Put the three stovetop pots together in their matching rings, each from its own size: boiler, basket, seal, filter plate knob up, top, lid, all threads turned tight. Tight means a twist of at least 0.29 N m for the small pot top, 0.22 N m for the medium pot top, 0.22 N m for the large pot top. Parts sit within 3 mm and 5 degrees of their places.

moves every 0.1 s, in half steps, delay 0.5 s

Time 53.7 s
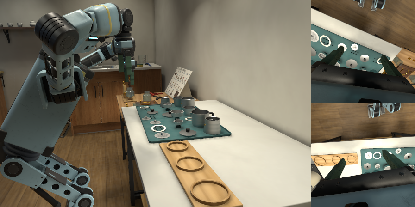C515 R466531500500600499464501593110e425492437 L460555589501600500463500593110e419512653

hold
R500496500e505502497 L500494500e504506500
R497484499e515500493 L500482500e512514500
R497468499e518488491 L500468500e513510499
R500454500e513474494 L499454498e511498495
R500444500502500499500e509466499 L499444498501500497500e509490492
R499450498e504464500 L500450500e507484493
R499456498e502462499 L500456500e503478493
R500460500e503462501 L500460500e501476494
R500460500e503462501 L500460500e500478493
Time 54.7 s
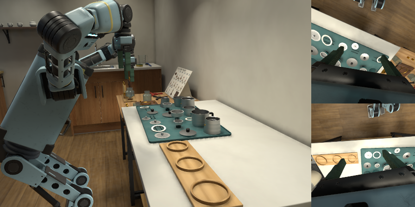C515 R465525500500600499464501593110e428489436 L460548589501600500463500593110e422513653

R500462500e500460500 L500462500e500478493
R500462500e500458500 L500462500e500478493
R501464502e502458499 L500466500e499482491
R503478501498500501500e503462498 L503478501e500492493
R503494501e506480499 L503494501499500503500e503508493
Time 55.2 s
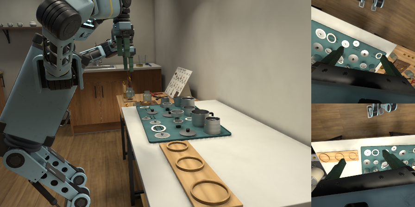C515 R465513500500600500464500593110e429481436 L460536589502600500463500593110e422509651

R503502501 Le506516494
L500504500
hold
R498496501
hold
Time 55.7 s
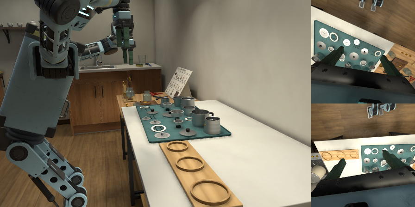C515 R465505500500600499464501593110e430469435 L460528589501600500463501593110e423504649

B501498498
B504494494
B508488488
B511483483
B514479479
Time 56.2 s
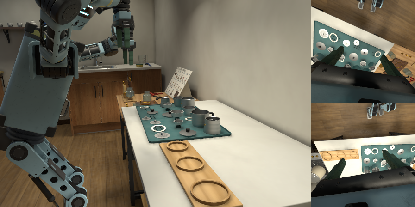C515 R465505500500600499464501593110e430469435 L460528589501600500463500593110e423506648

B516475476
B518471472
B520468469
B522466466
B523464464
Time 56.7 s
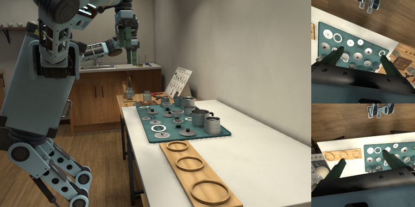C515 R470505490500600499468501595110e431469427 L469528579501600500467500595110e435506640

B523463463
B523463464
B523463464
B522464465
B521466466
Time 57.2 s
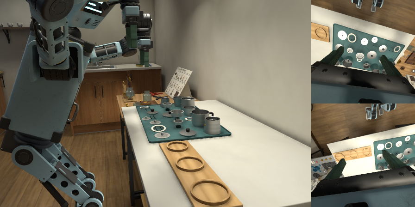C515 R479505464500600499480501598110e433469406 L489528552501600500479500598110e463506617

B520468468
B519471471
B516475475
B513479480
B511483483
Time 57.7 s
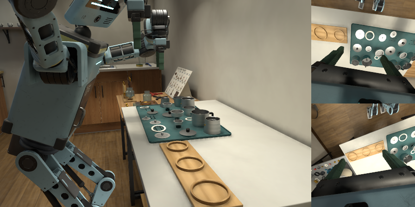C515 R485505437500600499492501600110e432470387 L505528523501600500491500600110e485506594

B508488488
B505493493
hold
hold
hold
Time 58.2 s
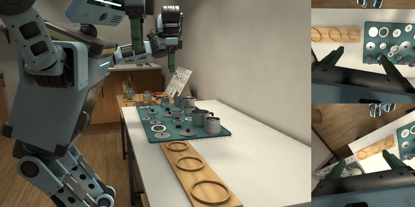C515 R487505414500600500503501600110e428470368 L516528497501600500502500600110e505506567

hold
hold
hold
hold
L500496526500500500460e494484529
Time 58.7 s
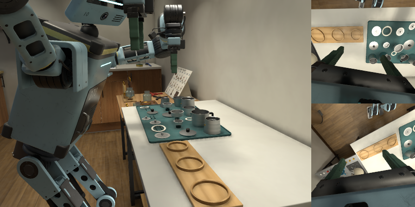C515 R487505412500600499504501600110e428469366 L517528495501600500503500600110e507506564

L499492552500500500460e486466565
L498500581500496500460e475456593
L497512598500494500460e465460608
Re499496498 L497516605500492500460e453460611
L496524604501492502460e451478603
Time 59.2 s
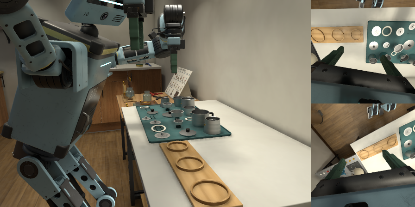C515 R487505411500600499504501600110e428469366 L517528496501600500503500600101e507505566

L497526603501492502473e452504598
L499526602500492500500
L498526604500492500500
L497526603500492500500
L497530603501492502500
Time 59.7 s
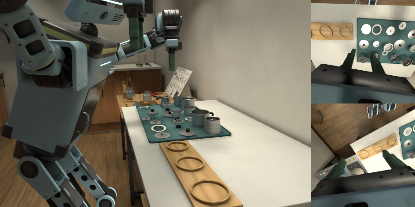C515 R487505411500600499504501600110e428469366 L516531522501600500497500600029e496495594

L497530603501492502500
L499530602501492502500
L499532602502492499500e430524557
L498532600502492499500
L496532601500492500500
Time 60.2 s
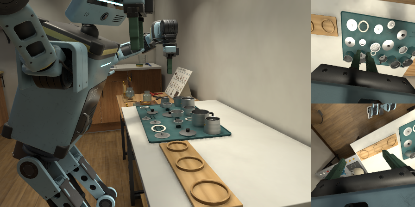C515 R487505411500600499504501600110e428470366 L515538548501600499490501600017e485501613

L496536601501492502500
L498536600500492500500
L498536600500492500500
L499536602502492499500
L498538600502492499500
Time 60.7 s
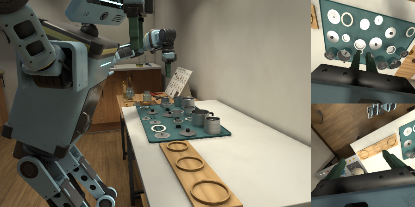C515 R487505411500600499504501600110e428470366 L514548578501600499482501598017e462511632

L498538600500492500500
L499538597501492502500
L500542599503492501500
L499544597502492499500
L498546595500492500500
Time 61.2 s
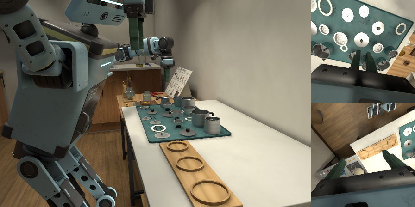C515 R487505411500600499504501600110e428470366 L514558606501600499475501597017e445517639

L497548594500492500500
L497552591502492499500
L499558583502492499500
L500560568500492500500
L501554539
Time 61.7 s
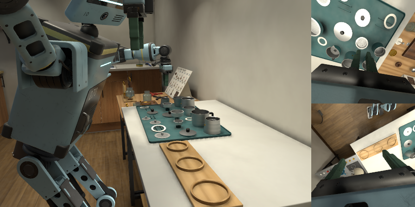C515 R487505411500600499504501600110e428470366 L513570633500600499468500595017e437519641

L501542513
L501524502
hold
hold
hold
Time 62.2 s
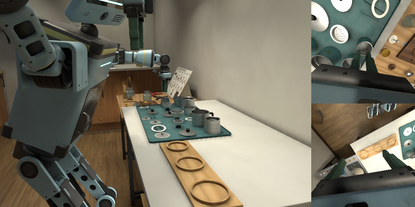C515 R487505411500600499504501600110e428470366 L512585653499600499462500592017e437521641

hold
L500518500
L501536502
L501538502
L500528500501500497500
L498520501
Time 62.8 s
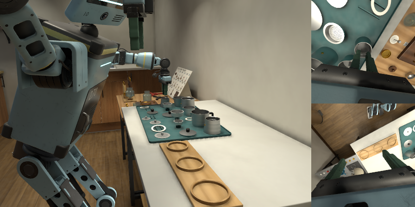C515 R487505411500600499504501600110e428470366 L512588653500600500462500592017e437521641

L498514501500498500517
L500508500500496500500
L502504499500494500500
hold
L500502500
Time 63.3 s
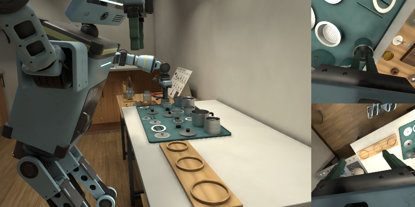C515 R487505411500600499504501600110e428470366 L512596654501600500462500592017e438522641

hold
hold
hold
hold
L500474500500500500507
L500442500
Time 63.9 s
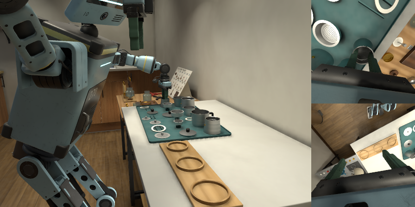C515 R487505411500600499504501600110e428470366 L512597653500600500459500591031e439523641

L502414496500506500500
L502404485500512500500
L504418453500514500500
L506442421500512500500
L508464401500514500500
L508478394500514500500
L508486392501514502500
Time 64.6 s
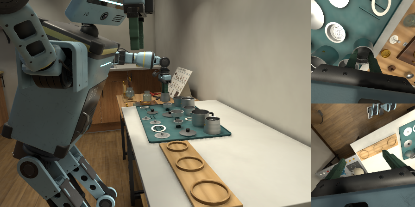C515 R487505411500600499504501600110e428470366 L512584653500600500462500592031e437521641

L508492392498514501500
L509496389498514501500
L507498390498514501500
L507500390500514500500e553498486
L507502390500514500500
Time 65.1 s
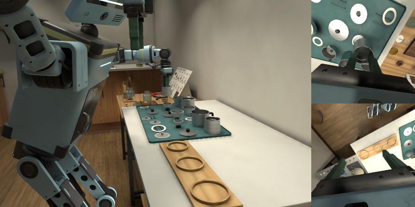C515 R487505411500600499504501600110e428470366 L514571626501600501475499597032e439520641

L508502392499514498500
L507506393498512501500
L508506392498514501500
L508506392498514501500e577502457
L508508392500514500500
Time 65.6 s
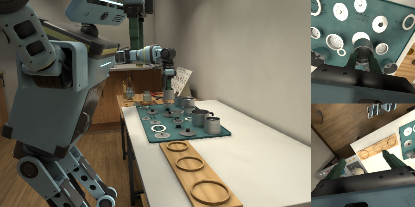C515 R487505411500600499504501600110e428470366 L517571599500600501487499599032e449521638

L508508392499514498500
L507510393499514498500
L508512392500514500500
L509512393498514501500e569504425
L508512392498514501500e564502421
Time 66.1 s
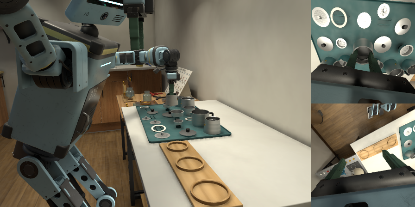C515 R487505411500600499504501600110e428470366 L519572569500600500500500600032e468522630

L507514393500514500500e560506414
L507516393500514500500e553510411
L508516394499514498500
L507518393499514498500
L507520393499514498500
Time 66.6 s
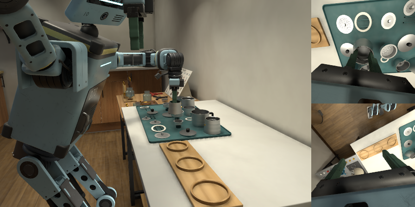C515 R487505411500600499504501600110e428469366 L522576536500600500515500599032e492524607

L508522394498512501500
L508526399498512501500e519510404
L507526409499512498500e511508411
L506526433499508498500e504510434
L503524458
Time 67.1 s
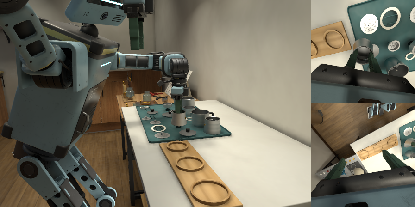C515 R487505411500600499504501600110e428469366 L524581507500600501528499596032e505528581

L503514482
hold
hold
hold
hold
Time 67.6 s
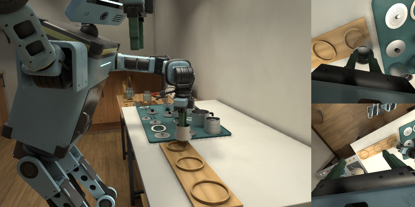C515 R487505411500600499504501600110e428469366 L526588485500600500535500594032e507531560

L500500500
L500500500500502500503
hold
hold
hold
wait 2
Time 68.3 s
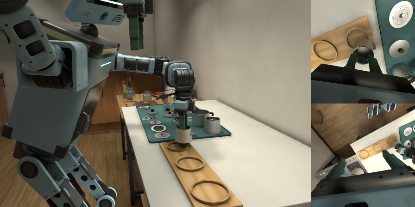C515 R487505411500600499504501600110e428469366 L526589485500600500535500594032e507531559

L480500486
L462502476
L465508477
L477512486
L489516493
L496518498
L499518498
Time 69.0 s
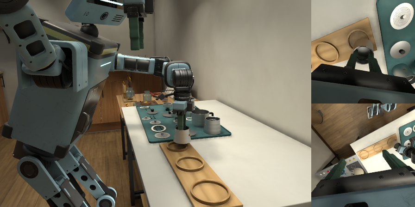C515 R487505411500600499504501600110e428469366 L522589482500600500536500593031e507532558

L500516500
L500510500
hold
hold
L500502500500500500490
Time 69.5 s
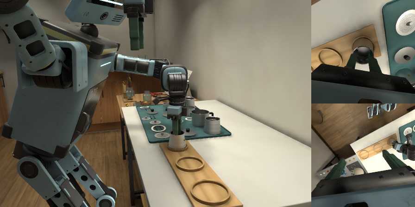C515 R487505411500600499504501600110e428469366 L519594480500600500536500593031e507535556

L500502500500500500490
L500502500500500500490
L500500500500500500495
hold
hold
L501486502
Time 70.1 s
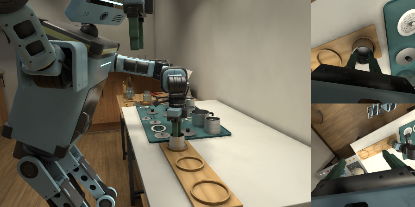C515 R487505411500600499504501600110e428469366 L519595480500600500536500593024e507536556

L500460504
L506444525500496500500
L512446558500492500500e504466556
L517456586500488500526e500470580
L520466598500488500500e493478591
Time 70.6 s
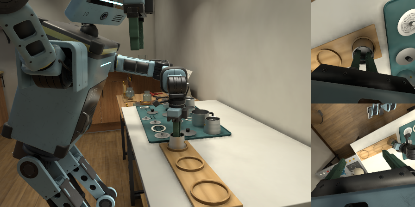C515 R487505411500600499504501600110e428469366 L519595480500600500536500593016e507536556

L522474601501488502500
L522478601501488502500
L521484602500488500500
L522486604500488500500
L522488604501488502500e465488580
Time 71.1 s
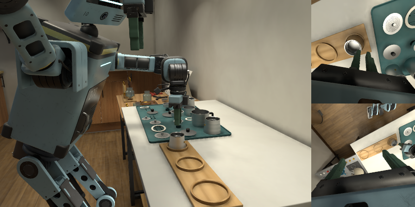C515 R487505411500600499504501600110e428470366 L522582494501600500530500596028e507528573

L522490604501488502500e462486575
L521490602502488499500e459490570
L521490602502488499500e455494568
L522492604500488500500e455494561
L522496604501488502500e455494556
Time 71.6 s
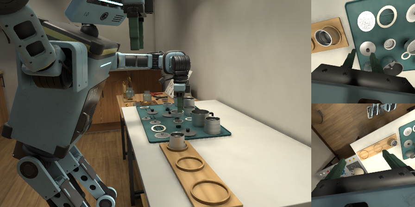C515 R487505411500600499504501600110e428470366 L528577522500600499519501598042e499525597

L521496602501488502500e455494549
L522496604500488500500
L522498604500488500500
L522500604502486499500
L523498603502488499500
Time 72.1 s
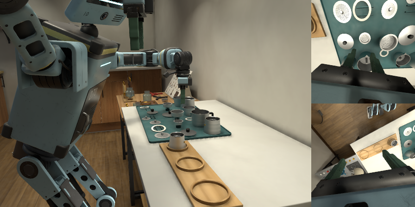C515 R487505411500600499504501600110e428470366 L533574548500600500508500600042e489524612

L522500601500488500500
L522502604500488500500e477492519
L522502604502488499500
L522504604502488499500
L523506603500488500500
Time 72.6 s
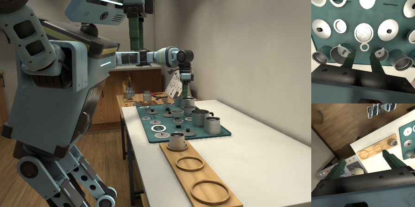C515 R487505411500600499504501600110e428469366 L539573580500600500495500600042e475523625

L521514600500488500500
L520520593502488499500
L513526572502490499500
L509532537
L503530512
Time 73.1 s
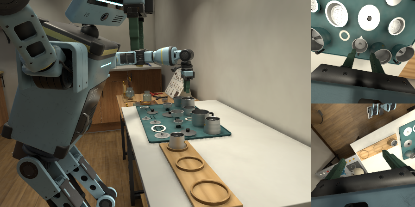C515 R487505411500600499504501600110e428470366 L544574606500600500485500599042e470522628

hold
hold
hold
hold
hold
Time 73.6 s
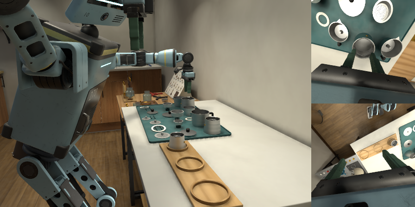C515 R487505411500600499504501600110e428470366 L548581627500600500476500597042e471525628

L502522499e505500497
L502540499
L500538500
L500530500
L500522500
L500516500500498500517
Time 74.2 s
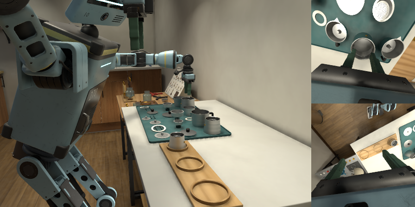C515 R487505411500600499504501600110e428470366 L548583627500600500476500597042e471525628

L500508500500496500500
L500502500500494500500
hold
hold
hold
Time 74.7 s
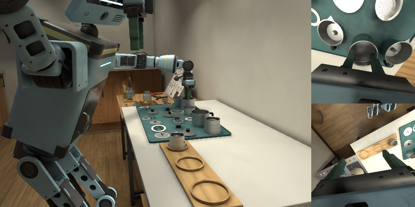C515 R487505411500600499504501600110e428470366 L548591627500600500476500597042e472527627

hold
L500476500500500500507
L500450500
L502424499
L502412499
L502416499
L500434500e500472500
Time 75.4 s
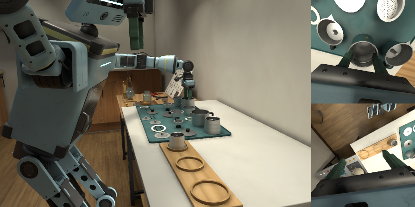C515 R487505411500600499504501600110e428470366 L548591627500600500474500596056e471527627

L500462500
hold
L500498500
hold
hold
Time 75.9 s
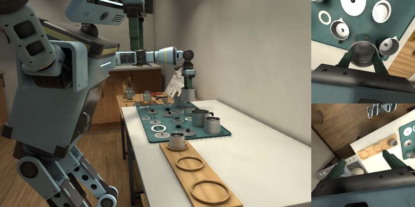C515 R487505411500600499504501600110e428470366 L548571627500600500473500596057e471521628

B500498499
B501493496
B502488493
B502483490
B502479488
B503475485
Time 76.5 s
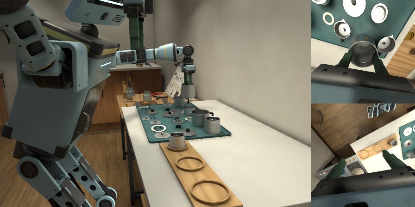C515 R487505411500600499504501600110e428470366 L548568627500600499474500596057e471520628

B504472483
B504469481
B504466480
B504464479
B504464479
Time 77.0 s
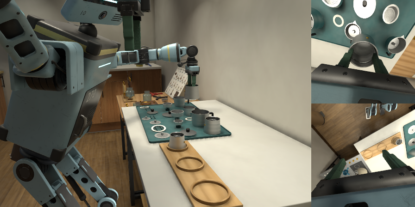C515 R484505398500600499508501600110e424470355 L554568611500600499478501597057e478520615

B504464479
B504464479
L500498500 B504464479
B504465479
B504468481
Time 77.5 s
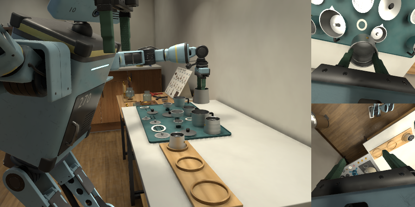C515 R477505374500600499516501599110e414470336 L564568580500600500485500599057e488520590

B504471483
B503475485
B503478487
B502482490
B502487492
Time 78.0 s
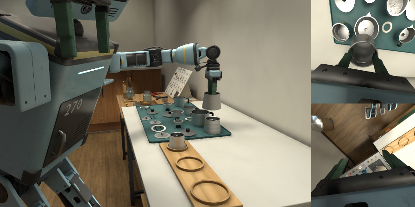C515 R469505349500600500523500597110e402470316 L571568548500600500493500600057e496520564

B501492495
hold
hold
hold
hold
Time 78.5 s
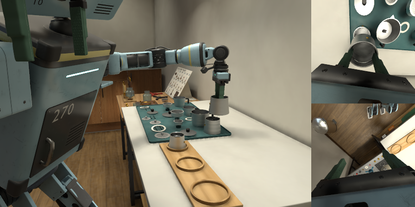C515 R463505335500600500528500596110e395470306 L574568530500600500497500600057e500520549

hold
L494488475
L486480450500502500500
L479482424500508500500
L475490405500512500500
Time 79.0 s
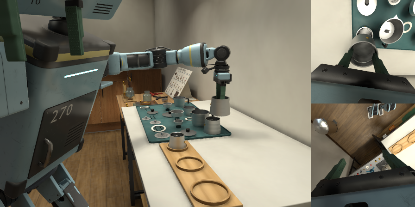C515 R462505335499600499528501596110e395470305 L575568529500600500498500600057e500520548

L474496396500514500500
L473498395500514500500e523496472
L473502395500514500500e523496469
L472504393500514500500e528500462
L471508396498514501500e529504459
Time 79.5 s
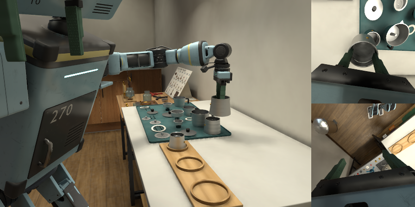C515 R462505335499600499528501596110e395470305 L571565513500600500503500600057e502520546

L473506395498514501500e530502453
L473508395500514500500e532504445
L473510395500514500500e530504442
L473510395500514500500e528504438
L473512395500514500500e528506431
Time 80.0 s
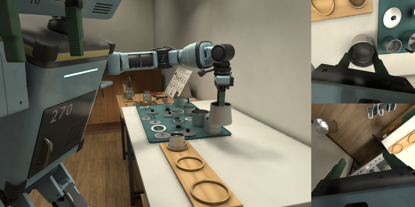C515 R462505335499600499528501596110e394469305 L563566484500600500516500599057e508520537

L474514396500514500500e524506429
L474514396500514500500e520506426
L471516396498512501500e519508420
L471518396498514501500e516510415
L474518396500514500500e509510415
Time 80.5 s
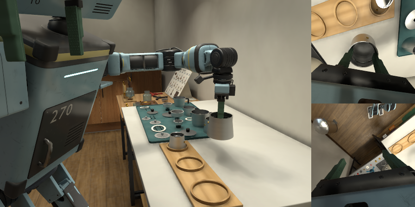C515 R462505335499600499528501596110e395470305 L556569455500600500529500596057e517521521

L475520398499514498500e504510411
L475526403499512498500e499510414
L477528413500512500500
L482528436500508500500
L489522462500504500500
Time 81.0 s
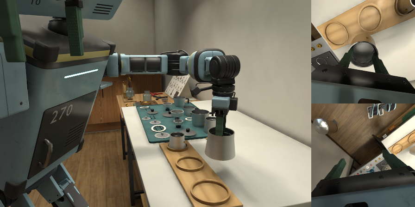C515 R462505335499600499528501596110e395470305 L549574426499600500541500591057e521523498

L495514484
hold
hold
L500498500
L500498500499500498503
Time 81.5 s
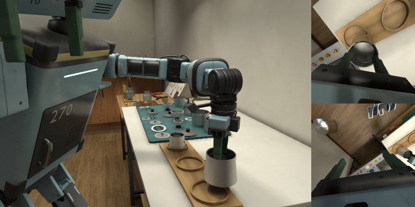C515 R462505334499600499528501596110e395469305 L544582406500600501549500587057e520527479

hold
L500498500
hold
hold
hold
hold
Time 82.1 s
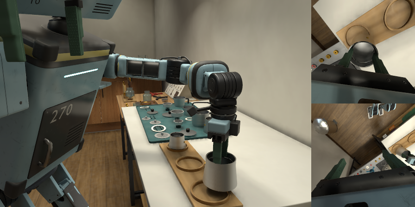C515 R462505334499600499528501596110e394469305 L544583406500600500549500587057e520527479

hold
L483500492
L464502484
L461504482
L470508486
L483512492
L493514497
L500514500
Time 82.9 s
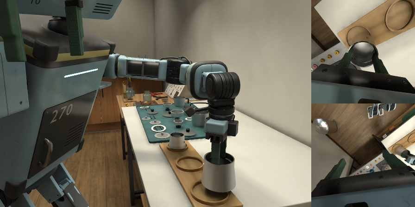C515 R462505335499600499528501596110e394469305 L540583404500600500549500587056e520528478

L500516500
L500514500
L500514500
hold
hold
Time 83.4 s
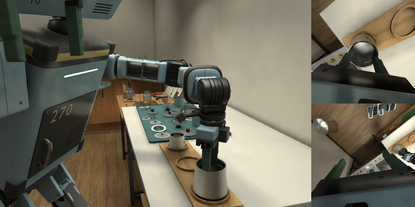C515 R462505335499600499528501596110e394469305 L536587402501600500549500587056e520530477

hold
L500502500500500500490
L500502500500500500490
L500502500500500500490
hold
L500496500
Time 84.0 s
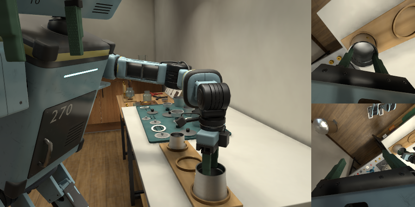C515 R462505335499600499528501596110e394469305 L536589402500600500549500587056e519532477

L500472504
L499448514e508466516
L497444549500494500500
L496456585501488502489
L496470604501486502500
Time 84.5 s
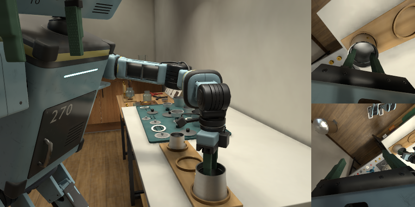C515 R462505335499600499528501596110e394469305 L536589402500600500549500587042e519532477

L497478610500486500500
L495486611500486500500e490490610
L495490614501486502500e483490609
L494492612501486502500e475494605
L495496614503486501500e467498603
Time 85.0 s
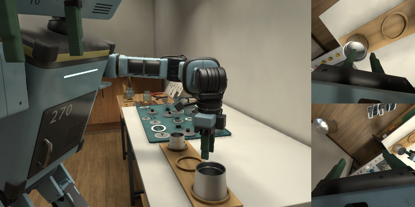C515 R462505334499600500528501596110e394470305 L535578415500600500544500590032e521526493

L494496612503486501500e460496600
L494498612501486502500e451496600
L495498611501486502500e445496595
L494498609500486500500e440494586
L493502610500486500500
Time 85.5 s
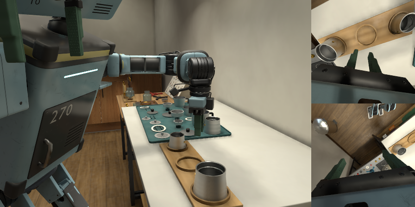C515 R462505335499600500528501596110e394469305 L534574445501600499532500595031e516524523

L494500612500486500500
L495502611501486502500
L497504610501488502500
L495504611502488499500
L494504609502486499500
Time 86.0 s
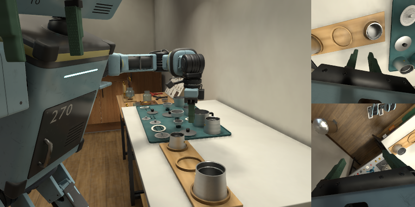C515 R462505335499600500528501596110e395470305 L532574472500600500520500598031e504523544

L494506609501486502500
L495506611501486502500
L495508611500486500500
L494510609500486500500
L494510609502486499500
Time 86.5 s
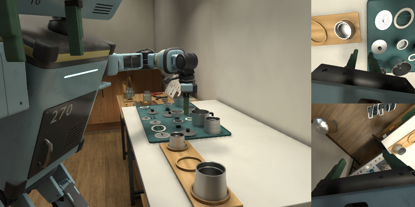C515 R462505335499600500528501596110e394470305 L530575506501600500507500600031e477521566

L496510608502486499500e450496514
L497512610500486500500e457500510
L496516608500486500500e465502508
L494522605502486499500e473500505
L496528592502488499500e485496502
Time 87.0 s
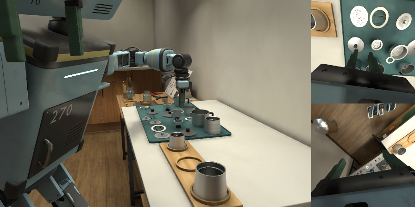C515 R462505335499600500528501596110e394470305 L528577537500600499493501600031e459518573

L497534560501492502500
L500534526
L501522506
L500508500
hold
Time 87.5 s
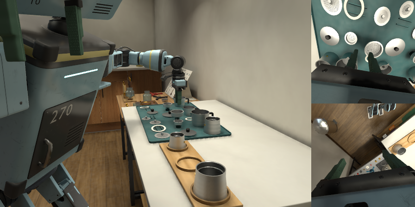C515 R462505335500600499528501596110e395470305 L527582566500600499480501598031e450518575

hold
hold
L499518498
L497536499
L498538501
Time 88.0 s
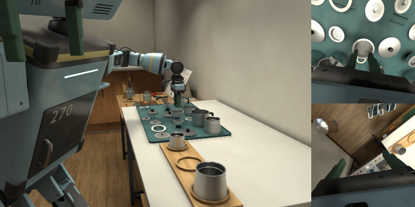C515 R462505335499600499528501596110e395470305 L526588572500600500478500598031e451518575

L498528501
L500520500
L500514500499498498514
L500508500500496500500
L500504500502494499500
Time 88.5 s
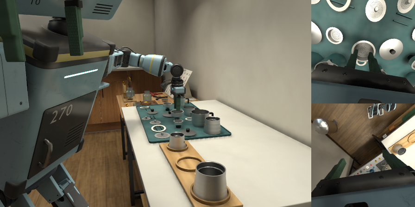C515 R462505335499600499528501596110e395470305 L526592572499600500478500598031e452518574

hold
hold
hold
hold
L500474500
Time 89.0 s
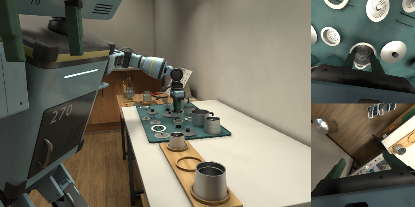C515 R462505334499600499528501596110e395470305 L526597572500600500475500597042e453518574

L501444497
L502424480500504500500
L503420456500510500500e494502501
L504434430500512500500
L505450412500512500500
L506464403499512503500
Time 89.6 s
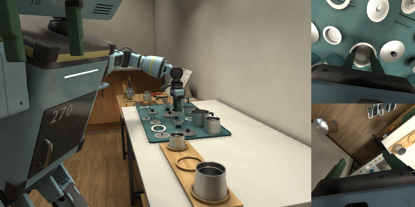C515 R462505335499600499528501596110e395470305 L526593572500600500475500597042e452518574

L505470398498512501500
L506474395500514500500
L506478395500514500500
L506482395498512501500
L505484394498512501500
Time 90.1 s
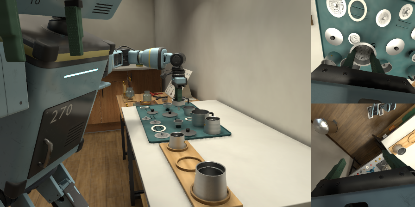C515 R462505335499600499528501596110e395470305 L527574552500600500485500599042e454518574

L505486394500512500500
L504486392500512500500
L507488393498514501500e578502459
L507490393498514501500
L506490395500512500500
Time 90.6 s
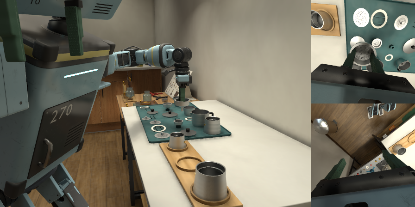C515 R462505335499600499528501596110e395470305 L529568523500600500497500600042e468519570

L505492394500512500500
L507492393499512498500
L505494394500512500500e571496424
L505494394498514501500e566494417
L505496394498514501500e560496414
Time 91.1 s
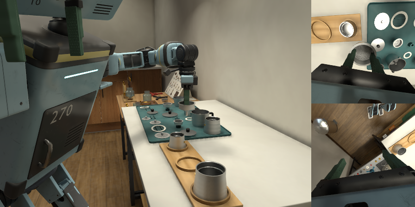C515 R462505335499600499528501596110e395470305 L531565494500600500509500600042e490520558

L505498394499512498500
L507496393499512498500
L507498393500512500500
L506500391500514500500
L506502391497514499500e526494402
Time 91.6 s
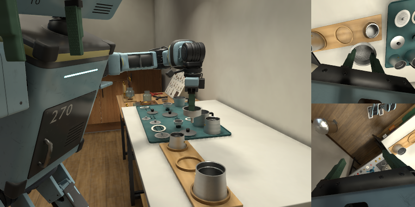C515 R462505334499600499528501596110e395469305 L532564467499600500520500598042e506520541

L504502392497512499500
L505504394499512498500
L505508394500512500500
L506514395500512500500
L506524403499514498500
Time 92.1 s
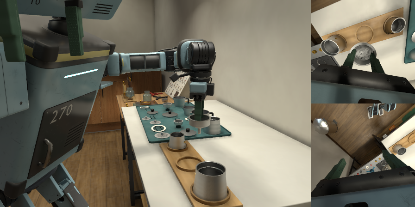C515 R462505334499600499528501596110e395470305 L535563434500600500533500594042e520520509

L504550434497512499500e491518440
L501574471497510499500
L503570493499508498500
L502550499
L501524502
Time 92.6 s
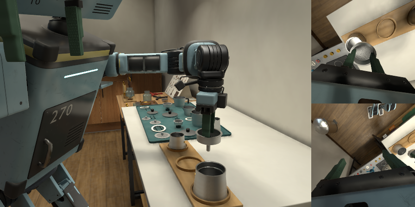C515 R462505334499600499528501596110e395470305 L536566408500600501543500590042e521520485

hold
hold
L500500500
hold
hold
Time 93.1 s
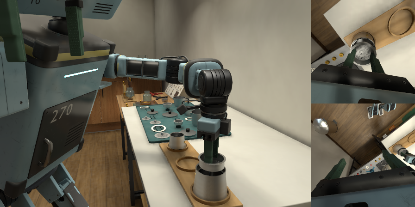C515 R462505335499600499528501596110e394469305 L537581402500600500549500587042e520527477

hold
L497516499500500500507
L497528499
L497528499
L499518498
L500518500
L500516500
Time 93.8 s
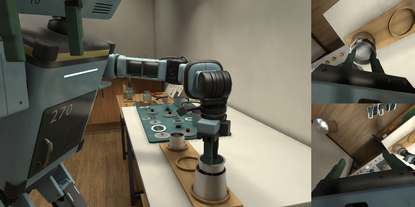C515 R462505335499600499528501596110e394469305 L536582402500600500549500587042e520528477

L500516500
L500516500500500500503
L500516500
L500514500
L500510500500500500503
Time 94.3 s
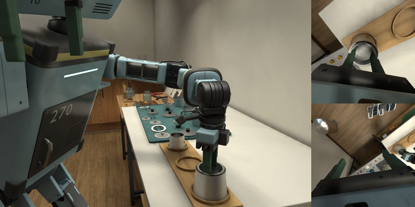C515 R462505335499600499528501596110e394469305 L536589402500600500549500587043e519532477

L500504500
hold
hold
hold
hold
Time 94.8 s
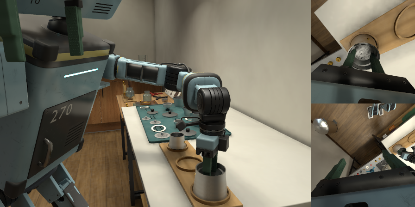C515 R462505335499600499528501596110e394469305 L536592402500600500549500587042e519533476

L500504500500500500490
L500502500500500500490
L500502500500500500490
hold
L500484500500500500503
L500460500e506472501
L501440516500496500500
L499434545502490499500
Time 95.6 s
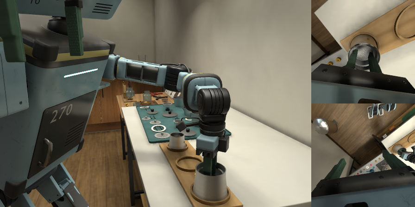C515 R462505334499600499528501596110e394469305 L536592401500600500549500587028e519534477

L497442572502486499492
L494460593500486500500
L492480601500486500500
L491490604501486502500e493492603
L491496607501486502500e487492604
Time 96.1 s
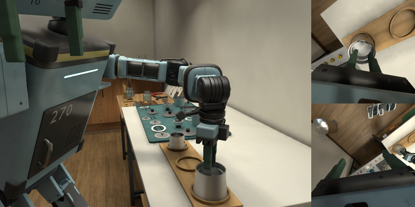C515 R462505334499600500528501596110e395470305 L536583404500600500547500588031e520529478

L491500607501486502500e480498604
L488506606501486502500e471504602
L487504604500486500500e463500600
L482508605501486502500
L480510604501486502500
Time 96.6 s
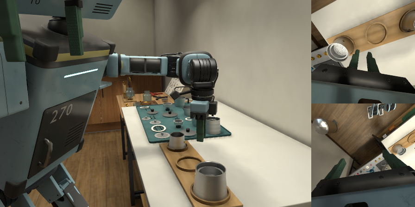C515 R462505334500600500528501596110e394470305 L534574433501600500534500594023e520524509

L480510604501486502500
L477512601500486500500
L473514601500486500500
L470516600501486502500
L469516599503486501500
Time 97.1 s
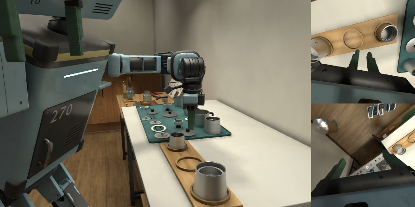C515 R462505335499600500528501596110e394470305 L529576459500600500522500598023e512525531

L466516598502486499500
L465518599500486500500
L464520595501488502500
L463522596501488502500
L460522595500486500500
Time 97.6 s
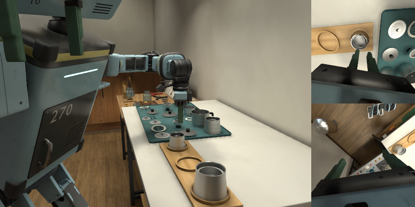C515 R462505335499600500528501596110e394470305 L521580489500600500507500600023e488524559

L459524593500484500500e397480528
L459528593500486500500
L462532587500488500500
L461536582501486502500
L472538562500488500500
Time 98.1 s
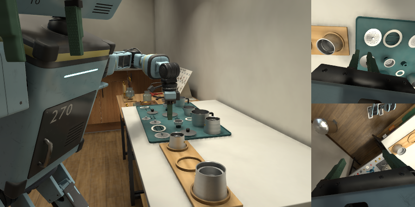C515 R462505335499600500528501596110e394470305 L511586516500600500495500600023e460518573

L485540533
L495530510
L500514500
hold
hold
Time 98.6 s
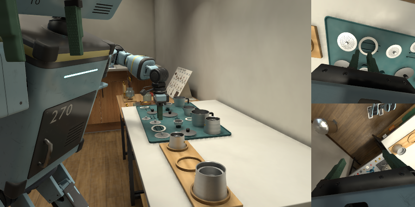C515 R462505335500600500528501596110e394470305 L501595538500600499482501598023e439513575

L500500500
hold
hold
L502514499512500500500e519512500
L503528498522500501500
L503532501519500500500
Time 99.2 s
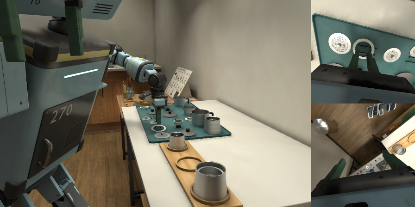C515 R462505335499600499528501596110e395470305 L500599540500600500482500598023e439513575

L499530503512500500500
L499524503
L499516503502498499514
L499512503500496500500
L501512497500494500500
hold
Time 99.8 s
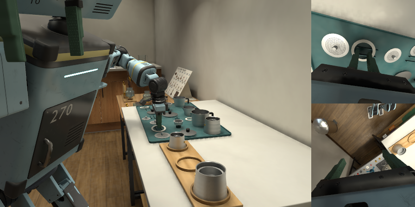C515 R463505334499600499528501596110e395469305 L501606540500599512482488598023e447516575

hold
L502514492497500499500
hold
hold
hold
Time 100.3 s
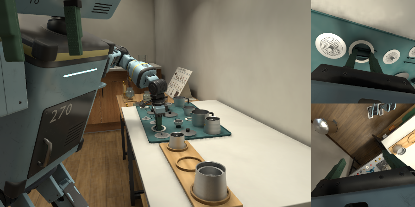C515 R462505335500600499528501596110e395469305 L500606541500599514479486597035e447516575

L504510491499502498500
L504506491499504498489
L504502491497506499500
L503498493498506501500
L502496499500502500500
hold
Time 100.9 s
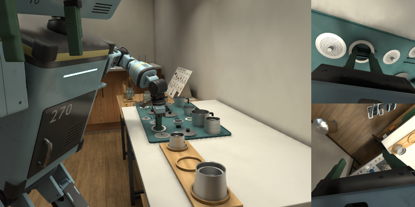C515 R462505335500600499528501596110e395469305 L500606541499599514479487597035e447516575

hold
hold
hold
L499506503
L499512506500500500513
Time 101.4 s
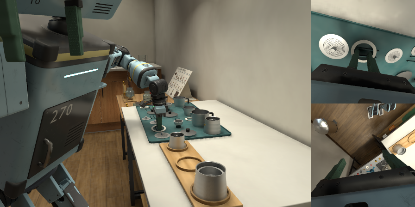C515 R462505334499600499528501596110e394469305 L501606539500599513483487598024e448516575

L499510503
hold
hold
hold
L500504500
hold
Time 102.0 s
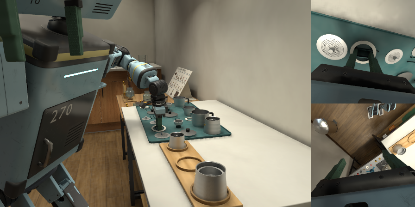C515 R462505334499600499528501596110e394469305 L501607540500599513482487598035e448516575

hold
L500504500498500501496
hold
hold
hold
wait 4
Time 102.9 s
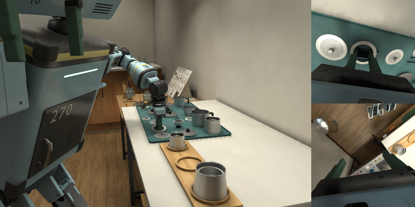C515 R462505335499600499528501596110e394469305 L501608540500599513482488598031e448516575

L500500500502500499507
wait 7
L503474493
L507448481498502501500
L521440454497508499500
L533446428497512499500
L542454411498514501500
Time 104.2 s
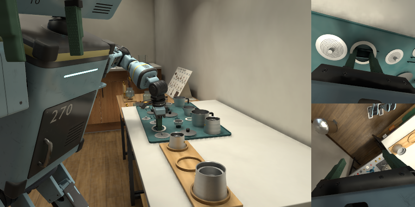C515 R462505335499600499528501596110e394469305 L501608540500599513482487598036e448516575

L544460407498516501500
L543466406498516501500
L541468402497514499500
L540472400496514500500
L540474400497516502500e599512444
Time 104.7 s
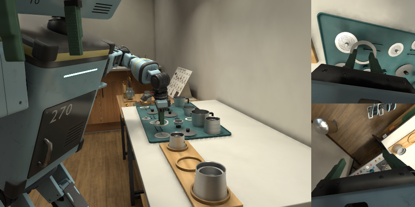C515 R462505335499600499528501596110e394469305 L506595528501599511489489599036e456518574

L539476399498516501500
L536478398497514499500
L530480397496514500500
L529480395496516500500
L527482394497516499500
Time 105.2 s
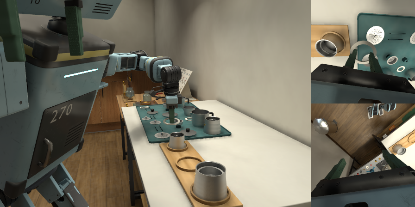C515 R462505335499600499528501596110e395470305 L517586501502600509503491600036e483524562

L526484393498514501500
L523484392497514502500e557494406
L520486391496516500500
L517488393496516500500
L514490393496514500500
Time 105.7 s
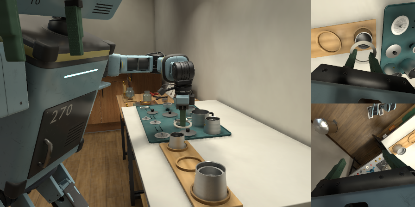C515 R462505335499600499528501596110e395470305 L527580473502600506518494598036e506526541

L512492389497514499500
L510494390498514501500e519494397
L510498390497516502500e512494397
L508502392496516500500e504498396
L505514398497514499500e498508401
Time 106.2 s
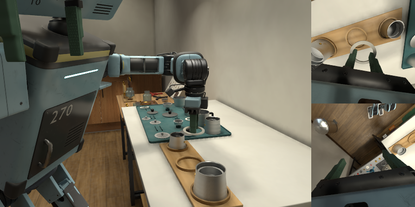C515 R462505335499600499528501596110e395470305 L533576443501600503531497595036e519526514

L506522407497512499500e492508411
L503532437498508501500
L502532468498504501500
L502522492
L502508499
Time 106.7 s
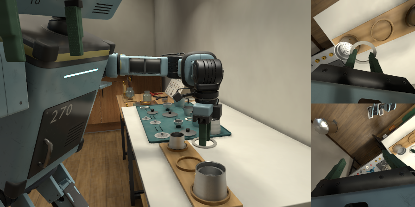C515 R462505335499600499528501596110e395469305 L535575413500600501545499589036e521525485

L501502502499500498500
hold
hold
L500500500
hold
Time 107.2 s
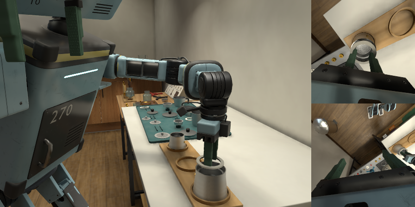C515 R462505335499600499528501596110e395470305 L536582401499600500549500587036e520528476

hold
L502512499
L502522499
L502522499
L502516499
L500516500
L500516500
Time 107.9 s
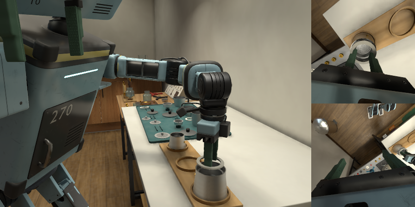C515 R462505335499600499528501596110e395470305 L536582401500600500549500587036e520528477

L500516500
L500514500
L500508500
hold
hold
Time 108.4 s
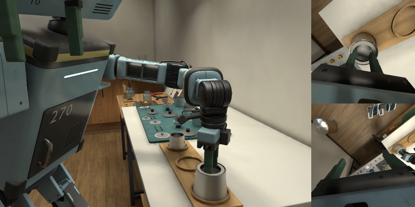C515 R462505335499600499528501596110e395470305 L537588401500600500549500587036e519531476

L500504500500500500490
L500502500500500500490
L500502500501500502490
hold
L498486501
L499460503
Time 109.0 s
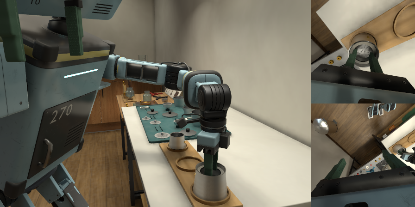C515 R462505335499600499528501596110e395470305 L537590401501600500549500587032e519532476

L499446524500496500500
L492452559500490500500e512472565
L488466587500488500504
L487478602500488500500
L484490604501486502500
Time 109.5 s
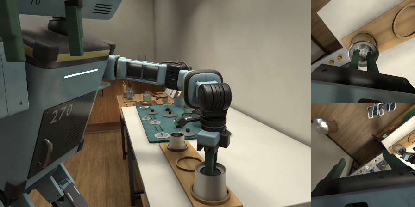C515 R462505334499600499528501596110e395470305 L536588401500600501549500587022e519532476

L484498604501486502500
L481502603500486500500e482498605
L480504604500486500500e475496605
L480506604501488502500e469500599
L478510605501488502500e460504600
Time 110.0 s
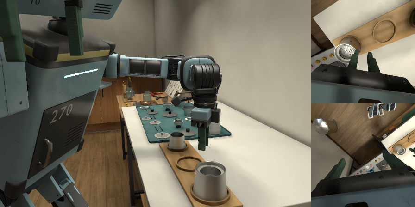C515 R462505335499600500528501596110e394470305 L533578424500600500539500592026e521527500

L476510602501486502500e454500597
L475510600501486502500e448496591
L472514599501486502500
L471514598500486500500
L469514599500486500500
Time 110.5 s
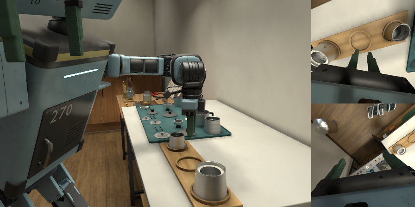C515 R462505335499600500528501596110e395470305 L528579452500600500528500596026e513527528

L466516598501488502500
L465518596501488502500
L464520595500486500500
L464524597502486499500
L463526593500488500500
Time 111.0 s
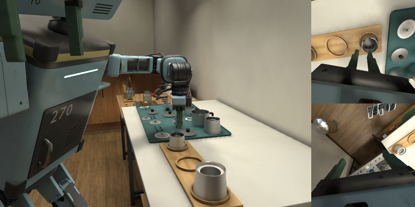C515 R462505335499600500528501596110e395470305 L521582477500600499516500599026e500527548

L466530589501488502500
L467534584501488502500
L475538562500490500500
L487538529500494500500
L496530509
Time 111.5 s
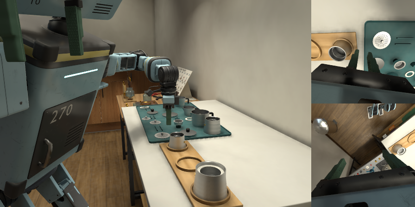C515 R462505335499600500528501596110e394470305 L510589506500600499502501600026e468521570

L500514500
hold
L500500500
hold
hold
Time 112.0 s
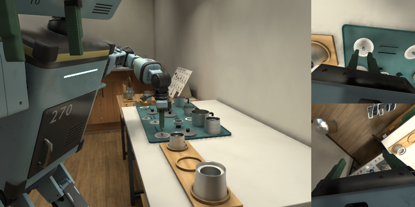C515 R462505335499600499528501596110e394470305 L504598519500600500495500600026e456517574

L501520502
L499538503
L499538503
L501528502
L500520500
L500514500
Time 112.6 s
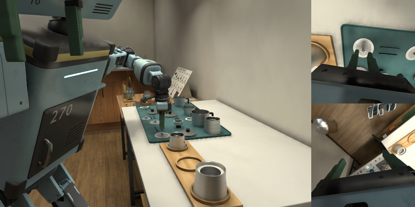C515 R462505334499600499528501596110e395470305 L504600519500600500495500600026e457518574

L500508500
hold
hold
L500500500500500500474
hold
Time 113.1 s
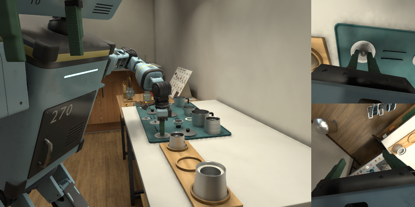C515 R462505335499600499528501596110e395470305 L504608520500600500495500600026e460519573

hold
hold
hold
hold
L500472500
L502444496e479498508
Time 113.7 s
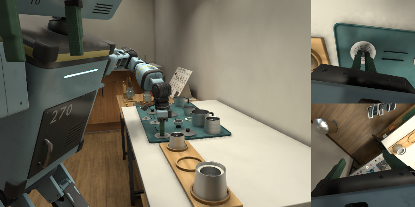C515 R462505335499600499528501596110e395470305 L504608520500600500495500600011e460519573

L509428476500506500500e494502501
L518424453500512500500
L527436434501514502500
L533448416500512500500
L537460407500512500500
L537466404500514500500
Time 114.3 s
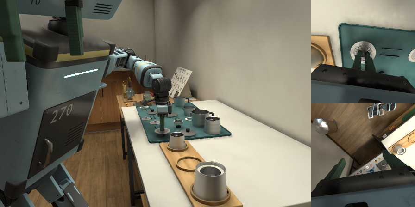C515 R462505335499600499528501596110e395470305 L505600519500600500496500600010e457519573

L536472403500514500500
L536476403500514500500
L534480402500514500500
L533482400499512498500
L530484400499512498500e574502414
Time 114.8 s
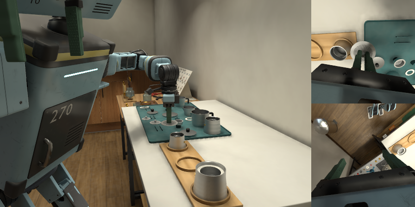C515 R462505335499600499528501596110e394469305 L513585498500600500508500600010e474522567

L529486398500512500500e568498411
L526488397500514500500e561500404
L525490395497514499500e551500403
L522492395497514499500
L520494396499514498500
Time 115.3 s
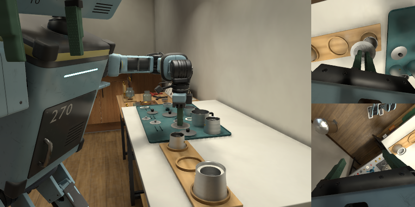C515 R462505335499600499528501596110e395469305 L523578468500600500522500598010e504526542

L520496396499512498500
L518498395500512500500
L517502393500514500500
L516504396499514498500e505494398
L515510402499512498500e498494405
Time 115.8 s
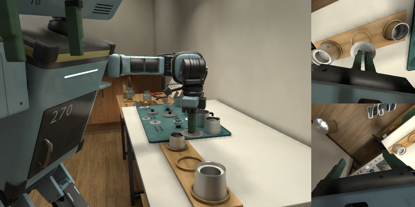C515 R462505335499600499528501596110e395470305 L530575439500600500534500594010e518526515

L513514410499510498500
L508524436497508499500
L505526466
L504518488
L501506497500500500500
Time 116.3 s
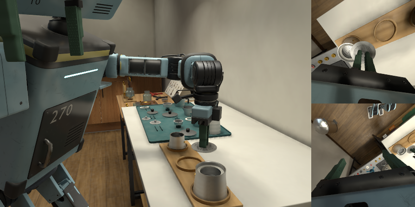C515 R462505334499600499528501596110e394469305 L535576411500600501546500589010e521526486

hold
hold
hold
hold
hold
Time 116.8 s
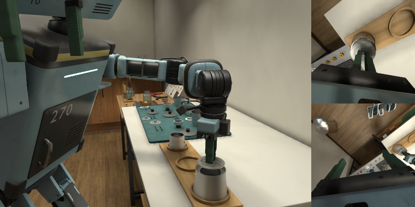C515 R462505335499600499528501596110e395470305 L536581401500600500549500587010e520528477

L500514500
L502526499
L500526500
L500520500
L501518502
L500516500
L500510500
hold
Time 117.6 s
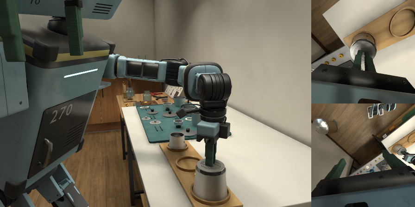C515 R462505335499600499528501596110e394470305 L536584401500600500549500587010e520529477

hold
L500500500
hold
hold
hold
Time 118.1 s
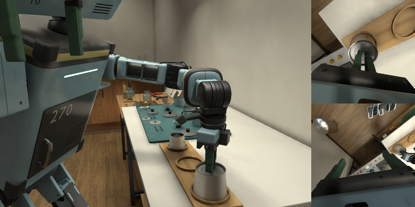C515 R462505335499600499528501596110e394470305 L536588402500600500549500587010e519532477

L500500500500500500511
L500502500
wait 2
L501490502
L500466504
L503446520500494500500
L507446554500480500500
L513456586500470500531
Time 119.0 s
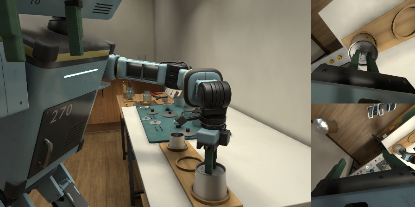C515 R462505335499600499528501596110e394470305 L536588402500600500549500587021e519532477

L515470601500466500500e506484597
L514480607501464502500e500486599
L512486608501464502500
L514488607500464500500
L514490607501464502500
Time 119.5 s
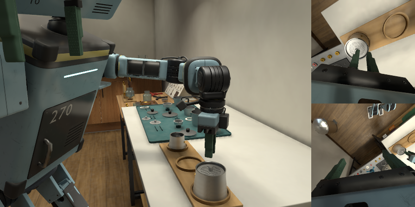C515 R462505334499600500528501596110e394470305 L538576412500600500537500593031e521527488

L514492607501466502500
L515496608503466501500e468492590
L514498607502466499500e464490586
L514498604500466500500
L516498605501464502500
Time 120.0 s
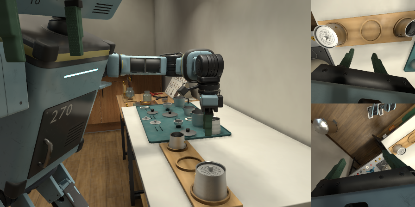C515 R462505335499600500528501596110e394470305 L541572442500600499503501600052e518526515

L515500608501464502500
L514500607500466500500
L514502607502466499500
L516502605502464499500
L516504605500464500500e450488549
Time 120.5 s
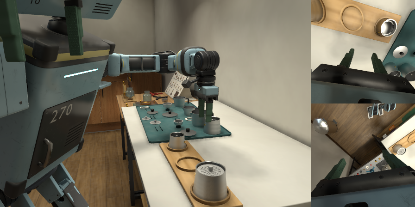C515 R462505335500600500528501596110e394470305 L545571468500600499474501597052e510524534

L514504607500466500500
L514506607501466502500
L514508607501466502500
L516508605502464499500
L516510605502464499500
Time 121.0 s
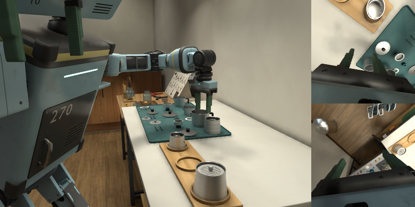C515 R462505335499600500528501596110e394470305 L549572501500600499440501580052e494523554

L514514607500466500500
L513516602500466500500
L513522598502466499500
L510528578502474499500
L507534545502484499500
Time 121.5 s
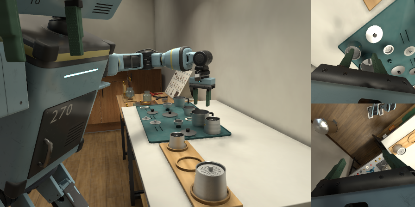C515 R462505335499600500528501596110e394470305 L552573527500600500419500559052e484522562

L502532515
L499520503500498500500
L500506500
hold
hold
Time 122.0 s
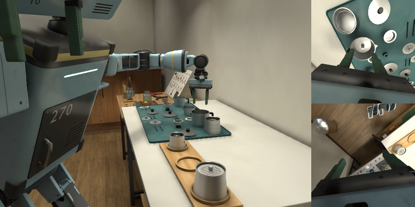C515 R462505335500600499528501596110e394470305 L555580552500600500406500534052e479523565

hold
L500520500
L500542500
L500544500
L502534499
L500524500
L500516500500500500519
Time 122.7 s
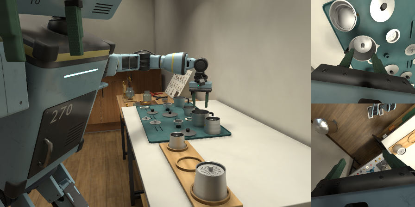C515 R462505335499600499528501596110e394469305 L555583553500600500405500532052e479524565

L500508500500496500500
L500504500500494500500
hold
L499500503
hold
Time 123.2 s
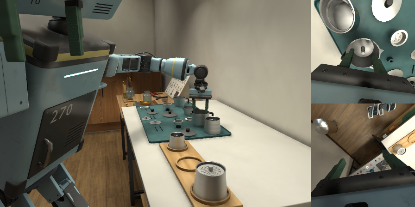C515 R462505335499600499528501596110e394470305 L555593553500600500405500532053e480526564

hold
L499472503502500499507
L499442503
L502412499500498500500e498476504
L501400490
L498410466
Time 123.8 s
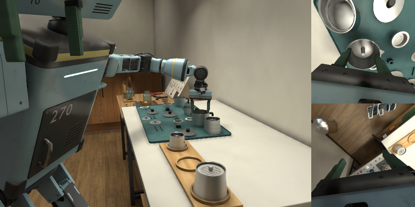C515 R462505334499600499528501596110e394470305 L555594553500600499405500530069e480526564

L492432437500498500500
L488454411
L487470398
L486482393
L487484391500498500500
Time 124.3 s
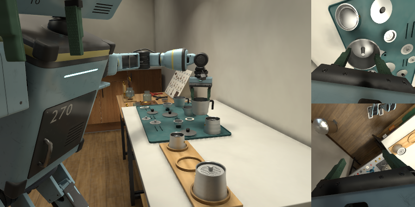C515 R462505335499600499528501596110e394469305 L555573550500600500404500529070e479521565

L485488392e536496475
L485488392500498500500
L485488392
L485488392
L485492392498498501500
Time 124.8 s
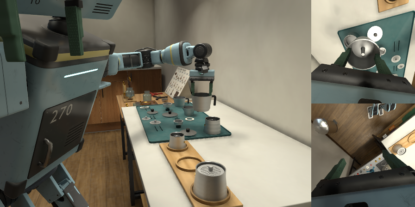C515 R462505335499600499528501596110e395469305 L552564523500600500404500527070e485521561

L487492391
L485494392
L485494392e549494435
L485494392500498500500e548492428
L486494389e546494422
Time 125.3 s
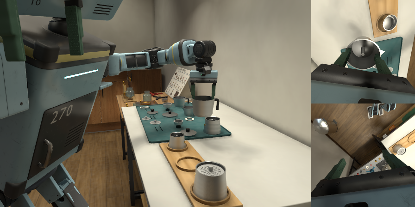C515 R462505335499600499528501596110e395470305 L548562493500600500403500526070e498521550

L484498390e543498417
L485498392499498498500e538498413
L486498389e533498409
L485500392e528498408
L485500392500498500500e522496402
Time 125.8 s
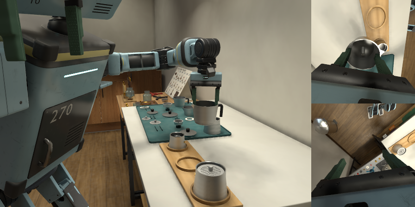C515 R462505335499600499528501596110e395469305 L544561463500600500403500524070e512520531

L485504392e515498402
L487508398e508500406
L487514407e503502414
L489518429
L493516455
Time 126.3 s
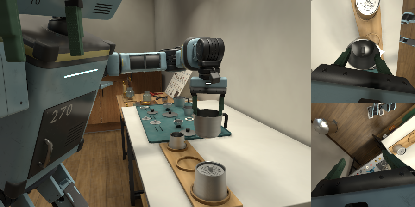C515 R462505335499600499528501596110e395470305 L540561433500600500403500523070e521520506

L497510480
hold
hold
hold
L500498500500500500503
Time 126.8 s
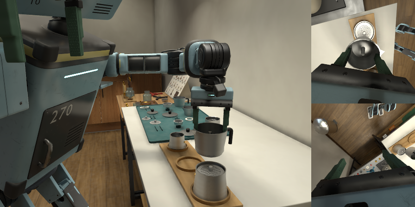C515 R462505334499600499528501596110e395470305 L537565411500600500403500522070e521521485

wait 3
L497500476
L494502452
L494508452
L496516470
L499518487
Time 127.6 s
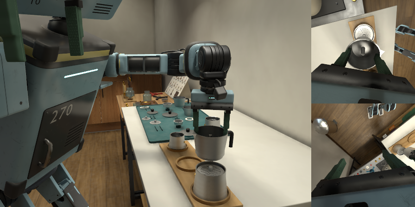C515 R462505335499600499528501596110e395470305 L537565411500600500403500522069e521521485

L500518496
L500518500
L498516501
L500510500
hold
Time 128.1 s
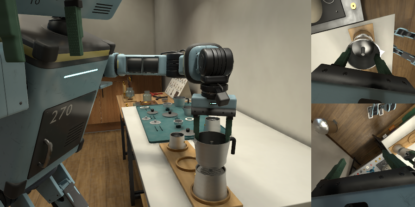C515 R462505334499600499528501596110e395470305 L536568401500600500403500522069e520523476

L500506500
hold
L502500499500500500500
hold
hold
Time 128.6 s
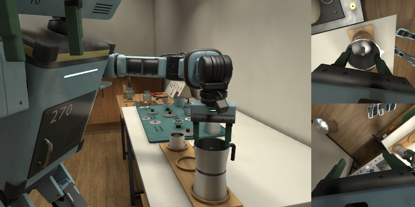C515 R462505335500600499528501596110e394470305 L536571401500600500403500522069e520524476

hold
L500500500
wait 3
L500500500500502500507
L500502500500516500500
L500504500500536500500
L500506500500564500500
L500506500500590500500
L502506499500604500500e500496500
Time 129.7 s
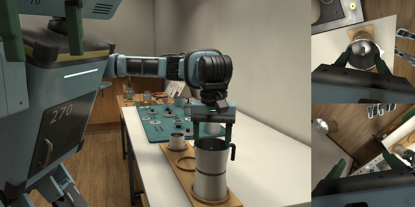C515 R462505335499600499528501596110e394470305 L536571401500600500403500523069e520524476

L502506499500606500500
L502506499498606501500
L502506499498606501500
L502506499498604501500e501494502
L502506499498604501500
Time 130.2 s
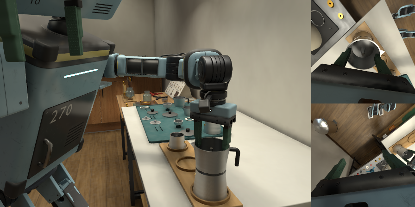C515 R462505335499600499528501596110e395470305 L536571401500600500437500578070e520524476

L501506497498606501500
L501506497498606501500
L501506497498604501500e500498500
L501506497498604501500
L501506497498606501500
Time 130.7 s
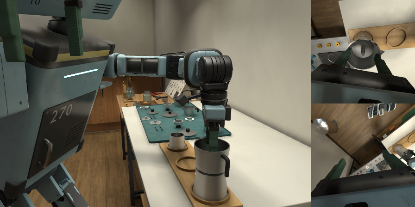C515 R462505335499600499528501596110e395470305 L536572402500600500530500595070e520523476

L501506497498606501500
L501506497498606501500e501498502
L501506497497604502500
L498506497498606501500
L498506497498606501500e500498500
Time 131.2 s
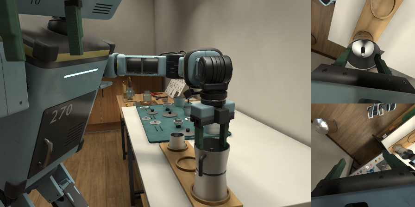C515 R462505335500600499528501596110e395470305 L536572402501600501596499527070e520523476

L498506497499606503500
L498506497499604503500
L498506497499604503500
L499506498499606503500e500498500
L497506499499606503500
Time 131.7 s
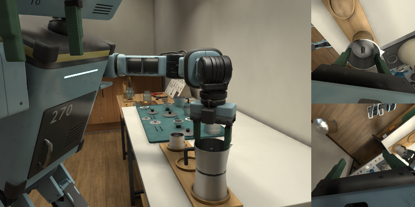C515 R462505335500600499528501596110e395470305 L537572402501600500575499434070e520522476

L497506499499606503500
L497506499501604502500
L497506499501606502500e499498498
L497506499501604502500
L497506499500598500500
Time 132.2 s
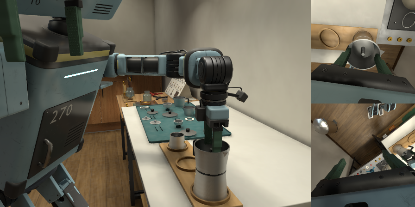C515 R462505335499600499528501596110e395470305 L537572401501600500485500401070e520521477

L498506501500562500500
L500506500501522502500
hold
hold
L498506501500500500490
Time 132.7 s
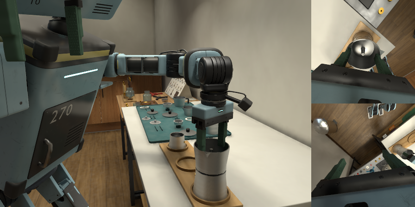C515 R462505335499600499528501596110e394470305 L537572401501600500415501448070e520521476

hold
L500504500
hold
L500500500500492500500
L500500500500456500500e500494500
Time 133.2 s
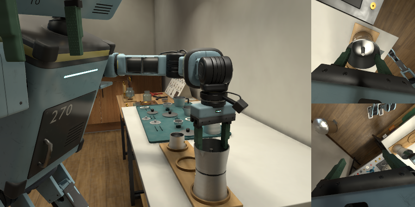C515 R462505335499600499528501596110e395470305 L536572401501600500406501465064e520522476

L500500500501420502500
L500498500501402502500
L500500500500398500500
L500500500502398499500e500498500
L500500500502398499500
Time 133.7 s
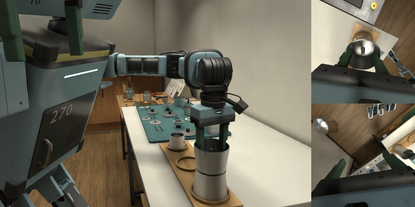C515 R462505335500600499528501596110e394470305 L536573401500600500412500452060e520522476

L499498498500396500500
L500500500500398500500e500500500
L501500502500398500500
L500500500500398500500
L500502500503398501500e499500498
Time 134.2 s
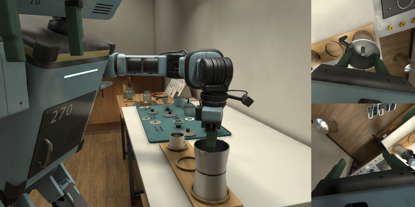C515 R462505335499600499528501596110e395470305 L537573401500600500488500401060e520522476

L499500498503398501500
L499498498500398500500
L500500500500398500500
L501500502502398499500e500498500
L500500500502398499500
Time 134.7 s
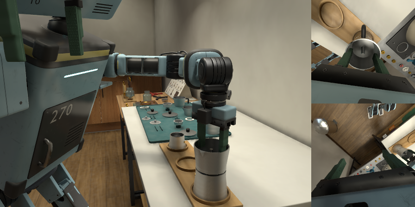C515 R462505335499600499528501596110e394470305 L536573401500600500575500434060e520522476

L500498500500396500500
L498500501500396500500e501500502
L500500500500398500500
L500500500500400500500
L500500500501398502500
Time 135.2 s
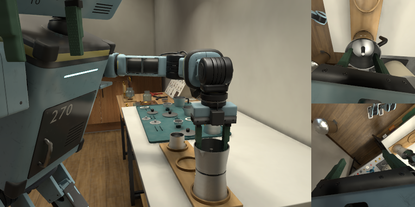C515 R462505335499600499528501596110e394470305 L537572401501600500597499525060e520523476

L500500500501398502500e500498500
L500498500500396500500
L500498500502396499500
L500500500502398499500
L500500500500398500500e500502500
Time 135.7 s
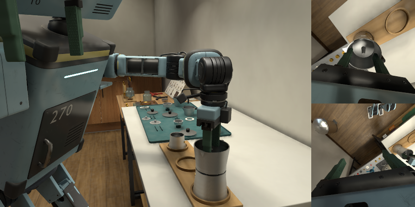C515 R462505335499600499528501596110e395470305 L536572401500600500534500594060e520524476

L500500500500398500500
L500500500500398500500
L500502500500398500500e500502500
L500500500502404499516
L500498500500444500500
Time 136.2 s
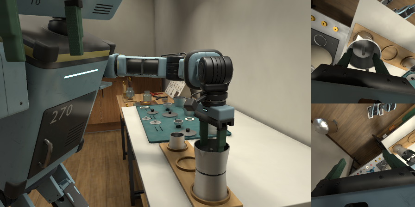C515 R462505334500600499528501596110e395470305 L536572401500600500441500581060e520524476

L500500500500486500500
hold
hold
hold
hold
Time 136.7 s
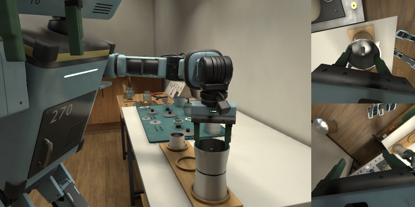C515 R462505334499600499528501596110e394470305 L536572401500600500401500512070e520525476

L500504500500516500500
L500506500500538500500
L500506500498568501500
L501506502499594503500e501496502
L500506500498604501500
L500508500498606501500
L502506499500608500500
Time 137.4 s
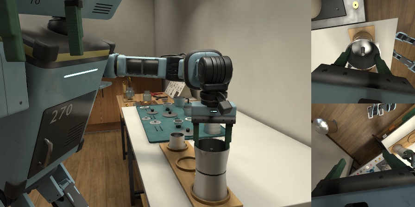C515 R462505335500600499528501596110e394470305 L536572401501600500402501521070e520525476

L502506499500608500500e500496500
L502506499498608501500
L502508499498608501500
L501506497498608501500e501498497
L502506496498608501500
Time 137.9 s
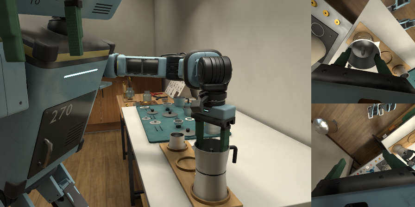C515 R462505335499600499528501596110e395470305 L536572401500600500446500584070e520524476

L501508497498608501500
L501508497498608501500e500498500
L500508496498608501500e500496500
L500508496498606501500
L500508496498608501500
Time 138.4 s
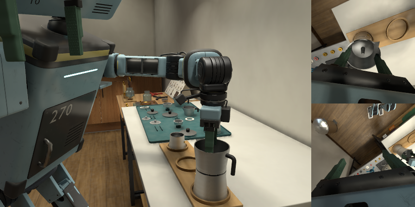C515 R462505335499600499528501596110e395470305 L536572402500600500552500586070e520523476

L500508496498608501500
L498508497498608501500e500500500
L498508497499608503500e500496500
L498508497499608503500e500500500
L495508496499608503500e499502498
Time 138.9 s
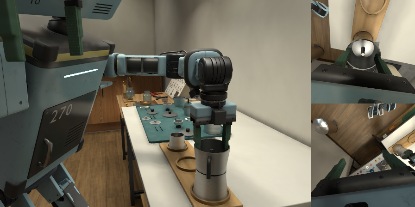C515 R462505335499600499528501596110e395470305 L537572402501600501599499512070e520522476

L496508498499608503500e499502498
L496508498499608503500e500502500
L496506498499608503500
L496506498501608502500
L496506498499608503500
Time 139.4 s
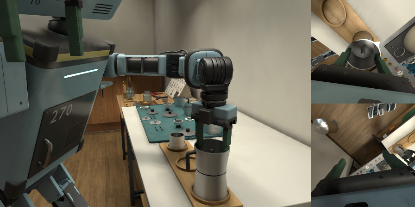C515 R462505335499600499528501596110e395470305 L537572402501600500563500422070e520522477

L497508499499610503500e500500500
L497506499498608501500e500496500
L497506499499600503500
L497506499501562502500
L498506501500524500500
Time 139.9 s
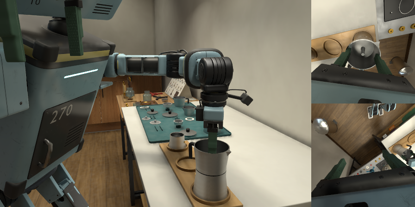C515 R462505335499600499528501596110e395470305 L537572401501600500459500409070e520522476

L498506501
hold
L498506501501500502490
hold
hold
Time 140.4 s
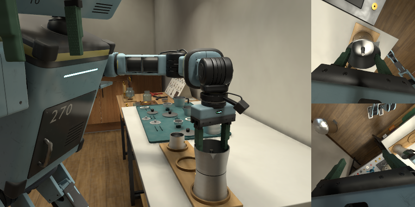C515 R462505335499600499528501596110e394469305 L537573401501600500407501464070e520521476

hold
L500500500500492500500
L500500500500458500500
L500500500500422500500
L500500500500404500500e501498502
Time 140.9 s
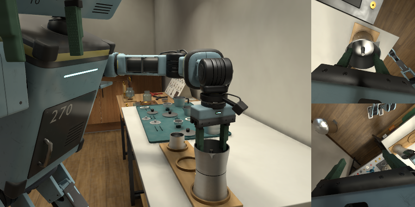C515 R462505335499600499528501596110e394469305 L536573401500600500406500465060e520522476

L500500500500402500500
L500498500502400499500
L500498500502402499500
L500500500500402500500e500498500
L500500500500402500500
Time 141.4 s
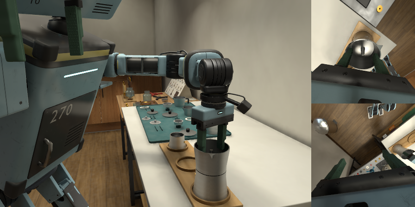C515 R462505335499600499528501596110e394469305 L536573401500600500421500438060e520522476

L500498500500402500500
L500500500501400502500e501500497
L500500500501400502500
L499498498502408499516
L500498500502446499500
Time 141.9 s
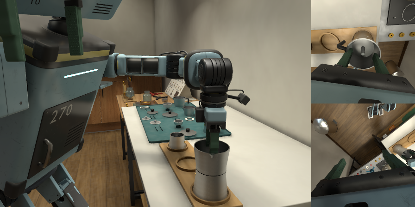C515 R462505335500600499528501596110e394469305 L536573401500600500512500401060e520522477

L500500500500488500500
hold
hold
hold
hold
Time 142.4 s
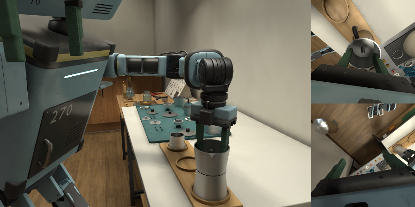C515 R462505335499600499528501596110e395470305 L536573401500600500584500446068e520523476

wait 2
L500504500500508500500
L500514500500524500500
L500518500500546500500
L500518500498564501500
L500516500498574501500
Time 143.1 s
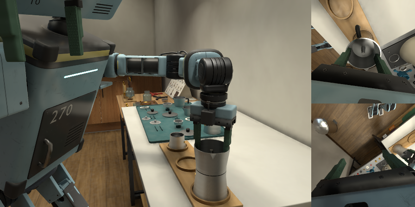C515 R462505334499600499528501596110e395470305 L536573401500600500584500446069e520523476

L500514500498578501500
L502512499498576501500
L502510499498564501500
L502510499498550501500
L502510499498544501500
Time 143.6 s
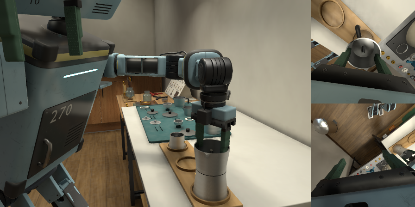C515 R462505335500600499528501596110e395470305 L536573401500600500558500419070e520523476

L502510499498542501500
L499510498498542501500
L499510498498540501500
L499510498498532501500
L502500499500494500500
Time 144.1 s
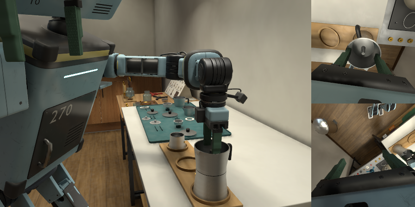C515 R462505335500600499528501596110e395470305 L536573402500600501500501400070e520523476

hold
hold
hold
hold
L502502499500500500490
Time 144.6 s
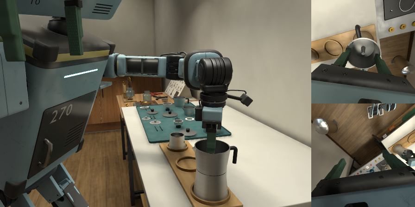C515 R462505335500600499528501596110e395470305 L536573402501600501474501403070e520524476

hold
hold
L500500500
hold
hold
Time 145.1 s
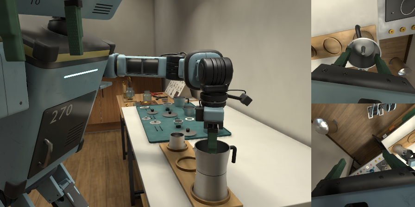C515 R462505335500600499528501596110e394470305 L536573402500600501481501402070e520524476

hold
L500474504
L498448515500498500500
L494448548499486498500
L493464584500474500472e510482585
L492476606500468500500
L490486610501466502500
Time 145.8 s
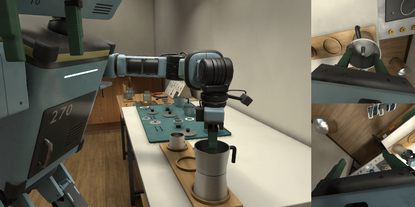C515 R462505335499600499528501596110e395470305 L537572402500600501481501402060e520523476

L490494610501464502500
L490498610501462502500
L490500610501462502500
L491502611501464502500e468498604
L491502611501464502500
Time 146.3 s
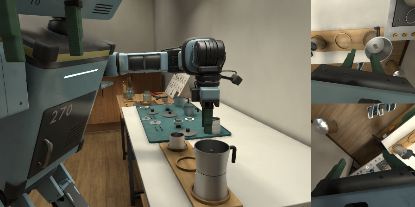C515 R462505335499600500528501596110e395470305 L535561421501600500500500400032e522519498

L490502610501464502500
L490506610501464502500
L490506610502464499500
L489508608502464499500
L492508608501464502500
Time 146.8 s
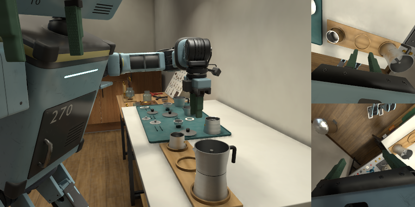C515 R462505335500600500528501596110e394470305 L532561448500600500531500405032e516520522

L492508608501464502500
L491510607500464500500
L491512607500464500500
L490512610500464500500
L491512607500464500500
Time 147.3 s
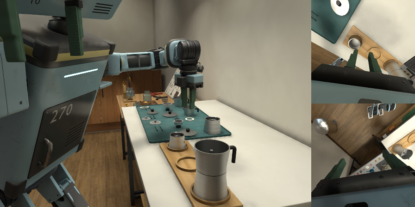C515 R462505335499600500528501596110e394470305 L529562481501600500565500424032e496521552

L492512608501464502500
L492514608503464501500
L492516608502464499500e427496526
L491516607500464500500
L492516606500464500500
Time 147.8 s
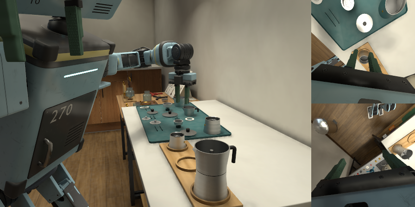C515 R462505335499600500528501596110e394470305 L526565508500600499585499447032e477520566

L491520607502464499500
L491522607502464499500
L491522607500464500500e467500504
L492524606500464500500e473502502
L492526606502464499500e482500502
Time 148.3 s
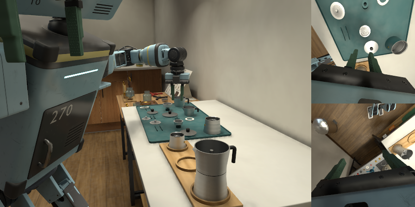C515 R462505335500600500528501596110e394470305 L523570540500600499598500482032e453517574

L491530604503464501500e491498501
L493536603502464499500e496502500
L492542599500464500500
L492550587500466500500
L495558571502470499500
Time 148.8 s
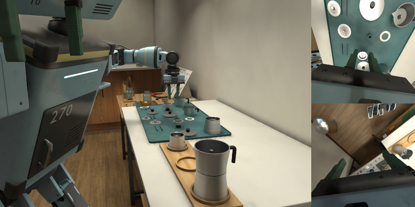C515 R462505335499600500528501596110e395470305 L521576570500600499599500517032e444517575

L498556543502482499500
L499544514
L499526503500498500500
hold
hold
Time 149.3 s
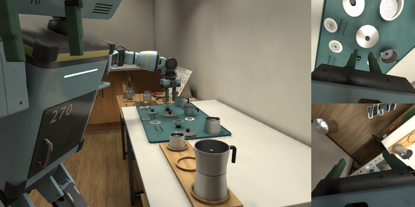C515 R462505335499600499528501596110e394470305 L518588596500600499587500549032e446517575

L501500497
hold
hold
hold
L500520500
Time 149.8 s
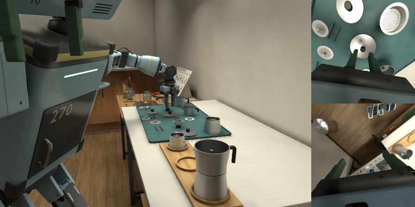C515 R462505335499600499528501596110e394470305 L518596600500600499584500554032e448518575

L497538499
L497540499501500502500
L498530501
L500522500
L500516500
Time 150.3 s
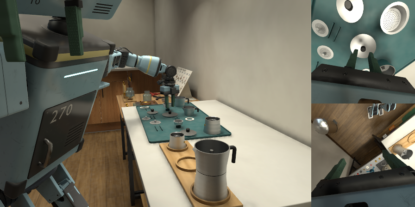C515 R462505335499600499528501596110e394470305 L518596600501600499584500554032e448518575

hold
L500502500
L500500500500500500468
hold
hold
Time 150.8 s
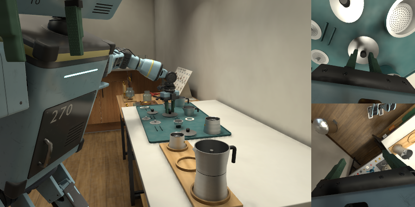C515 R462505335499600499528501596110e394470305 L517605600500600500584500553032e451519575

hold
hold
hold
L500472500
L502440499
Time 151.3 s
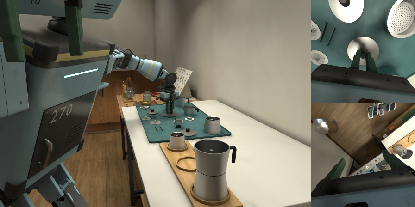C515 R462505335499600499528501596110e394470305 L517605600500600500584500553016e452519575

L500416493502498499500e465496505
L501408478500494500500
L508422448500492500500
L512444417500494500500
L514460400498494501500
L512466394498492501500
L513472391498492501500
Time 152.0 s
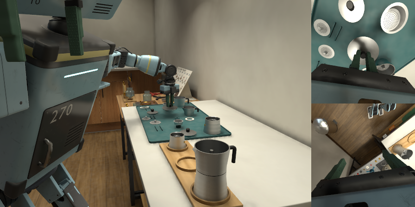C515 R462505335499600499528501596110e394470305 L518589598500600500583499555016e446518575

L513476391498492501500
L516478392498492501500e531512497
L514480393500494500500
L514480393500494500500
L513480391498492501500
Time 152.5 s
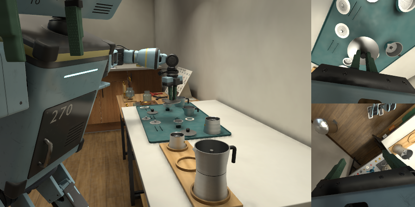C515 R462505335499600499528501596110e395470305 L521577572500600501579499561016e444516575

L514482393498492501500
L514484393500492500500
L515484390500492500500
L515484390498492501500
L514486393498494501500
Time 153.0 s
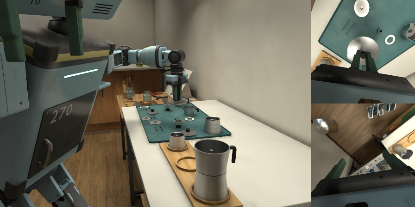C515 R462505335499600499528501596110e395470305 L525571542500600500575499567016e455518574

L514486393500494500500
L514486393500492500500e585502448
L516486392499492498500e582500443
L516486392499492498500e580498435
L514488393500492500500e576498430
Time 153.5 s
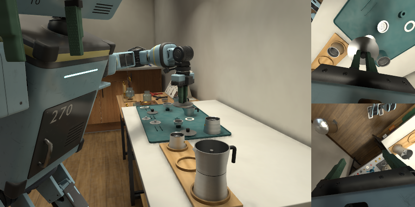C515 R462505335499600499528501596110e395470305 L529567512500600500570500572016e476520567

L513488391500492500500
L513490391500494500500
L515488390497494499500
L516492392497492499500
L514492393500492500500
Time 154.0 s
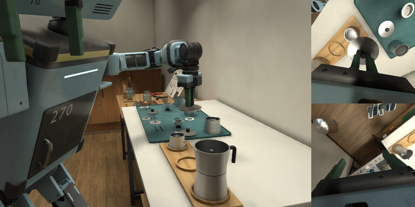C515 R462504335500600499528501596110e395470305 L533563485500600500565499576016e494521554

L513492391500492500500e540488400
L515492390499492498500e531486398
L516494392499494498500e524490398
L513498391500494500500e518494395
L513500391500492500500e511494392
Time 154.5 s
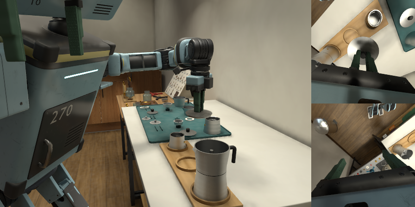C515 R462505335499600499528501596110e395470305 L537561456500600500559500581016e513520530

L513502396499492498500e503494397
L514504404499494498500
L511510430
L507516454
L504512479
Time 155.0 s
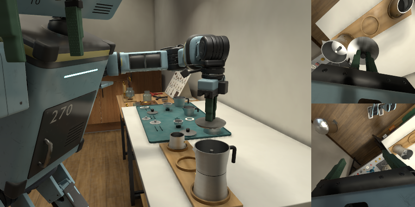C515 R462505335499600499528501596110e395470305 L541559425499600501553500585016e521518501

L501504494
hold
hold
hold
L480500491
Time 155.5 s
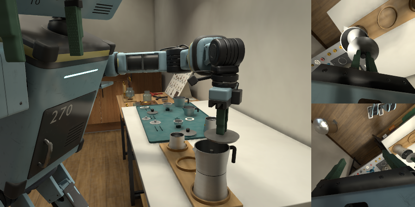C515 R462505334499600499528501596110e395470305 L544562405500600501550500587016e520518477

L462502481
L461508479
L473514486
L487518494
L496518498
L500518500
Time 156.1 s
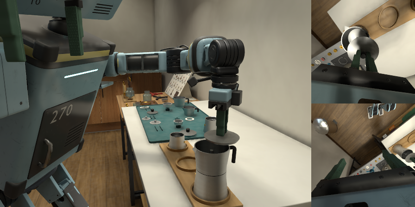C515 R462505335499600499528501596110e395470305 L541562404500600500550500587016e520518477

L500516500
L500510500
L500504500500498500500
hold
hold
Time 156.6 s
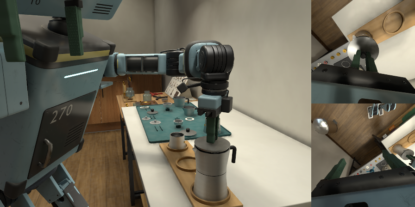C515 R462505335499600499528501596110e395470305 L537566401500600500550500587016e520521476

L500500500500500500500
hold
hold
hold
L500500500500500500515
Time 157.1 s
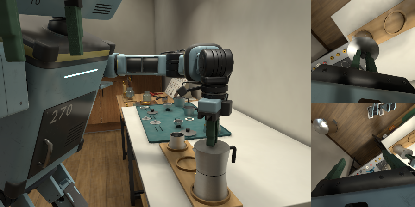C515 R462505335499600499528501596110e395470305 L537567401500600500549500587016e520522476

hold
L500502500
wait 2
L500486500
L500468500
L500458500
L500456500
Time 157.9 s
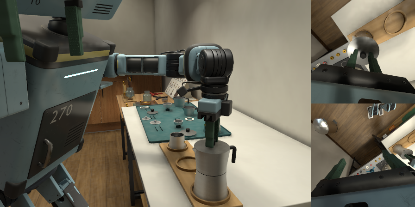C515 R462505335499600499528501596110e395470305 L537568401500600500549500587031e520522476

L500470500
hold
L500498500
hold
hold
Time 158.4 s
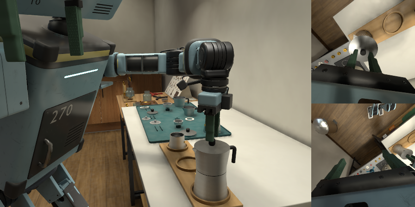C515 R462505335499600499528501596110e395470305 L536561401500600500549500587031e520518475

B500503505
B501510514
B501518525
B502524534
B502529540
L501500502 B502531544
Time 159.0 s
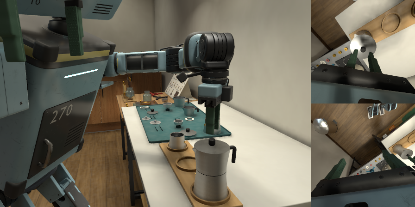C515 R462505335499600499528501596110e395470305 L536558401500600500549500587031e520517475

B501531544
B501528540
B501523533
B501516524
B501509513
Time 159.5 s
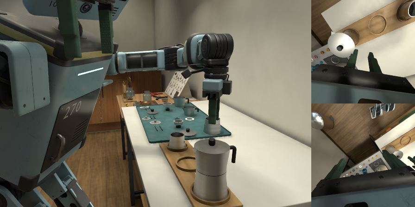C515 R478505353499600499517501599110e417470317 L544558428500600500539500592031e518517503

hold
hold
hold
hold
hold
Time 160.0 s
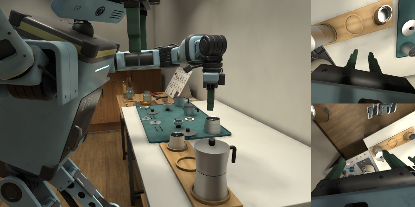C515 R491504376499600499504501600110e433470330 L547558458500600499527501596031e513517526

L507490524500498500497
L514484550500496500500
L521494576500494500500
L526510596500492500500
L529520604500488500500
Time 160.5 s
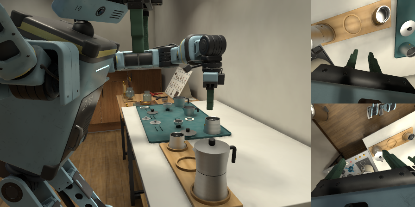C515 R491505375500600499504501600110e433470330 L547558458500600500527500596031e513517525

L528524603500488500500e482510574
L528530603501490502500e479510569
L529532600501490502500e478514563
L529536600500488500500e477516559
L529538600500488500500
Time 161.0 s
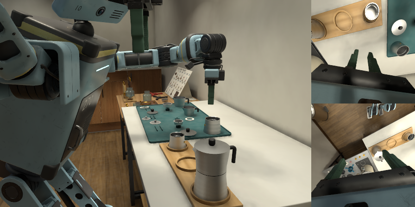C515 R492505375500600499504501600110e433470330 L552558476500600500521500598028e511519542

L527540598500488500500
L526546596500488500500
L525552586500490500500
L522556574502490499500
L514552545
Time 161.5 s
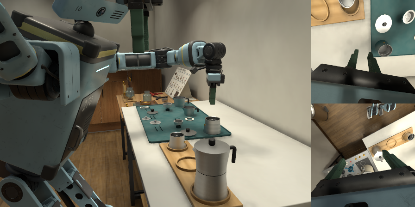C515 R492505375500600499504501600110e433470330 L560566504500600500510500599028e505523559

L505542520500496500500e494512506
L500526504
hold
hold
hold
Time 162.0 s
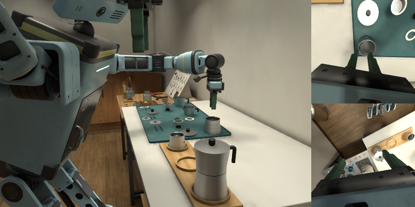C515 R492505375500600499504501600110e433470330 L566580527500600500500500600028e500529567

hold
hold
hold
L501500497
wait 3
L497520499
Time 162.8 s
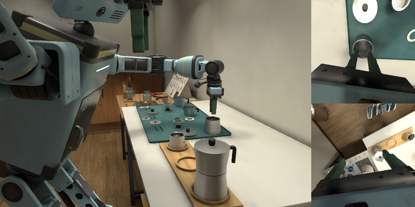C515 R492505375500600499504501600110e433470330 L566584529500600500499500600028e500530567

L497538499
L499540498
L500530500
L500522500
L500516500500500500518
L500508500500496500500
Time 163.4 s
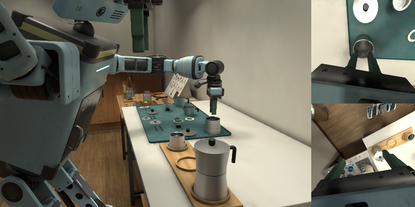C515 R491505375500600499504501600110e433470330 L566586528500600500499500600028e500530567

L500504500500494500500
hold
hold
hold
hold
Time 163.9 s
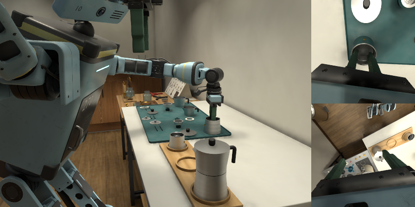C515 R492505375500600499504501600110e433470330 L566594528499600500499500600031e499534566

L498478492502500499507
L491456477501502497500
L480450449499508498500e505476497
L467462424500512500500
L461470409500514500500
L459478403500514500500
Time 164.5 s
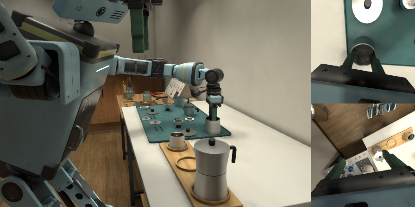C515 R492505375500600499504501600110e433470330 L566593528499600500497500600044e500534566

L459482403500514500500
L459484403500514500500e522494456
L457488404500514500500e523492450
L458490401500514500500e522496444
L458492401498514501500e522500440
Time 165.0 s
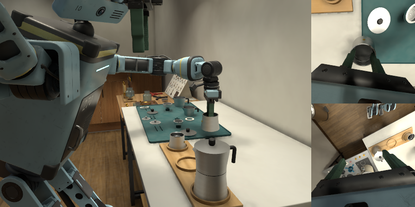C515 R492505375500600499504501600110e433470330 L558584510500600500506500600044e502531563

L458494401498514501500e520500436
L457500404500514500500
L457502404500514500500
L460508407500512500500
L465512416500512500500
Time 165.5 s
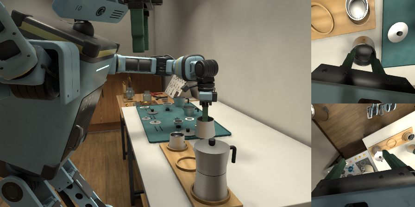C515 R492505375500600499504501600110e433470330 L546580480500600500521500598044e509530547

L475518440500508500500
L484522466498504501500
L493514485498502501500
hold
hold
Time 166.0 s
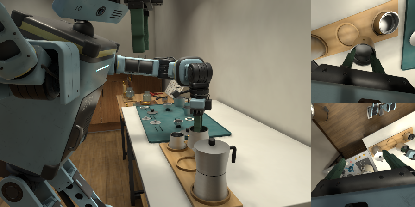C515 R492505375500600499504501600110e433470330 L536581457500600500531500595044e512531531

hold
L500500500500500500503
hold
hold
hold
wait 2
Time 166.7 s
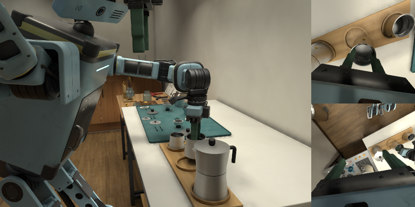C515 R492505375500600499504501600110e433470330 L533585450500600500535500594044e512534524

L484500486498500501500
L472502473497500502500e501498486
L469506469
L476510477498500501500
L485516488
L496516498
L500516500
L500516500
L499516498
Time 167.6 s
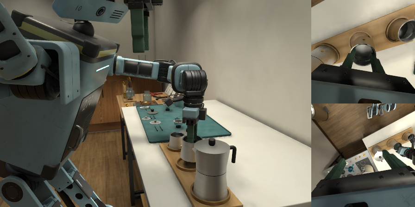C515 R491505375500600499504501600110e433470330 L528586444499600498535502594044e512534520

L500514500
hold
L500502500
hold
hold
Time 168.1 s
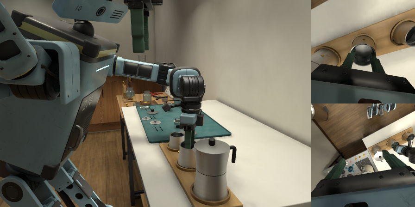C515 R492505375500600499504501600110e433470330 L527591444498600498535503594044e511537520

L500502500500500500490
L500502500500500500490
L500502500498500501490
hold
L499484503500500500500
L500460504
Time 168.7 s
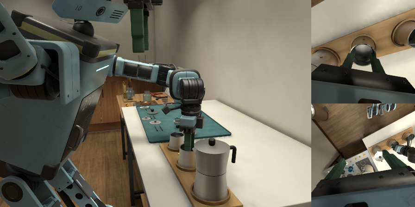C515 R491505375500600499504501600110e433470330 L527592444499600498535502594039e511538520

L500446526500498500500
L496448561500492500500
L494460590502488499489
L495470602503488501500e490482595
L494480605501488502500e484484599
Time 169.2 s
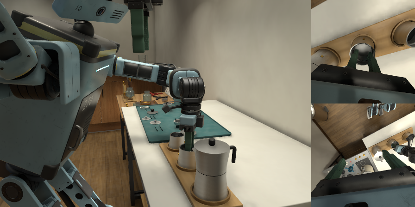C515 R492505375500600499504501600110e433470330 L527590444498600497535503594029e511537520

L495484606501486502500
L493488607501486502500
L494488605500488500500
L493492607502488499500
L493492607503488501500
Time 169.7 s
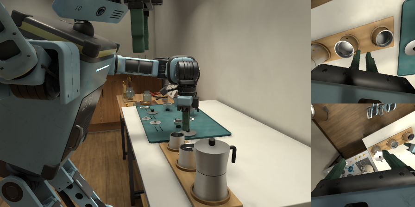C515 R492505375500600499504501600110e433470330 L526579464499600498527503596018e511532537

L495494606501486502500e442486585
L495494606501486502500
L492496606502488499500
L492498606502488499500
L494496605501488502500
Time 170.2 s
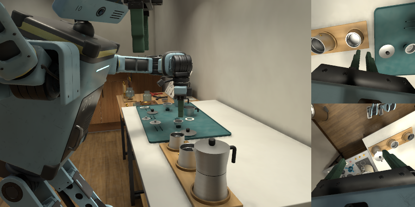C515 R492505375500600499504501600110e433470330 L524575493500600498515502599018e501530564

L495498606501486502500
L494500605502486499500
L493500607502488499500
L493500607501488502500
L495502606501486502500
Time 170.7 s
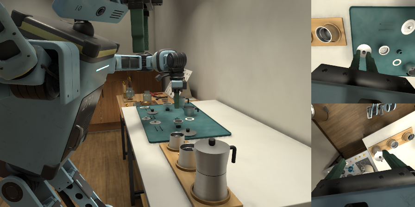C515 R491505375500600499504501600110e433470330 L522574525500600498501502600018e478527590

L496504604502486499500
L494504605502488499500
L494504605500488500500
L494504605500486500500
L493508607503486501500
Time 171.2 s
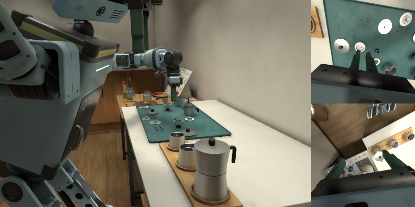C515 R491505375500600499504501600110e433470330 L520574555500600498489502599018e458524601

L495510606503488501500
L495510606502488499500
L494512605502486499500
L494516605502486499500
L494520605500488500500
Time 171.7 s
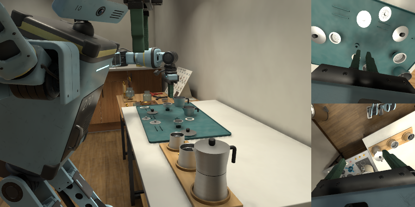C515 R491505375500600499504501600110e433470330 L518575581500600499477501597018e445521604

L494526600500488500500
L496536589503488501500
L498542565503490501500
L498542532
L501532509
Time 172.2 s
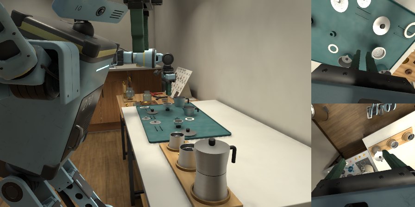C515 R491505375500600499504501600110e433470330 L516579613500600499465501594018e439520605

L502516499
hold
L500500500
hold
hold
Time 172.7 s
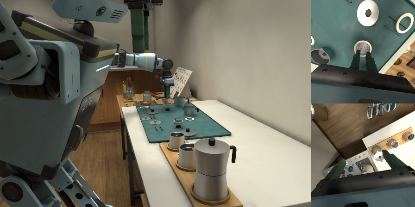C515 R492505375500600499504501600110e433470330 L515589627500600500459500591018e442522605

hold
L500520500
L500538500
L500538500
L501528502
L500520500
L500514500500498500515
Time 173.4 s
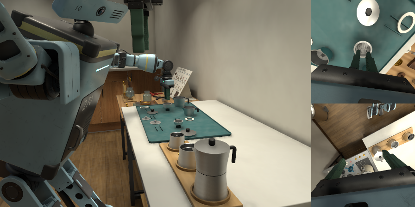C515 R491505375500600499504501600110e433470330 L515591627500600500459500591018e443523605

L500508500500496500500
L500504500500494500500
hold
hold
L499474498
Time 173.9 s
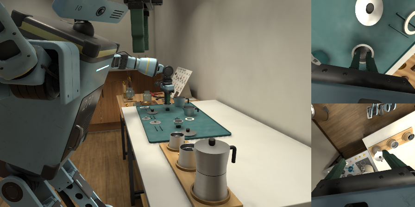C515 R491505375500600499504501600110e433470330 L515599628500600500458500591026e444524604

L500448488
L502438457500504500500
L504446422500510500500
L508456401500514500500
L507468397500514500500
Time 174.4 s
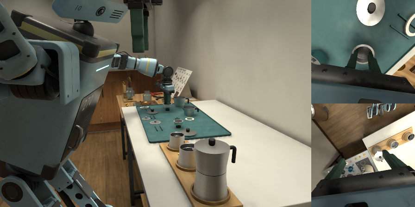C515 R492505375500600499504501600110e433470330 L515597627500600500456500590030e444524604

L507474393500514500500
L506476391498514501500
L506480391498514501500
L506482391498512501500
L507484390498512501500
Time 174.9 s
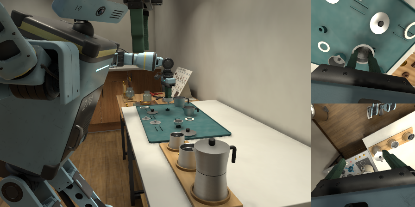C515 R492505375500600499504501600110e433470330 L516584607500600501464500593030e440520605

L507484390499514498500
L506486391500514500500e553512486
L507486393498514501500
L508488392498514501500
L506490391500514500500
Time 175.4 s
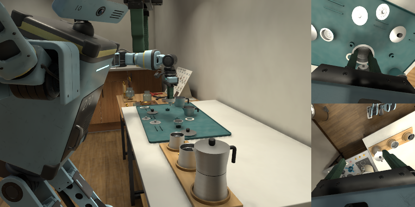C515 R491505375500600499504501600110e433470330 L518579580500600500475500597030e444522604

L506490391500512500500
L507490390498512501500
L508490392498514501500e581512448
L506490391500514500500e581508441
L506492391500514500500e580510432
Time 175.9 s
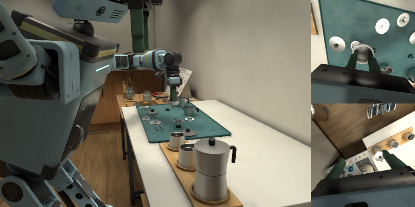C515 R492505375500600499504501600110e433470330 L520575550500600500488500599030e459527600

L506494391500514500500e575512428
L507494393499512498500e569508422
L507494390497514499500e566492417
L507494390498514501500e561480416
L506496391500514500500e556484407
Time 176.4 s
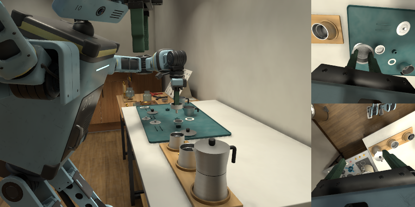C515 R492505375500600499504501600110e433470330 L522572517500600501502499600029e486532583

L506498391500514500500e548494402
L506500388500512500500e540498400
L506498388497512499500e533496397
L507500390497514499500
L507506390499514498500
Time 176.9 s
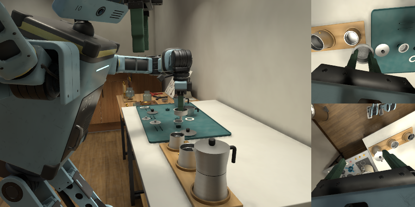C515 R492505375500600499504501600110e433470330 L524571490500600500513500599029e501531565

L506512395499514498500
L503536421500512500500
L504558449500512500500
L501558476
L501546494
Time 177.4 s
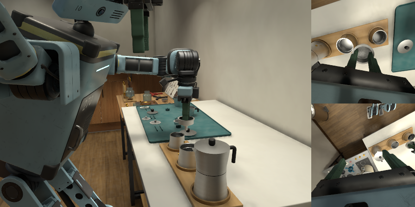C515 R492505375500600499504501600110e433470330 L527571456500600500527500596029e512529530

L501528502
hold
hold
hold
hold
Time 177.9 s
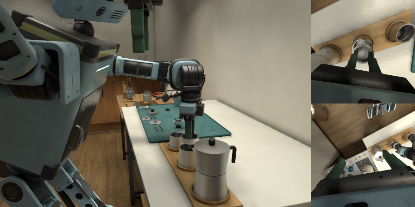C515 R492505375500600499504501600110e433470330 L527583443500600501534499594029e512535518

hold
L499516498500500500507
L498530497e497508499
L498530497
L501520497
L500520500
L500520500500502500503
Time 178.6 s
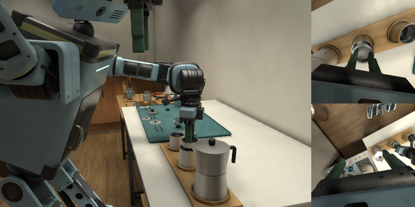C515 R492505375500600499504501600110e433470330 L527585444500600500534500594030e512536519

L500520500
L500518500
L500510500
L500504500
hold
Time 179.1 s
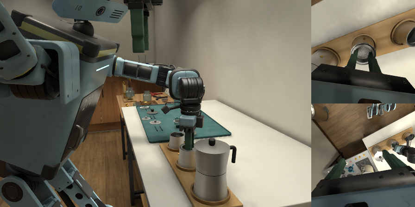C515 R492505375500600499504501600110e433470330 L527592443500600501534500594030e511538518

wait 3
L500502500498498501490
L500502500498498501490
hold
hold
L500484500
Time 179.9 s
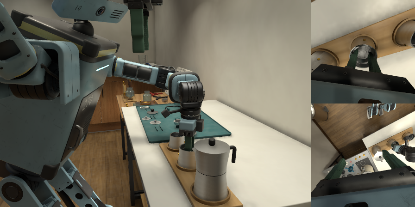C515 R491505375500600499504501600110e433470330 L527595443500600501535499594030e511540518

L500458500
L495442519499504498497
L489438551499510498500
L483448579500512500500e503472578
L480464594501514502500
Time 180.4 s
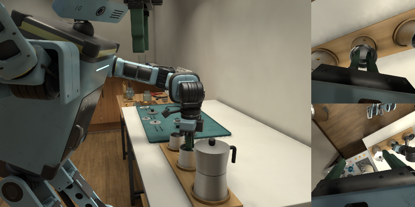C515 R492505375500600499504501600110e433470330 L527594443500600500534500594020e511540518

L477478603501516502500
L476486606501516502500
L476490606501514502500
L476494606501516502500
L475498605500516500500e454492601
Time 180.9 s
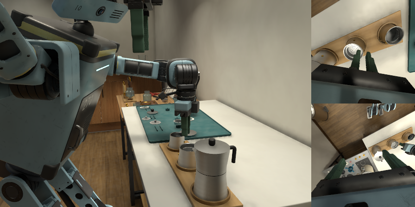C515 R492505375500600499504501600110e433470330 L524580458501600500542500591017e511533534

L475500605500516500500e446490599
L475500605501514502500e438488594
L475500605501514502500
L476502606503516501500
L477504603503516501500
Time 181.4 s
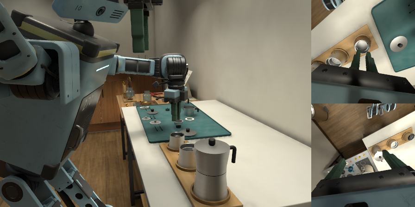C515 R492505375500600499504501600110e433470330 L517577487501600499555500583017e502532562

L476504602500514500500
L474504603500514500500
L475506605500516500500
L477506603501516502500
L475506605501516502500
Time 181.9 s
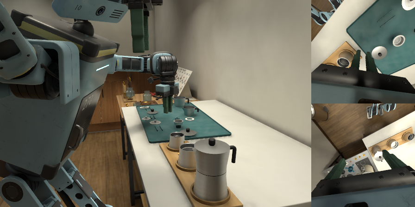C515 R492505375500600499504501600110e433469330 L511577513500600500566500575017e486530583

L474508603500514500500
L475508605500514500500
L474508603500516500500
L474510603502516499500e413476507
L475512605502516499500e418482501
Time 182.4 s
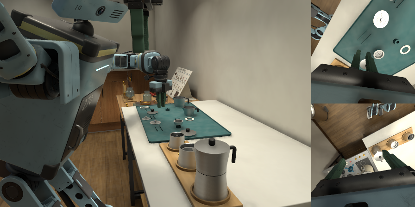C515 R491505375500600499504501600110e433470330 L504579541500600500576500565017e458525600

L475510605500516500500
L474510603500516500500
L473512601500514500500
L474514603500514500500
L474514603502516499500
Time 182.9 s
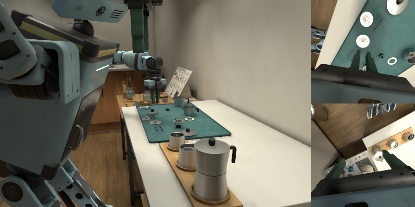C515 R492505375500600499504501600110e433470330 L495582573500600500585500552017e426517605

L474516603502516499500e478498495
L474516603501516502500e482506497
L475516600500516500500
L473518601502516499500
L471522602502514499500
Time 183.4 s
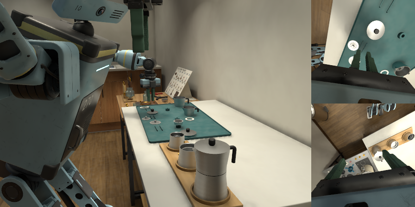C515 R491505375500600499504501600110e433470330 L489585599500600499591500541017e415512604

L475524597500514500500
L478528594500514500500
L482532570502512499500
L491536536
L497528511
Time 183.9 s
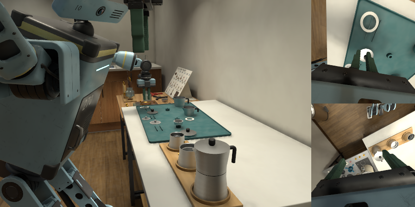C515 R492505375500600499504501600110e433470330 L481589627500600500596500527017e411512603

L501514502
hold
hold
L500500500
hold
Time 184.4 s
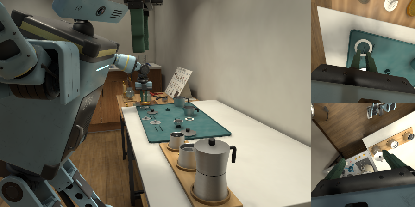C515 R491505375500600499504501600110e433470330 L476598645501600500598500518017e416514604

hold
L498510501491500496500
L498520501483500492500
L501526502483500492500
L501526502489500493500
L500524500492500495500
L499518498
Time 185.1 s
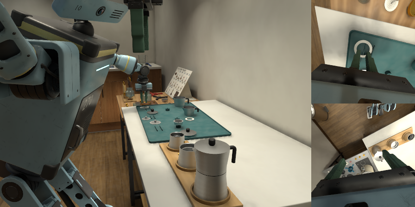C515 R492505375500600499504501600110e433470330 L476599645501600499598499518017e417515605

L501516497
L501514497
L500508500
L500502500500500500509
hold
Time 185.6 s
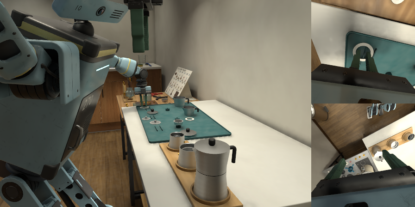C515 R492505375500600499504501600110e433470330 L476606645507599487598495518017e421518605

hold
hold
hold
hold
hold
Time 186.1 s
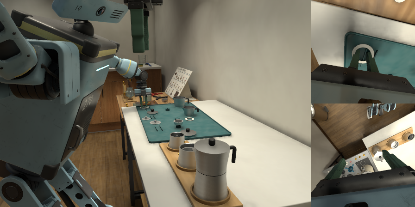C515 R492505375500600499504501600110e433470330 L476608645507599487598495518023e422518605

hold
L502476492
L507452477e464490494
L517448443500496500500
L523456415501488502500
L526466402501486502500
L527472399503484501500
L528476396501484502500e483492496
L527480394501484502500
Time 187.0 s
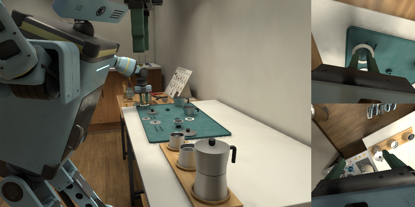C515 R491505375500600499504501600110e433470330 L478600639507599488598495520023e416516604

L528482396501484502500
L527484394499484503500
L528484393501484502500
L527486394501484502500e532512506
L528486396501484502500e540518508
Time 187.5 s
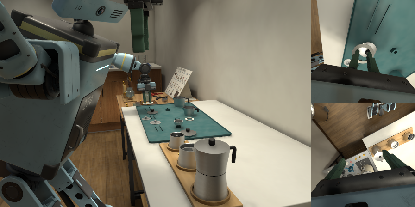C515 R491505375500600499504501600110e433469330 L485592611508599491594496533023e410512603

L529486395501482502500e555520509
L527486394501482502500e564520508
L527488394499484503500
L528490396499484503500
L527492394501484502500
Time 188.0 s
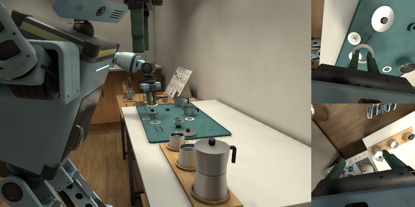C515 R492505375499600499504501600110e433470330 L492589585507600494589497546023e415513604

L525490395501484502500
L526490393501484502500
L527492394501484502500e616528464
L527492394501484502500e615522455
L527492394501484502500e614520444
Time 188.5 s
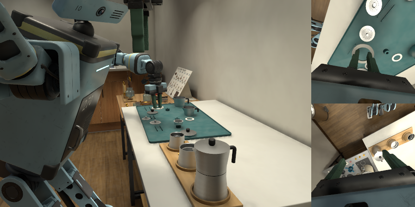C515 R492505375500600499504501600110e433470330 L500585556506600496581498559023e434519605

L524494394499484503500
L524494394499484503500
L526494393500484500500
L527494394500484500500
L524494394501484502500
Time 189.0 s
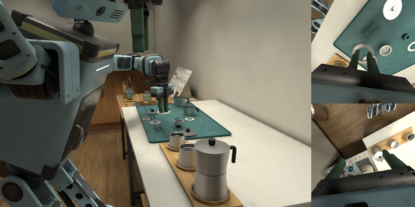C515 R492505375500600499504501600110e433470330 L508583524505600498570498572023e472529594

L524496394499484503500e568504400
L524498394499484503500e558500399
L524498394501484502500
L524498394500484500500
L524502394498484501500
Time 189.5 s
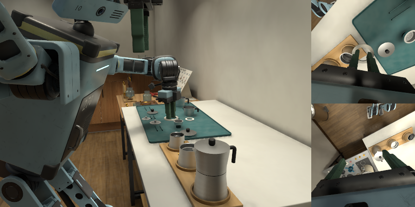C515 R492505375500600499504501600110e433470330 L516581494503600500558498582023e497534569

L524504394498484501500
L522506398498486501500
L521510408500488500500e508496406
L516518434500492500500
L511522460
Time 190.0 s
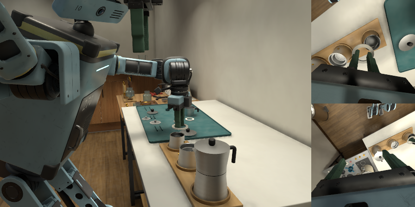C515 R492505375500600499504501600110e433470330 L522581465501600500544499590023e510534540

L505516485
hold
hold
hold
hold
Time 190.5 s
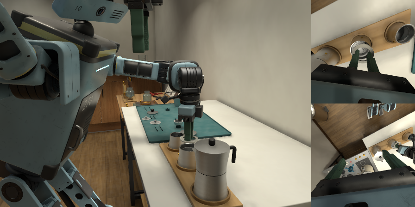C515 R492505375500600499504501600110e433470330 L527584444500600501536499593023e512534520

L500512500
L500522500
L500524500
L500518500
L500516500
L500516500
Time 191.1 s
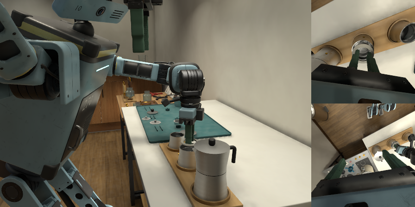C515 R492505375500600499504501600110e433470330 L527585443500600500536500593023e512535518

L500516500
L500514500
L500508500
hold
hold
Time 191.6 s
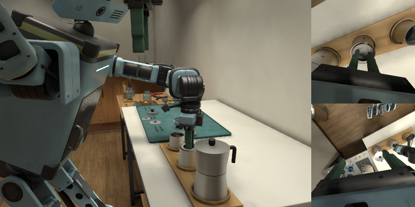C515 R491505375500600499504501600110e433470330 L527591443500600500536500593023e511539518

L500502500500498500490
L500502500500498500490
L500502500500500500491
hold
L498484501
L498458504
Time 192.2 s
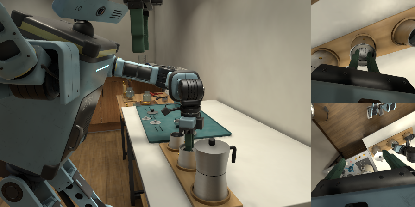C515 R491505375500600499504501600110e433470330 L527593443500600500536500593023e511540518

L495446526500494500500
L489452563500488500500e504474563
L486464591501486502516
L483476602501486502500
L478490605500486500500
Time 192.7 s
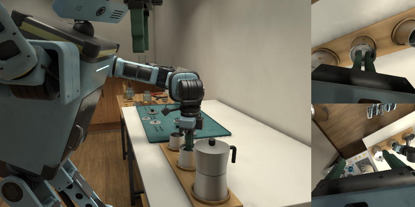C515 R492505375500600499504501600110e433470330 L527591444500600500535500594010e511538519

L478496605500484500500
L479500607501484502500
L479502607501484502500e459494601
L476504606501486502500
L476504606501486502500
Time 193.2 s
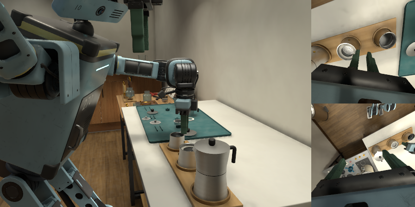C515 R492505375500600499504501600110e433469330 L523580464500600500525500597026e509535542

L475508605501484502500
L473508606500484500500
L472510604500486500500
L474512603501484502500
L474512603501484502500
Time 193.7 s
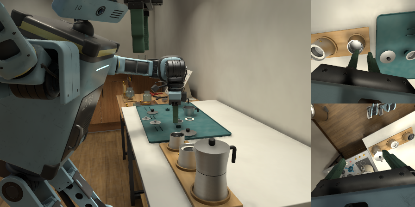C515 R492505375500600499504501600110e433469330 L517580493500600500511500599026e496534570

L471514602502486499500
L470516603502486499500
L470516600501484502500
L470520600501484502500
L470522600500484500500
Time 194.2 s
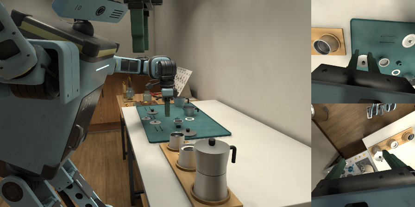C515 R491505375500600499504501600110e433469330 L509583522500600499495501600026e472532593

L469526599500486500500
L471532591500486500500
L478538567500488500500
L489540535
L497530511500498500500
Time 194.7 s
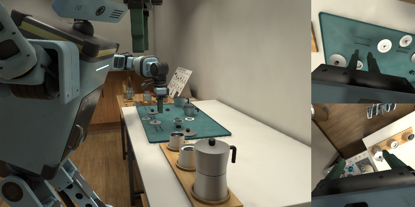C515 R492505375500600499504501600110e433469330 L501588550500600500481500598026e444523604

L501514502
hold
hold
hold
hold
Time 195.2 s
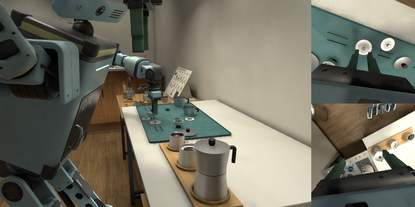C515 R491505375500600499504501600110e433469330 L495596567500600500472500596026e433518606

L500520500
L501538502
L501540502
L502530499
L500520500
L500514500
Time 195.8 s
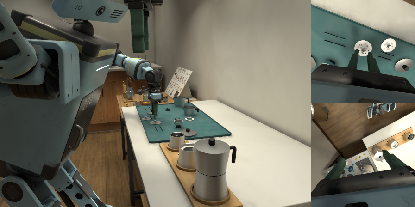C515 R491505375500600499504501600110e433469330 L495600567500600500472500596026e434519606

L500508500
hold
hold
L500500500500500500474
hold
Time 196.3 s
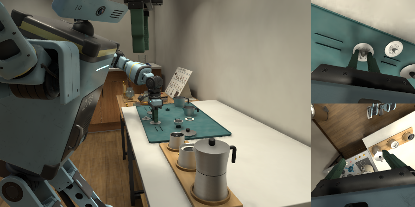C515 R491505375500600499504501600110e433469330 L496608568500600500472500596026e436521605

hold
hold
hold
hold
L502478492
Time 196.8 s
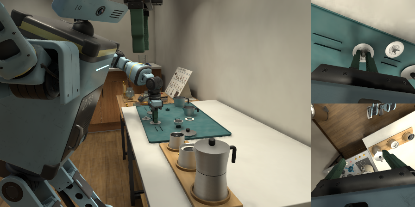C515 R492505375500600499504501600110e433469330 L496608568500600500472500596011e436521605

L507456477500502500500
L515454448500508500500
L525460422500512500500
L530466407501514502500
L531470406501514502500e588532479
L530474404500516500500
L529474402499516498500
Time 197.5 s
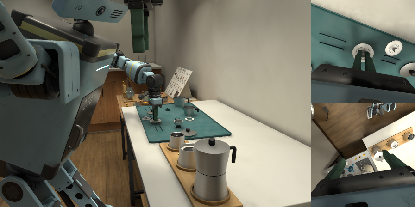C515 R491505375500600499504501600110e433469330 L497602564500600500473500596010e438521605

L527476399500516500500
L528478401500516500500
L527480403500514500500e593516438
L526480402499514498500
L525480400500516500500
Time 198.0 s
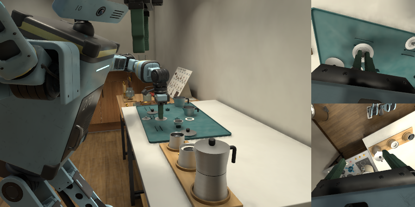C515 R492505375500600499504501600110e433470330 L505593539500600500487500599010e462530599

L525482400498516501500
L525484400497514499500
L524484398499514498500e565498411
L523484399500516500500
L522486398500516500500
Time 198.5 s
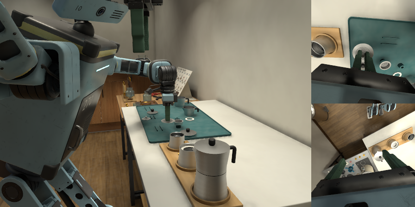C515 R492505375500600499504501600110e433470330 L512587511500600500501500600010e487536580

L522488398499514498500
L520488399499514498500
L520492399500516500500
L520494399499516498500e521488400
L517498402497514499500e513486407
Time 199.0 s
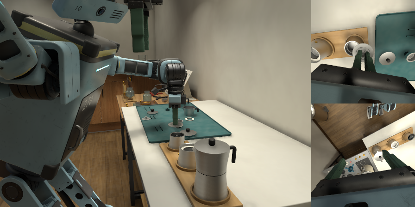C515 R491505375500600499504501600110e433470330 L519583483499600500516500599010e505536555

L516504411497512499500
L512516439499508498500
L509520464499504498500
L504516488
hold
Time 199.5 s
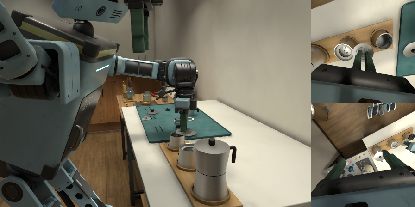C515 R492505375500600499504501600110e433470330 L524580458500600501528500596010e511535533

L501502502500500500500
L500500500
hold
hold
hold
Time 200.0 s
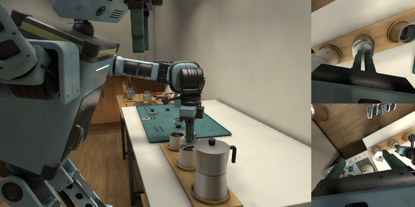C515 R492505375500600499504501600110e433469330 L527584443500600500534500594010e512535518

L497512499
L496524498
L497526499
L500518500
L500518500
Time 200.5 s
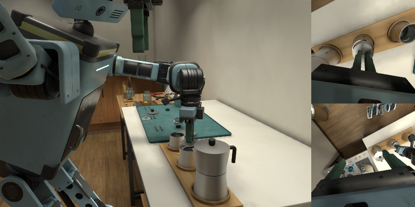C515 R492505375500600499504501600110e433469330 L527584443500600500534500594010e512535518

L500518500
L500512500
hold
hold
L500500500
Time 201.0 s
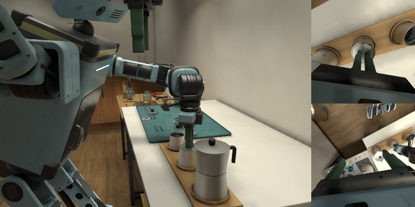C515 R491505375500600499504501600110e433469330 L527589443500600500534500594010e511538518

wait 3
L500500500500500500511
L501502497
hold
hold
L500490500
L499464503
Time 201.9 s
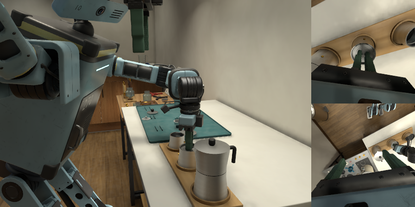C515 R492505375500600499504501600110e433470330 L527591443500600500534500594015e511539518

L500446519500496500500
L500446554500492500500
L500456584500488500486
L501472600501488502500
L499484606501488502500e486490600
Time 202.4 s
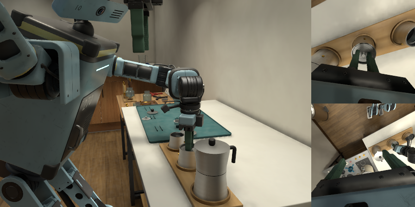C515 R492505375500600499504501600110e433470330 L527587443500600500534500594021e511537518

L499492606500486500500
L499498609500486500500
L499502609501488502500
L502504609501488502500
L499506606501488502500
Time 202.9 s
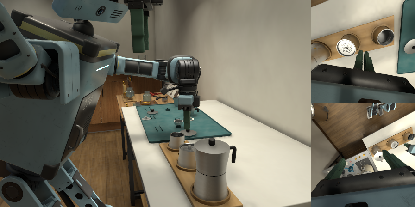C515 R492505375500600499504501600110e433469330 L527577465500600500525500597005e510533539

L499508606501486502500e447492586
L499510606500486500500e441488583
L500512608502488499500
L499516606502488499500
L501518605501486502500
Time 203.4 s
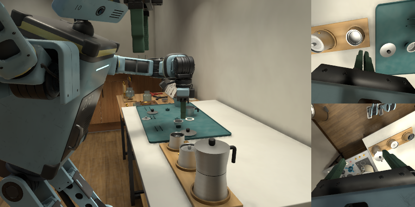C515 R492505375500600499504501600110e433469330 L526577492500600500514500599005e502534561

L500522603501488502500
L500526603500488500500
L499532594500488500500
L499538575500490500500
L500540542500492500500
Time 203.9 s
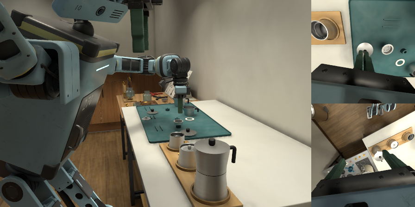C515 R491505375500600499504501600110e433470330 L526581521501600500501500600005e485532583

L501534516
L501518502
L500506500502500499500
hold
hold
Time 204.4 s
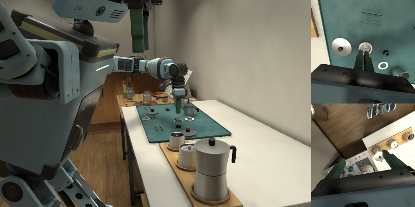C515 R491505375500600499504501600110e433470330 L526589545500600499491500600005e468531595

hold
hold
hold
hold
L501500502
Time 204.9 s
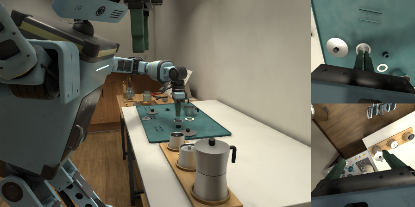C515 R492505375500600499504501600110e433469330 L526593546500600500490500599005e467532596

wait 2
L501518502
L503536501e503504498
L501538502
L501528502
L500522500
L499516498500500500514
L500508500500496500500
L501502502500494500500
hold
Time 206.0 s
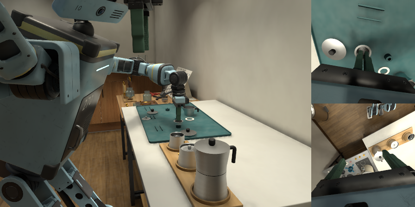C515 R492505375500600499504501600110e433470330 L526600547500600500490500599005e467534595

L500500500500498500500
hold
hold
hold
hold
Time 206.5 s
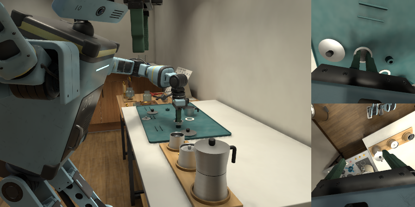C515 R491505375500600499504501600110e433470330 L526602547500600500487500599016e468535595

L500476500500502500500
L499452494500504500500
L496440467500508500500
L495442438500510500500
L492450418500512500500
L491458409500514500500e555498464
L490466407500514500500e558498460
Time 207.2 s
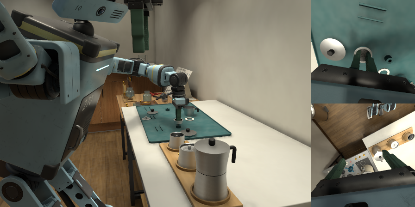C515 R492505375500600499504501600110e433470330 L526599547500600500488500599016e467534595

L489468406500514500500e561500451
L488472404501512502500e563504445
L490474403500512500500e563502438
L490480403498514501500e560502433
L490482403498514501500
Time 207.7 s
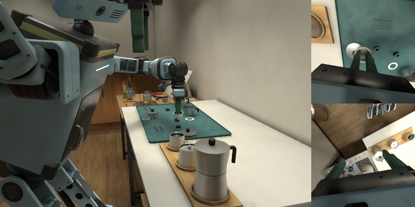C515 R492505375500600499504501600110e433469330 L524584525501600500500500600016e480532588

L490488403500512500500
L489498406500512500500
L492522423500512500500
L494544448500512500500
L496548474497508499500
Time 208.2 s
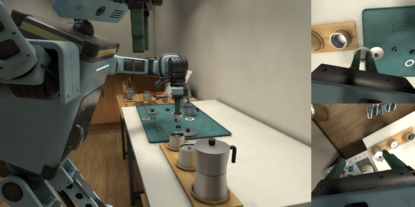C515 R492505375500600499504501600110e433469330 L521577498500600500513500599016e497533570

L500538493497504499500
L500522500
L500508500
hold
hold
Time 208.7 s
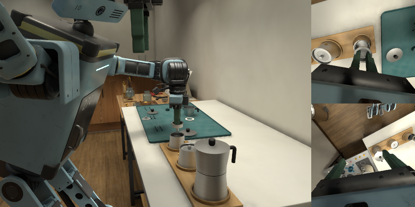C515 R492505375500600499504501600110e433469330 L519584480500600500523500597016e504538555

hold
L497514499500500500507
L496528498
L497528499e499506498
L500520500
L500516500
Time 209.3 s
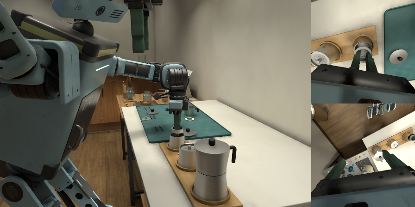C515 R492505375500600499504501600110e433469330 L519587480500600500523500597016e504540555

L500516500
L500516500
L500516500500500500503
L500516500
L500514500
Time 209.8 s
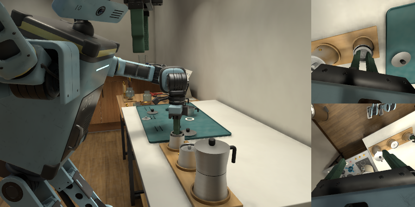C515 R492505375500600499504501600110e433469330 L519593480500600500523500597017e503542555

L500510500
L500504500500500500503
hold
hold
hold
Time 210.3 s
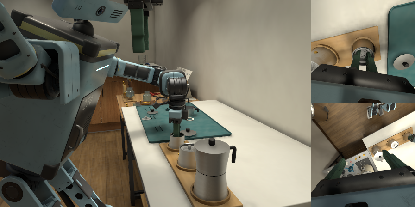C515 R492505375500600499504501600110e433469330 L519597480500600500523500597017e502544555

hold
L500502500500500500492
L500502500500500500492
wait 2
L500484500
L500456500500498500500
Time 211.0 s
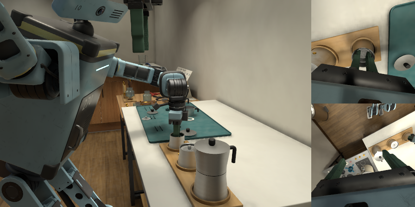C515 R491505375500600499504501600110e433469330 L519598480500600500523500597010e502544555

L507438519500496500503
L516440553500492500503
L522452582500488500489
L526468599500486500500
L526484604501488502500e454474575
L530492606503488501500
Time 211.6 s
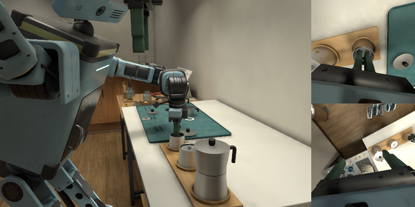C515 R492505375500600499504501600110e433469330 L519592480500600500522500597009e503541557

L530496606502488499500
L528500607500488500500
L529504609500488500500
L530506606500488500500
L529508604500486500500
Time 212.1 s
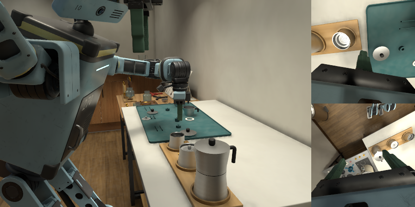C515 R492505375500600499504501600110e433469330 L525582502500600500513500599000e494535572

L529510604500486500500e461486531
L527514605502488499500
L529516604502488499500
L529520604500488500500
L529524604500488500500
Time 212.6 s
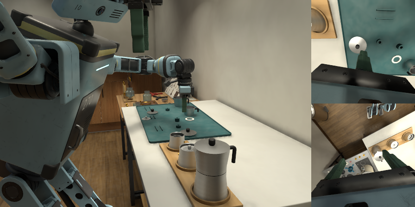C515 R491505375500600499504501600110e433469330 L533583534500600500500500600000e477531589

L525534595502488499500
L521548576502488499500
L515554552502490499500
L506550522502494499500
L502536503
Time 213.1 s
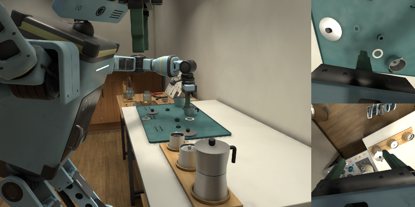C515 R491505375500600499504501600110e433470330 L541587563500600499488501599000e470530594

hold
hold
L500500500
hold
hold
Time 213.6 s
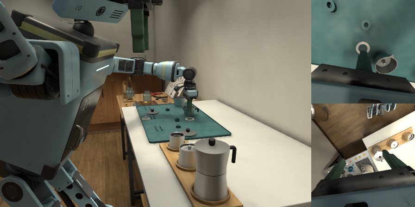C515 R492505375500600499504501600110e433470330 L545600578500600500480500598000e470534594

L500518500e503498498
L500534500
L502532499
L500526500
L500518500
L500514500498498501512
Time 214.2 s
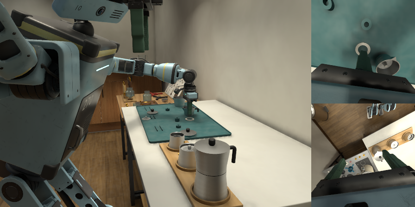C515 R491505375500600499504501600110e433469330 L545602578500600500480500598000e470534594

L502506499498496501500
L500502500500494500500
L500502500
hold
hold
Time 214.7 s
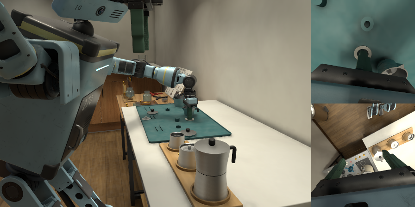C515 R491505375500600499504501600110e433469330 L545609578500600500479500598000e471536592

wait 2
L500474500
L499442498500502500500
L496416490500508500500
L493410476500512500500
L486430443500514500500
L478456410500514500500e506486499
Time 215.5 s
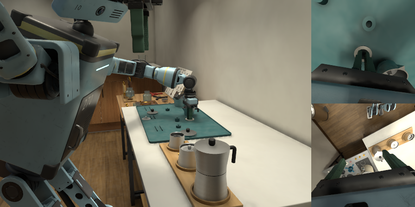C515 R492505375500600499504501600110e433469330 L545608578500600500477500597009e471536593

L471472396500514500500e513492494
L470478394498512501500e519500488
L470486394499512503500e527504483
L472488393500514500500
L471490391500514500500
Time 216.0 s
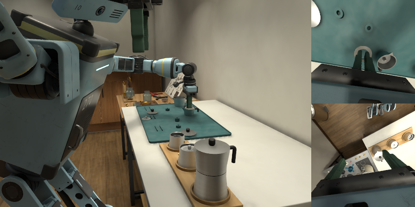C515 R491505375500600499504501600110e433469330 L542589569500600500486500599009e470530594

L471488391498514501500
L471492391498514501500
L472496393498512501500e552506454
L472498393500512500500
L472498393500514500500
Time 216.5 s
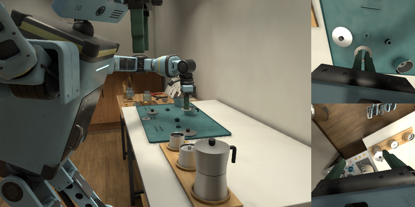C515 R492505375500600499504501600110e433470330 L535584540501600501498499600009e478531589

L470500394498514501500
L469504392498514501500
L472510397500512500500
L476516407500512500500e538512425
L482524433e523512446
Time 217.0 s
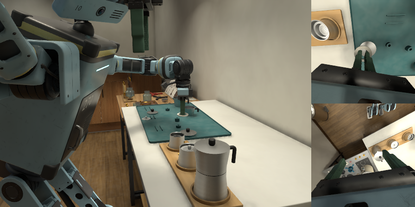C515 R492505375500600499504501600110e433470330 L527582510500600500510500599009e492534576

L490526464498504501500e510514470
L494520487
hold
L500500500
hold
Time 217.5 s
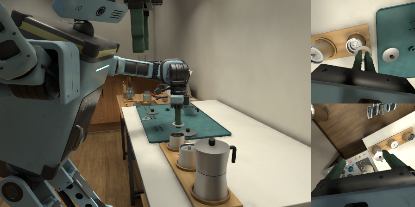C515 R492505375500600499504501600110e433469330 L520585483500600500523500597009e503538556

hold
L500510500
L500520500
L500522500
L500518500
L500516500
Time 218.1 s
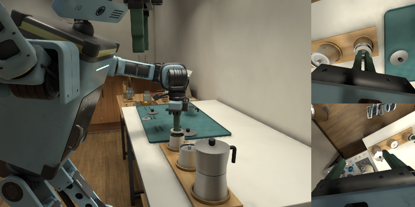C515 R491505375500600499504501600110e433469330 L519588480500600500523500597009e504539555

L500516500
L500516500
L500514500
L500508500
hold
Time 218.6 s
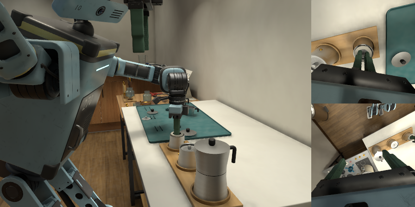C515 R492505375500600499504501600110e433469330 L519593480500600500523500597009e503542555

hold
L500502500500500500495
L500502500500500500495
hold
hold
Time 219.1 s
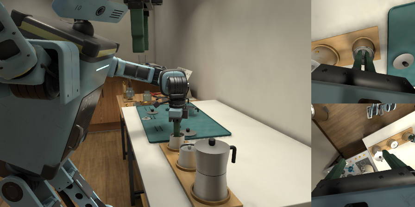C515 R491505375500600499504501600110e433469330 L519595480500600500523500597009e503543555

L500484500
L499460503500498500500
L499446524500494500500
L492448559500488500500
L490460586500484500526e464470579
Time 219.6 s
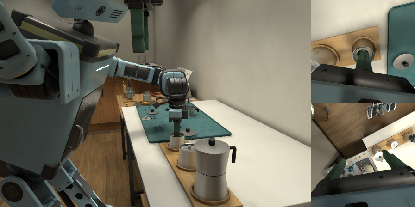C515 R492505375500600499504501600110e433469330 L519596480500600500523500597000e503543555

L486476600500484500500e450474590
L484486604500484500500
L481492606501484502500
L480496604501484502500
L477502603501482502500
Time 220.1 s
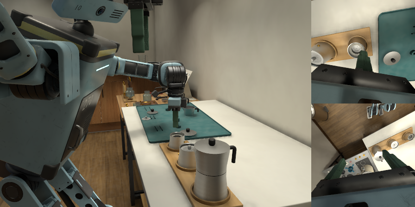C515 R492505375500600499504501600110e433469330 L517584491500600500515500599000e499537566

L474504603500482500500
L470504600502484499500
L467506600503484501500
L465508599501482502500
L462510599500482500500
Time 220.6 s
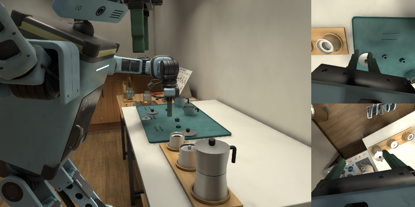C515 R492505375500600499504501600110e433470330 L512582520500600499499501600026e478532589

L458512596500484500500
L454514594500484500500
L454516594500482500500
L452518593501482502500e403462503
L448520591501484502500e412466495
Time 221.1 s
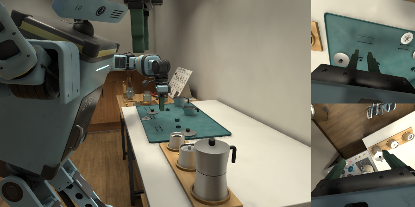C515 R492505375500600499504501600110e433470330 L502584547500600500483500599026e449525603

L451526584500484500500e422470492
L454532578500484500500
L466536559500488500500
L482538532502492499500
L495530510
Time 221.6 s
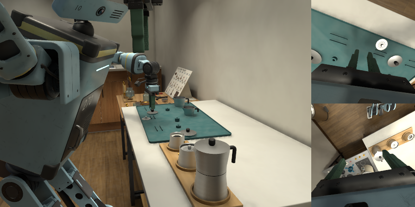C515 R492505375500600499504501600110e433470330 L490588570500600500469500595026e427515605

L500516500
hold
L500500500
hold
hold
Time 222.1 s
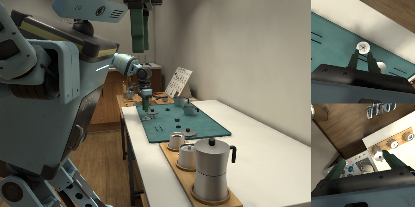C515 R492505375500600499504501600110e433470330 L481598586500600500459500591026e414510604

hold
L501520502
L502538503
L501538502
L500530500
L500522500
L500514500
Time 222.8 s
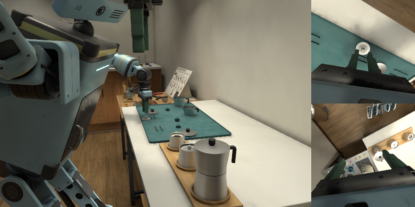C515 R491505375500600499504501600110e433469330 L481600586501600500459500591026e415510604

L500508500
hold
hold
L500500500500500500474
hold
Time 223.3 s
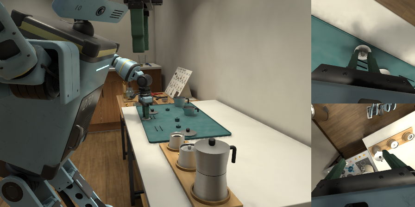C515 R491505375500600499504501600110e433469330 L482608586500600500459500591026e419512605

hold
hold
hold
hold
L505476490
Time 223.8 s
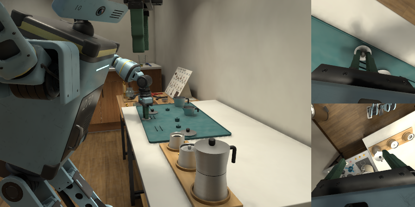C515 R492505375500600499504501600110e433469330 L482608586500600500459500591011e419512605

L515452474500504500500
L531448448500510500500
L544458423498516501500
L553466411499518503500
L553470406501518502500
L551472403500518500500
L548474402499518498500
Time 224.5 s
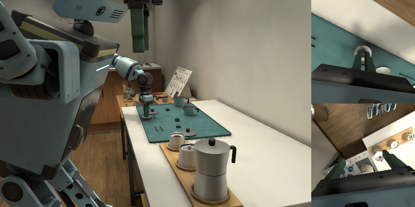C515 R491505375500600499504501600110e433469330 L483603584501600500460500592010e419511604

L545476402499520498500
L544478400500520500500e607532472
L540480398500518500500
L539482399500518500500
L534484395498518501500
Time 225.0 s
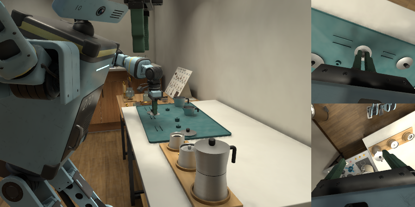C515 R492505375500600499504501600110e433469330 L497593560500600500475500597010e438521605

L530484392500518500500
L526486393499518498500
L523486392499518498500e587510421
L519488390500518500500e583504414
L517494391500520500500e574506407
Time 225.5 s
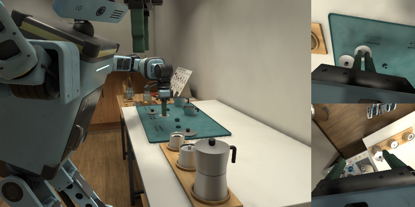C515 R492505375500600499504501600110e433469330 L510587529500600500495500600010e472531593

L516500392498518501500e563510407
L513504403497516499500e550510413
L509514431499512498500e531510439
L504522460
L502516485
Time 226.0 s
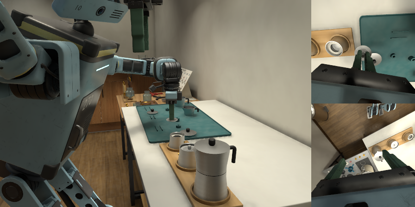C515 R491505375500600499504501600110e433469330 L516583499500600501512499599010e496535570

hold
hold
L500500500500502500500
hold
hold
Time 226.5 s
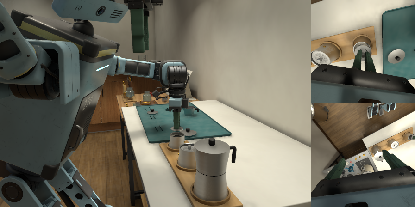C515 R492505375500600499504501600110e433469330 L519586480500600500523500597010e504537555

hold
L500512500
L499524498
L497528499
L498522501
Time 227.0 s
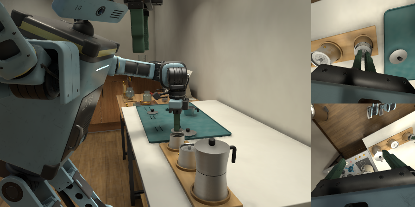C515 R492505375500600499504501600110e433469330 L519587480500600500523500597010e504537555

L500518500
L500516500
L500510500
hold
hold
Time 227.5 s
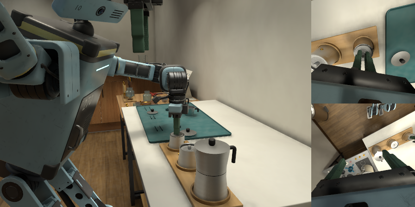C515 R492505375500600499504501600110e433469330 L519592480500600500524500597010e504540555

L500500500
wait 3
L500500500500500500511
hold
L500502500
hold
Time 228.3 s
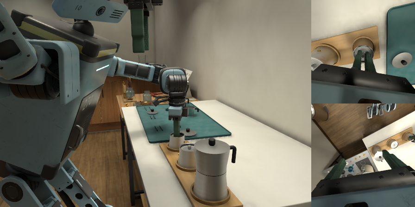C515 R492505375500600499504501600110e433470330 L519593480500600500524500597010e503541555

L500498500
L501478502500498500500
L503454505500496500500
L507446531500486500500
L514448564500474500504
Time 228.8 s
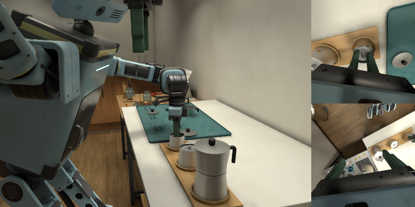C515 R492505375500600499504501600110e433469330 L519594480500600500524500597021e503541555

L521460588500468500500
L525474597501466502500
L524484600501466502500e453480573
L525488602500466500500e449478569
L524490600500466500500
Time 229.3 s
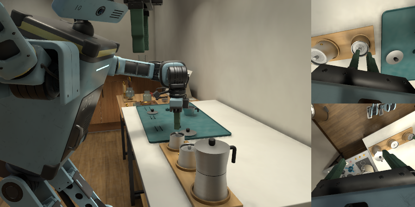C515 R492505375500600499504501600110e433470330 L521583487500600500513500599025e501536561

L525492602500466500500
L523496603500466500500
L525498602503466501500
L524500600503466501500
L524502600500466500500
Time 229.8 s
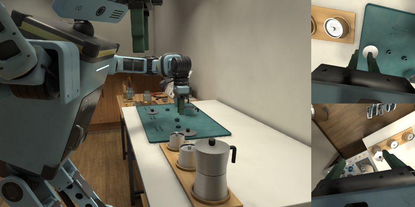C515 R492505375500600499504501600110e433470330 L526578511500600500484500599025e491532577

L525502602500466500500
L524502600502466499500e467484523
L525506602502466499500
L525506602502466499500
L524508600500466500500
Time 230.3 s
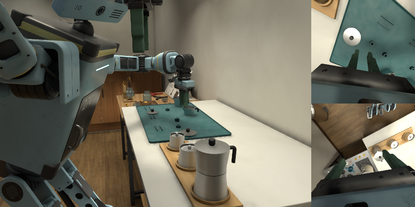C515 R492505375500600499504501600110e433469330 L533577540500600500453500588025e477529590

L524510600500466500500
L525514602502466499500
L525516602502466499500
L523522594502468499500
L521528583502470499500
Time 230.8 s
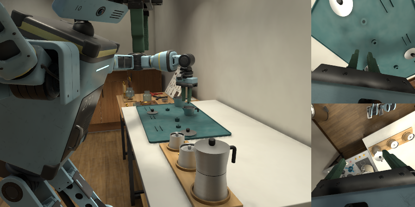C515 R491505375500600499504501600110e433470330 L540579570500600499425500566025e467527596

L514534557500478500500
L507536524500490500500e510504494
L503526505502496499500
hold
hold
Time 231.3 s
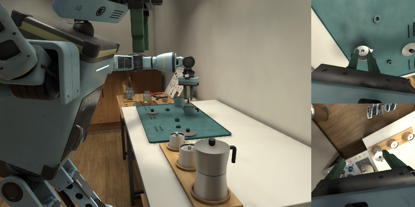C515 R492505375500600499504501600110e433470330 L546584597500600500408500539025e469529595

hold
hold
L501522497
L501544497
L499546498
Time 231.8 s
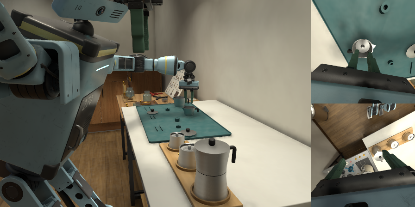C515 R491505375500600499504501600110e433469330 L546589600500600500406500534025e470529595

L500534500
L500524500
L500516500500500500518
L500510500500498500500
L500504500500494500500
hold
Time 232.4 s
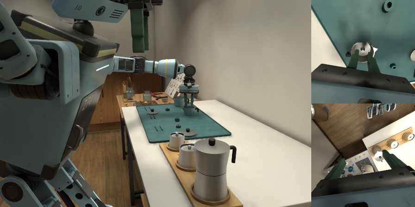C515 R492505375500600499504501600110e433469330 L547597600500600500406500535025e470532594

hold
hold
hold
L497476488500500500507
L494454471
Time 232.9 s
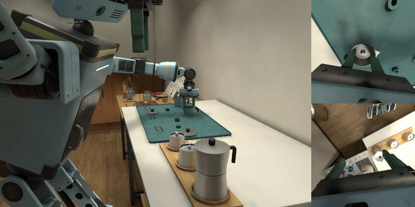C515 R492505375500600499504501600110e433469330 L547600600500600500405500532041e471533593

L486448443500498500500
L478456415
L476462400500498500500
L476466395e499486503
L475470394500498500500
L475472394
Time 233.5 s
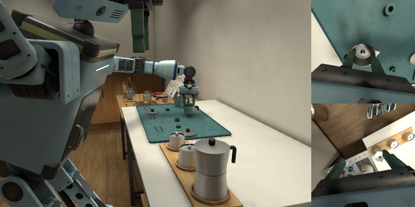C515 R492505375500600499504501600110e433469330 L546594596500600500405500532043e468531595

L475476394498498501500
L476478393498498501500
L475480391498498501500
L475480394500498500500e539498476
L475480394500498500500
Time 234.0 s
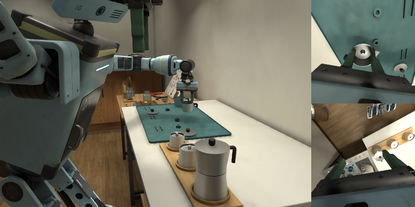C515 R492505375500600499504501600110e433469330 L539585568500600501405500530043e468529596

L475482394498498501500
L475484391498498501500
L475486391
L473488392500498500500
L473492392
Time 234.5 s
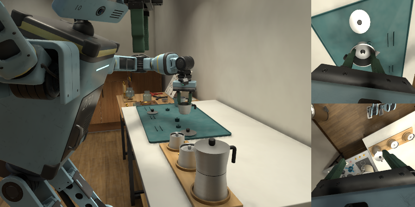C515 R492505375500600499504501600110e433469330 L532579538500600501404500528043e478529590

L477496397500498500500e554504432
L477502406e548502433
L482510429
L489516455
L495510480
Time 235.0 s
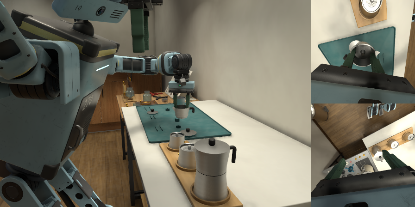C515 R492505375500600499504501600110e433469330 L526575511500600500404500527043e490532578

hold
L500500500
hold
L500500500500498500503
hold
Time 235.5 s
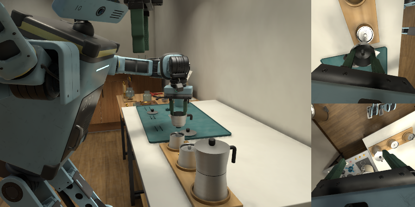C515 R492505375500600499504501600110e433470330 L521577489500600501403500526043e502534562

hold
hold
hold
hold
L494500475
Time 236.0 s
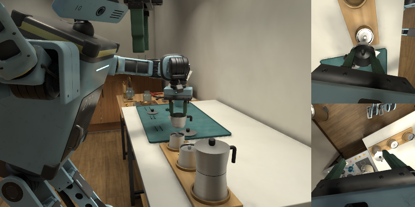C515 R492505375500600499504501600110e433470330 L521578489500600500403500525043e502535562

L488502453
L490510457
L495518473
L497522488
L498520497
L500518500
L500518500
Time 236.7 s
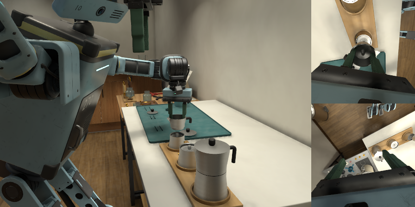C515 R492505375500600499504501600110e433470330 L520578482500600500403500525043e504535558

hold
hold
hold
L500500500
hold
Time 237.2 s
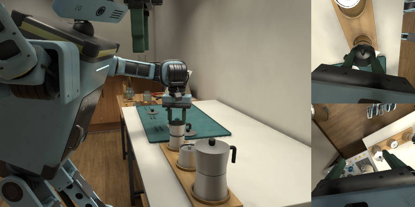C515 R492505375500600499504501600110e433470330 L519584480500600500403500525043e504538555

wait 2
L500502500500518500507
L500506500500538500500
L500506500500566500500
L498506501497592499500
L498506501497604499500e500488504
L500506500499606498500
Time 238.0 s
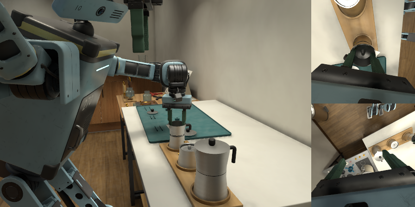C515 R491505375500600499504501600110e433470330 L519584480500600500405500530043e504539555

L500506500500606500500
L500506500498606501500
L500506500498606501500e500490504
L500506500497604499500
L500506500498604501500
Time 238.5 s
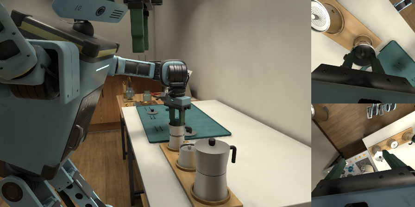C515 R491505375500600499504501600110e433470330 L519584480500600500447500585044e504537555

L500506500498606501500
L497506499497606502500e500490504
L497506499497606502500
L497506499499606503500
L497506499499606503500
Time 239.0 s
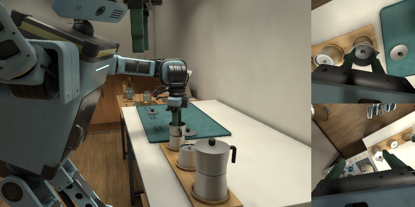C515 R491505375500600499504501600110e433469330 L519584480501600501542499591044e505534555

L497506499499606503500
L497506499499606503500e501490502
L497506499499606503500
L498506501500606504500
L498506501500606504500
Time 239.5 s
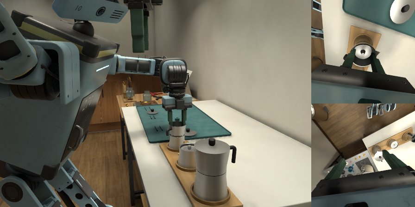C515 R491505375500600499504501600110e433470330 L519584480501600501599499515044e505531555

L497506502500606504500e500492500
L497506502501606502500
L497506502501606502500
L498506501502606503500
L498506501502606503500
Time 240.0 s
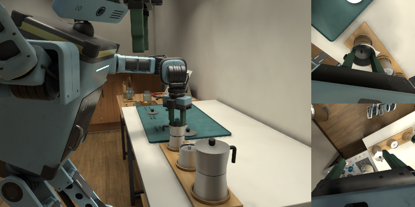C515 R491505375500600499504501600110e433470330 L520584480501600500559499419044e505529556

L498506501503606501500e503488498
L498506501503604501500
L498506501503606501500
L498506501501598502500
L498506501500560500500
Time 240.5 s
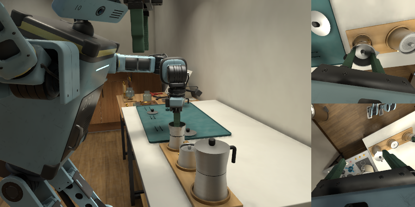C515 R491505375500600499504501600110e433469330 L519585480500600499464499407044e505528556

L498506501502522499500
hold
hold
L499506503500500500490
hold
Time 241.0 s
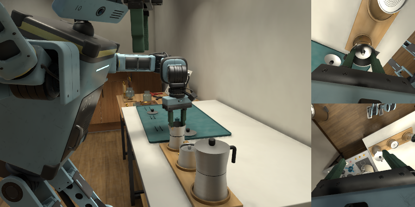C515 R492505375500600499504501600110e433470330 L519585480500600499407499462044e506526556

hold
hold
hold
hold
L499500498500494500500
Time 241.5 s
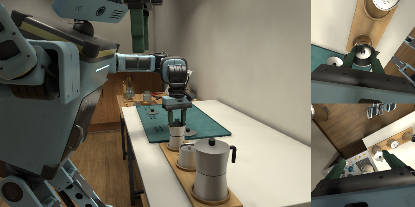C515 R491505375500600499504501600110e433470330 L519585480500600499406500466044e506526556

L501500497500454500500
L502500499503412501500e501498497
L501500502503394501500
L500498500500392500500
L498500501500392500500
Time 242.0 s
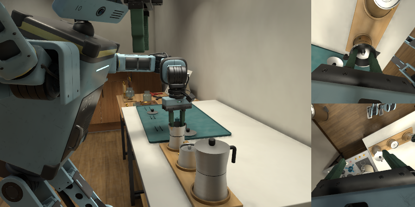C515 R492505375500600499504501600110e433470330 L519585480500600500406500465034e506527556

L500500500502392499500e500504500
L502500499502390499500
L500500500500390500500
L500500500500390500500e500506500
L500500500501390502500
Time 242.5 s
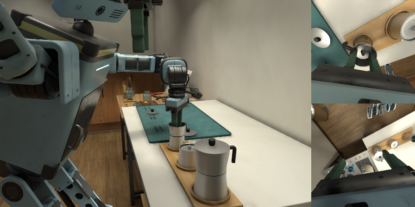C515 R492505375500600499504501600110e433469330 L519585480500600500473500404034e505528556

L499500498501392502500
L499500498500392500500
L500500500502390499500e500502500
L501498502503392501500
L500498500501390502500
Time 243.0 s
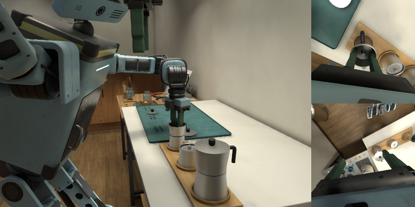C515 R492505375500600499504501600110e433470330 L519585480500600500570500428034e505530556

L500500500500390500500
L500502500500392500500e498506501
L500500500500392500500
L500498500502390499500
L500500500503390501500
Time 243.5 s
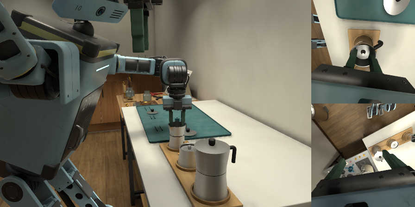C515 R492505375500600499504501600110e433470330 L519585480500600500597500523034e505532556

L500500500501390502500e499508498
L500500500500390500500
L500500500500390500500
L500500500500392500500
L500500500502390499500e499508498
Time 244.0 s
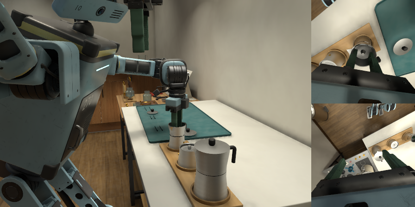C515 R491505375500600499504501600110e433470330 L519585480500600500530500595034e505535555

L500500500502390499500
L500500500500390500500
L500500500500400500516
L500500500500442500500e500502500
hold
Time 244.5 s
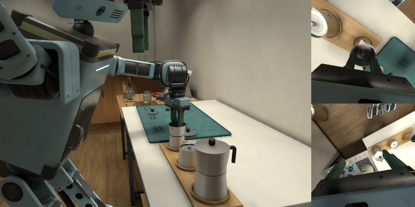C515 R492505375500600499504501600110e433469330 L519585480500600500433500574034e504537555

L500500500500500500500
hold
hold
hold
hold
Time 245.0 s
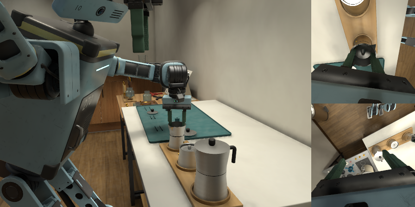C515 R492505375500600499504501600110e433470330 L519585480500600500401500516043e504539555

hold
L500502500500518500500
L500504500500538500500
L500506500500566500500
L500506500500592500500
L500506500500606500500e503488501
L499506498498608501500
L499506498498606501500
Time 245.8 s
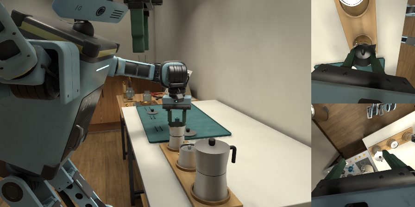C515 R491505375500600499504501600110e433470330 L519585480500600500403500525044e504539555

L499506498498606501500e501488502
L499506498498608501500
L497506499498608501500
L498506501498606501500
L498506501498608501500e500492504
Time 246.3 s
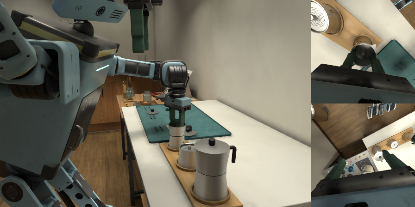C515 R491505375500600499504501600110e433470330 L519585480500600500458500591044e505536555

L500506500498608501500
L499506498498608501500
L497506499498608501500e501490502
L498506501499606503500
L498506501499608503500
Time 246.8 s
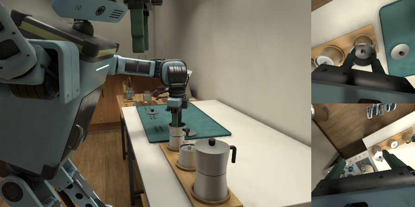C515 R491505375500600499504501600110e433469330 L519585480501600501545499589044e505534555

L498506501499608503500
L498506501499608503500e500492500
L498506501499606503500
L498506501499608503500
L499506498499608503500
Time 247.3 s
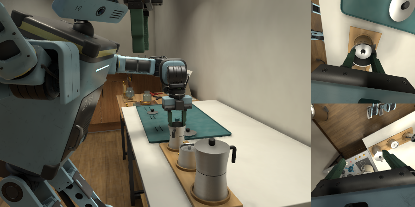C515 R491505375500600499504501600110e433470330 L519585480501600500600499510044e505531555

L499506498499606503500e502492499
L500506500499608503500
L498506501500608500500
L498506501500608500500
L500506500499608503500e502494496
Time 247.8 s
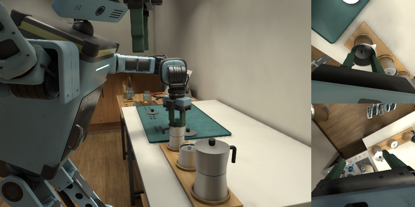C515 R491505375500600499504501600110e433469330 L519585480501600500553499415044e505529556

L500506500501606502500
L499506498500606500500
L499506498500600500500
L499506498500564500500e502494499
hold
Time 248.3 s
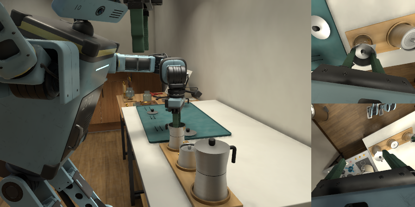C515 R491505375500600499504501600110e433469330 L519585480501600500457500410044e506527556

L499506498501504502500
hold
hold
L497506499500500500490
hold
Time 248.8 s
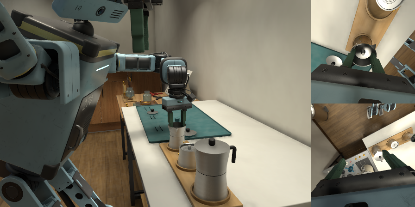C515 R491505375500600499504501600110e433470330 L519585480501600500406500466044e506525556

hold
hold
L500500500500494500500
L500500500500458500500
L500500500500420500500
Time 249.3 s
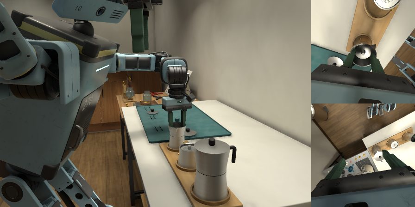C515 R491505375500600499504501600110e433470330 L519586480500600500406500467034e506526556

L500500500500404500500
L500498500500402500500e499504498
L500498500500400500500
L500500500500400500500
L500500500501402502500e501504497
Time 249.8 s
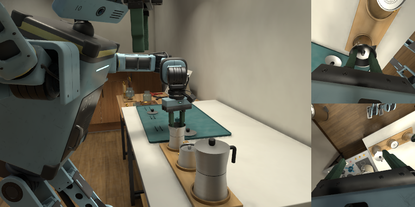C515 R491505375500600499504501600110e433470330 L519586480500600500415500447034e506527556

L502498499503402501500
L502498499502402499500
L500500500500400500500e498504501
L499500503500400500500
L501500502500408500516
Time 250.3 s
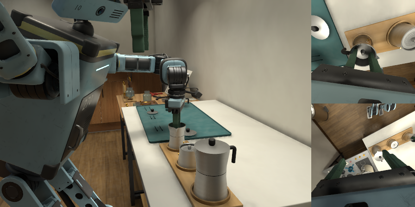C515 R492505375500600499504501600110e433470330 L519586480500600500493500400034e506528556

L500500500501446502500
hold
L499498498500502500500
hold
hold
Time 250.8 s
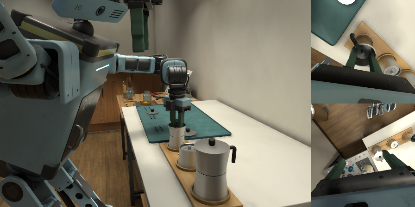C515 R491505375500600499504501600110e433469330 L519585480500600500570500428034e505529556

L500498500500500500500
hold
hold
L500506500500510500500
L500518500500524500500
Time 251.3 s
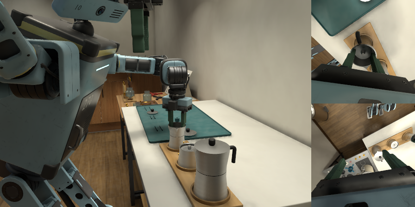C515 R492505375500600499504501600110e433469330 L519586480500600500584500446044e505530556

L498526501500544500500
L497526499500564500500
L498524501500576500500
L498520501500580500500
L497520499500578500500
L497518499500566500500
L498518501498552501500
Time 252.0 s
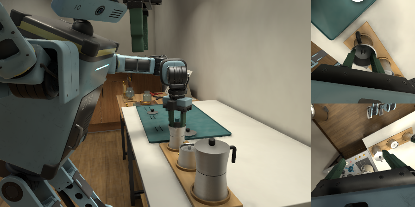C515 R491505375500600499504501600110e433469330 L519586480500600500569499428044e505530556

L498516501498544501500
L497516499500542500500
L497518499500542500500
L498518501498542501500
L498518501498542501500
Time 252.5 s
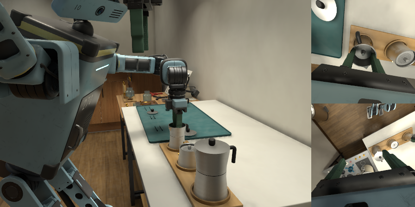C515 R491505375500600499504501600110e433469330 L519586480500600500509500400044e506529556

L498518501498542501500
L498518501498542501500
L497518499498542501500
L497516499498542501500
L498518501498542501500
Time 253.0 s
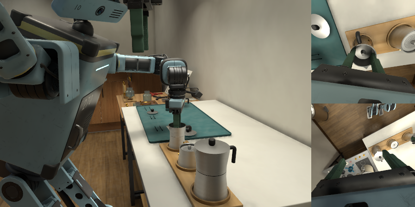C515 R491505375500600499504501600110e433469330 L519586480500600500471500404044e506528555

L498518501498534501500
L498518501499524503500
L498518501499518503500
L497518499498518501500
L497518499499516503500
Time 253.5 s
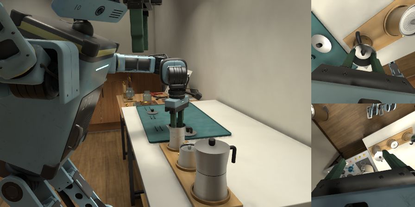C515 R491505375500600499504501600110e433469330 L519586480501600500438501422044e506528555

L503500501500498500500
hold
hold
hold
hold
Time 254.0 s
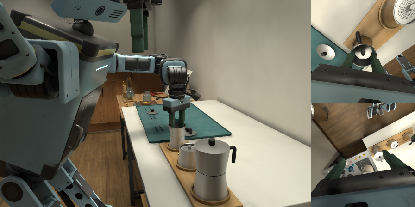C515 R491505375500600499504501600110e433469330 L519586480501600500425501434044e506528556

L499500498500500500490
hold
hold
hold
hold
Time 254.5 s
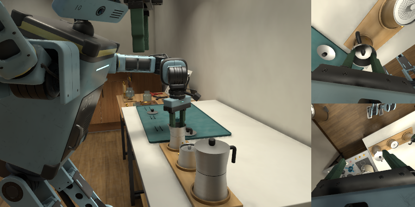C515 R492505375500600499504501600110e433469330 L520586480501600500426501433044e506528556

hold
L499474503500498500500
L499448510500494500500
L493440537500484500500
L486444569501472502497
L479460592501466502500
L478476602501464502500e441484591
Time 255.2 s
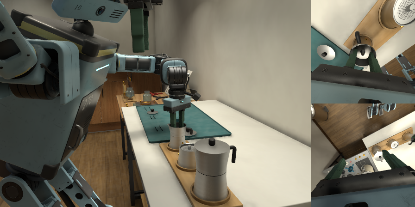C515 R492505375500600499504501600110e433469330 L520585480501600500426501433034e506527556

L478490605501464502500e431488590
L478496605500464500500e420494584
L478502605500464500500
L478506605501466502500
L478508605501466502500
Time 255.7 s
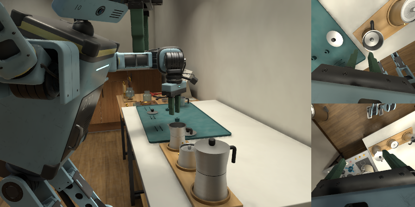C515 R492505375500600499504501600110e433470330 L516571496501600500443500418031e496521573

L478508605503464501500
L478510602503464501500
L478512605501464502500
L478516605500464500500
L478516602500466500500
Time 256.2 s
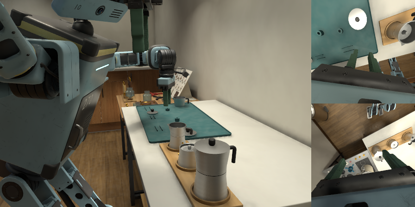C515 R492505375500600499504501600110e433469330 L510571525500600500473500404031e470520595

L478516602500466500500
L478518602502464499500
L477520603503464501500e426496506
L480522604501464502500e433500501
L480524601500464500500e442498498
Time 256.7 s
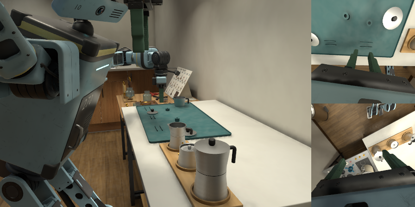C515 R491505375500600499504501600110e433469330 L503575554500600500507500400031e443520605

L478526602500464500500e453494496
L478528602502466499500e465498496
L479530600502466499500e472500496
L482536593500466500500
L483540579500470500500
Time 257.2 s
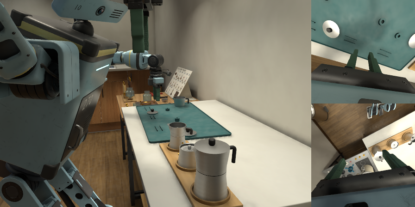C515 R491505375500600499504501600110e433469330 L498579579500600500537500407031e426519606

L489540551502480499500
L496536521502490499500
L500524504
hold
hold
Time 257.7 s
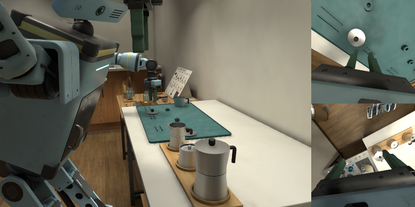C515 R491505375500600499504501600110e433469330 L491589609500600499568500426031e416518605

hold
hold
L500522500
L503542501
L503542501
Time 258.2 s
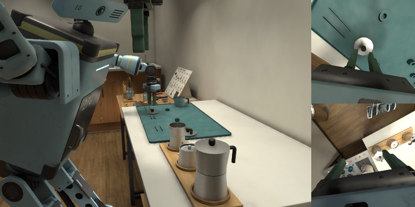C515 R492505375500600499504501600110e433469330 L490595614500600500573500431031e417518605

L501534502
L500524500
L499516498
L500508500
hold
hold
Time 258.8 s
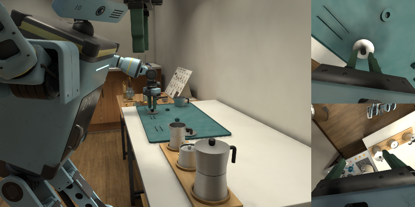C515 R492505375500600499504501600110e433469330 L491602614500600500573500431031e420518605

L500500500500500500469
hold
hold
hold
hold
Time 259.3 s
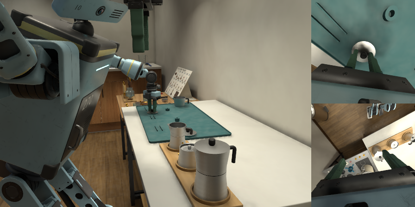C515 R492505375500600499504501600110e433469330 L491606614500600500573500431031e421518605

hold
L500486500
L500472500
L500466500e490504499
L500468500
L500478500
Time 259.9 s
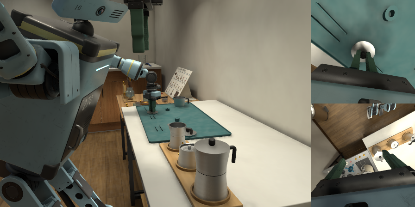C515 R492505375500600499504501600110e433469330 L491606614500600500573500431016e421518605

hold
hold
hold
B500502495
B498508482
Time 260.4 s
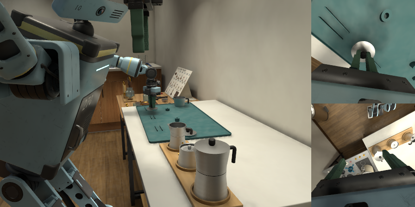C515 R491505375500600499504501600110e433469330 L491598614500600500573500431016e418518605

B497516464
B496523450
B496526442
L501502502 B496525443
B497522451
B498515467
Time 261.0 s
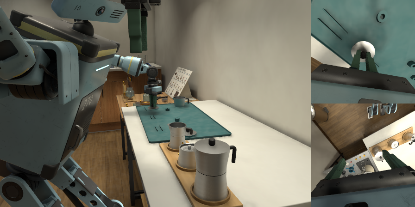C515 R490505374499600500506500600110e430469331 L494598613500600500571500430016e421518606

B499506485
hold
hold
hold
hold
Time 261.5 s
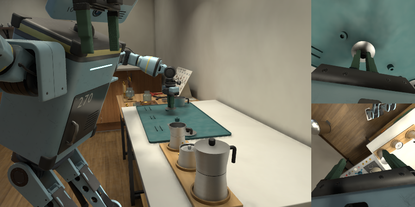C515 R469505375500600499527501596110e400470345 L523598607500600500555500416016e453518615

hold
hold
hold
hold
hold
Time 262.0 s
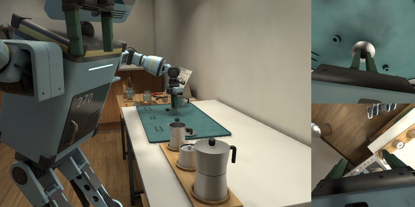C515 R468505374500600500528501596110e400470344 L525598606500600500554500416016e453518615

L501484478500498500500
L501466455500492500500
L500460432500480500500
L501464415500470500500
L502470405500464500500
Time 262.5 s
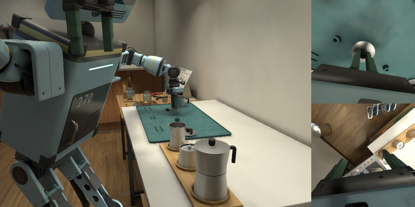C515 R468505374499600499528501596110e400469345 L525598606500600500554500416016e453518615

L501472406501462502500
L501474403498462501500
L501476403498464501500
L500476404500464500500
L500476401500462500500
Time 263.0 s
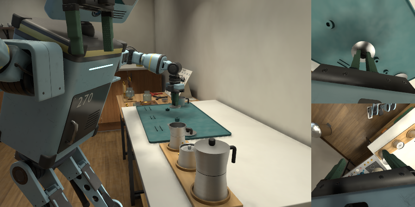C515 R468505374499600499528501596110e400469345 L526590590501600500567500426016e456518615

L501478403500462500500
L501480403500462500500
L503482402498462501500
L502482400498462501500e582502457
L500482401500464500500e582496450
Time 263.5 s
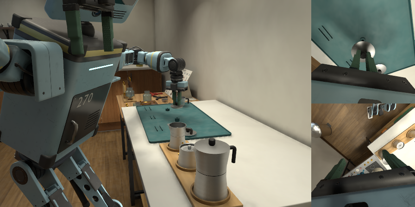C515 R468505374499600499528501596110e400469345 L526583563501600500589500454016e469520611

L501482403500464500500e581498441
L500486401500462500500e580500435
L501486403500462500500e577498427
L502486400500462500500
L502486400500462500500
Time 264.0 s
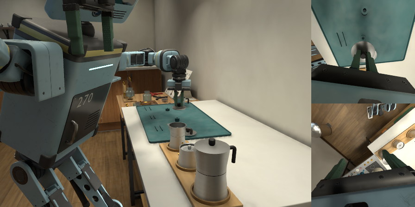C515 R468505374499600499528501596110e400469345 L527577536500600500599500488016e491521601

L502488400500462500500
L501492403500464500500
L501496403497464499500e544494412
L500500408497466499500
L500508432500476500500
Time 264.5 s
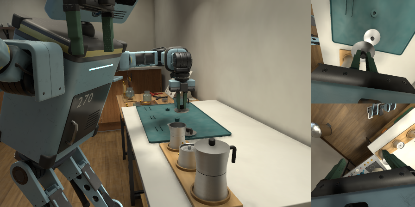C515 R468505374499600499528501596110e400470345 L527573508500600501597500523016e512521580

L501514455500488500500
L501512478
hold
hold
hold
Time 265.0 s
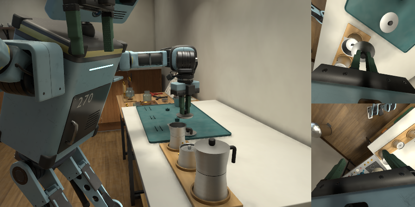C515 R468505374499600499528501596110e400470345 L528572483500600500585500553016e523521558

hold
L477502505
L456504508
L458510507
L473516502
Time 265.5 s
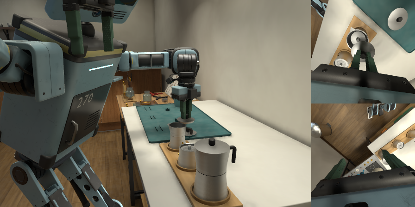C515 R468505374499600499528501596110e400470345 L528574479500600500583500556016e524521555

L487520501
L496520500
L500518500
L500516500
L500510500
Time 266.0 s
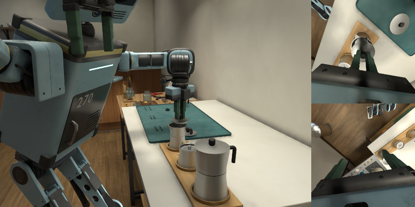C515 R468505374499600499528501596110e400470345 L520575480500600500583500556016e523523556

hold
hold
L500500500500500500500
hold
hold
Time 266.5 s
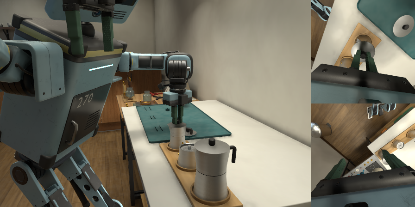C515 R468505374499600499528501596110e400470345 L520580480500600500583500556016e523525556

hold
L500500500500500500516
L500502500
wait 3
L501478502
L501452506
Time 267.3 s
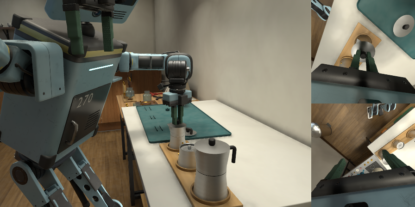C515 R468505374499600499528501596110e400470345 L520580480500600500583500556031e523525556

L504442533500488500500
L508444566500474500507
L509458591501468502500
L512470603501466502500
L512484608500464500500e439486599
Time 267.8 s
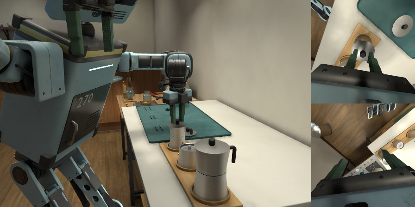C515 R468505374499600499528501596110e400470345 L520575480500600500583500556032e523523557

L511490606500464500500
L511494606500466500500
L511498606501466502500
L512498608503464501500
L511500606502466499500
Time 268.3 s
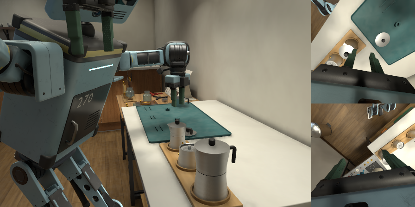C515 R468505374499600500528501596110e400470345 L522565501500600500566500575039e516519574

L512502608502466499500
L512504608500464500500
L512506608500464500500
L512506608503466501500
L511508606503466501500
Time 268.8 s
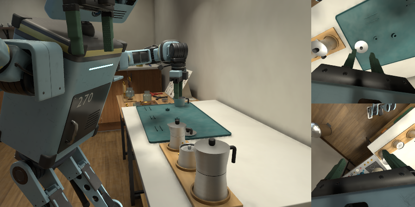C515 R468505374499600500528501596110e400469345 L525564533500600500534500594039e490519602

L513508605500464500500e442502519
L513510605500464500500e447504516
L512510608502466499500e453504512
L511510606502466499500e465502508
L513512605502466499500
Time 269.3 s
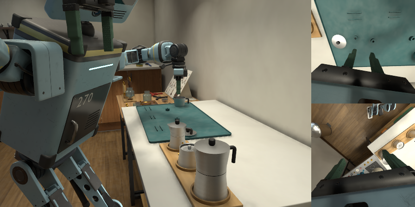C515 R468505374499600500528501596110e400469345 L528566563500600500501500600039e469518612

L514514607502464499500
L513514605500464500500
L511516606500466500500
L511516606502466499500
L513518605502466499500
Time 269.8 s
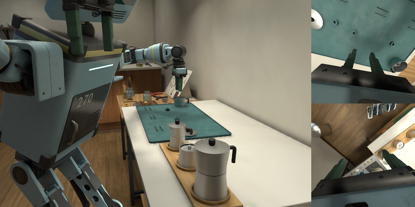C515 R468505374500600499528501596110e400470345 L531569593500600500468500595039e457519614

L513520602503466501500e524508497
L514522604502464499500
L514524604502464499500
L510528597503468501500
L511532587502470499500
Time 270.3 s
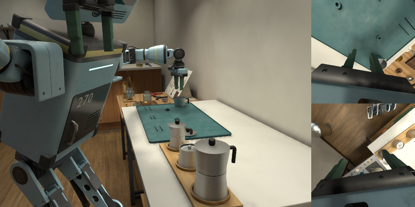C515 R468505374500600499528501596110e400470345 L534573622500600499439501579039e457518614

L509536560502478499500
L506538529502490499500
L505526509
L503510501
hold
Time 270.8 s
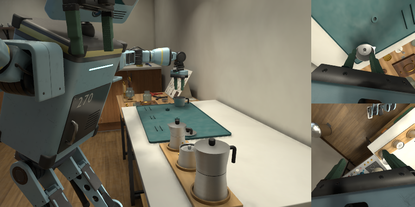C515 R468505374500600499528501596110e400470345 L536580649500600499417500556039e469520611

hold
hold
L501524497
L500546496
L500548496
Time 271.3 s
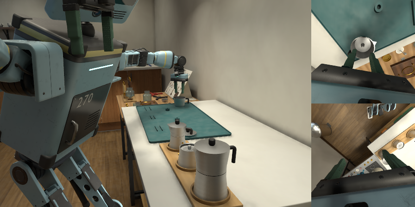C515 R468505374499600499528501596110e400470345 L537586653500600500415500552039e474521610

L502536499
L500524500
L500516500500498500518
L500510500500496500500
L500504500500494500500
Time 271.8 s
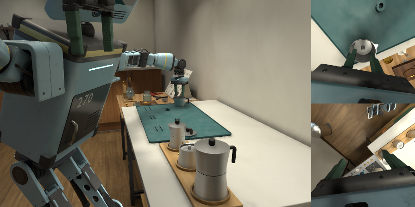C515 R468505374499600499528501596110e400470345 L537593652500600500415500552039e475522609

hold
hold
L500478488500500500507
L499456472
L496448444
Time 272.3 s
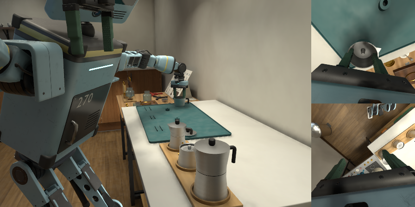C515 R468505374499600499528501596110e400470345 L537597652500600500413500550055e476523609

L494454414
L495458400500498500500e447490516
L495462397e462500511
L493464394498498501500
L493468394
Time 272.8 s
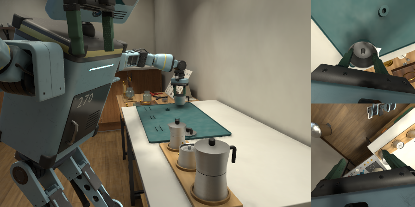C515 R468505374499600499528501596110e400470345 L537591648500600500413500549057e472522610

L492468392
L494470391
L495470393498498501500
L494472391
L494474391
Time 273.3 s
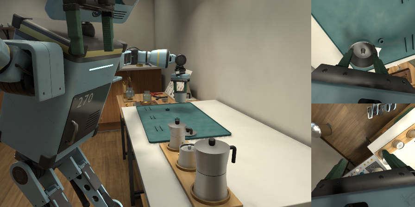C515 R468505374499600499528501596110e400470345 L535580618500600500412500548057e459519614

L494474391500498500500
L494474391
L494474391
L494476391
L494476391498498501500
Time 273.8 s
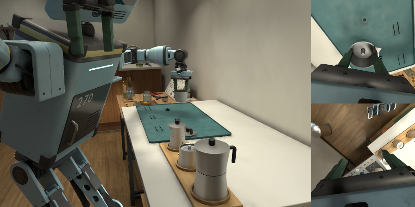C515 R468505374499600499528501596110e400470345 L534573591500600500412500547057e460518614

L494478391
L494478391e575496466
L493480389e577490457
L495480393500498500500
L494482391
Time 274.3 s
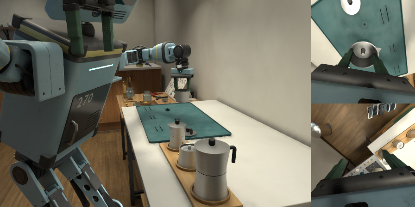C515 R468505374499600499528501596110e400470345 L532565559500600500411500545057e475519609

L494482391
L494484391
L493486389
L493486389499498498500e567488410
L496488390e559482405
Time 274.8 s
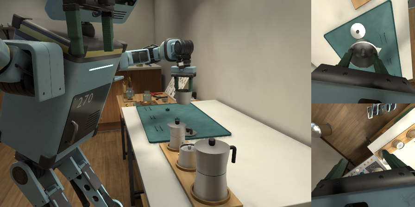C515 R468505374499600499528501596110e400470345 L531560528500600500410500544057e497518596

L494492391e551484403
L493496389500498500500
L494498391
L493504389
L494512391
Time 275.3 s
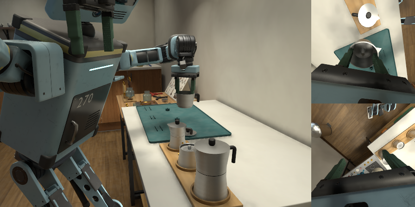C515 R468505374499600499528501596110e400470345 L530556498500600500410500543057e516515573

L494522395498498501500
L496540409e507512416
L496558429
L498558459499500498500
L500546488
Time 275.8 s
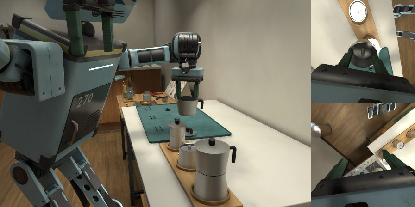C515 R468505374499600499528501596110e400469345 L528557468500600501409500542057e526514543

L501528502
hold
hold
hold
L500500500500500500503
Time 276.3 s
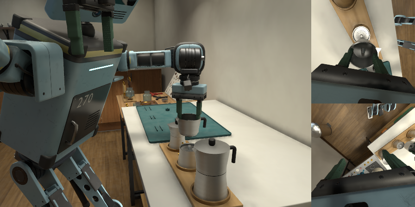C515 R468505374499600499528501596110e400470345 L527569452500600501409500541057e527518528

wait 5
L500500477
L499502453
L497508453
L497514469
L499518487
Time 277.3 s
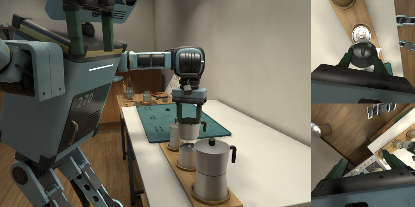C515 R468505374499600499528501596110e400470345 L528572452500600500409500542056e527520529

L501520497
L500520500
L500518500
L500510500
hold
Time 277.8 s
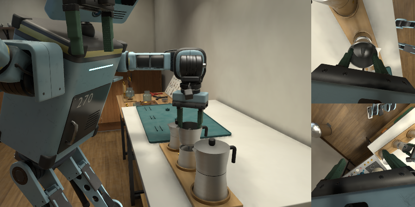C515 R468505374499600499528501596110e400470345 L527574443500600500409500541056e526522520

hold
hold
L502500499500500500500
hold
hold
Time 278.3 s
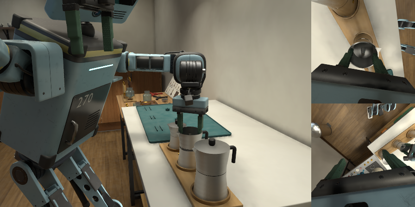C515 R468505374500600499528501596110e400470345 L527578443501600500409501541056e526524520

hold
L500500500
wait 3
L500502500501516502507
L500504500501538502500
L498506501501568502500
L498506501499592503500
L500506500499604503500e501498502
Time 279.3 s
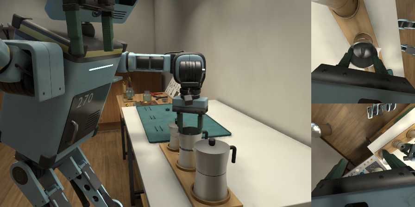C515 R468505374499600499528501596110e400470345 L527578443501600500409501541056e526524520

L500506500500606500500
L500506500500604500500
L500506500501604502500e499498498
L500506500501606502500
L499506498500606500500
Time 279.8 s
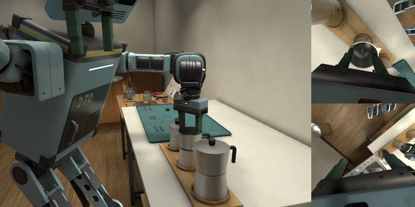C515 R468505374499600499528501596110e400470345 L527578443500600500446501584057e526524520

L499506498500604500500
L499506498500606500500e500496500
L499506498500606500500
L499506498498606501500
L499506498498606501500
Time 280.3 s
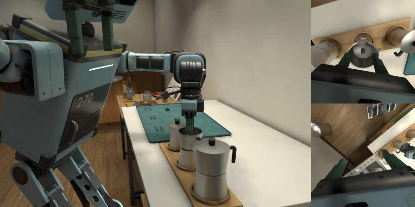C515 R468505374499600499528501596110e400470345 L527578443500600500541500591057e526523520

L498506497500604500500e500496496
L498506497500606500500
L496506498498606501500
L496506498498606501500
L496506498498606501500e500498500
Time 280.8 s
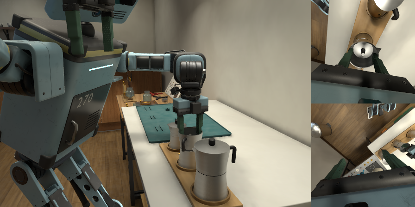C515 R468505374499600499528501596110e400470345 L528578443500600500599500516057e526523520

L496506498498606501500
L496506498498606501500
L496506498499606503500
L496506498499606503500e500498500
L494506499499606503500
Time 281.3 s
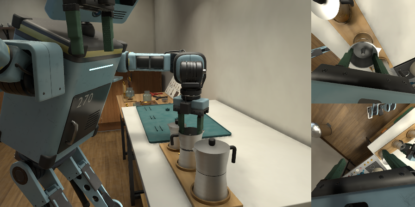C515 R468505374499600499528501596110e400470345 L528578443501600501568500426057e526522520

L494506499499604503500
L494506499499606503500
L496506500499606503500e501500502
L496506500499604503500
L496506500499598503500
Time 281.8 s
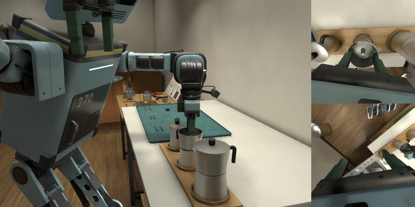C515 R468505374499600499528501596110e400470345 L528578443501600501475501403057e526522519

L496506500499562503500
L496504500499522503500
hold
hold
L496504500500500504490
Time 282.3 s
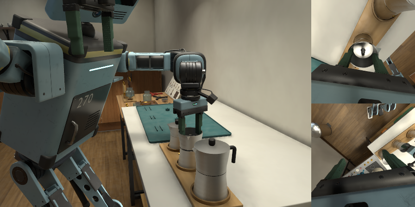C515 R468505374499600499528501596110e400470345 L528578443501600500409501458057e526522519

hold
L498504501
hold
L500500500500478500500
L500500500500436500500e500494500
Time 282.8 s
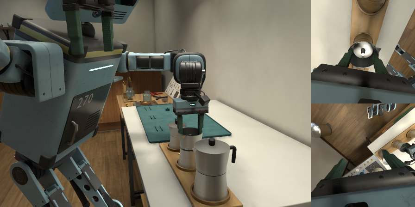C515 R468505374499600499528501596110e400470345 L528578443501600500401501484057e526522520

L500500500500408500500
L500500500502400499500
L500500500502396499500
L499498498500396500500e500498500
L500500500500398500500
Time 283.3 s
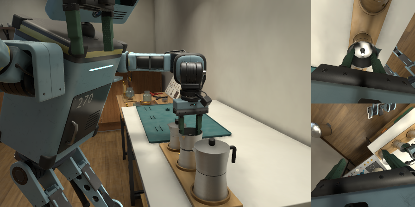C515 R468505374499600499528501596110e400470345 L527579443500600500404500471047e526523520

L500500500502398499500
L500500500500398500500e500498500
L500500500500398500500
L500500500501398502500
L500500500501398502500
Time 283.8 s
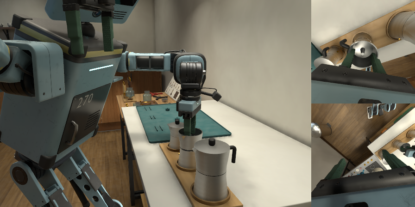C515 R468505374499600499528501596110e400470345 L527579443500600500469500405047e526523520

L500500500502398499500e500498500
L500500500502398499500
L500500500500398500500
L500500500500398500500e500498500
L500500500501398502500
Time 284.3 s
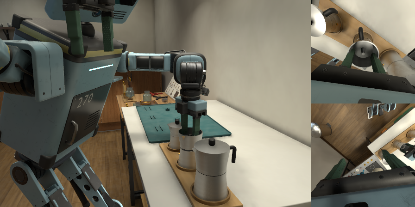C515 R468505374499600499528501596110e400470345 L527578443500600500568500427047e526523520

L500500500501400502500
L498500501502400499500
L500500500502398499500e500498500
L500500500500396500500
L500498500500398500500
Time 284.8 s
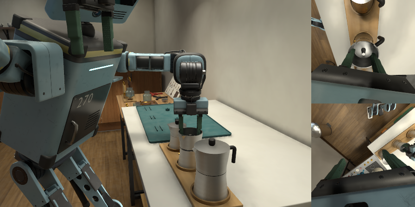C515 R468505374500600499528501596110e400470345 L527578443500600500599500515047e526523520

L500500500500398500500e500500500
L500500500500398500500
L500498500500398500500
L500500500500396500500e500500500
L500500500502398499500
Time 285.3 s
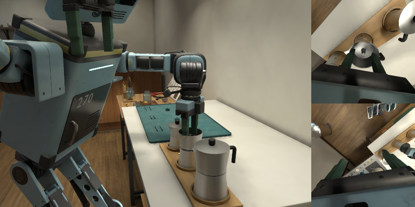C515 R468505374499600499528501596110e400470345 L527578443500600500553500585047e526523520

L500500500502398499500
L500500500500398500500
L500498500500400500500e500500500
L500500500500424500516
L500500500500466500500
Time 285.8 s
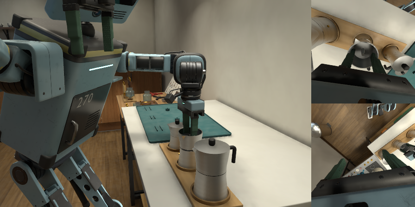C515 R468505374499600499528501596110e400470345 L527578443500600500451500587047e526524520

hold
L500500500500502500500
hold
hold
hold
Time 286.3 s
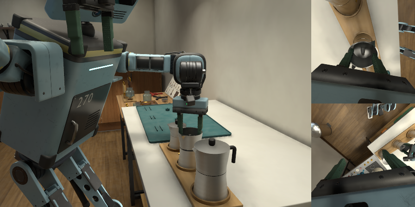C515 R468505374499600499528501596110e400470345 L527578443500600500405500532057e526525520

hold
L500504500500518500500
L500506500500538500500
L498506501500568500500
L498506501500594500500e500496500
L500506500500604500500
L500506500498608501500
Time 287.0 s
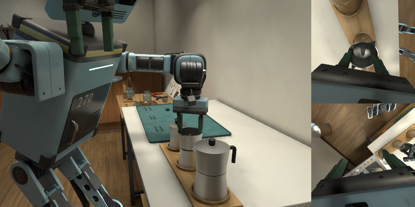C515 R468505374499600499528501596110e400470345 L527578443500600500406500533057e526525520

L500506500498608501500e501498502
L499506498498606501500
L499506498498608501500
L499506498498608501500e500500500
L499506498498608501500
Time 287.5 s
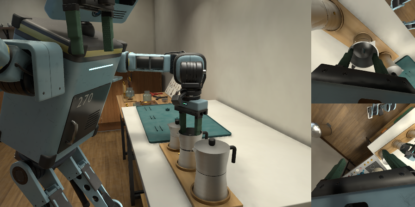C515 R468505374499600499528501596110e400470345 L527578443500600500456500590057e526524520

L499506498497608502500
L499506498497608502500e500500504
L498506497497608502500
L498506497498608504500
L498506497498608504500
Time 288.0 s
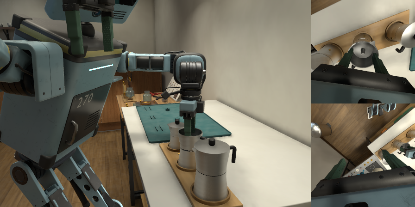C515 R468505374499600499528501596110e400470345 L527578443501600501552499585057e526523519

L496506498498608504500e501500502
L496508498498608504500
L496508498499608503500
L496506498500608504500e499502503
L497506499500608504500
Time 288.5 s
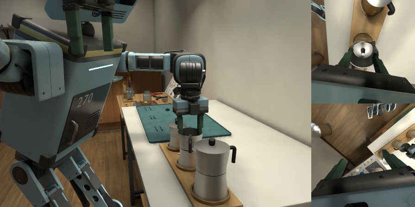C515 R468505374499600499528501596110e400470345 L528578443501600501600499501057e526523519

L497508499499606503500
L497508499499608503500e500500500
L497506499502608503500
L497506499502608503500
L496508500501608502500
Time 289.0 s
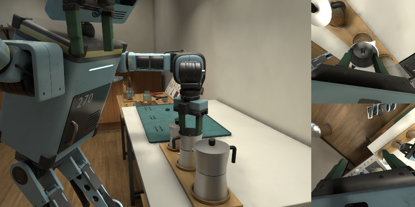C515 R468505374500600499528501596110e400470345 L528578443501600500555499416057e526522520

L496508500501608502500e500500500
L498508501501608502500e501496497
L498508501501608502500e500500496
L498506501501600502500e499502498
L498506501501564502500
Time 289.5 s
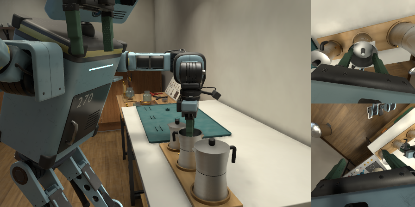C515 R468505374499600499528501596110e400470345 L528579443501600499459500409057e526522520

hold
hold
hold
L498506501502500499490
hold
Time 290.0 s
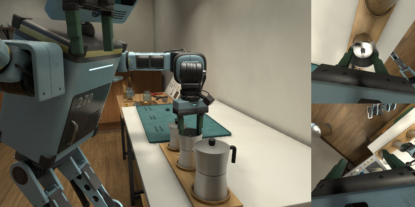C515 R468505374499600499528501596110e400470345 L528579443500600499402500480057e526522520

hold
hold
L500500500500478500500
L500500500500438500500
L500500500500410500500
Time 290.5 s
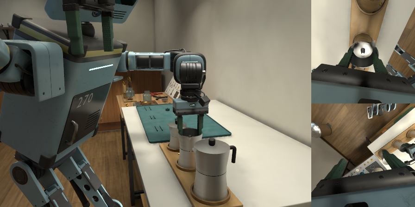C515 R468505374499600499528501596110e400470345 L527579443501600500401501484047e526522520

L500498500500402500500e500498500
L500498500500402500500
L500498500500400500500
L500500500501400502500e500500500
L500500500501400502500
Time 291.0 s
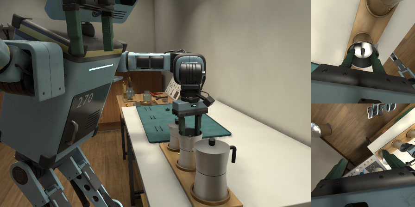C515 R468505374499600499528501596110e400470345 L527580443500600500415500447047e526523520

L499500498502400499500
L500498500502400499500e500498500
L500498500500402500500
L500500500500402500500
L500500500500424500516
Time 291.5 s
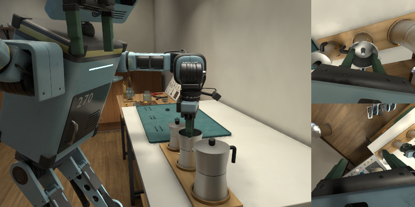C515 R468505374499600499528501596110e400470345 L527579443500600500493500400047e526523520

hold
hold
hold
hold
L500500500500502500500
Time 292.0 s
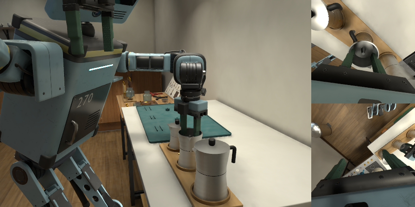C515 R468505374499600499528501596110e400470345 L527579443500600500568500427047e526523520

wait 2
L500506500500510500500
L500514500500526500500
L500518500500546500500
L500518500500564500500
L500516500500576500500
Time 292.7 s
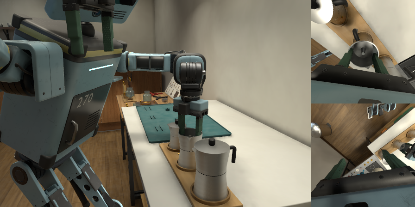C515 R468505374499600499528501596110e400470345 L527579443500600500573500432057e526523520

L500514500500580500500
L500512500500576500500
L500510500500562500500
L500510500500550500500
L500510500500544500500
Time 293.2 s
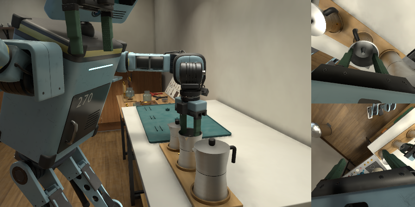C515 R468505374499600499528501596110e400470345 L527579443500600500541500409057e526524520

L502510499498540501500
L502510499498530501500
L501512497500522500500
L500510496500518500500
L499512498498516501500
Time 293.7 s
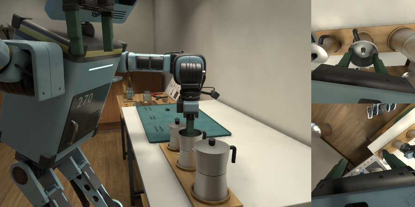C515 R468505374499600499528501596110e400470345 L527579443500600500484500401057e526524520

L502500499500500500500
hold
hold
hold
hold
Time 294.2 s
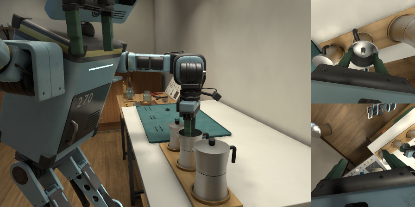C515 R468505374500600499528501596110e400470345 L527579443500600501464501407057e526524519

L502500499500500500490
hold
hold
hold
hold
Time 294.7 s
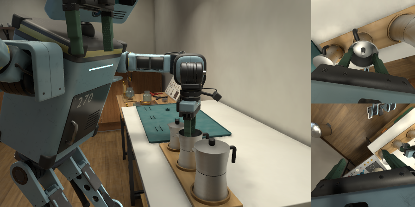C515 R468505374499600499528501596110e400470345 L527579443500600501464501407057e526524519

hold
L498476501500496500500
L500452507500492500500
L504446537500482500500
L508454570500472500485
L512472591500468500500e504482587
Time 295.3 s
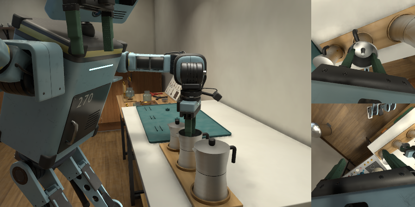C515 R468505374499600499528501596110e400470345 L528579443500600501464501407047e526524519

L511492599500466500500
L511504601500466500500
L510510600501466502500
L511516601501466502500
L511520601500466500500e473506597
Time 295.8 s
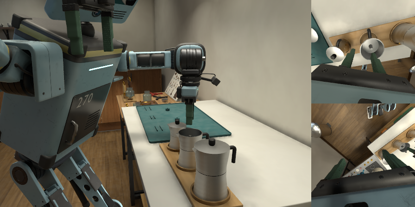C515 R468505374500600500528501596110e400470345 L529567456500600500483500401033e527519532

L511524599502466499500e468506593
L512528596502468499500e462510587
L510534597501468502500e455512587
L509538595501466502500
L509542591500466500500
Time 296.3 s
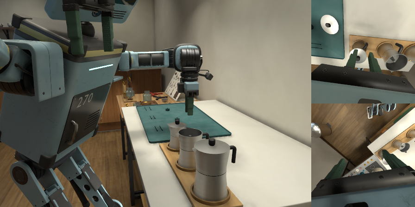C515 R468505374499600500528501596110e400470345 L532570484500600500516500401032e522521560

L508548586500466500500
L509558572500468500500
L507564557500472500500
L504556533502480499500
L502542511502488499500
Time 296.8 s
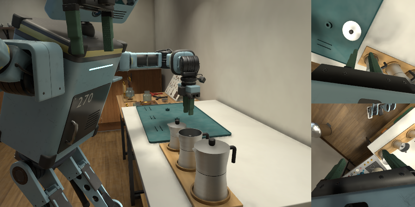C515 R468505374499600500528501596110e400470345 L534580510500600500546500411032e510524583

L500522500
hold
hold
L500500500
hold
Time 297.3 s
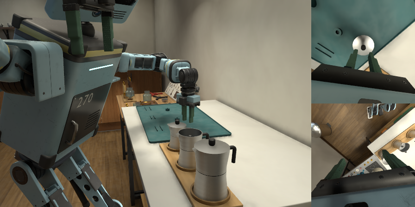C515 R468505374499600499528501596110e400470345 L536595523500600500565500424032e502529591

hold
L500520500
L501540502
L501540502e504506495
L500530500
L500522500
L500516500
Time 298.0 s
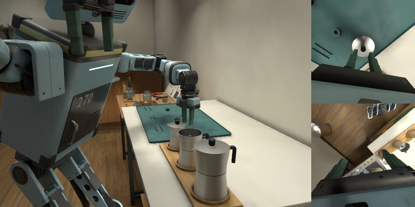C515 R468505374499600499528501596110e400470345 L536596523501600500565500424032e502530591

L500508500
hold
L500500500
L500500500500500500468
hold
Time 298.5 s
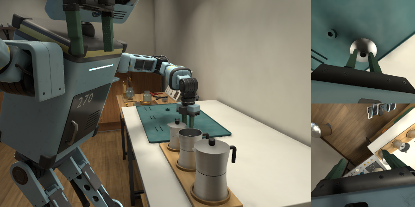C515 R468505374499600499528501596110e400470345 L536605523500600500565500424032e503532590

hold
hold
hold
hold
L500474500500498500500
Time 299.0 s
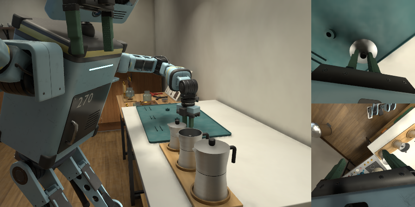C515 R468505374499600499528501596110e400470345 L536605523501600500565500424017e503532590

L501446497500492500500
L502424487500482500500
L499412475501474502500
L499410461501468502500
L499416444500466500500
L499426433500468500500e542472450
L500436423500468500500
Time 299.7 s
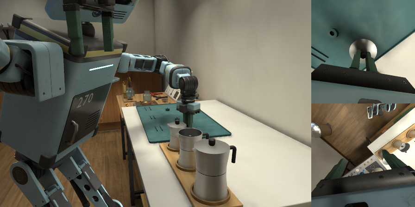C515 R468505374499600499528501596110e400470345 L536598522501600500568500427016e503529590

L499446414500466500500
L498456409500466500500
L497462403500468500500
L498468401500468500500e539480410
L498476401500466500500e532480410
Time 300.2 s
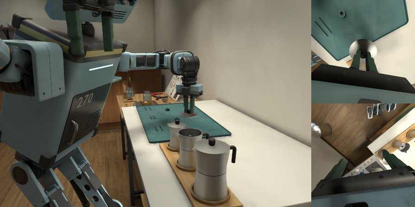C515 R468505374499600499528501596110e400470345 L536575508501600500587500451016e513522579

L498482401500466500500e526486404
L497488399500468500500e519490401
L497494399499468498500e512492406
L497500396499466498500e506494403
L498506398500466500500e500498404
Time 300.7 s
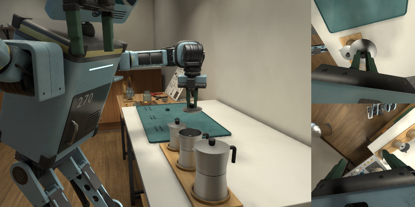C515 R468505374499600499528501596110e400470345 L535565485500600500597500477016e522518560

L497512403500468500500
L497520415499472498500
L500524439497482499500
L501524467497492499500
L502516487
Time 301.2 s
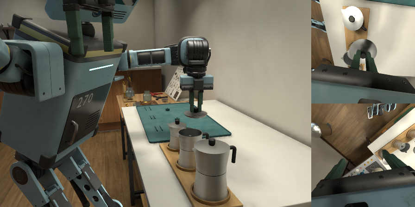C515 R468505374499600499528501596110e400470345 L535562454500600501599500512016e527515527

L500506496500498500500
hold
hold
L501500502
hold
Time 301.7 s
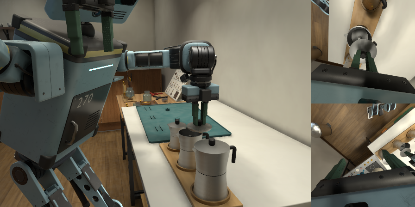C515 R468505374499600499528501596110e400470345 L534567438500600500595500530016e525518514

hold
hold
L482502516
L465504531
L467508530
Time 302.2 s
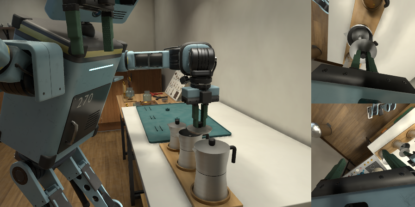C515 R468505374499600499528501596110e400470345 L534568437500600500595500531016e525518513

L478512521
L489518509e502502511
L497520502
L500518500
L500516500
L500510500
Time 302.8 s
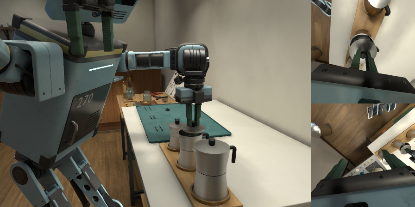C515 R468505374499600499528501596110e400470345 L528569442500600500595500531016e526520519

hold
L500504500
hold
L500500500
hold
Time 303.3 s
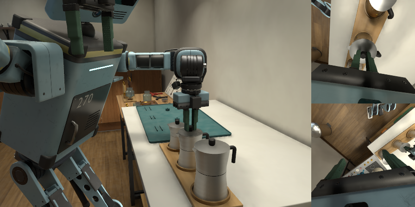C515 R468505374499600499528501596110e400470345 L528573443500600500595500531016e526521520

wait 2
L500500500500500500516
L500502500
hold
L500502500
L500500500
L497480502
L494452506500500500540
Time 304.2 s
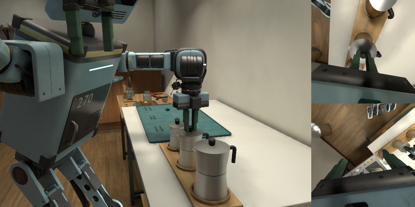C515 R468505374499600499528501596110e400470345 L528574443500600500595500531030e526521520

L480436524500500500540
L460434546500500500540
L444444562500500500540
L435458570500500500540e501472558
L432468572501500502540
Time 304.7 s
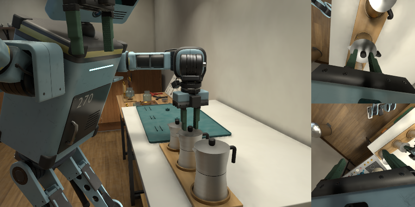C515 R468505374499600499528501596110e400470345 L527569444500600500595500531032e526519520

L437470569501500502540
L450476556503500501540
L465484538503500501540
L479492520
hold
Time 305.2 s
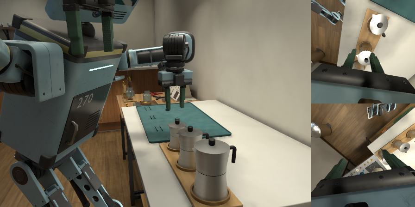C515 R468505374499600500528501596110e400470345 L512555460500600499595500531055e527512534

hold
hold
hold
hold
hold
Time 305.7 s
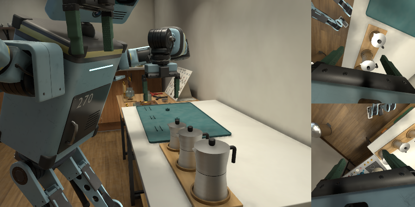C515 R468505374499600499528501596110e400470345 L503551469500600500595500531110e526509541

hold
hold
hold
hold
hold
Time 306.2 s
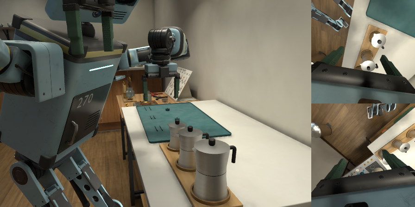C515 R468505374499600499528501596110e400470345 L503551468500600501595500531110e526509541

hold
hold
hold
hold
hold
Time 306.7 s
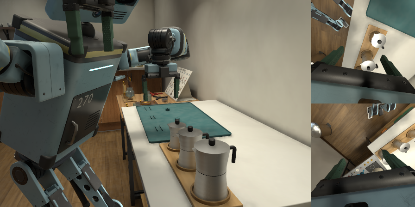C515 R468505374499600499528501596110e400470345 L503551468500600501595500531110e526509541

done
